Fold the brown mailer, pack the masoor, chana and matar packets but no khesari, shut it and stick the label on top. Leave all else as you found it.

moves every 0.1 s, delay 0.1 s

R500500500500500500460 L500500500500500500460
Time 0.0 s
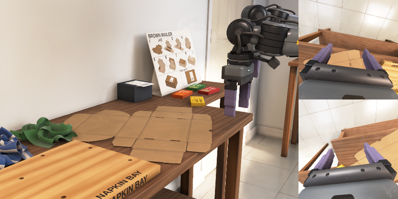C515 R587559552500600500442500418094e676520559 L560569485500600500442500418094e647522463

R499500509501500501460 L495499508500500502460
R498500523503500502460 L487497520501500504460
R497499539505501504460 L478494534502499507460
R495499550507501505460 L471492544503499510460
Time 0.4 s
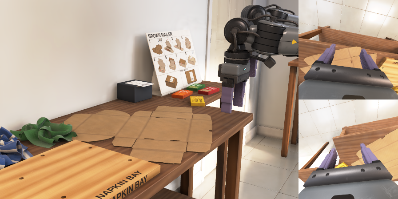C515 R586559562497600504442502419060e677521564 L554568494494600501443498418063e642523461

R495500555508501505460 L469492547503499511460
R495499556508501506460 L468492549503499511460
R495499556508501506469 L468491550504499511466
R496499557508501506500 L468491549504500511500
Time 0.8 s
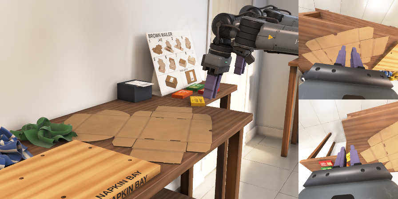C515 R584559586489598516440506420002e680520575 L541564515477597506445492417005e624524458

R496499557508500506500 L468491549504500511500
R495499556508500506500 L468491550503499511500
R495499556508501505500 L468491550503499511500
R495499556508501505500 L468490549504499511500
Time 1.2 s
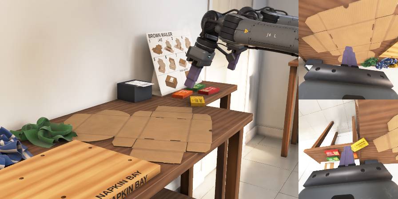C515 R582559614480593530439512422000e683518587 L525560539460591510448486416000e603520460

R496499556508501506500 L473491541503500509500
R496498555508501506500 L481494529502500507500
R497499546506501505500 L490497517502500504500
R498499533504500504500
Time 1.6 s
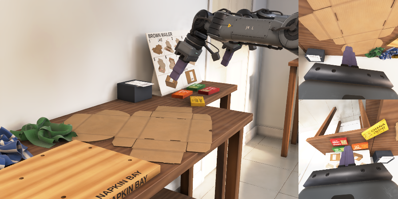C515 R581558635474588539437515424000e684515597 L518558550452587512450484415000e592515466

R499500517503500502500 L500499501
R500500506
hold
hold
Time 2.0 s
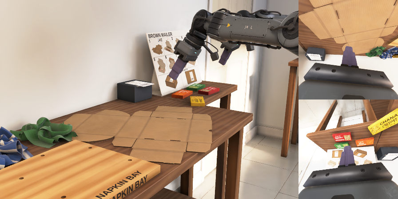C515 R581558639472587541437516424000e685514599 L518558550452587512450485415000e592515467

hold
R500500500 Le496498498
Le490495495
L499500500e486493494
Le485492495
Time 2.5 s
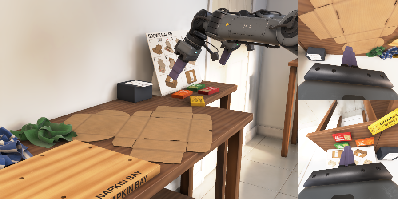C515 R581558639473587541437516424000e685514599 L518558551452587512450485415000e589513465

Le485491496
Le484490497
Le483489498
Le482487499
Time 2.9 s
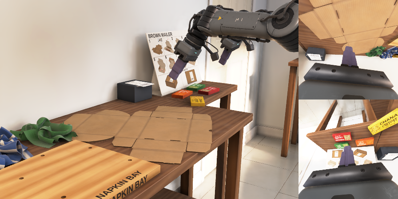C515 R581558639472587541437516424000e685514599 L518558551452587512450484415000e581508463

Le480485500
Le479483501
Le479481501
Le478479502
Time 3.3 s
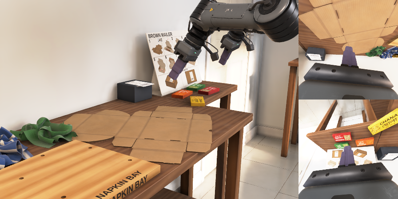C515 R581558639472587541437516424000e685514599 L518558551452587513450484415000e572501463

Le478478503
Le479476503
Le479474504
Le480473506
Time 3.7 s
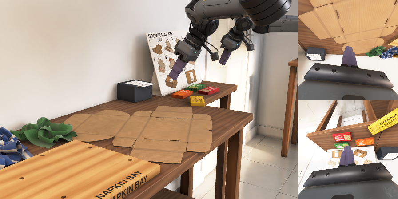C515 R581558639472587541437516424000e685514599 L518558551452587513450485415000e563490464

L500500500e481472507
Le482471508
Le484470509
Le486470510
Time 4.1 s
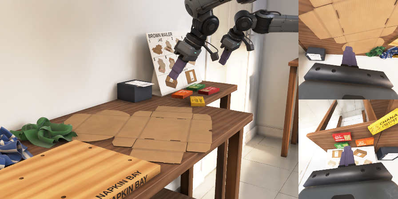C515 R581558639473587541437516424000e685514599 L518558551452587513450485415000e555478468

Le487470512
Le489470514
L500500500e493479510
hold
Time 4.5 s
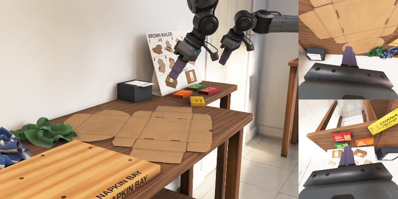C515 R581558639473587541437516424000e685514599 L518558551452587513450485415000e550466473

hold
hold
L500500500
hold
Re501495508
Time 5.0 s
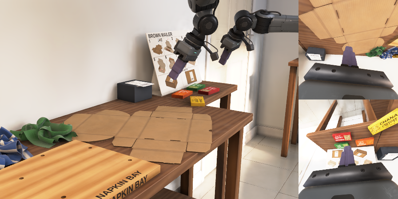C515 R581558639472587541437516424000e685514599 L518558551452587513450485415000e550466473

Re500491515
Re499490517
Re497490517
Re496489517
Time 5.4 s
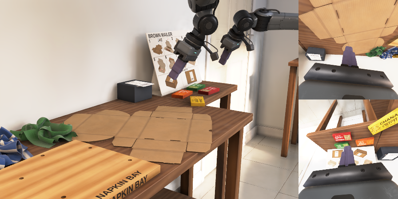C515 R581558639473587541436516424000e684510606 L518558551452587513450485415000e550466473

Re495487517
Re494485518
R499500500e493484519
Re492482520
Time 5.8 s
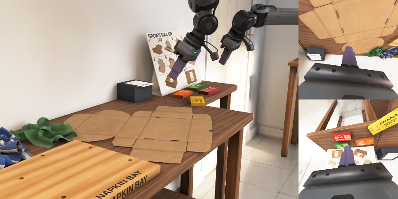C515 R581558639472587541437516424000e682503614 L518558551452587513450485415000e550466473

Re491480520
Re491478520
Re490476520
Re490475519
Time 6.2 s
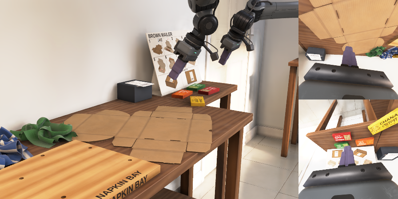C515 R581558639472587541437516424000e678494623 L518558551452587513450485415000e550466473

Re489474517
Re488473516
Re488472515
Re487471513
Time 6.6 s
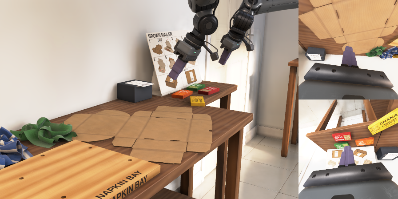C515 R581558639472587541437516424000e674484629 L518558551452587513450485415000e550466473

Re483462515
Re484465511
Re482464509
Re480460510
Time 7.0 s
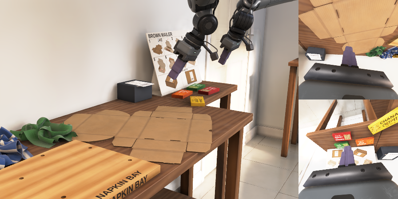C515 R581558639473587541436516424000e671478632 L518558551452587513450485415000e550466473

Re480459510
R500500500e480459510
hold
hold
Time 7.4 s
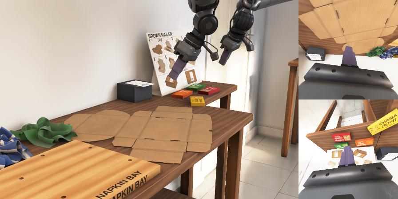C515 R580558638472587541437515424000e666468634 L519558550452587513450485415000e550466473

B502501502
B507503512
R498499500 B516506527
B526510543
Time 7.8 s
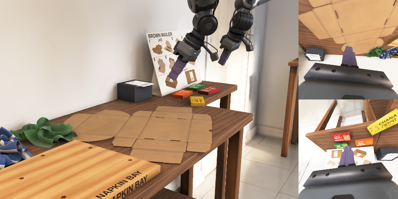C515 R576558637472587540438516423000e657468635 L516558547452587511452485414000e548466469

B533514555
B538517564
B541519568
B541519569
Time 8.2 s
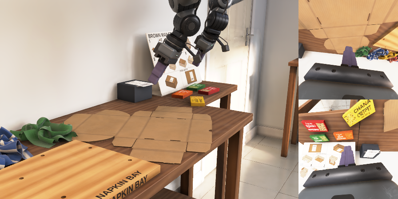C515 R538558621465587535453516413000e616468632 L495558522451587503468485407000e540466449

B539517565
B534515557
B527512546
B519508533
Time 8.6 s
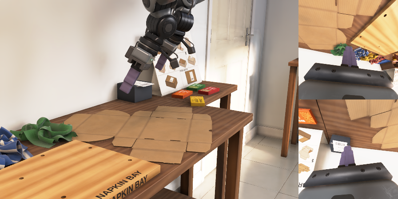C515 R498558594459587527471516405000e579468623 L476558488451587493487485402000e536466429

B510504517
hold
hold
hold
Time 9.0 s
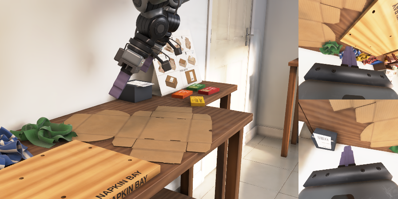C515 R493558589458587526474516405000e573468620 L474558483451587492490485402000e536466426

hold
hold
R500503500 L500503500
R500509500e500509500 L500509500e500509500
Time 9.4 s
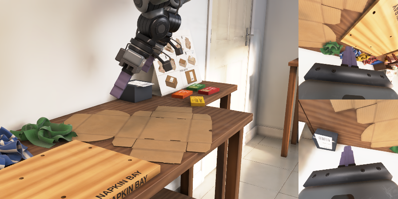C515 R494558589458587526474516405000e573468620 L474558483451587491490485402000e536466426

R500517500e500517500 L501517500e500517500
R501523500e500522500 L501523500e500522500
R500525500e500523499 L500525500e500523501
R500523500e500523499 L500523500e500523500
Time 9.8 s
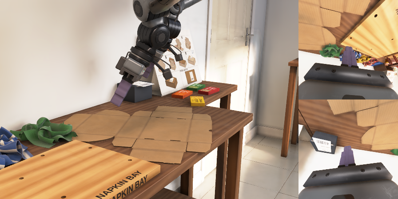C515 R494566589458587526474516405000e573477620 L474566483451587491490485402000e536475426

R500522500e500522500 L500522500e500522500
R500522500e500522500 L500522500e500522500
R500521500e500521500 L500521501e500521500
R500516500e500518501 L500516501e500518499
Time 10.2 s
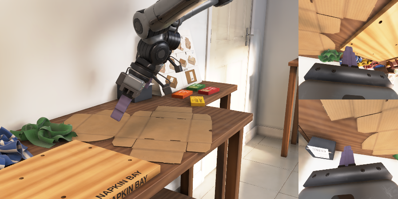C515 R494577589458587526474516405000e573486620 L474577483451587491490485402000e536484426

R500507500e500512502 L500508500e499512498
hold
R499500500 L499499500
hold
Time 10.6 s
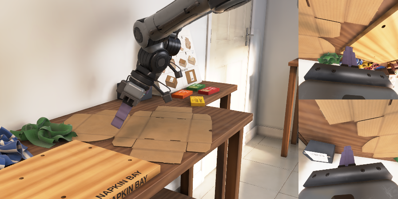C515 R494579589458587526474516405000e573489621 L474579483451587492490485402000e535487426

hold
R502512497494499489500 L503513502502501488500
R503523495489498479500 L504523504504502476500
R502524494487498477500 L503524505504502473500
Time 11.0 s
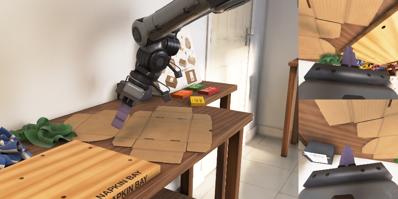C515 R494583589468593520477513404000e570491616 L475583483462592493487488402000e535489430

R504523493487498478500e478502461 L505523505504503474500e494503545
R505523495489499482500e479502457 L507524504504502479500e496504548
R503521497493499487500 L504522501502501486500
R502518499496500493500 L502518500501500493500
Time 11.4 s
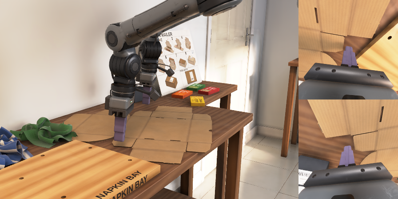C515 R496593586496600502481501402000e561493598 L477594485496600500482499402000e534492451

R501512500 L501512499
R500508502 L500508499
R500506501 L499506500500500500500
hold
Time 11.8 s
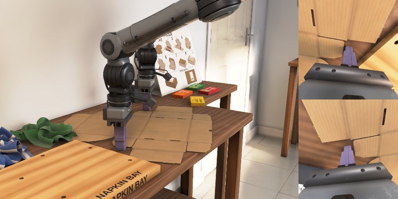C515 R496598586500600500481500402000e560494593 L478598485500600500482500402000e535493456

hold
R499503496 L500503507
R498502492 L501502513
L502500514
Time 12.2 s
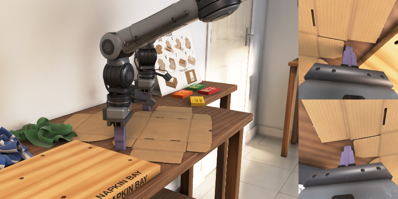C515 R496598586500600500481501402000e560494592 L477598486500600500482500402000e535494458

L502497507
R500502496 L501492503
L500488505
L501485507
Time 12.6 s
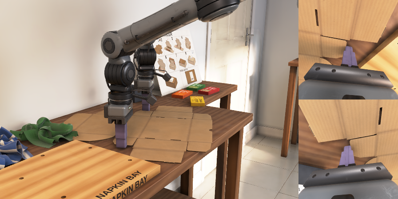C515 R495598585500600501481501402000e560494592 L478596488500600499482499402000e534492456

L502483509
L502483512
L502483515e496488500
L503485519
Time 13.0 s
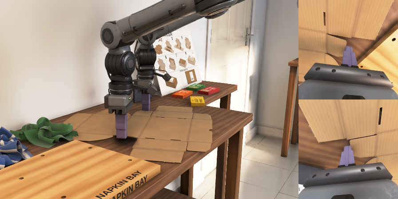C515 R495598585500600501481501402000e560494591 L478589491500600499482499402000e532488454

L504488522
L505498526504500499500
L506507529506500499500
L506507524507500499500
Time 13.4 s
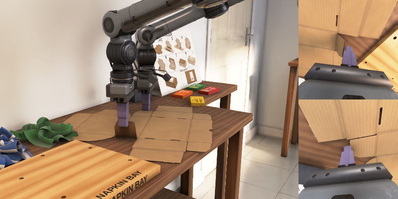C515 R495598584500600500481500402000e560494591 L480585500501600502482502402000e533487458

L504503520508500499500
L503504520509500499500
L504509520509500499500
L504513517509500498500
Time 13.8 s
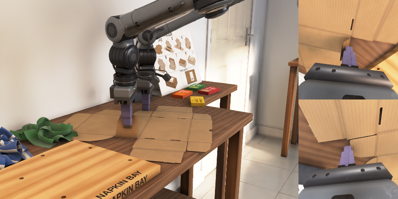C515 R495598584500600500481500402000e560494591 L482587510503599514482515403000e534490459

L503516514509500498500
L502517511506500499500
L502517507503500500500
L501514504
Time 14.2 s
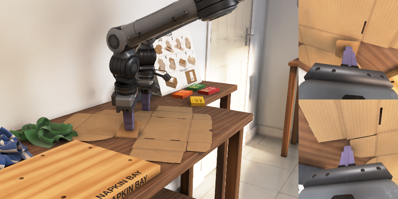C515 R495598584500600500481500402000e560494591 L483594516505597525482525405000e536494465

L501510501
R500502495 L501507500500500500500
R500501492
R500499492
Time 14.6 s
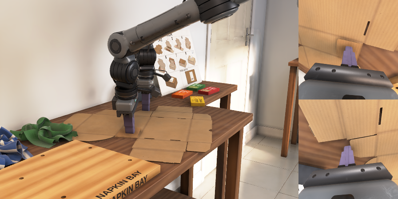C515 R495598584500600501481501402000e560494591 L483596516505597525482526405000e537495468

R500496492
R500492493
R499489492
R499486490
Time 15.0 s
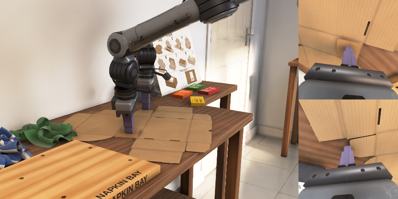C515 R495596584500600501481501402000e560493593 L482596516505597525482526405000e537495468

R499483488
R498483484498499500500
R498484481
R497485478
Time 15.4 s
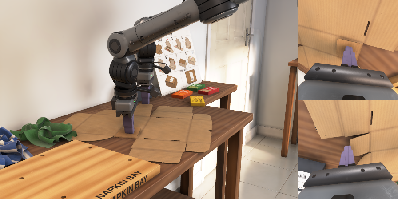C515 R495588581501600502481502402000e559489596 L482596516505597525482525405000e537495468

R497489476
R496499472496500501500
R497508470494500501500
R498506477493500501500
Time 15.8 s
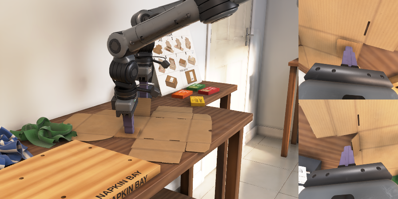C515 R493585571500600498482498402000e558489592 L482596516505597525482526405000e537495468

R497503480492500502500
R496505480491500502500
R497509480491500502500 L503505501
R498513481491500502500 L502498499498500500500
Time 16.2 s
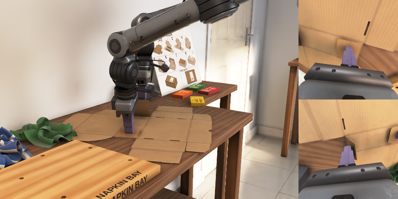C515 R491587562497599486482486403000e559492590 L482596516505597525482526405000e537495468

R498516484491500501500 L501490494497500501500
R499517489494500501500 L499482482496500501500
R499517491497500501500 L497480468496500501500
R499513495 L500482465496500501500
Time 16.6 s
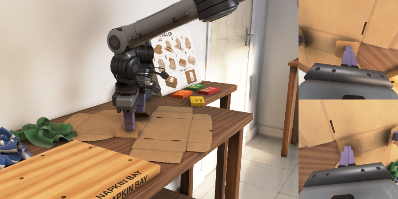C515 R490594556495597475482475405000e559496584 L482591511504598520482521404000e534492456

R500508498 L507485466496500500500e497490457
R501498501502500500500 L518491471497500500500e500494456
R503489507504500499500 L528498476497500500500e505500458
R508478526505500499500 L534501480496500500500e508503463
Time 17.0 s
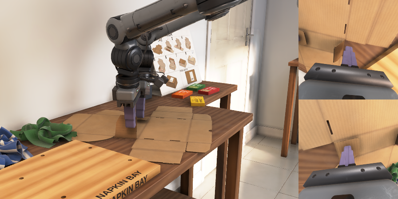C515 R490594556496597477482477404000e559495585 L489585496503599515482515403000e534490436

R515474543505500499500 L535502482496500500500e509503467
R530480542506500499500 L533503485497500500500e509503471
R545491526505500499500 L532503483497500500500e509502475
R557499514505500498500 L534504480496500500500
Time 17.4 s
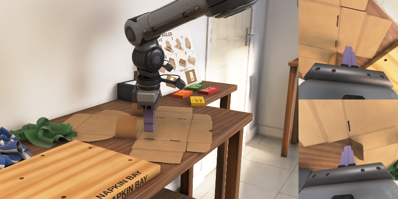C515 R500586570497599485482485403000e568494610 L502586489502599510482510402000e538491423

R561503511506500498500 L535504481496500500500
R562505509506499499500e531504535 L534506483497500500500
R563507508505499499500 L534508484497500501500
R562510506505500498500 L535509484496500501500
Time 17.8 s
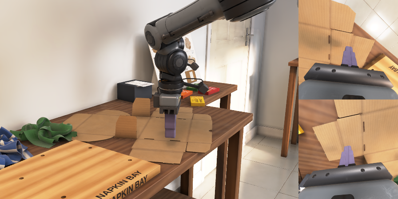C515 R527587575498600494482493402000e582496626 L517588481501600505482505402000e543493413

R559513505505500498500 L534509485496500500500
R539509502504500499500 L522506490
R515504501 L508502496
R500500500 L499500499
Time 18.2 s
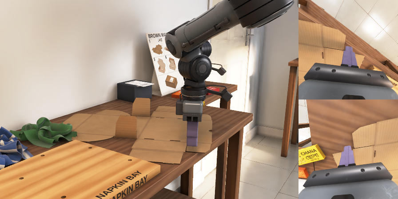C515 R548591577500600500481500402000e590499631 L529591475500600501482501402000e546494409

hold
hold
hold
hold
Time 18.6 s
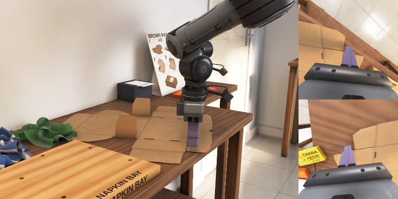C515 R547591577500600500481500402000e589499631 L529591475500600501482501402000e546494409

L500500501
hold
hold
hold
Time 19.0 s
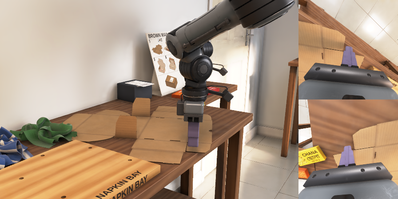C515 R547591577500600500481500402000e589499631 L529591475500600501482501402000e546495410

R506510498 L506510499499501500500
R511518496 L510519498e502506501
R510518495 L509518499
R503511496 L503510502
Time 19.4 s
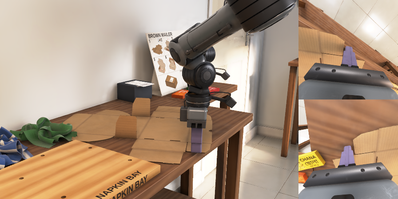C515 R551597575500600500481500402000e591501630 L532597475501600500481500402000e546497410

R498505496 L500505508
R499503495 L501502511
R500502496 L502500510501500500500
L502497506
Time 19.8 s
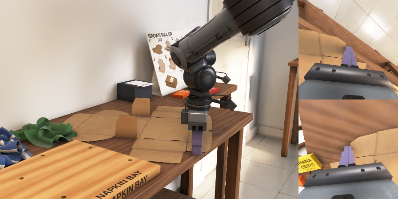C515 R550598574500600501481501402000e590502629 L532598477500600499481499402000e546498413

L501492505
L501488507
L501485509
L502483511
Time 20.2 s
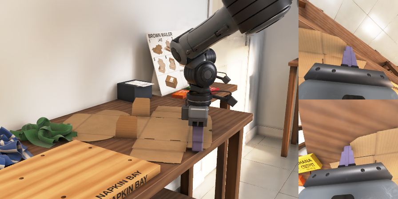C515 R550598574500600501481501402000e590502629 L532594478500600499481499402000e545496413

L502482514
L503483517
L504484520e490490511
L504488523e487487514
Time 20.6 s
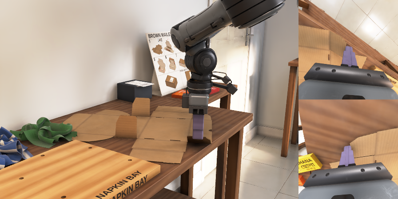C515 R550598574500600501481501402000e590502629 L533586482500600498482498402000e542493415

L505498527504501500500e491496515
L506508529506501499500
L506507524507500499500
L504502521509500499500
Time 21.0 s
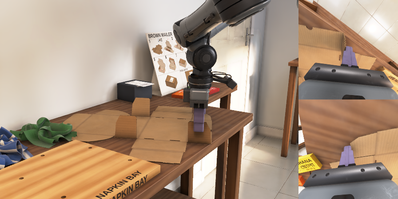C515 R550598574500600501481501402000e590503629 L535586493501600505481505402000e540494421

L504504521510500498500
L504508520509500498500e508513496
L503512518509500498500
L503516515509500498500
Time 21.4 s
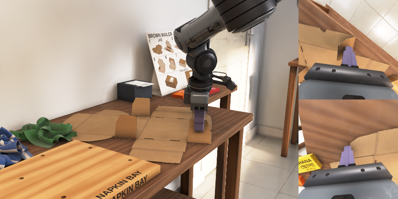C515 R550598574500600501481500402000e590503629 L537590502504598519481519404000e543499420

L502517511507500499500
L502516507504500500500
L501513504
L501509501
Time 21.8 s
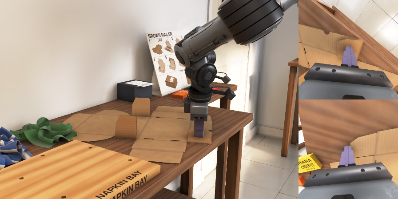C515 R550598574500600501481501402000e590503629 L537596506505597526482526405000e545503419

R500501495e496498498 L501507501
R500501493
R499499493
R499496493
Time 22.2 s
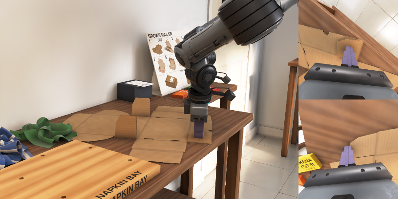C515 R550598573500600502481502402000e589502628 L537596506505597525482526405000e545503420

R499491492
R499487492
R499485490
R499483488e493491500
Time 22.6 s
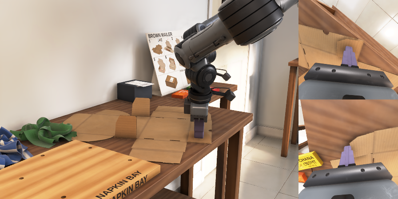C515 R550592572500600502481502402000e588500628 L537596506505597525482526405000e545503420

R498482485e487486499
R497483483e485484497
R497485479e483485494
R496488476e483488491
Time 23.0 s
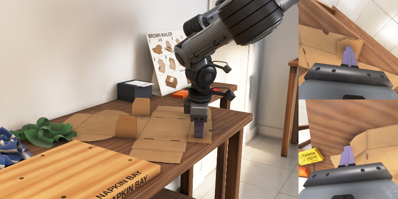C515 R549585568501600502481502402000e581494627 L537596506505597525482526405000e545502420

R495499472496500501500e488497490
R495509470494500501500
R497507476493500501500
R496502479491500502500
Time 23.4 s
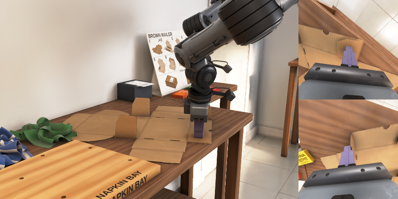C515 R547586555499600493481493402000e577494623 L537596506505597526482526405000e545503420

R496504480490500502500
R497508481490500502500 L501505500
R497512483491500502500 L501498498498500500500
R498516485492500502500 L499489493496500500500
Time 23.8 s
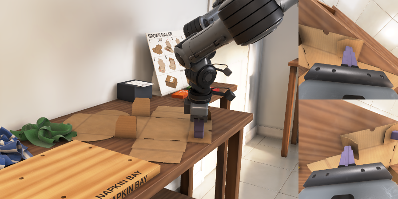C515 R545590548497598481482481404000e580498623 L537596506505597525482525405000e545502420

R498517488494500501500 L491478476
R499517492496500501500 L481474462499500501500
R499513494 L466482474e496480486
R500508498e498501497 L457493501499500500500
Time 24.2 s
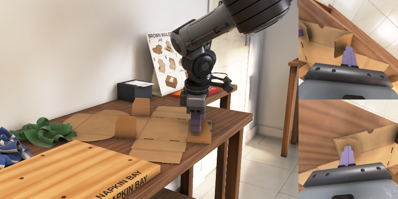C515 R544596544495597474482474405000e582502622 L529587494504597522482522404000e544495412

R500498504502500499500 L464500533
R501488508505501499500 L480504552
R504479515508500499500 L490506560
R506476524510500498500 L493508561
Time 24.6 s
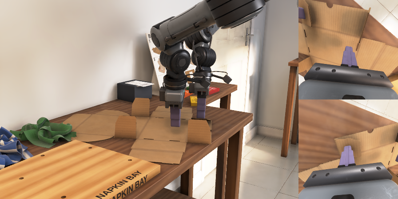C515 R545590549497598483481483403000e580499623 L518588517505598521482522404000e538497433

R508484530514500497500e488480501 L494512560499500501500
R515494530516500497500e487485496 L496515555
R535500514511500498500e498499499 L498511533
R550502497e507507504 L500504509
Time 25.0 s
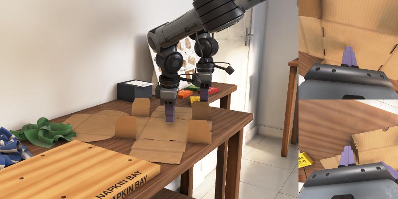C515 R553587558500600500481500402000e577494623 L516593536504598521481521404000e538499457

R537502493
hold
R499500501
L499500501
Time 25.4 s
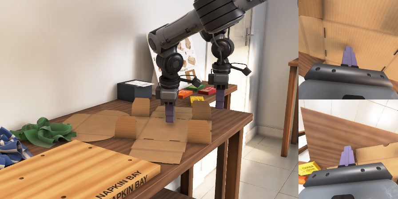C515 R562587556500600500481500402000e579496624 L516593535504598521481521404000e538499456

hold
hold
R498500494 L499507500
R496500488 L499513499
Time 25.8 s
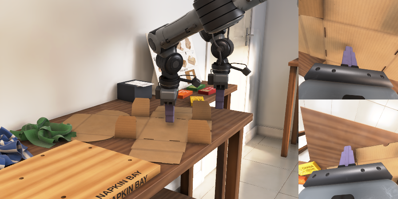C515 R562587555500600500481500402000e578496623 L516594536504598521481521404000e538500457

R495500487e490499489 L500513498
R494500491e490495491 L500509499
R491499497e491492495 L499506500
R489498501e493491498 L500507500
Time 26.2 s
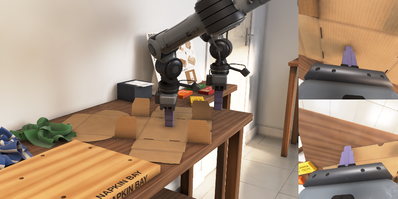C515 R560587551500600500481500402000e574494619 L516597535504598521481521404000e539501458

R490494502e495492500 L500507500
R491491502
R490488502
R486486503e493485500
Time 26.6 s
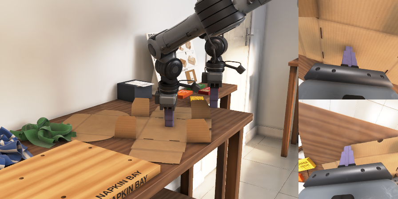C515 R556584552501600500481500402000e572491619 L516597535504598521481521404000e539501458

R482486504e490479499 L501508500
R478488505e492482499
R475491506e495488499
R472493506500500501500
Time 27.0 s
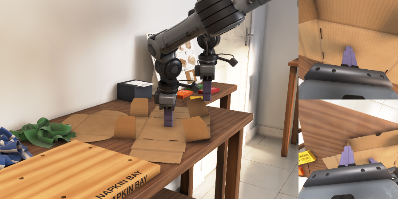C515 R548578554501600500481500402000e569483618 L515597535504598521482521404000e539501458

R470498506
R472503507
R474507507
R476509506
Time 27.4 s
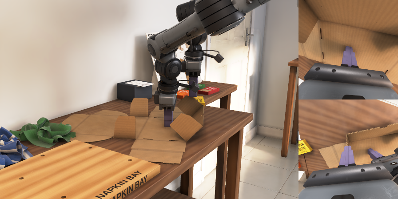C515 R535576556500600500481500402000e567482617 L515597535504598520482521404000e539501458

R478511505
R478511506
R476502506501500502500
R470491507501500505500e494490495
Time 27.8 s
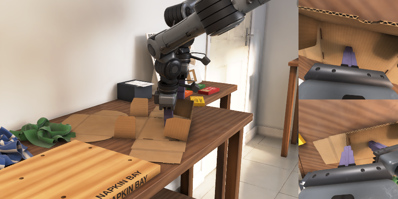C515 R523578558498600500481500402000e565482613 L515597535504598521482521404000e539501458

R460489508501500507500e492489492
R455496508501500506500e491493487
R453500508501500506500e492501484
R452500509501500507500
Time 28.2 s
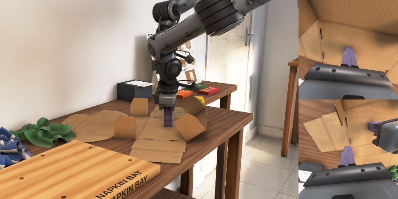C515 R505576562490599502481500402000e561479608 L515597535504598521482521404000e539501458

R453500509502500507500
R453500508502500506500
R453502508501500506500
R457507508501500506500
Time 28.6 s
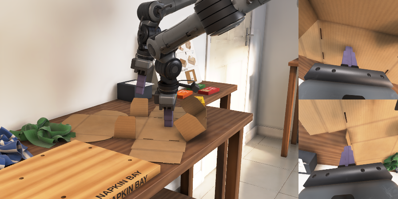C515 R482576566480598504481500402000e557480597 L515597535504598521482521404000e539501458

R473523506501500507500
R492535502501500506500
R506527500501500504500
R512508498e502500512
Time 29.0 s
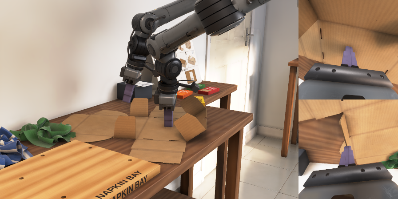C515 R478586567473596505481500402000e557487591 L515597535504598521482521404000e539501458

R512496499500500499500e501493512
R514494498
R516492497499499497500
R519490498499499496500
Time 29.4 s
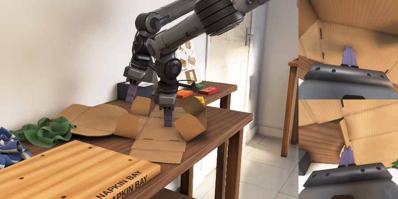C515 R481582566474596505481500402000e557483597 L515597535504598520481521404000e539501458

R522489497500500496500
R526491496500500495500
R531496496499500494500
R534499495499500494500
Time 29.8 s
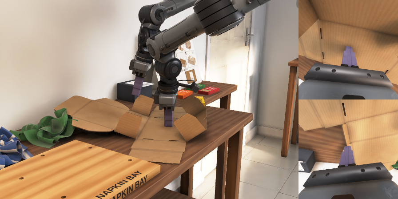C515 R488576565477597504481500402000e559480603 L515597535504598520481521404000e539501458

R536503495499500494500
R535507495499499494500e505502510
R534511495500499495500e505501509
R532513496500500495500e505505507
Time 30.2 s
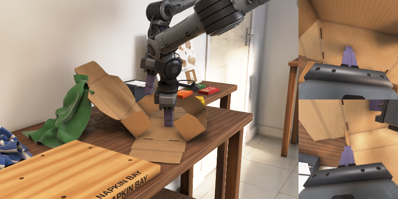C515 R502576562483599503482500402000e561480608 L515597535504598520481521404000e539501458

R528514497
R523512497499500497500
R519510498499500497500
R515510499500500497500
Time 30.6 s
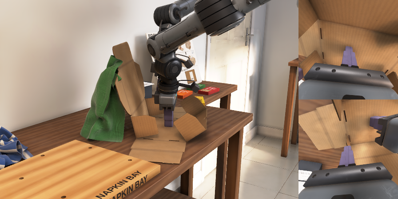C515 R509579561486599502482499402000e563482611 L515597535504598520481521404000e539501458

R510510500
R505509500
R503508501
hold
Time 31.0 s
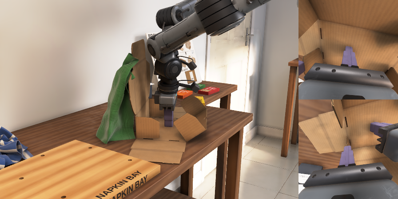C515 R512580561487599502482500402000e564483611 L515597535504598520481521404000e539501458

hold
hold
hold
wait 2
L502495499500499500540
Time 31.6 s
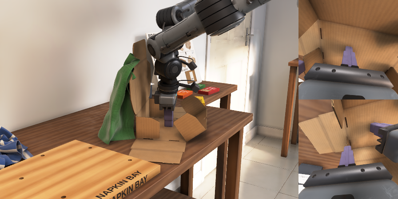C515 R512580561488599502482500402000e564483611 L515597535504598520481521404000e539501458

L502483499500501500540e494490494
L501474499500507500540
L499471499499513501540
L499471498498521503540
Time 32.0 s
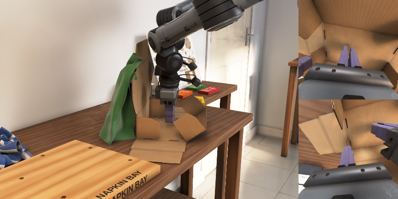C515 R512581561488599502482500402000e564483611 L516589535505598520475520405024e536496456

L501473495497528504530
L501476488497531504500
L501480481497532503500
L500485475497531503500e493479487
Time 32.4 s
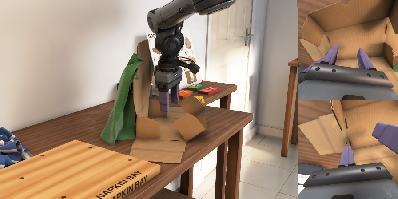C515 R512581561487599502482500402000e564483611 L516577530506599513432514428061e532487455

L501488473497531503500e494480485
L501491472497531503500e496483483
L502492472497531504500e496483484
L504493472497531504500e497484483
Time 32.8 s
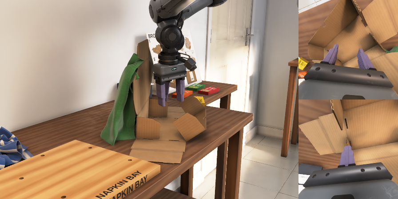C515 R512581561487599502482500402000e564483611 L516572518505600506406507467061e530478447

L507494473497531503500
L512497474497531503500
L515499476498529504500
L518500477499518502500
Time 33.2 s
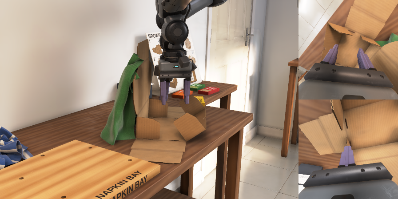C515 R512581561487599502482500402000e564483611 L520570508501600501400501507061e529473439

L518502479
L513512486
L506521493
L498518498
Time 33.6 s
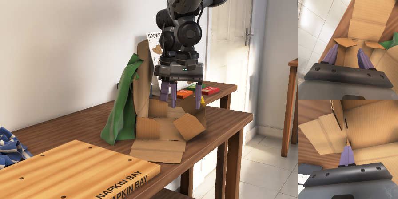C515 R512581561487599502482500402000e564483611 L526575500500600500402500518061e531476433

L491510501
L485504502
L483501503
L482502502
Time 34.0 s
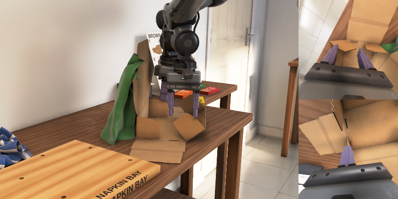C515 R512581561487599502482500402000e564483611 L521577501501600500402501518061e530477435

L482504502
L483506502e498498509
L484507502
L485508502
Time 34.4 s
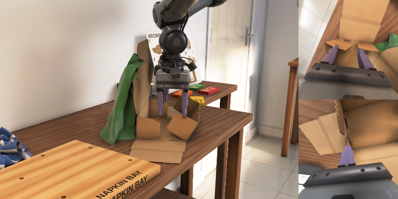C515 R512581561488599502482500402000e564483611 L513577502501600500402501518061e530476439

L486509502
L488510502
L491511501
L494511501
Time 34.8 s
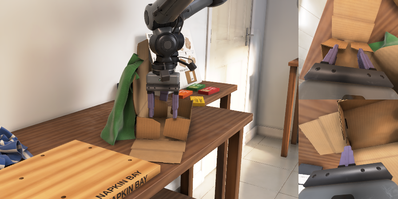C515 R512581561488599502482500402000e564483611 L507580503501600500402501518060e530477442

R502503501 L497511500
R504494505 L500510500
R508484513500500499500
R515483528500500498500
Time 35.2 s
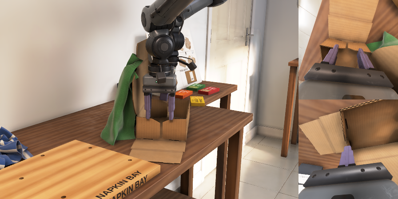C515 R512579562488599502482500402000e565482614 L506580504500600500402500518060e530477443

R522489542499500497500e521488535
R523499549499500496500e525489536
R518506550499500496500
R513515549500499496500
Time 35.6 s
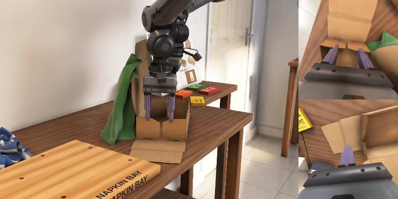C515 R521576580492600501481500402000e575478628 L506580504499600500402499518060e530477443

R509523547500499496500
R507531541499500496500
R506535533499500496500
R504531518500500497500
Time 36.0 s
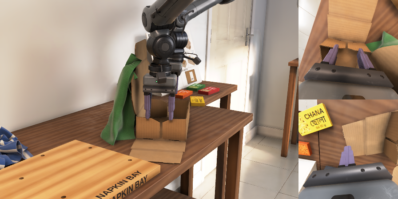C515 R525589601499600500482500402000e581482632 L506580504499600500402499518060e530477443

R501523505
R500512500
hold
R501500501
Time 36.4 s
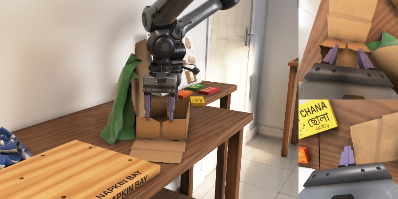C515 R525595602500600500482500402000e580486630 L506580504499600501402499518060e530477443

hold
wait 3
R502500501
hold
hold
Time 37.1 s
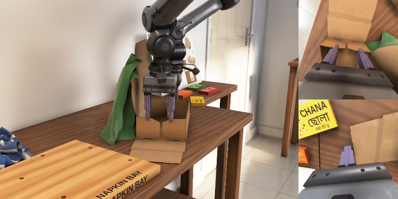C515 R525595602500600500482500402000e580486631 L506580504499600501402499518060e530477443

hold
R498506500500499500500
R495511499e493503492
R496509496500499500500
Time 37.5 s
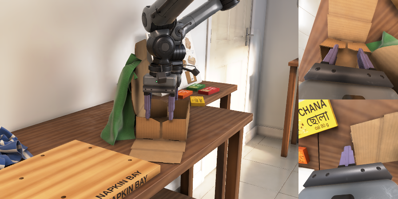C515 R524598602500600500483500401000e579486629 L506580504499600501402499518060e530477443

R498503495
R500501495
R500501494
R500498495
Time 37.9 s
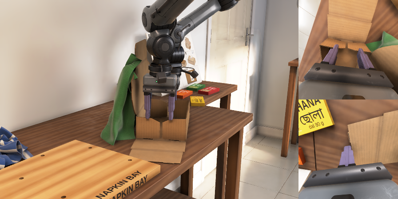C515 R524598600500600500484500401000e578487628 L506580504499600500402499517060e530477443

R501495497499500500500
R500491497496500501500
R500488496491500503500
R500487495482500506500
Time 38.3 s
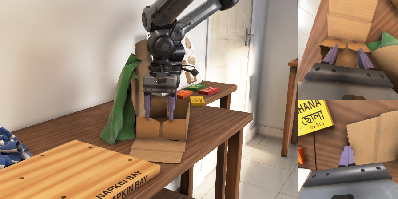C515 R524595600498600495484495402000e581485631 L506580504499600500402499517060e530477443

R500488494474501509500
R499489491469502511500 L502510499
R499490489467502511500
R498491488466503511500e529512511
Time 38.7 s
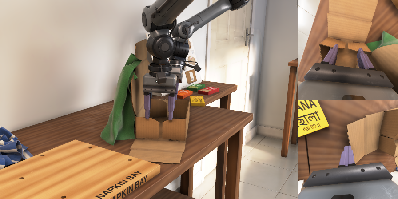C515 R523589597481584449486446417000e597487641 L506580504499600501402499517060e530477443

R498492487466504511500e523516505
R499491486469505510500
R499488486474505508540
R499484484483503504540
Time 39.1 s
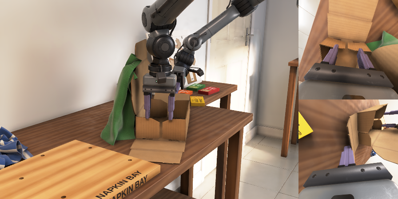C515 R522585592468555423491417445000e605495642 L506580504499600501402499517060e530477443

R499482483493501502540
R497487481500500500540
R497495478503499499540
R496494471506499498538
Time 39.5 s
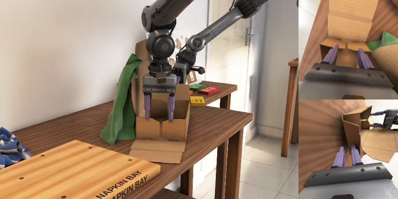C515 R521579582468552421491415447044e606495643 L506580504500600501402499517060e530477443

R496491466509499497500
R495492464510498497500e485493496
R495497465511498497500e480495493
R496502468514498496500
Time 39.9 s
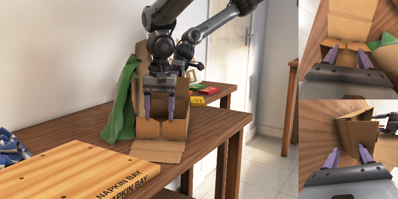C515 R518576568471563428490423437060e600492641 L506580504499600501402499517060e530477443

R498505472517498495490
R498507476522497493500 L502510498499500499500
R498509478526496491484
R498513482528497490500
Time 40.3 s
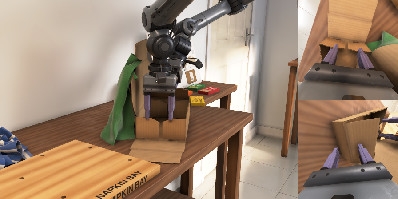C515 R516579557484588455486453413054e585490633 L506580504499600500402499518060e530477443

R500517488529498490476e448491452
R501518497529498490500
R501517502525498491500
R502519503519500494500
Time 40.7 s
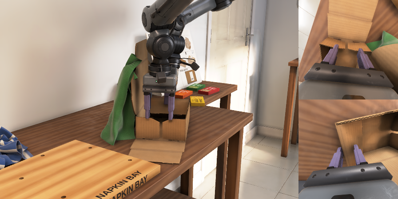C515 R516586555497600492484491402036e566487612 L506580504499600500402499518060e530477443

R503521504512500496500
R503521505506500497500
R502519504
R502517502
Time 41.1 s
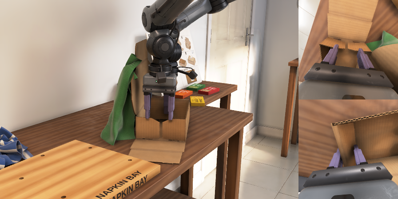C515 R516593556500600499484499401036e562490603 L506580504499600500402499518060e530477443

R502514501501500500473
R502508503
R502503507
R503502510
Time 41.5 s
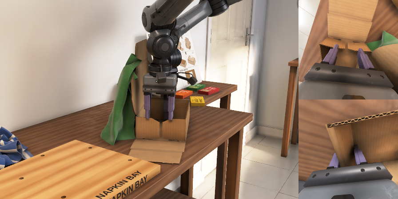C515 R516596556500600499484499401032e563492602 L506580504499600501402499518060e530477443

R503502511
R503502506
R503502504501500500500
hold
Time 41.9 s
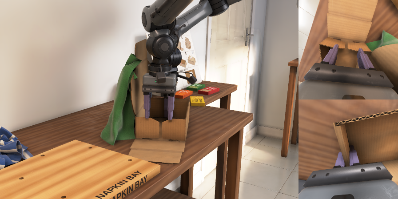C515 R516596559500600500484500401013e563492604 L506580504499600501402499518060e530477443

R503502504500500500495 L503510497
R503504504
R503507504
R503509504
R503512504
R503514504
R503516504
hold
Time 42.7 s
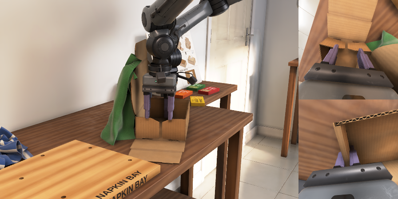C515 R516596559499600500484500401014e563492604 L506580504499600500402499518060e530477443

hold
R504514504
hold
R504512504500500499512
R504508503
R504503502500501499500e499498499
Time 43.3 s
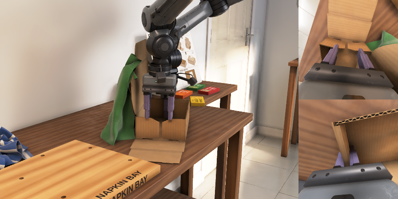C515 R516597559499600500484500401013e563493604 L506580504499600500402499518060e530477443

R504501502
R504499501
R502494500
R500487499
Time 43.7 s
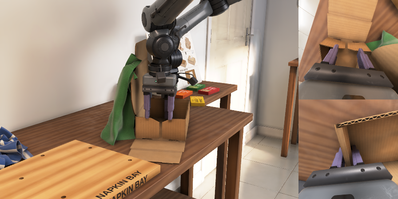C515 R517596559500600500483500401025e563491604 L506580504499600500402499518060e530477443

R500473500
R501460500
R501457501
R502462502
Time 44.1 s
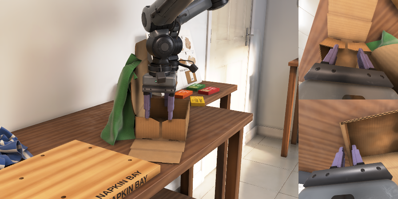C515 R517578559500600500483500401025e563484609 L506580504499600500402499518060e530477443

R502477506e500485509
R503494511
R503506510
R502512505 L503509497
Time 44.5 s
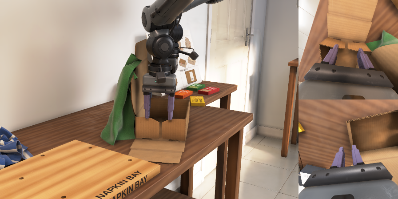C515 R517575563500600500483500401025e564481613 L506580504499600500402499518060e530477443

R502513500 L503501496
R502511499 L503494493500499499460
R501510499 L501490484500494499460
R501511500 L498488473500488500460
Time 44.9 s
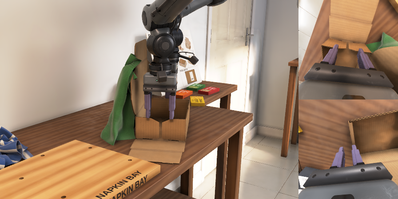C515 R518579563500600499483499401025e564483612 L506578501500600500401500514061e530476439

L498492466500479500500
L499495465500472499460
L499498466500468499466
R501511500 L497501466500468500500e508501474
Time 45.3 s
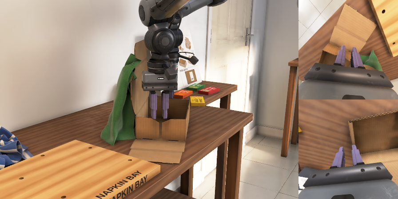C515 R518579563500600499484499401025e565483613 L505575486500600500403500475021e533476425

L496506466499468500500
L495509467500468500500
L495514468500468500500
L495516469500468500500
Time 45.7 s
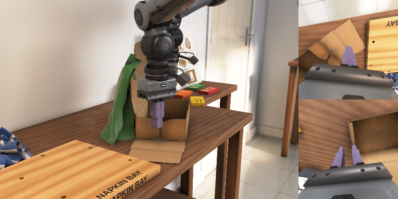C515 R518579563500600498484498401025e565483613 L503579472500600500426500432000e537479415

L495517470500468500500
L494518472500468500500
L496524480500468500500e506513496
L498528488500471500500e503515503
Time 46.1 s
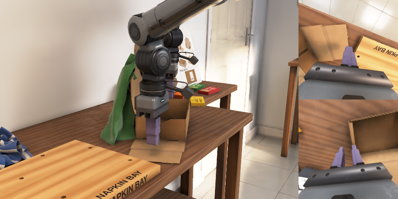C515 R518579563500600499484499401025e565483613 L500588461500600500468500405000e541484410

L500524495500482500500e502512504
L501516498
L501508499
hold
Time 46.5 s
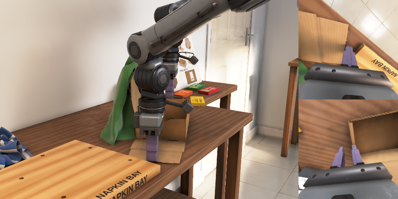C515 R518579563500600498484498401025e565483613 L500595460500600500483501401000e541488412

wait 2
L500500499
L500501499
L501506499
L501510499
L501508501
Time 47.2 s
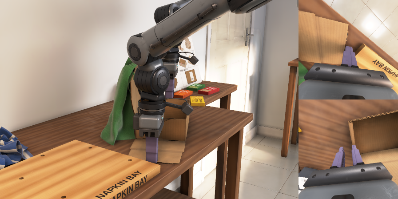C515 R518579563500600498484498401025e565483613 L500598460500600501483501401000e541489413

L501503503
L502502505
L502502506500500500500
L502499506
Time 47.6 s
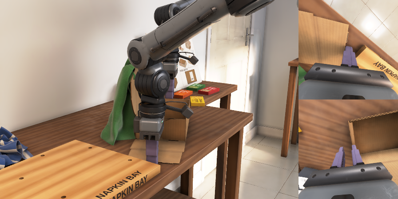C515 R518579563500600499484499401025e565483613 L500598460500600500483500401000e541490414

L502496505
L502491505505500500500
L502489506511500500500
L502488507519500500500
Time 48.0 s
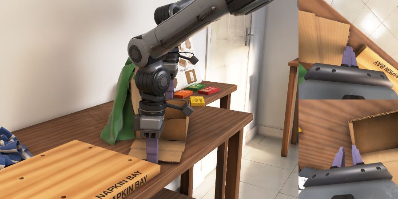C515 R517579563500600499484499401025e565483613 L500595461500600503484503401000e543488410

L503488508528500500500
L503488510533499501500
L503489512535498501500
L503491513537497500500e525510479
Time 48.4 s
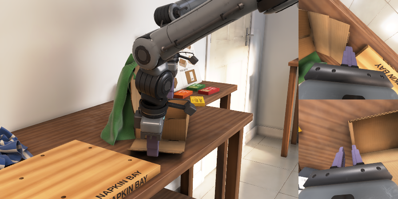C515 R517579563500600499484499401025e565483613 L501590463498588548486547413000e555489394

L503492514537496500500e520516488
L503490515533496500500e518518494
L504487515528496499540
L504483515518497499540
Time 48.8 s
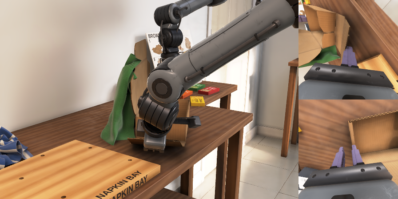C515 R517579563500600499484499401025e565483613 L502585470496555583491583445000e562496391

L503481515508499500540
L503486518501500500540
L504494521496500500540
L505494528493501500535
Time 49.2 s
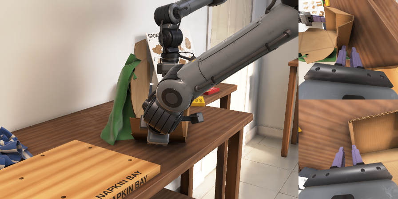C515 R517579563500600499484499401025e565483613 L503580476495550586492586449032e563496390

L506491532491502501500
L506492534490502501500
L507496534488502500500e483497514
L506501532485502500500e479497519
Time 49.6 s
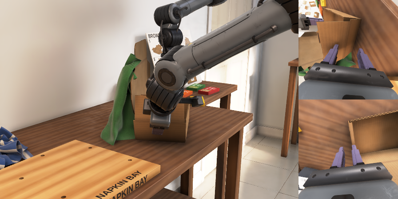C515 R517579563500600499484499401025e565483613 L505577491496562579489578438060e558495394

L505505527482502500490e476497524
L505508523478503500500
L505509521474504500485
L504512517470503500500
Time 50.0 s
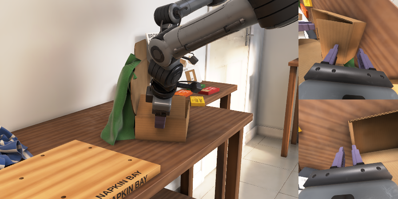C515 R517579563500600499484499401025e565483613 L507579502498582557486557419060e546493408

L503516510468502499476
L501518501469502499500
L501518501474502499500e481495562
L502520499481500500500e490499547
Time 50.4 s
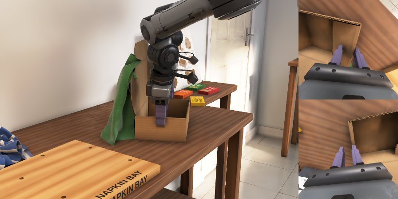C515 R517579563500600499484499401025e565483612 L507584505500599515483515403037e535490434

L502522497488500500500
L503524497
L503522499499500499500
L503520499
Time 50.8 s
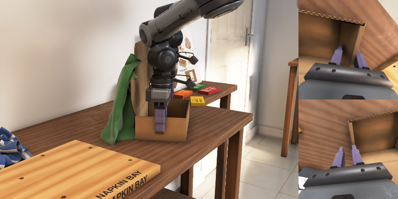C515 R517579563500600499484499401025e565483613 L507591505499600500483500401036e534493444

L502515499500500499472
L502510496
L501505494
L501503492
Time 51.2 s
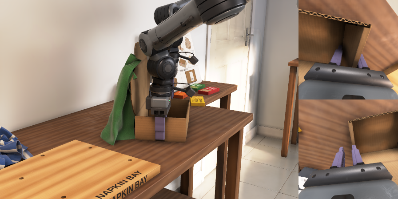C515 R517579563500600499484499401025e565483613 L507596504500600501483501401034e535495443

L500502491
L502503497
L502502497
L502502497500500500495
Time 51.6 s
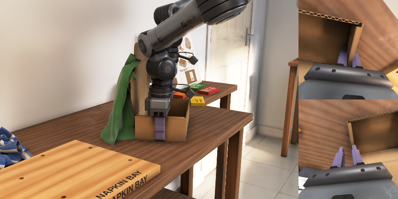C515 R517579563500600498484498401026e564483612 L507596502500600500483500401013e535494442

hold
L502505498
L502507498
L502510497
L502512497
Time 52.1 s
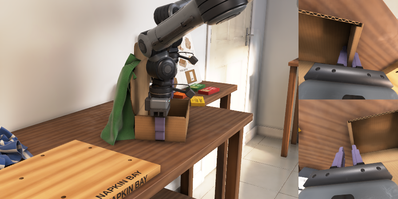C515 R517579563500600498484498401025e565483612 L507596502500600500484500401013e535494442

L502515497
L502516497
L503516497
hold
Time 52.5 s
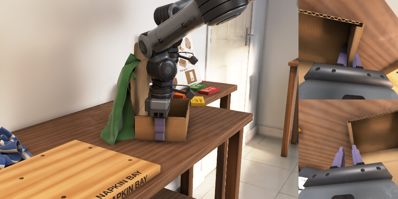C515 R517579563500600498484498401025e565483612 L507597502499600501483500401014e535495442

hold
hold
L503508498499500499512
L503504499
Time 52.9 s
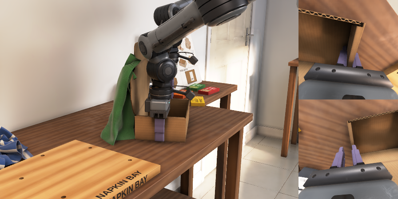C515 R517579563500600498484498401025e565483612 L506597502499600500484500401013e535495443

L503501499
L503499499
L502495499
L501488499
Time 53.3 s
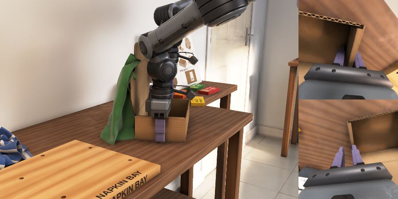C515 R517579563500600498484498401026e564483612 L507596502500600500483500401025e535495442

L500473499e495484492
L500460499e493478490
L500457499e493476490
L501462497e492472493
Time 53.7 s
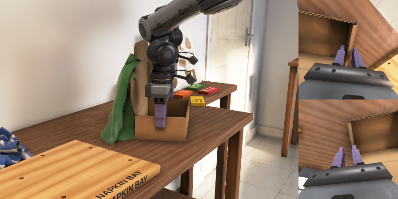C515 R517579563500600498484498401026e564483612 L507579502500600500483500401025e533487438

L500477492e495479492
L499493487e500492489
L501507490e502502493
L501513496
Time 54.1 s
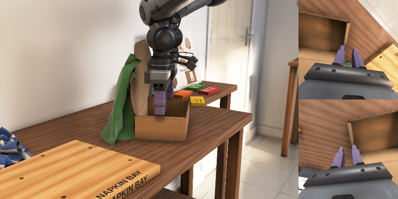C515 R517579563500600498484498401025e565483612 L506575498500600500483500401025e532481435

L501513499
L501510499
L500509499
L501512498500500500500
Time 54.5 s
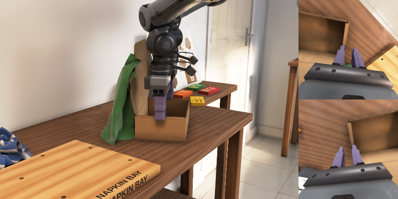C515 R517579563500600498484498401025e565483612 L506579498500600500483500401025e532483435

L501512498
L501510497
L501503496
L502493494499501501500
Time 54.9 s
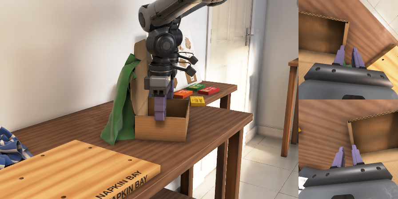C515 R517579563500600498484498401026e565483612 L506579498500600501483501401026e532483434

L502480493500505502500
L501469493503510503500
L499466491507518505500
L498467490509526506540e508479462
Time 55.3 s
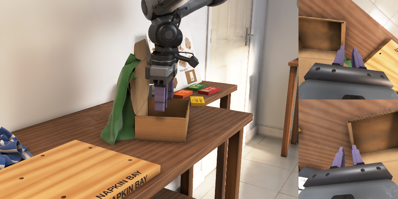C515 R517579563500600498484498401026e564483612 L506567495496600507467505406025e533478425

L497468489510529507540e512480460
L497469488510529507540e516484459
L497469487511529507540e518484461
L497469488511529507540e519487465
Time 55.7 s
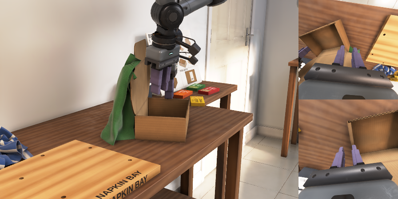C515 R517579563500600498484498401025e565483612 L504551489492596528425513435042e539469407

L495469489511529508540e519488469
L494469491511529508500
L490469493510529507500
L486469497510530507500
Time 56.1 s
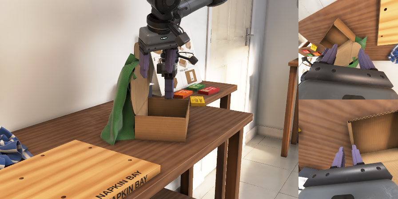C515 R517579563500600498484498401025e565483613 L501538486497590543405511470071e546464396

L482472502511530508500
L480474505510528508500
L478476506508521506500
L476479507505514503500
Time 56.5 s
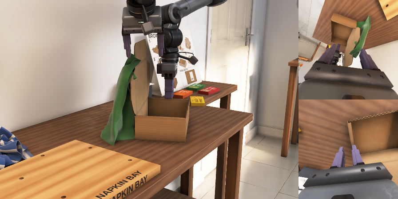C515 R517579563500600498484498401025e564483613 L492526488507583556401502510075e543461400

L474491510502507501500
L474503514
L482509512
L489508508
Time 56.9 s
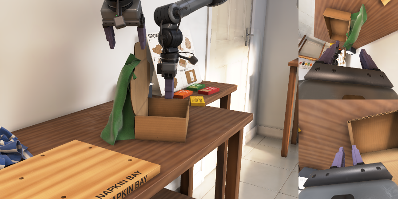C515 R517579563500600498484498401026e564483612 L481526494510582557401501517075e537459411

L495505503
L499503500
hold
hold
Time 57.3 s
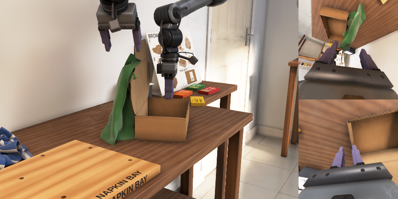C515 R517579563500600498484498401025e564483613 L480527494510582557401500516075e536460413

hold
hold
L501500499
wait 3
L503513507e498502503
L505525515
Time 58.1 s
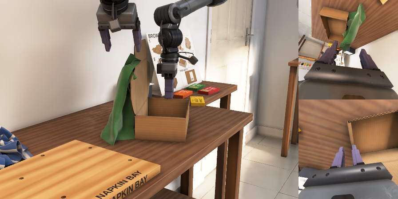C515 R517579563500600498484498401025e565483613 L480528495510582557401500516075e536460414

L506530519
L505528518
L504521514
L504514509
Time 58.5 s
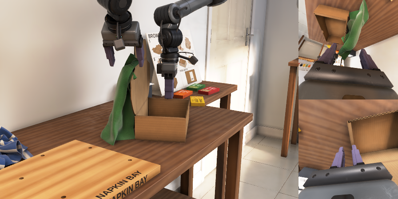C515 R517579563500600498484498401026e564483612 L483540503510582556401501517075e534466418

L501507504
hold
L501500499
L501500499500500500460
L501500499500500500460
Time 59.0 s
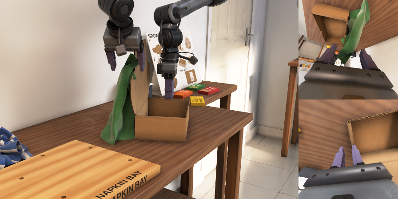C515 R517579563500600498484498401025e565483612 L483542504510582557401500516075e534467419

L501500499500500500460
hold
L501501500
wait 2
L501500499500500500460
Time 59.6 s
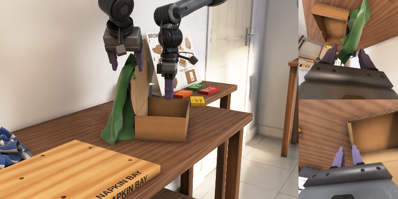C515 R517579563500600498484498401025e564483612 L483542504510582557401500516052e534467419

L501500499500500500460
L501500499500500500490
L501500500500500500490
L501501500500500500490
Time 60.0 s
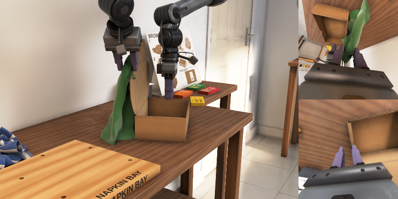C515 R517579563500600498484498401025e564483612 L483542504510582557401500516033e534467419

L501501500500500500490
L501501499500500500490
L501500499500500500490
hold
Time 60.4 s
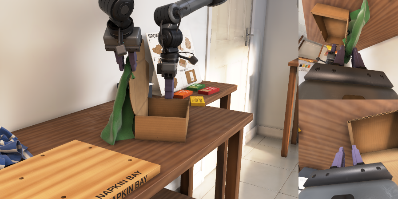C515 R517579563500600498484498401025e565483612 L483542504509582557401500516025e534467418

hold
L501500499500500500492
L501501499500500500492
hold
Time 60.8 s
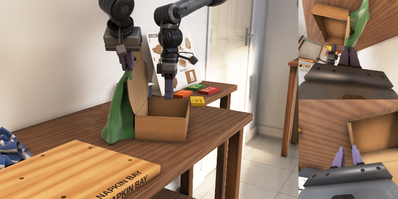C515 R517579563500600498484498401025e565483612 L483541504509582557401500517006e534467418

L501501500500500500495
hold
hold
hold
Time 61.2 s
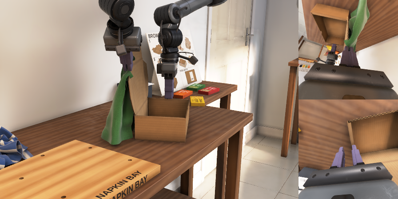C515 R517579563500600498484498401025e564483612 L483542504509582557401500517003e534467418

hold
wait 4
L500495495
L499488489
L498482483
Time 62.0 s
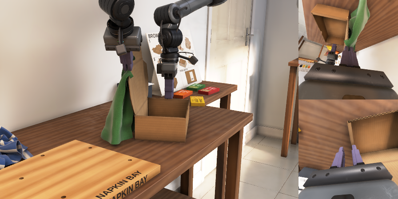C515 R517579563500600498484498401026e565483612 L483539502509582557401500517003e534466417

L497479480
R503511501 L495478477
L495477479
L495476480
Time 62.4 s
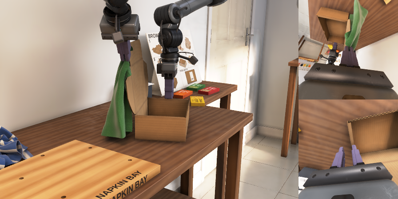C515 R517579563499600498484498401026e565483613 L481530494509582557401500517003e536461412

L495477479
L497484485
L498491491
L500496496
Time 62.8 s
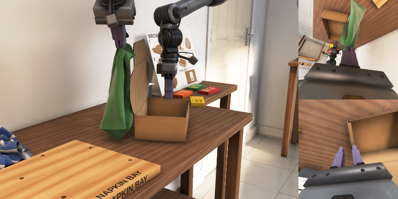C515 R517579562499600498484498401026e564483612 L479522487509582557401500516003e537457410

hold
hold
hold
hold
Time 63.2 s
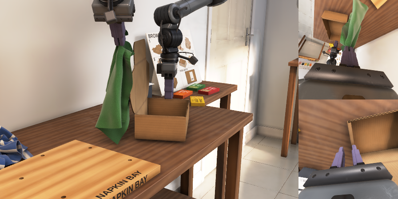C515 R517579562499600498484498401026e565483612 L479522487509582557401500517003e537456410

hold
L501501501
hold
hold
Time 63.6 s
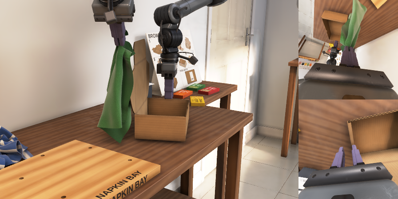C515 R517579562499600498484498401026e565483612 L479522487509582557401500517003e537457410

hold
hold
hold
hold
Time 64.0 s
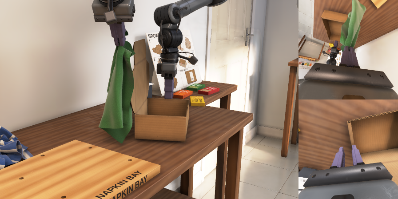C515 R517579562499600498483498401026e565483612 L479522487509582557401500517003e537457410

hold
hold
hold
hold
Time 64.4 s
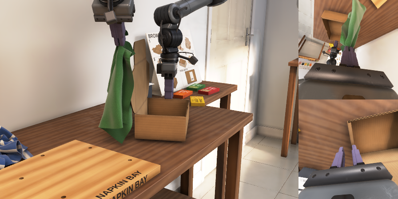C515 R517579562499600498483498401026e565483612 L479522487509582557401500517003e537457410

R504503503 L492497500498500502500
R504496503 L482494502497500505500
R504485504 L473490505495499508500
R505477506501498500540e502484509 L468489507494499510500e493483521
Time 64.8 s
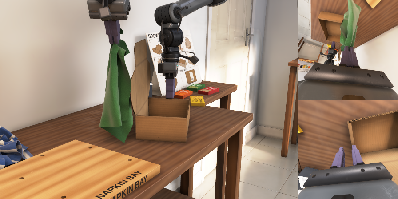C515 R519576563500600499483499401025e565482614 L472519488503585553402494516003e535454415

R510482512501490500540e504478515 L469490513494499510500e491485524
R517490517500481500540e508479519 L472492519494499510500
R521495520500474500540 L478495525494498511500
R521496520500471500535 L481496529494498511500
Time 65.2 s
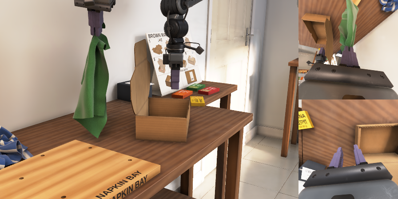C515 R525570570500600500509500400050e569473622 L460515496489589545403480516003e532449427

R521497519500470499500 L483497530494499511500
R520497520500470499500 L484497529494499510500
R520497520500470500500 L488497523495499508500
R520497519500470500500e516489518 L493498515497499505500
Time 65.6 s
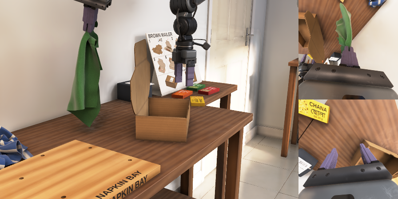C515 R534568579500600500552500415070e576470631 L453514508476590537407468517003e530447438

R521498519500469500500 L496499507499500503500
R520497519500469500500
R520497520500470500500
R520497520500470500500 L501501500
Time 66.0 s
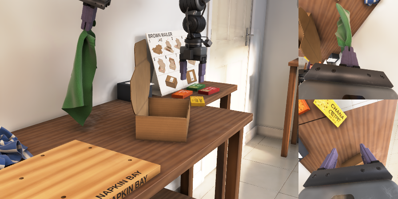C515 R543567587500600500585500447070e585466639 L452513510473589536408466517003e529447439

R520497519500470500500
R519497518500471500500e520491513
R515498514500478500500e516492510
R510498510501485500500e511498506
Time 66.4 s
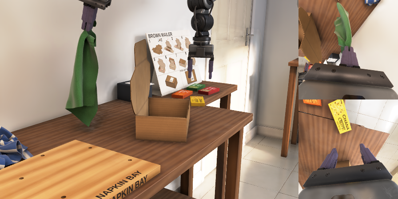C515 R551566595500600500599500486070e594463645 L452514510474589537408466517003e529447439

R505500505e505500503
R501500501500498499500
R500500500
R500500500500500500500
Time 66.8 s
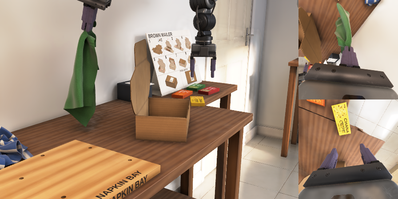C515 R552565596500600500600500493070e595463645 L452514510474589537408466517003e529447439

hold
hold
hold
L499500500
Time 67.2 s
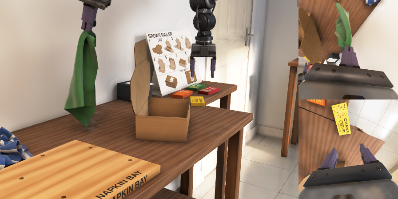C515 R552566596500600500600500492070e595463645 L452514510474589537408466517003e529447439

hold
R499500500
hold
hold
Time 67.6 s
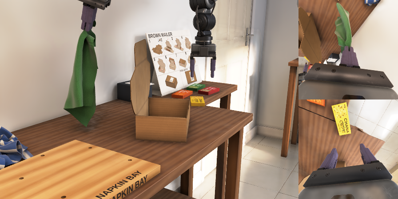C515 R552566596500600500600500492070e595463645 L452514510474589537408466517003e529447440

hold
hold
hold
B501500500
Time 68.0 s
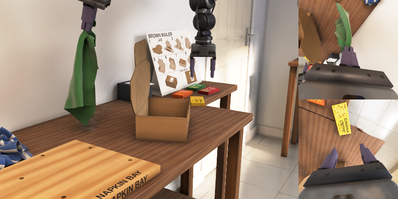C515 R552566596500600500600500492070e595463645 L452514510474589537408466517003e529447440

B510500500
B524499502
B538499503
B549499504
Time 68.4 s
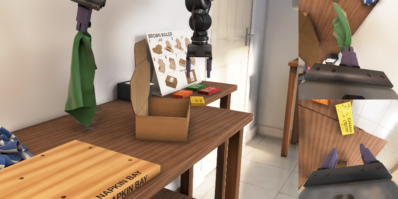C515 R540566598500600500600500493070e585463647 L440514511473589536407466516003e521447441

B556499504
B558499504
R499500500 B555499504
B548499503
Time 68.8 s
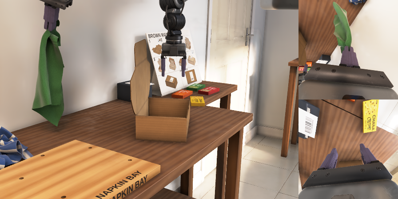C515 R517565601500600500600500494070e559463651 L418513514473589536407466515003e497447444

B537499503
B524499502
hold
hold
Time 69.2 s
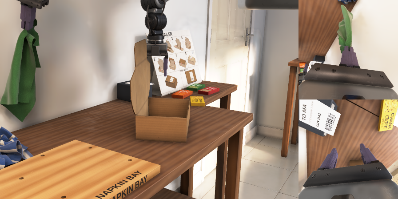C515 R505565603500600500600500495070e547463653 L406513515473589536407466515003e486447446

hold
hold
hold
hold
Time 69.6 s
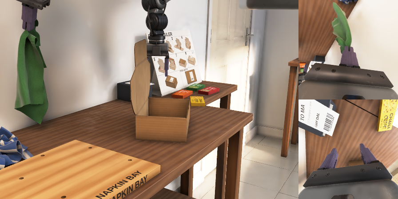C515 R506566603500600500600500495070e547463653 L408514515473589536407466515003e487447446

hold
hold
hold
hold
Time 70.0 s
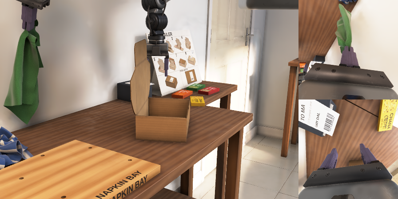C515 R506566603500600500600500495070e547463653 L408514515473589536407466515003e487447446

hold
hold
hold
hold
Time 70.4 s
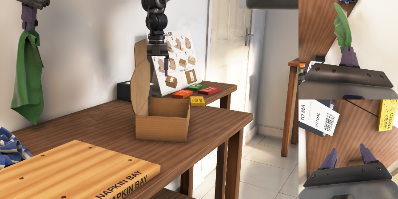C515 R506566603500600500600500495070e547463653 L408514515473589536407466515003e487447446

hold
hold
hold
hold
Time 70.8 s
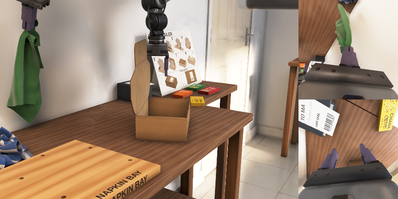C515 R506566603500600500600500495070e547463653 L408514515473589536407466515003e487447446

hold
hold
hold
hold
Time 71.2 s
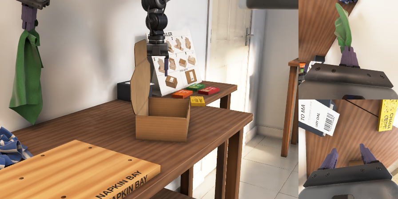C515 R506566603500600500600500495070e547463653 L408514515473589536407466515003e487447446

hold
hold
hold
hold
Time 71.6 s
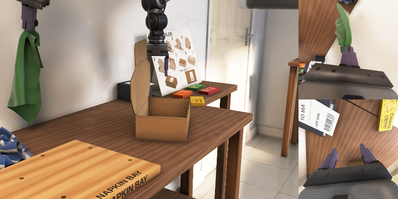C515 R506566603500600500600500495070e547463653 L408514515473589536407466515003e487447446

hold
hold
hold
hold
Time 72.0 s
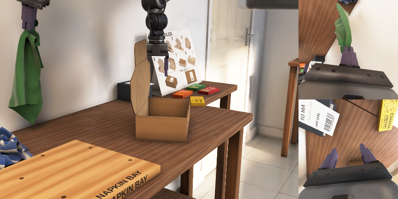C515 R506566603500600500600500495070e547463653 L408514515473589536407466515003e487447446

hold
hold
hold
hold
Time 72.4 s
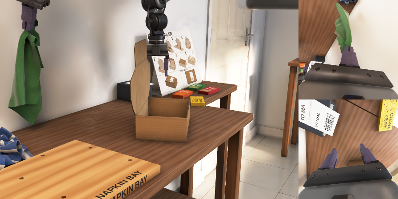C515 R506566603500600500600500495070e547463653 L408514515473589536407466515003e487447446

hold
hold
hold
hold
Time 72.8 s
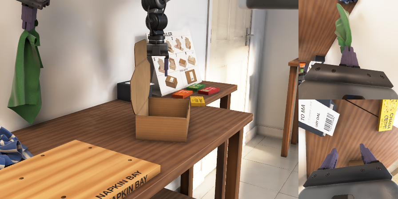C515 R506566603500600500600500495070e547463653 L408514515473589536407466515003e487447446

hold
hold
L500507501
L500515501
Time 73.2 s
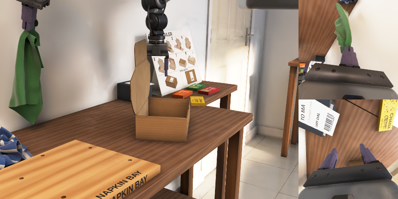C515 R506566603500600500600500495070e547463653 L408515515473589536407466515003e487447446

L500522502
L501526501
L503528499
L506527497
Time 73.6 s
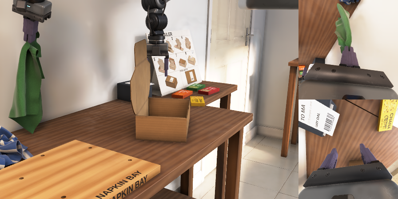C515 R506566603500600500600500495070e547463653 L408526515473589536407466515003e486453445

L508526496
L510526495
L510526494
L510526494
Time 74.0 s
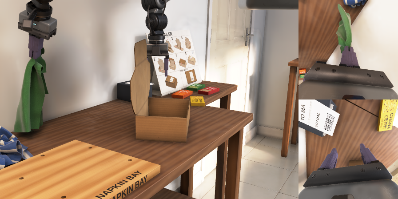C515 R506566603500600500600500495070e547463653 L412537513473589536407466515003e486460440

L510525495
L510525494e501510491
L510526494e502509492
L509526494
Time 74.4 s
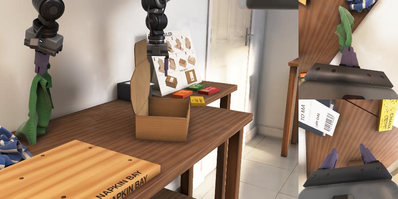C515 R506566603500600500600500495070e547463653 L417549510473589536407466515003e487465437

L509526494
L510525495
L507519496
L504512497
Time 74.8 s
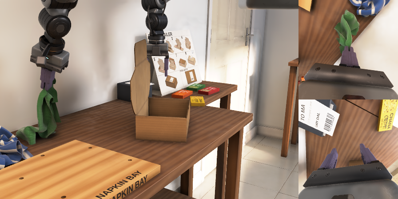C515 R506566603500600500600500495070e547463653 L421559508473589536407466515003e489470434

L502505498
hold
L500500500
hold
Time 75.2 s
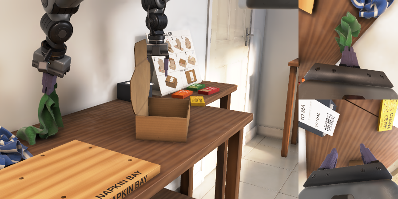C515 R506566603500600500600500495070e547463653 L421561508473589536407466515003e489471433

hold
hold
hold
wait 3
L502506498
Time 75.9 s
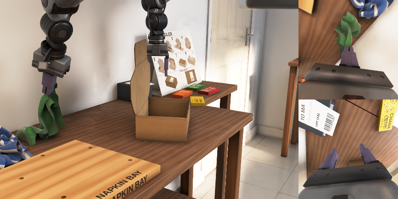C515 R506566603500600500600500495070e547463653 L421561508473589536407466515003e489471433

L504513496
L506520494
L507523494
L507525494
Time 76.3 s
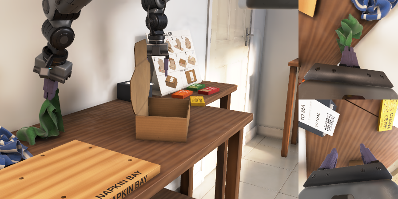C515 R506566603500600500600500495070e547463653 L423567506473589536407466515003e490475432

L507525493
L507525493
L506525494
L505526495e502511502
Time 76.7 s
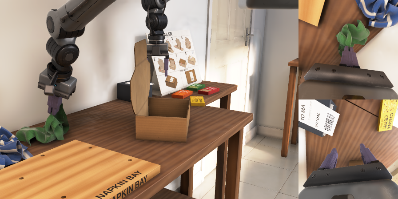C515 R506566603500600500600500495070e547463653 L426578503473589536407466515003e492481431

L505525497e501510504
L503519498
L502512498
L501506499
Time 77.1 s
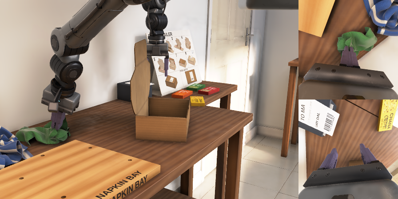C515 R506566603500600500600500495070e547463653 L428588501473589536407466515003e492485433

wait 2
L500500500
hold
L500500500500500500539
hold
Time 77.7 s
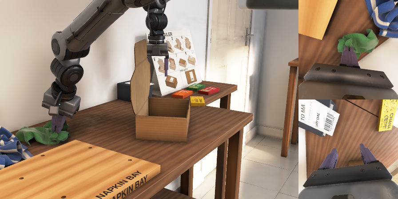C515 R506566603500600500600500495070e547463653 L428589501473589536407466515004e492485433

hold
hold
hold
hold
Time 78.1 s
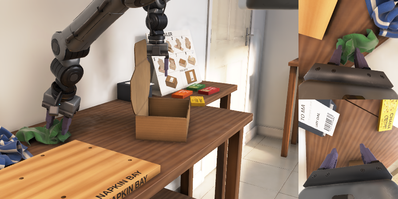C515 R506566603500600500600500495070e547463653 L428589501473589536407466515042e492485433

L501498499
L503492497
L503487495
L503486495
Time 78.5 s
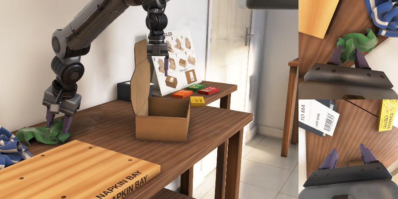C515 R506566603500600500600500495070e547463653 L429585500473589536407466515042e493483430

L503486496
L504483496
L504480495
L504479494500499499500
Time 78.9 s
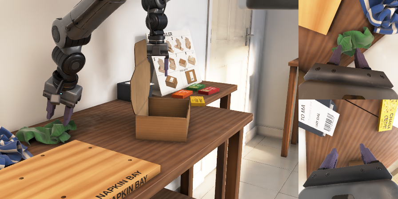C515 R506566603500600500600500495070e547463653 L430578498473589536407466515042e493479425

L504479494501495496500
L506480493503486490500
L508481492504478485500e500491496
L509482490504475482500e500492497
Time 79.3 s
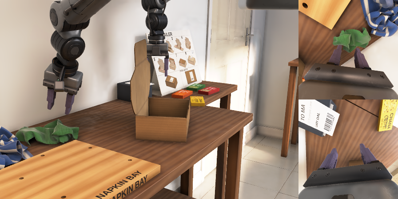C515 R506566603500600500600500495070e547463653 L433568495479592534402482490042e494475421

L510484488504475482500e501493495
L511486486504475482500
L512487486505475482500
L513490484505475482500
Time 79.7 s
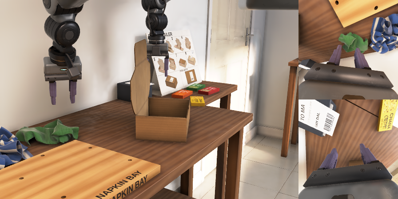C515 R506566603500600500600500495070e547463653 L438562488492593535412510453042e496473418

L514491484504475482500
L514491484504475482500
L515492485504475482500
L517493488504475482500
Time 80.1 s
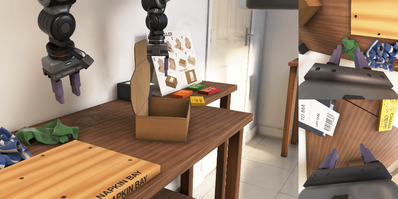C515 R506566603500600500600500495070e547463653 L445558481503592539442534426042e499474412

L519493491504475483500
L521493495505475483500
L521494497504477483500
L516496499503482487500e510502489
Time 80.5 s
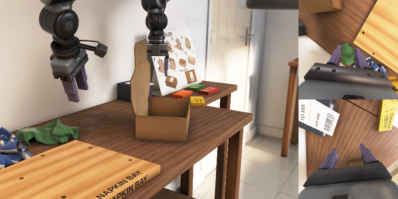C515 R506566602500600500600500495070e547463653 L453555479510588546478547415042e504476405

L509497500502489492500e506498493
L504498500501495497500
hold
hold
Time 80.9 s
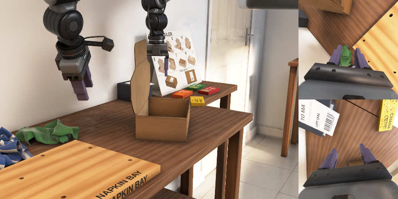C515 R506566603500600500600500495070e547463653 L455554479510587549491550414042e506476403

hold
B498500500
B489500499
B475501498
B461502498
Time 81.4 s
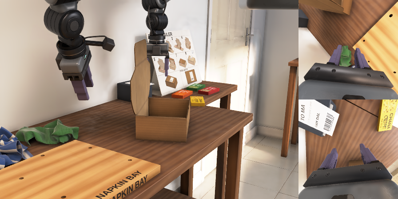C515 R508565602500600500600500494070e553463652 L457554479510587549490550414042e511476402

B451502497
B444502497
B442502497
B445502497
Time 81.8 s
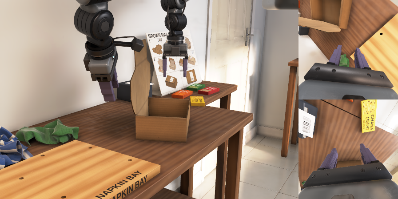C515 R535566598500600500600500494070e577463648 L483554475511587549489550414042e533476398

B453502497
B464502497
B477501498
hold
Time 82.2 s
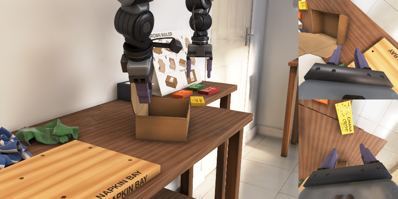C515 R552566595500600500600500493070e594463645 L499555473512587549489550414042e548476396

hold
hold
hold
hold
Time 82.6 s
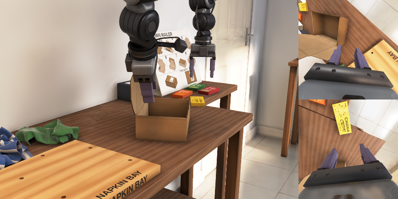C515 R551566595500600500600500493070e594463645 L498554473511587549488550414042e548476396

hold
hold
hold
R500500502
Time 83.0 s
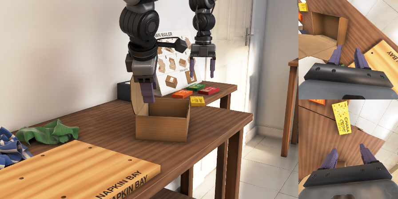C515 R552566595500600500600500493070e594463645 L499554473511587549488550414042e548476396

R499502511
R499504522
R499506533
R498509538
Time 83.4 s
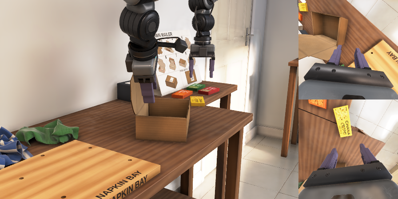C515 R552567602500600500600500493070e600464647 L499554473511587549488550414042e548476396

R497516536
R498523528
R499522515
R500518504
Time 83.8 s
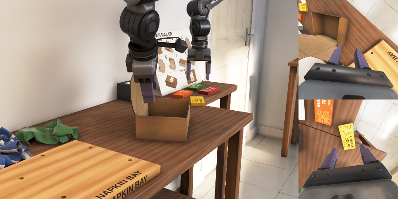C515 R551576616500600500600500493070e603467649 L499554473511587549488550414042e548476396

R500510500
hold
hold
R500500500
hold
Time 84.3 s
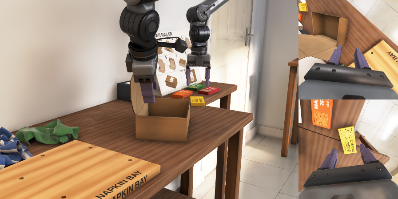C515 R551578616500600500600500493070e603468648 L499554473512587549488550414042e548476396

R499500499
hold
hold
hold
R500516501e494504497
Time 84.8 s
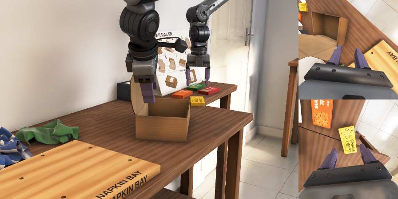C515 R551579616500600500600500493070e603468648 L499554473512587549488550414042e548476396

R500531502500501500500e489510494
R500534501
R500530500
R500523500
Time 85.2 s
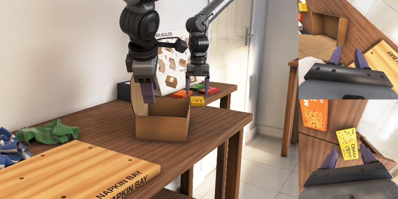C515 R551592616500600500600500492070e598473645 L499554473511587549488550414042e548476396

R500515500
R500509500
R500506500
hold
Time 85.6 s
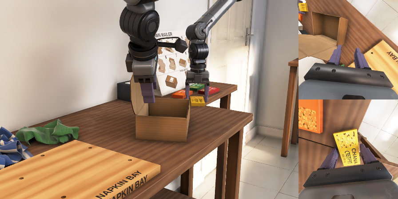C515 R551597616500600500600500492070e597476644 L499554473511587549488550414042e548476396

hold
R500500501500500500497
hold
R500500500
hold
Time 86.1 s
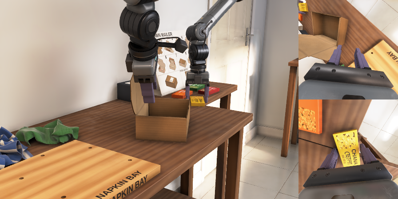C515 R551597616500600500600500492067e597476644 L499554473512587549488550414042e548476396

R500499500500500500497
hold
R500500500500500500497
hold
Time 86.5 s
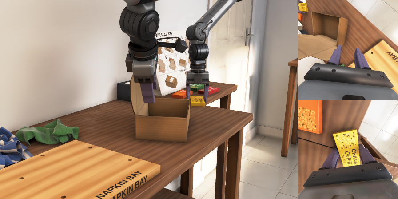C515 R551597616500600500600500492061e597476644 L499554473512587549488550414042e548476396

R500500500500500500497
R500500500
R500500500500500500497
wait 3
R500485500
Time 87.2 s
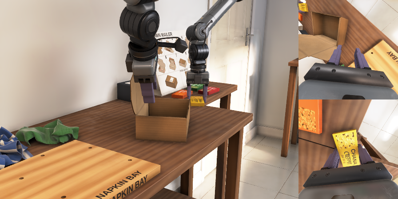C515 R551597616500600500600500492057e597476644 L499554473512587549488550414042e548476396

R499469500
R497455499
R495449495e507476506
R486454485
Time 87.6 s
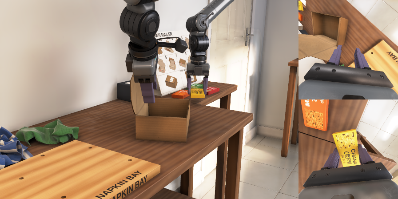C515 R550579615500600500600500492057e601468648 L499554473512587549488550414042e548476396

R474465473
R465480463
R461493459500501500500
R463499457500502500500e456502469
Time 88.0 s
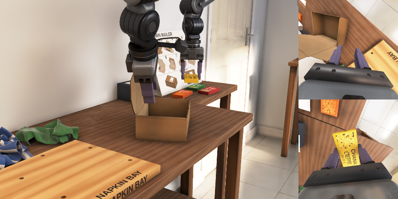C515 R538569603500600500600500492057e587465640 L499555473512587549488550414042e548476396

R465500455e457502465
R470500452500501500500e462504464
R476501449500502500500e465506462
R482501446500502500500e471506463
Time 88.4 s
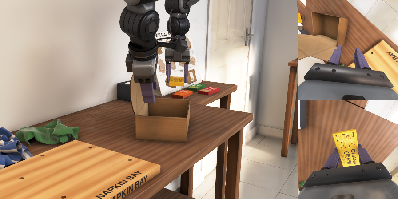C515 R524569583500600500599500489057e570467625 L499554473511587549488550414042e548476396

R487500445500502500500e474507462
R489501444e476506460
R490501444500502501500e478506459
R490501443e481506457
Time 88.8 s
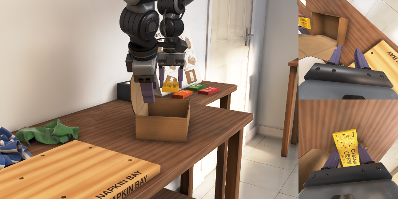C515 R518570559501600500599500486057e559470607 L499555473512587549488550414042e548476396

R490500444500501500500e483506453
R490501444500501500500e486506451
R491501446e490505452
R494501458e493504460
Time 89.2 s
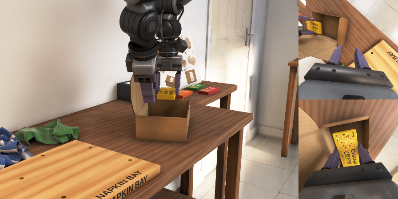C515 R513571534500600500599500484057e552473585 L499554473511587549488550414042e548476396

R496500473
R498500488
R499499497499501500500
hold
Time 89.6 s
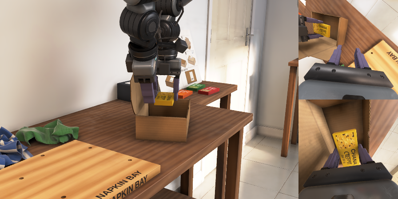C515 R511571524500600500599500484057e551473578 L499554473512587549488550414042e548476396

R500500500500500500500
R500500500
R500501500
R500509501
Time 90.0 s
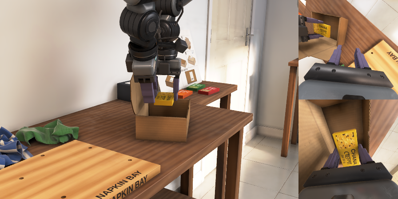C515 R511571524500600500599500484057e551473578 L499554473511587549488550414042e548476396

R500519500
R500528500
R500534500
R500536500
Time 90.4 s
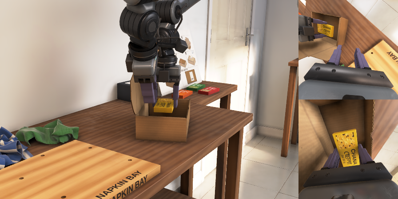C515 R511580524500600500599500484057e552480575 L499554473511587549488550414042e548476396

R500535500
R500527499
R500518500
R500510500
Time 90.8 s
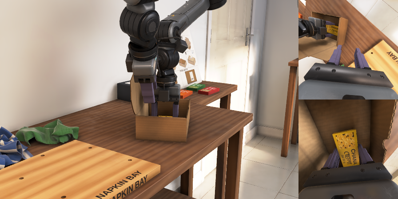C515 R511594524500600500599500484057e554488570 L499554473512587549488550414042e548476396

R500506500500500500511
hold
R500501500
hold
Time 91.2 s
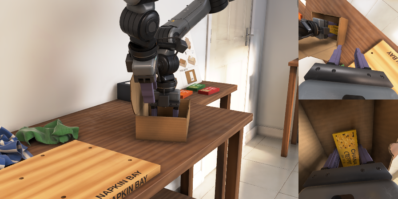C515 R511596524500600500599500484057e554489569 L499554473512587549488550414042e548476396

hold
hold
R500497500
R500485500
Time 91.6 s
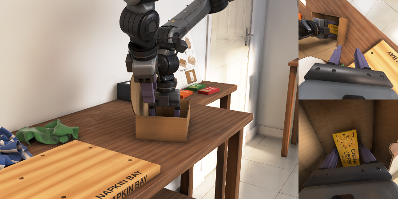C515 R511596524500600500599500484068e554489570 L499554473512587549488550414042e548476396

R500470500e494479513
R499455503e492470518
R500448508500500500503e494468524
R504455523e499472537
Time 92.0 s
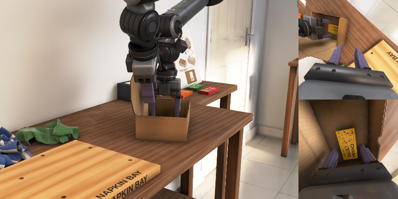C515 R511581525500600500599500484068e552477578 L499554473511587549488550414042e548476396

R507468540500501500500e503479546
R509484552500503499500e510487552
R510495556500505499500e515494552
R510500558500506499500e517497548
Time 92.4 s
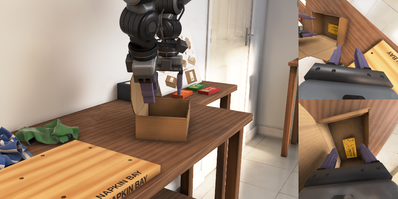C515 R515569543500600500598500481071e556471599 L499555473512587549488550414042e548476396

R510501558500506500500e519495545
R510500558500505500500
R510500558500505500500
R510501558500505500500
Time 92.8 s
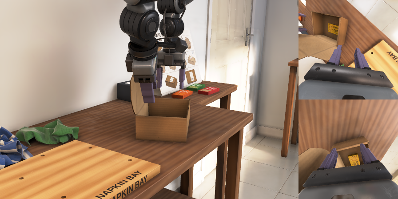C515 R520569571500600500596500471071e566469619 L499554473511587549488550414042e548476396

R511501558500505500500
R511501558500506499500
R512501557501506499500e528494528
R512502557501505500500e529493526
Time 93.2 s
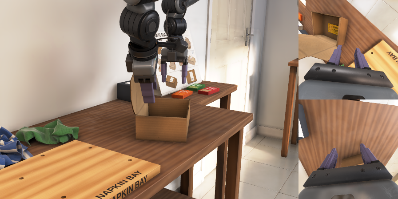C515 R524570594500600500593500464071e579467634 L499555473512587549488550414042e548476396

R513502557500505500500
R513503557500506500500
R514503557500506500500
R514503557500506500500
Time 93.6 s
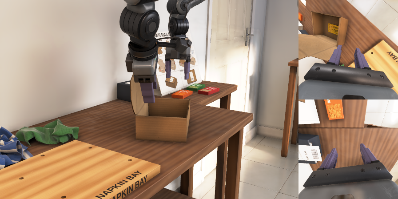C515 R531571622500600500590500456071e592466643 L499554473511587549488550414042e548476396

R513503557500505500500
R512505556501503500500e519498509
R511508551501502500500e512497505
R507514532e504502501
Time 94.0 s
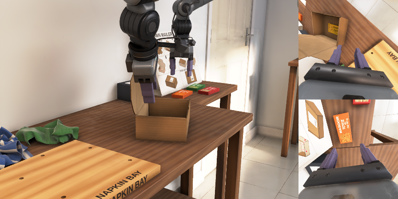C515 R536573644500600500587500451071e600466647 L499555473512587549488550414042e548476396

R503518512e498509499
R501514501e497506498
Re499500499
hold
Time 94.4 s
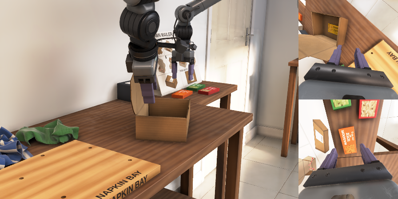C515 R538578649500600500587500451071e600468647 L499554472511587549488550414042e548476396

hold
R500516499
R500531500
R501535499
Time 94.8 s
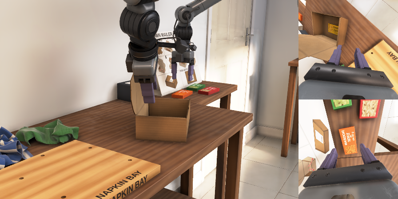C515 R538585650500600500587500450071e597472645 L499555473512587549488550414042e548476396

R501530500
R500522500
R500515500
R500509500
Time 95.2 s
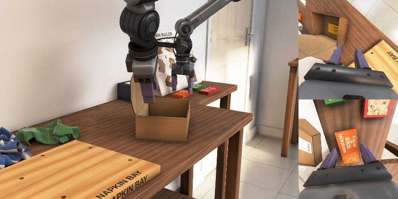C515 R538595649500600500587500451071e594478643 L499554473511587549488550414042e548476396

R500506500
hold
hold
R500500500500501500497
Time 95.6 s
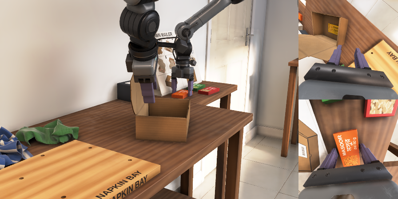C515 R538597649500600500587500451071e594479642 L499554473511587549488550414042e548476396

hold
hold
hold
hold
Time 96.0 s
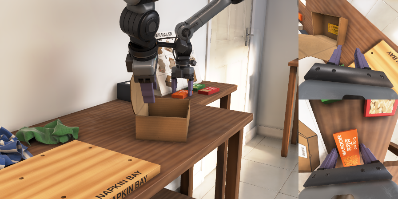C515 R538597649500600500586500450068e594479642 L499554473512587549488550414042e548476396

R500500500500499500497
hold
R500500500500500500497
hold
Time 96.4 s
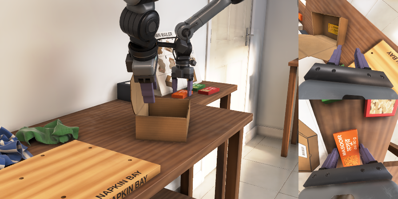C515 R538597649500600500587500450062e594479642 L499554473512587549488550414042e548476396

R500500500500500500497
hold
R500500500500500500497
hold
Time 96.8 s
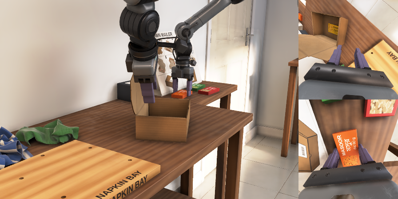C515 R538597649500600500587500450058e594479642 L499554473512587549488550414042e548476396

R500500500500500500497
hold
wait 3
R500485500
R500469500
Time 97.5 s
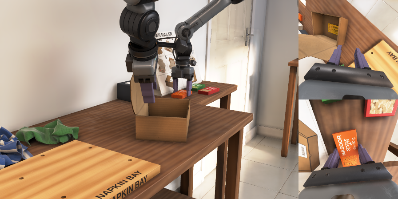C515 R538593649500600500587500450057e595477643 L499554472512587549488550414042e548476396

R499455500
R498449495
R495453479e508475506
R492464464
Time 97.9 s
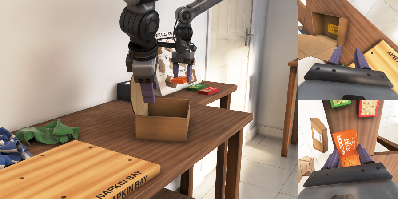C515 R537574645500600500587500450057e600467647 L499554473512587549488550414042e548476396

R489481452
R487494446
R487499444499498500500
R487500445499495500500e474502485
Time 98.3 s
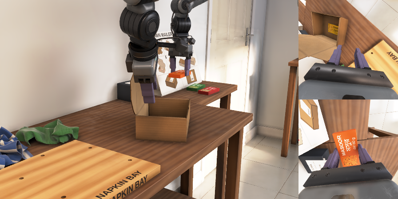C515 R532569623500600500587500451057e593466644 L499555473512587549488550414042e548476396

R487500445500493500500e470500481
R487499444500493500500
R487499444499494500500
R487500444500494500500
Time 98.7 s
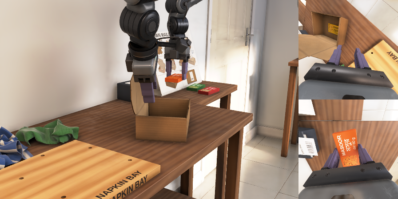C515 R525569596500600500592500461057e580467635 L499554473511587549488550414042e548476396

R488500445500493500500
R489501444500493500500e470503467
R489501444500494500500e471502464
R490500444499494500500e473504462
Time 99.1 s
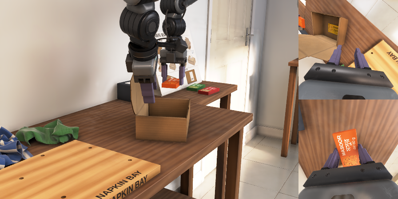C515 R520570574500600501595500470057e567469620 L499554473512587549488550414042e548476396

R490500444499493500500e476504461
R491501444500493500500e477505457
R491502445500494500500e480505456
R491501444500494500500e482505452
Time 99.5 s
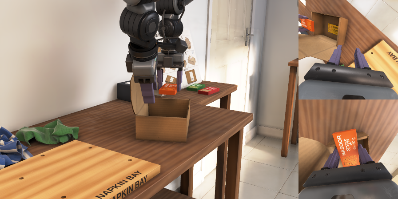C515 R515570546500600500598500480057e557471602 L499555473512587549488550414042e548476396

R490501444500495500500e486504451
R490500446e488504449
R493500459
R496500473
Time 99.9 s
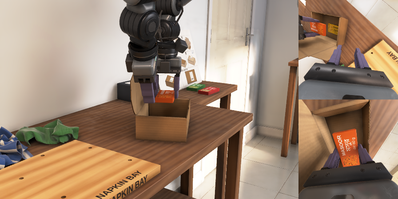C515 R512570527501600500599499484057e551473581 L499554472512587549488550414042e548476396

R498500488
hold
hold
R500500500
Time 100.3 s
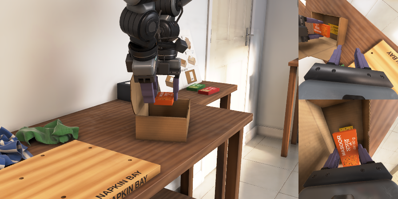C515 R511571524500600500599500483057e551473578 L499554473512587549488550414042e548476396

R500503500
R500520500
R500537500
R501545500
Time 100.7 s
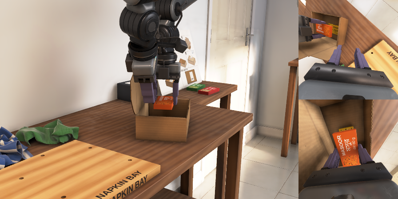C515 R511579524501600500599499483057e552478576 L499554473511587549488550414042e548476396

R500543500
R500529500
R500512500500500501512
R499503500
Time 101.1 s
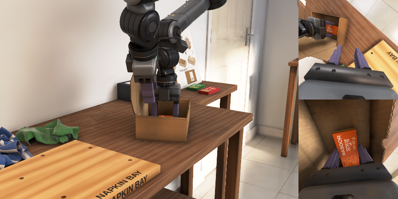C515 R511592524500600500599500484057e554486571 L499554473511587549488550414042e548476396

hold
hold
R500497500
R500485501
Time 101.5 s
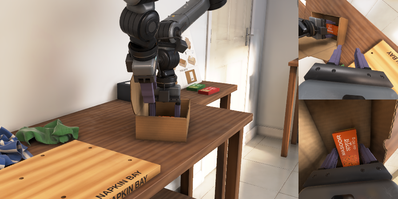C515 R511591524500600500599500483069e554486572 L499554473512587549488550414042e548476396

R500470501e494479511
R500456506
R502451514
R505463531
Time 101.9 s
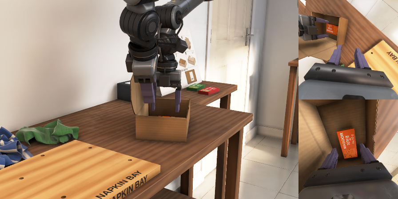C515 R512575527499600500599501484069e552475580 L499554473511587549488550414042e548476396

R508480548
R510492557500501499500
R510498558500502499500e516492550
R510500557500503500500e518494546
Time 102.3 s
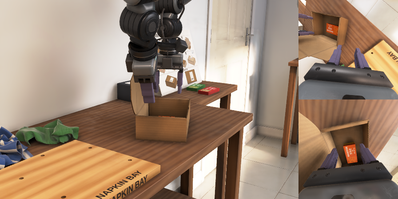C515 R516569549500600500598500482069e557470602 L499554473511587549488550414042e548476396

R510501558500504500500e522494546
R510501559500504499500
R510500558500504499500
R511499557500505500500
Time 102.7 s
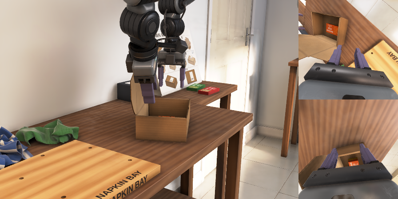C515 R520569575500600500597500476069e567468621 L499554473511587549488550414042e548476396

R513501557500505500500
R516502557500504500500e530494532
R517502556500504500500
R518501555500504500500
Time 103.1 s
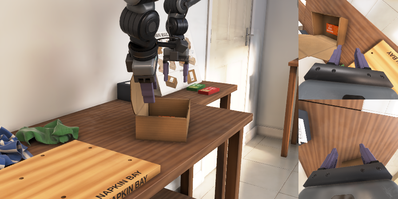C515 R527570600500600500595500470069e582466636 L499554473511587549488550414042e548476396

R519501555501504500500
R520501556501504500500
R519501556500504500500e533496519
R519502555500505500500e531496516
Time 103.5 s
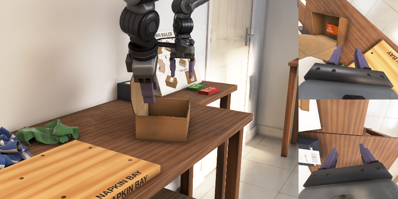C515 R537570627500600500593500463069e597465646 L499554473511587549488550414042e548476396

R519502555500505500500e528497513
R520501555500504500500
R519501556500504500500
R520503555501504500500
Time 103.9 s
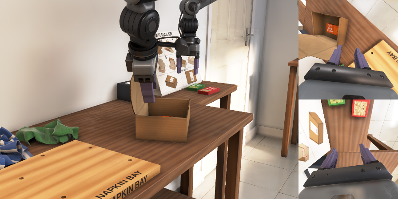C515 R545571649500600499591500458069e609465651 L499555473512587549488550414042e548476396

R520502555501504500500
R520501555500504500500
R519501555500504500500
R519503555e500501501
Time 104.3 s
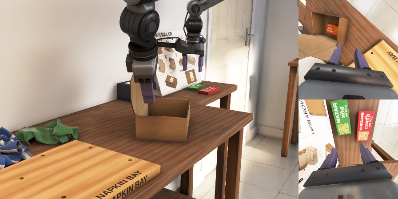C515 R554572673500600500588500452069e615466652 L499554473511587549488550414042e548476396

R518507550e494502499
R510513531
R503519511
R500514500
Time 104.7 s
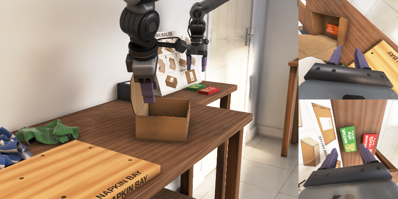C515 R559577687500600500588500452069e612468651 L499554473511587549488550414042e548476396

hold
hold
hold
R496516501500501500500
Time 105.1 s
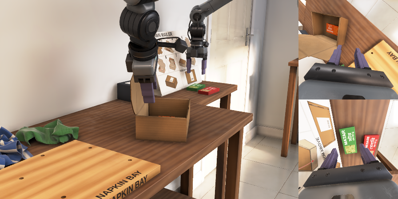C515 R559578687500600500588500452069e611469651 L499554473511587549488550414042e548476396

R494532502
R499535499500501500500
R505530497
R508523498
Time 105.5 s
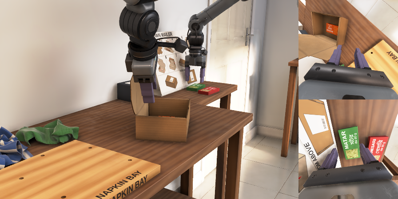C515 R559592687500600500587500450069e605477648 L499554473511587549488550414042e548476396

R505516498
R502509498
R501505499
R501502500
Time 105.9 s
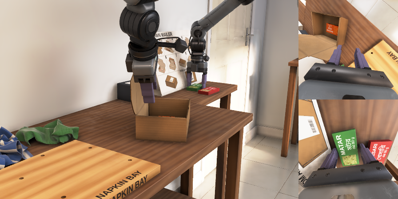C515 R560597686500600500587500450069e605480647 L499554473511587549488550414042e548476396

hold
R500500500500500500497
hold
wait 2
R500500500500500500497
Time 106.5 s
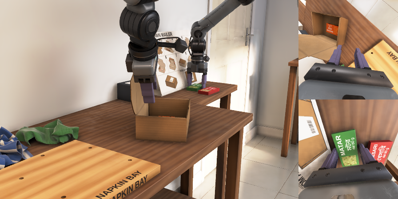C515 R560597686500600500587500450066e605480647 L499554473512587549488550414042e548476396

hold
R500500500500500500497
hold
R500500500500500500497
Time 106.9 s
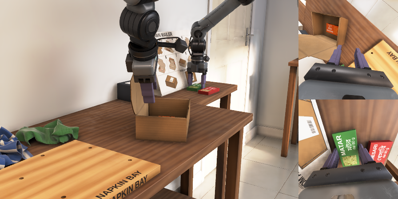C515 R560597686500600500587500450060e605480647 L499554473511587549488550414042e548476396

hold
R500500500500500500497
hold
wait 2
R500485500
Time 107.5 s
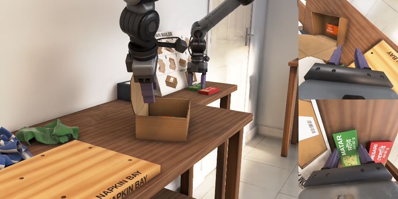C515 R560597686500600500587500450057e605480647 L499554473511587549488550414042e548476396

R500469499
R498454499
R497448494
R492453479
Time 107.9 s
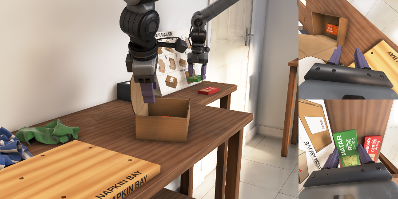C515 R559576684499600500587501450057e614469652 L499554473512587549488550414042e548476396

R487466464e511480505
R482481452e501489502
R479493446e493496499
R480500445
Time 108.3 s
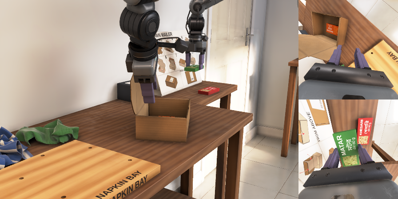C515 R551569663500600500587500450057e616464653 L499554473512587549488550414042e548476396

R479500445500499500500
R480500445500497500500
R480500445499496500500
R480500445499495499500
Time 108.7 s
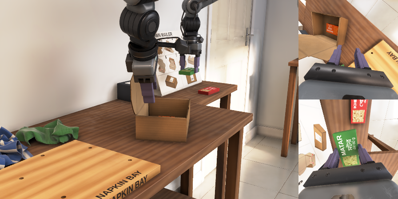C515 R542569639500600500589500454057e607465650 L499554473512587549488550414042e548476396

R480500445500495500500e470500488
R480500446500495500500e467500485
R480499446499495500500e467502483
R479499445499495500500e466503480
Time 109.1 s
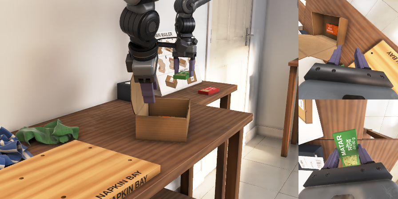C515 R533569615500600500592500461057e593465644 L499554473511587549488550414042e548476396

R480500445500494500500e464503476
R481500446500494500500
R481500445499495500500
R483500445500495500500
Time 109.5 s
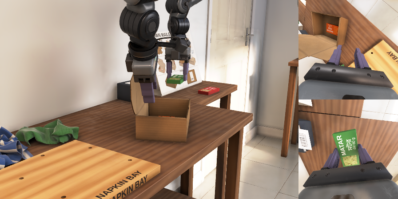C515 R524569591500600500595500469057e578467633 L499555473512587549488550414042e548476396

R485500444500495500500
R487501443500495500500e469503463
R489500443500495500500e472502462
R490500443500495501500e475504460
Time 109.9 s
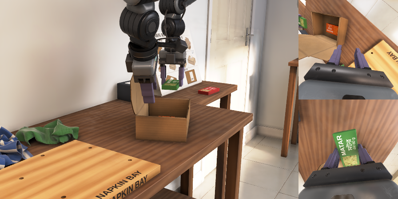C515 R519570569500600500597500476057e564469617 L499555473512587549488550414042e548476396

R490501443499495500500e476505456
R490501443499495500500
R491501443500495500500
R491501443
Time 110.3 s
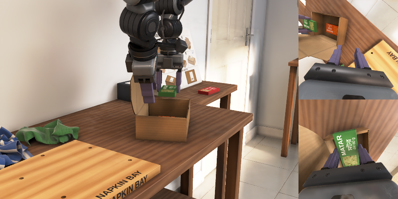C515 R515570544500600500599500483057e555472597 L499555473512587549488550414042e548476396

R490501445
R493500457
R496500472
R498500488
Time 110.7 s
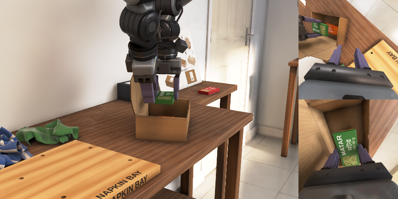C515 R512571524501600500599499484057e551474579 L499554473512587549488550414042e548476396

R499500497
hold
hold
R499515500
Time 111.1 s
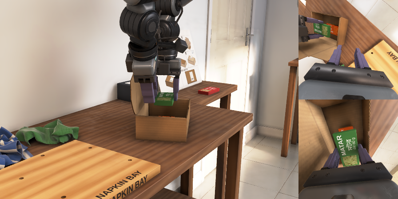C515 R511571524500600500599500484057e551474578 L499554473512587549488550414042e548476396

R499531500e502514491
R501537500
R500534500
R500523501
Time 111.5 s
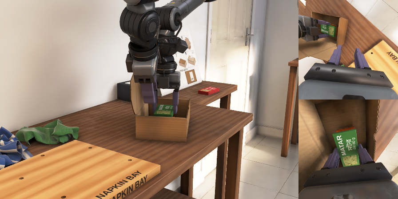C515 R511585524501600500599499484057e552482574 L499554473512587549488550414042e548476396

R500511500500500501512
hold
R500501500500500500500
R500500500
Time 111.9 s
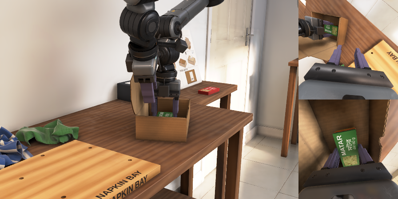C515 R511588524500600500599500484068e553483573 L499554473511587549488550414042e548476396

hold
hold
R500498500
R500488500
R500476501
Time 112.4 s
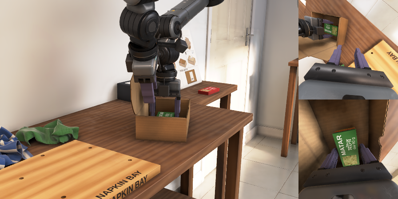C515 R511586524500600500599500484069e553482574 L499554473512587549488550414042e548476396

R500465504
R501460508500500500497
R503466520500501499500
R506476533499505498500e504483538
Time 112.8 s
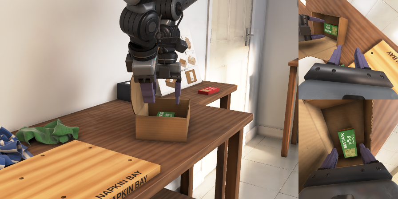C515 R512571528500600500599500483069e552474583 L499554473511587549488550414042e548476396

R509484540496515496500e509485547
R509489542492525494497e513490551 L499500501
R509492542491530492500e518498551 L492500502
R509492542491531492497e522504550 L483501503
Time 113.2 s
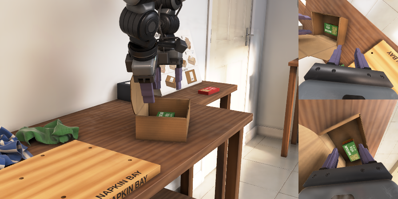C515 R516564548507599487584487448060e557469604 L496555473512587549488550414042e547476397

R509492541491531492500e527506549 L475502504
R508492542491531492497e530505546 L470502506
R507491542491531492500 L470501510
R507491541491531492497 L474501513
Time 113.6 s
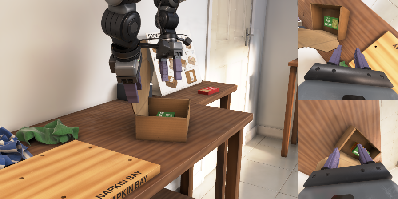C515 R520561565508596472554472420057e571472625 L485555476512586549488550414042e540475407

R502492541491530492500 L486501513
R495492540491530492497 L497500512
R480492533491531492500 L501500507
R468494527491530493497
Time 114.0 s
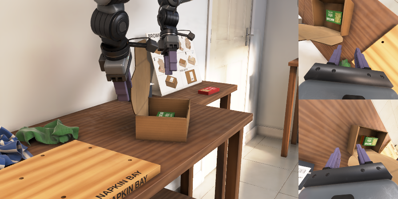C515 R517557582502590456509456410051e582474635 L482555481512587549488550414042e537476413

R459495520493523495500
R459496514496515496497
R470497503
R483499496500502500497
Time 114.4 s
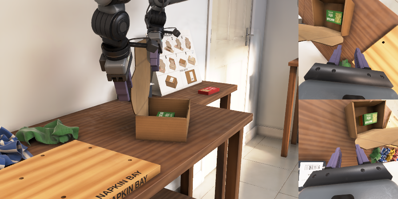C515 R500555587496586450484450415042e575475629 L482555481511587549488550414042e537476413

R494500496
hold
hold
hold
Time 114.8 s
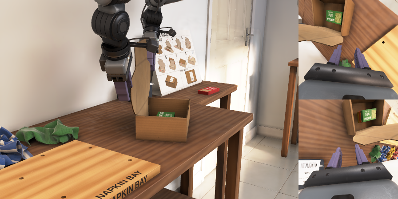C515 R499555587496587450483450415042e574475627 L482555481512587549488550414042e537476413

hold
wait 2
L499500499
hold
hold
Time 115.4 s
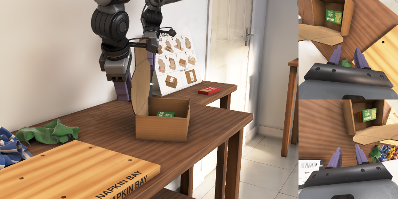C515 R499555587496587450484450415042e574475628 L482555481511587549489550414042e537476413

hold
R499500493500500501500e499498501 L502500507
R498500487 L503500513500501501500
R502500487 L503500511
R506500489 L502499505
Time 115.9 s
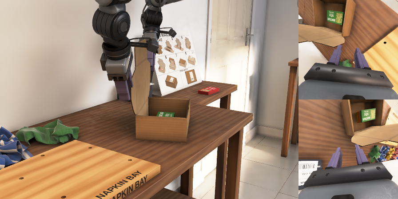C515 R499555583495587450484450415042e574475628 L483555484511587549487550414042e537476414

R509500491
R511500490
R513500490 L500500503501500500500
R514500489
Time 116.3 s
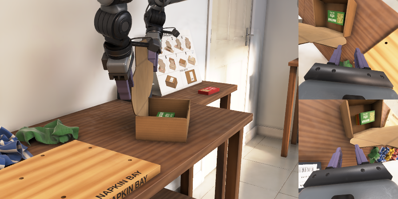C515 R503555581495587451484451415041e578476631 L483555484511587548488549414041e537476414

R514500485 L501500503
R512500482499497502500
R504501482498485510500
R496504485496472519500
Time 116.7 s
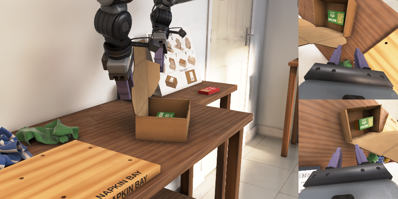C515 R509555575495586450490449414042e581477633 L483555484511587549488550414041e537476414

R491505484494465524500e496500496
R490504483492464527500e496499496
R488501484492465529500
R488499484492467530500
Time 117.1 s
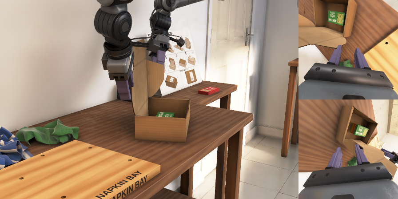C515 R505556569493578438551450430042e579477632 L483555484511587549488550414041e537476414

R487498484492469531500
R488496484493471531500
R490495486494475530500
R491495487494479526490
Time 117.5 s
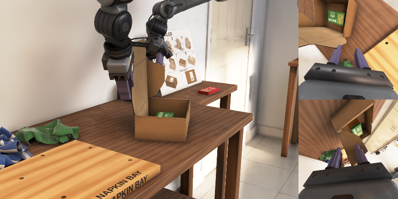C515 R499555561490566425595484473042e576478629 L483555484511587549488550414041e537476414

R496497489496488514500
R500498491498496502483
R501499492499500497500
R499500493500501498485
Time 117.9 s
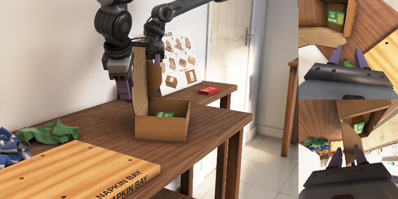C515 R498554558492561421599494485026e575478627 L483555484511587549488550414041e537476414

R497500493
R496501494500501499491
R496500496500501499491
R496500497500501499495
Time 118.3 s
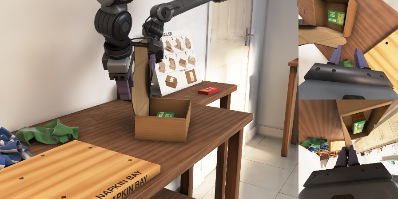C515 R497554556492561421598493484008e573479626 L483555484511587549488550414041e537476414

hold
hold
hold
L502500503
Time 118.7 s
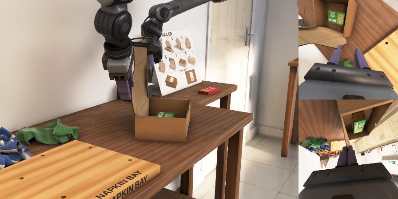C515 R496554556492561421598492484007e573479625 L483555484511587549488550414041e537476414

L504500504500501499500
L508500505
L512499506
L515499506
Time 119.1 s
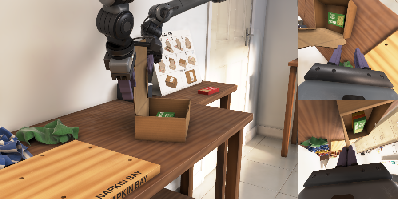C515 R496554556492561421598492484007e573479625 L486555485512587548487549414041e538477412

L516499506
L517499509
L517499512502503501500
L509501515506515508500
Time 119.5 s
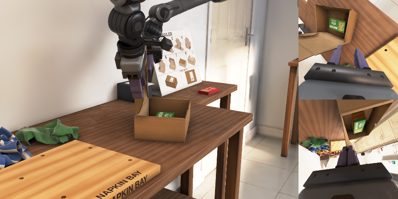C515 R496554556492561421598493484007e573479625 L494555488512586549482551416041e540478408

R500500498500500500500 L500503516510528516500e499498502
L496504517514535522500
L495503519516536524500
R502500498501500501500 L496502519517535526500
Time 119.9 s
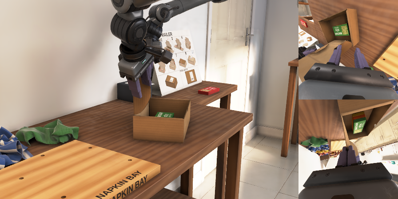C515 R496554555491561421599493484007e573479625 L493556495514580558435552444042e540478409

R504501498501500503500 L497500519518534530500
R508502498501501507500 L500499517517531535500
R512502498502501512500e520501519 L504499516517529540500e511504482
R517504497503500517500 L511500514515527544500
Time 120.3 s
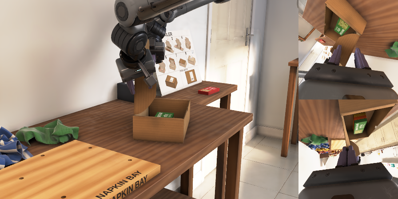C515 R499554555484562423599506484007e578479631 L493556502507568573401515496042e542480406

R520506497503500521500 L516500511513523546500
R522509496504501524500 L519504506509514539500
R523511497504501525500 L520508500506504530500
R521513497504500524500 L518510498505500525500
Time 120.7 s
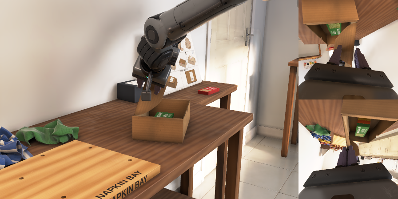C515 R507556553463557427590540485007e592483640 L500557505489556582411457517042e552484395

R518513498504500521500 L515510495504499522500
R511510500502501512500 L507506487503499513500
L499500476501499504519e511493487
L493486466497498501500
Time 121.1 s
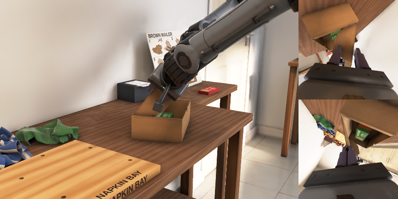C515 R512559552451550429580558487007e599486642 L504560499477549584422439514042e559486388

L493473464493496500500
R500503501501500500500 L499463484487492498500
L504456509481488498500
L507454521477487498500
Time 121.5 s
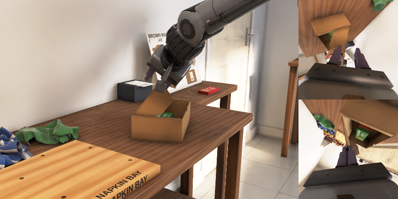C515 R512559552452550429580559487006e599486642 L504542493467567567419444516042e562475382

L508456523477487498500e458471533
L507466528478487499500e445471554
L507477534479488499500e439472572
L508487538480488499500e444472590
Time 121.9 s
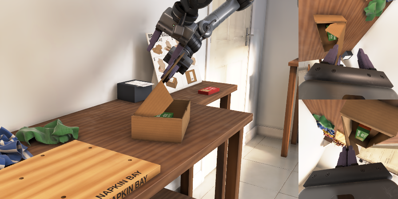C515 R512559552452551429580559487006e599486642 L507529506459584536415451517061e541464403

L507496539481488500500e456471600
Re498498500 L507502541482489500500e472465603
L509504547487492499500e488459597
L509503553492495500500e503455590
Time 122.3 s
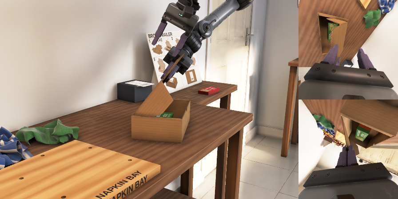C515 R512559552452551429580558487007e598485642 L511530525456589511412454516061e529449445

L510505555e514460582
L509505552498499500500e516478565
L506503532
L503501511
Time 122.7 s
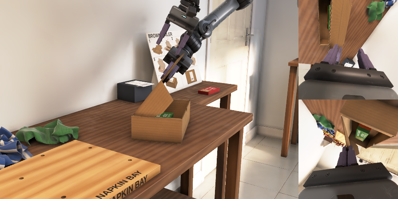C515 R512559552452551429580559487006e598485642 L514532543455589507412455515061e534438473

hold
hold
L505504498501503500500
L510509496500505500500
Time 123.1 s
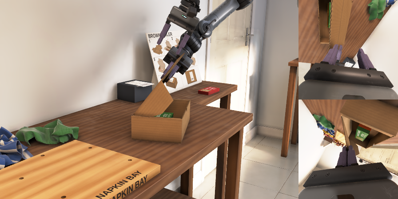C515 R512559552452551429580559487006e598485642 L515532542455589509412455517061e534439472

R501503501500500500500 L512512495500504500500
R501503500500500501500 L511514497
R501503501501500502500 L511518497
R501503501501500502500 L511522497
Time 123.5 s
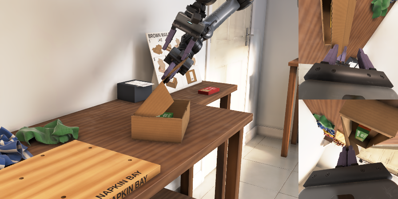C515 R513560552450549429578562488007e599486642 L520539541456589510413455520061e533442472

R502504500501501503500 L509526497
R504504500501501504500 L506529497
R505505500502500505500 L502530498e500516509
R505505499502500505500 L499530499
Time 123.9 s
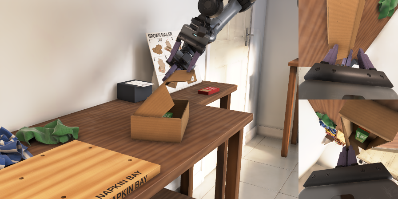C515 R514561552446547430573568488007e600488643 L523549540457590510413456520061e533448474

R506505499501500506500 L499530499
R507506499501499506500 L500529499
R506506499502499506500 L497525500
R505505499501499505500 L493520501
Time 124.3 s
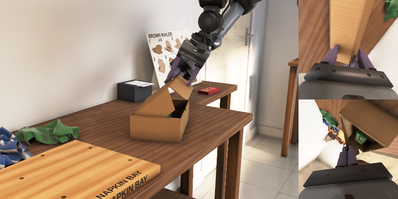C515 R516564552440542432564576490007e602491642 L523561540456589510413455520061e533456476

R505505499501499504500 L491515501
R505505499501499504500 L491512501
R505505499501499504500 L492509501
R504505499501499504500 L494507501
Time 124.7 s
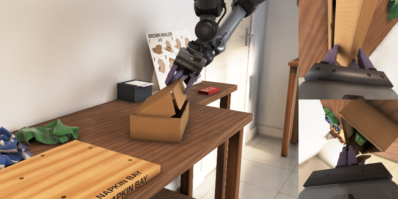C515 R517565551437538432558581492007e604494642 L521566541457590510413455520061e533460477

R504504499
L497501500
hold
hold
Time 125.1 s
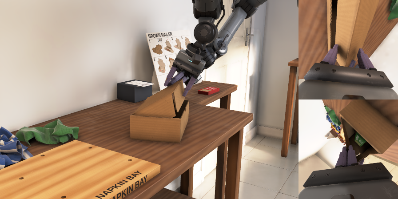C515 R517566551436537433556583492007e604494642 L520567541457589510413455520061e533461477

R503504499501499502500 L498502500
R504506499501499504500 L499505500
R505508499501499506500 L499506500
R505509499502500507500 L499507500
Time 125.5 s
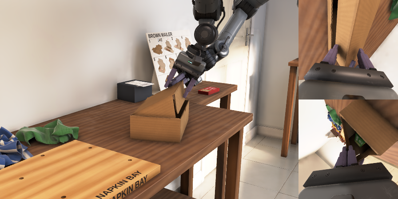C515 R518567551434533433550586493007e605496641 L521569541457589510413455520061e533462477

R506510499502500507500 L499507500e500501504
R506510499502499507500 L499506500
R504508499502499504500 L498503500
R503505499501499501500
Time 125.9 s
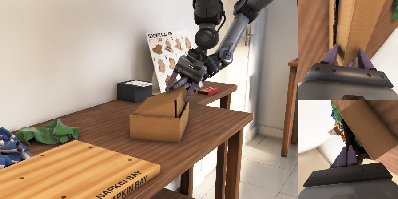C515 R519570551430527434540592496007e605500639 L521572541456589510413455520061e533463478

L497499500
hold
L499498499
L507497495
R502503499500499499520 L514496491
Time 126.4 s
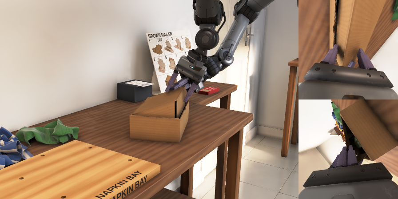C515 R519570551430527434540592496007e605501639 L523571540456589510413455520061e533463478

L516496489
R502503500 L514498490
R502502501 L508499494
R500500504
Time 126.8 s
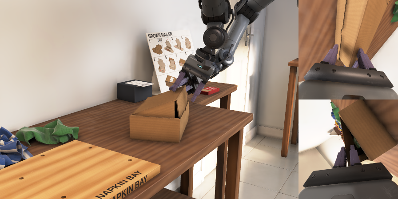C515 R520571551431528433541591496027e606500639 L528570536456589510413454520061e533463477

R501499510
R504499518
R506500528
R508501534500500500510e512487511 L500502500
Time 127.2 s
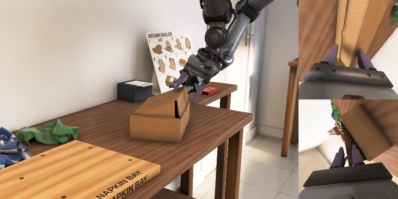C515 R521571557431528433540591496027e609498642 L528570536456589510413454520061e533463477

R506499527 L500507500
R503497515 L500512500
R503497512 L500515499
R503496515 L501516499
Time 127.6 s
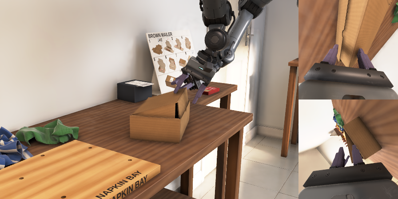C515 R523570567431528433540591496033e613494645 L528573536455589510413454520061e533466477

R502496517 L501516500
R500497517500501500500 L500515501
R496499518501506499500 L500513500
R494500518502510499500 L500510500
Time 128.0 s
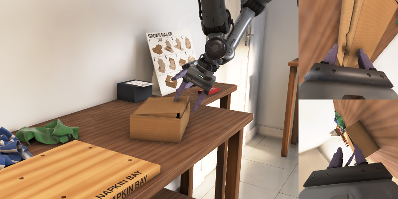C515 R524569575430528435541591496037e616491647 L528580536456589510413454520061e534470478

R491501518504515498500 L500509500e500511496
R489502520505519498500 L500507500e500513494
R488501520505520498500 L500504500
R489502520505521498500 L500501500
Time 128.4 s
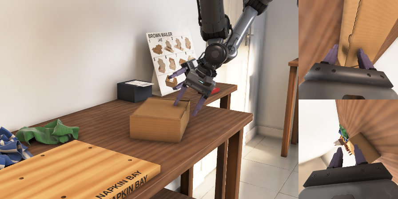C515 R520569583417534455542591491037e618492647 L528583536455589510413454520061e534474476

R489501520505521498500 L500495500
R490502519505520497500 L500487499
R490502520505520497500e492507495 L498478496
R490501520505521498500e489509493 L495474492500500499460
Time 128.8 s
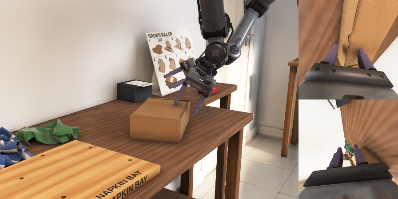C515 R515570592409540485542590485037e617495646 L528579535456589510413454520061e533471475

R490501519505521498500 L485476485501501494460
R491501519505520498500 L474481478502501489460
R490501519505520498500 L467486475504502486500
R491501521505521498500 L465489475505502484500
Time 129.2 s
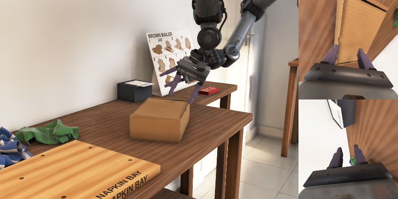C515 R510570602412543520539590479037e612500641 L518569527469594514408467520049e528462457

R492501521505521498500 L464491475505502484460e499488457
R493501520506521498500 L464491475504502484465e501491469
R493501520506521497500 L464491475504502484500
R493500518505519498500 L466491475504501485500
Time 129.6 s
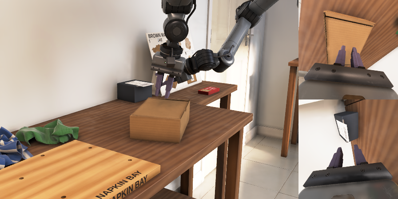C515 R508571610422543546535590475037e603507634 L504565517490598519403486521021e528459442

R494500513503512499500 L475493481503501489500
R497501508 L484496489502501492500
R499500506 L493499495
hold
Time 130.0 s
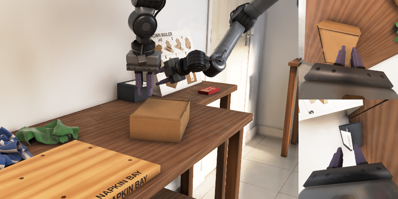C515 R506571615431542558533591473037e600509631 L494563510506597523403500522015e528459440

hold
hold
hold
hold
R491505507500501500500
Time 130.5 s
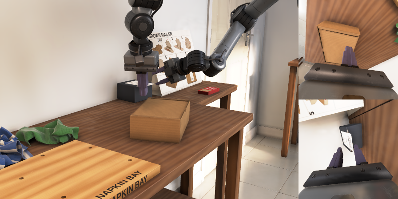C515 R506571615430542558532591473037e600509631 L494563510505597523403500522000e528459440

R482510514
R479512517
R481512516
R487509512
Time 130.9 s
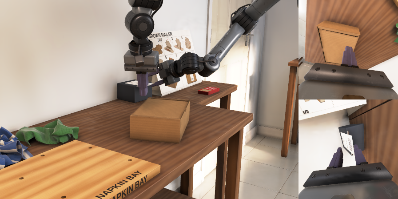C515 R498576622431542559532591473037e601512628 L494563510505597523403500522000e528459440

R493505506
R497502503
hold
hold
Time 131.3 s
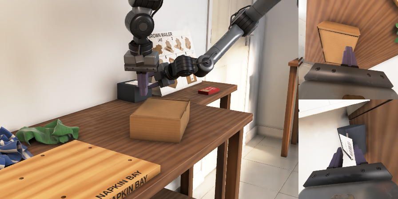C515 R496577624431542559532591473037e601513628 L494563510505597523403500522000e528459440

R500500500500500500464
hold
hold
hold
hold
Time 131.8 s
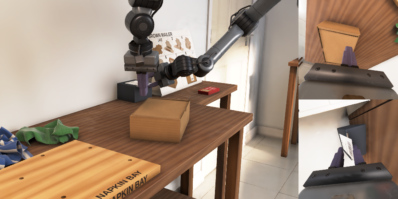C515 R496577624431542559532591473017e601513628 L494563510505597523403500522000e528459440

hold
hold
hold
hold
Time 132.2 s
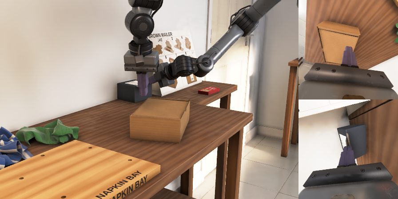C515 R496577624431542559532591473000e601513628 L494563510505597523403500522000e528459440

hold
R500494500e499494504
R500487500
R500479499
R501472499
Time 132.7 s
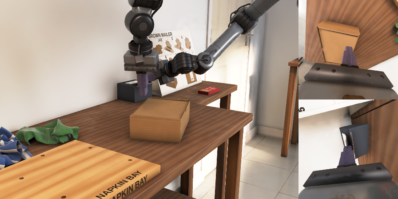C515 R496572624431542559532591473000e601510630 L494563510505597523403500522000e528459440

R500461498
R501456493
R505462478500499500500
R509475464500498499500
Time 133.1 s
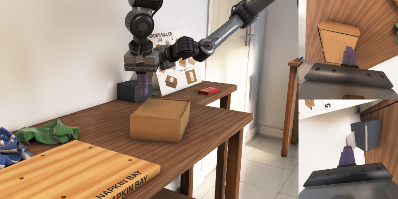C515 R497555619431542558533591473000e601503635 L494563510505597523403500522000e528459440

R511488454499496497500
R512496450497493495500
R513500450497492494500
R513501450497491493500
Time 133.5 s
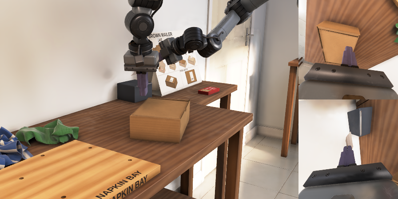C515 R502551598429549550541587473000e593500632 L494563510505597523403500522000e528459440

R512500449497491493500
R513500449497491494500
R513499448497490494500
R513500449496491494500
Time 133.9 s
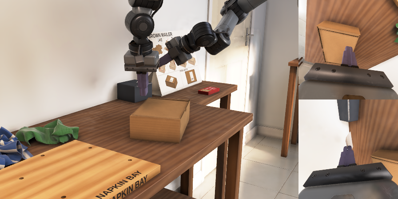C515 R507551575427558537553581476000e588503627 L494563510505597523403500522000e528459440

R512501449496491493500
R510500448497491494500
R507502448497491494500
R501503448497491494500
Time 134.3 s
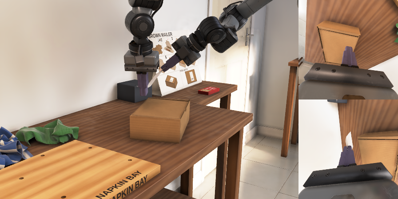C515 R511551553429566524563575480000e586511617 L494563510505597523403500522000e528459440

R496506449497493495500
R492507452498495497500
R492505463
R495503476
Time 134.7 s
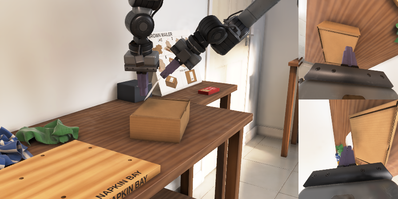C515 R508554531431571517569571483000e583520602 L494563510505597523403500522000e528459440

R498501489
hold
hold
hold
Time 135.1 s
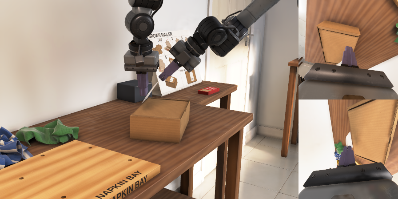C515 R508554530431571517569571483000e581520599 L494563510505597523403500522000e528459440

R501510500
R503519500
R508521499
R511518498
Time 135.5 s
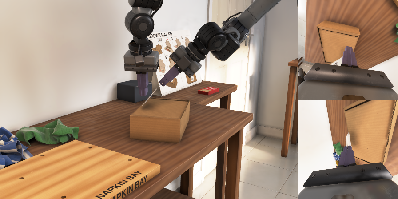C515 R510562529431571517569571483000e583521599 L494563510505597523403500522000e528459440

R511518498
R510519498 L500500502
R510519497 L503502512
R510517497 L506504524
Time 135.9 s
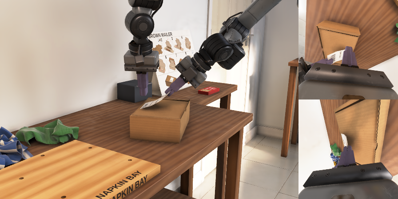C515 R514569528431571517568571483000e583521599 L495563512505597523403500522000e528460441

R507514499 L509506535
R505512500 L510509541500501500500
R503509500 L510517538e501512536
R502506500e503505496 L508523531
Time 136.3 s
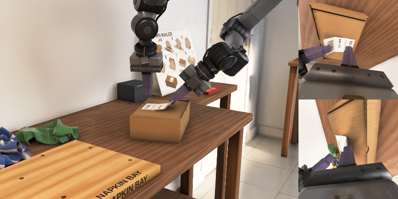C515 R516574528431571517568571483000e584522598 L499568528506597523403500523000e528464455

R501503499e502504496 L505524517
R501501499500500499516 L502521504
L499516500
R501499499500500500500 L499513499
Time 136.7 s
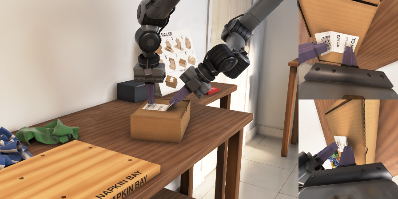C515 R517575528432571517569570483000e585523597 L500577532506597523403500523000e529471461

L500507499
L500505499
R502499499
R502498500
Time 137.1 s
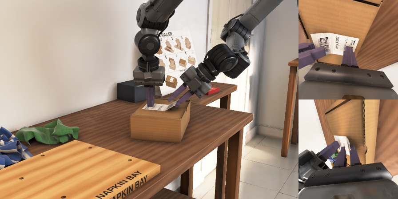C515 R517575527431571517569571483016e584523597 L500578533506597523403500523000e530471461

R507494499
R514490497 L502504499
R523486494 L508497497
R528483495 L516491495
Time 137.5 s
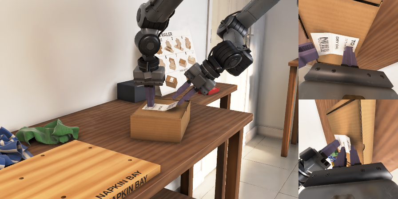C515 R523571526431571517569571483016e578517598 L501577532506597523403500523000e529471460

R523485507 L521493495
R515488521 L521500495
R512489534 L515508498
R510488541500500500540 L506511500
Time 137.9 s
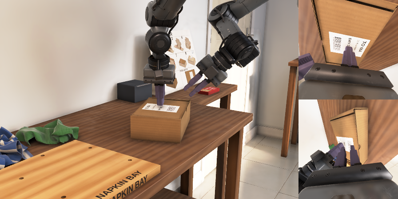C515 R531565533431571517569571483016e573506606 L509577530506597523403500523000e529470455

R505489546500500500540e515482541 L500508500
R500491548500500500540e526491542 L501503500
R498493547500500500540e540502542 L507497498e499494496
R498493544500500500540 L514491497
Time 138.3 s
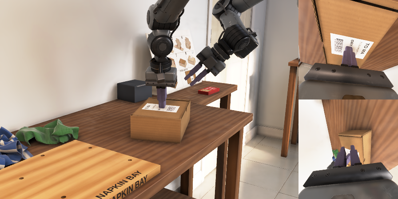C515 R532560554431571516569571483032e585502625 L511578530506597523403500523000e529470454

R498495536500500500540 L515492496
R498496528500500500540 L513498496
R497496524500500501538e552520509 L512501496
R496496524e552518505 L512503497
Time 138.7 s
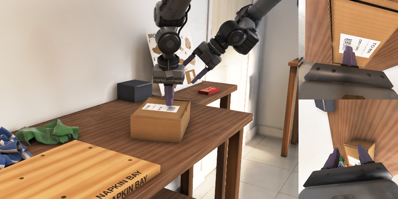C515 R532558568431571516569571483079e610512633 L517576528506597523403500523000e528469451

R497496523 L508507499
R498497520500500500500 L503511499
R499498513 L500508499
hold
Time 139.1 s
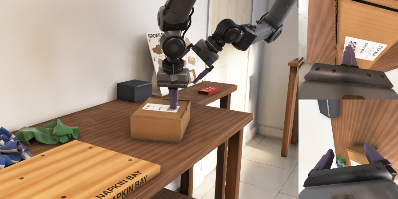C515 R532557575432571516569570483094e630521630 L519578528506597523403500523000e529470451

hold
hold
hold
L499490500
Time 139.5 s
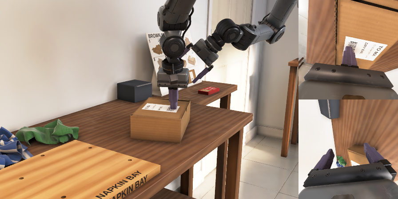C515 R531557576431571516569571483094e630520630 L519578528506597523403501523000e529470451

L498477497500500500540
L493470484501500500540
L489472469500500500540e500476470
L486478458500501500540
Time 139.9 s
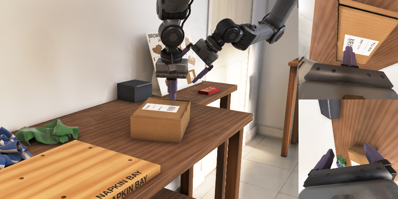C515 R531557575431571516569571483094e630520630 L516567521506597523403500523008e528462442

L484484454500501500540
L485487452500500500540
L484487453500500500540
L484488453500500499540e511486468
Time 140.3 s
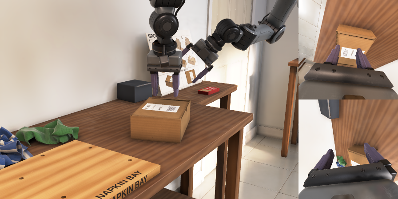C515 R531557575431571516569571483094e630520630 L509561500506597524403500524065e532457424

L484488454500500500529
L488490465500500500500
L493494477
L496498489
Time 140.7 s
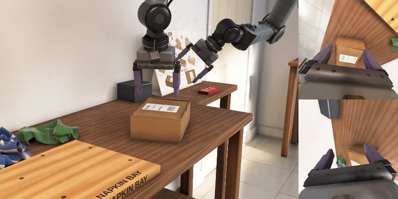C515 R531557575431571516569571483094e630520630 L503556484506597524403500524094e536453414

hold
hold
hold
hold
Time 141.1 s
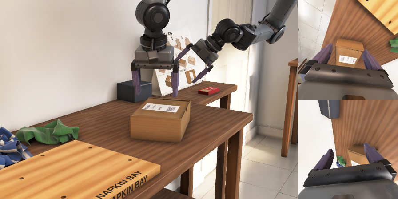C515 R531557575431571516569571483094e630520630 L503556484506597524403500524094e536453413

hold
hold
hold
hold
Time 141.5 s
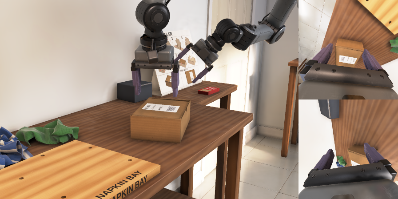C515 R531557575431571516569571483094e630520630 L503556484506597524403500524094e536453413

hold
hold
hold
hold
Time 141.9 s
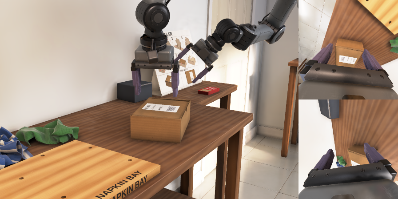C515 R531557575431571516569571483094e630520630 L503556484506597524403500524094e536453413

done
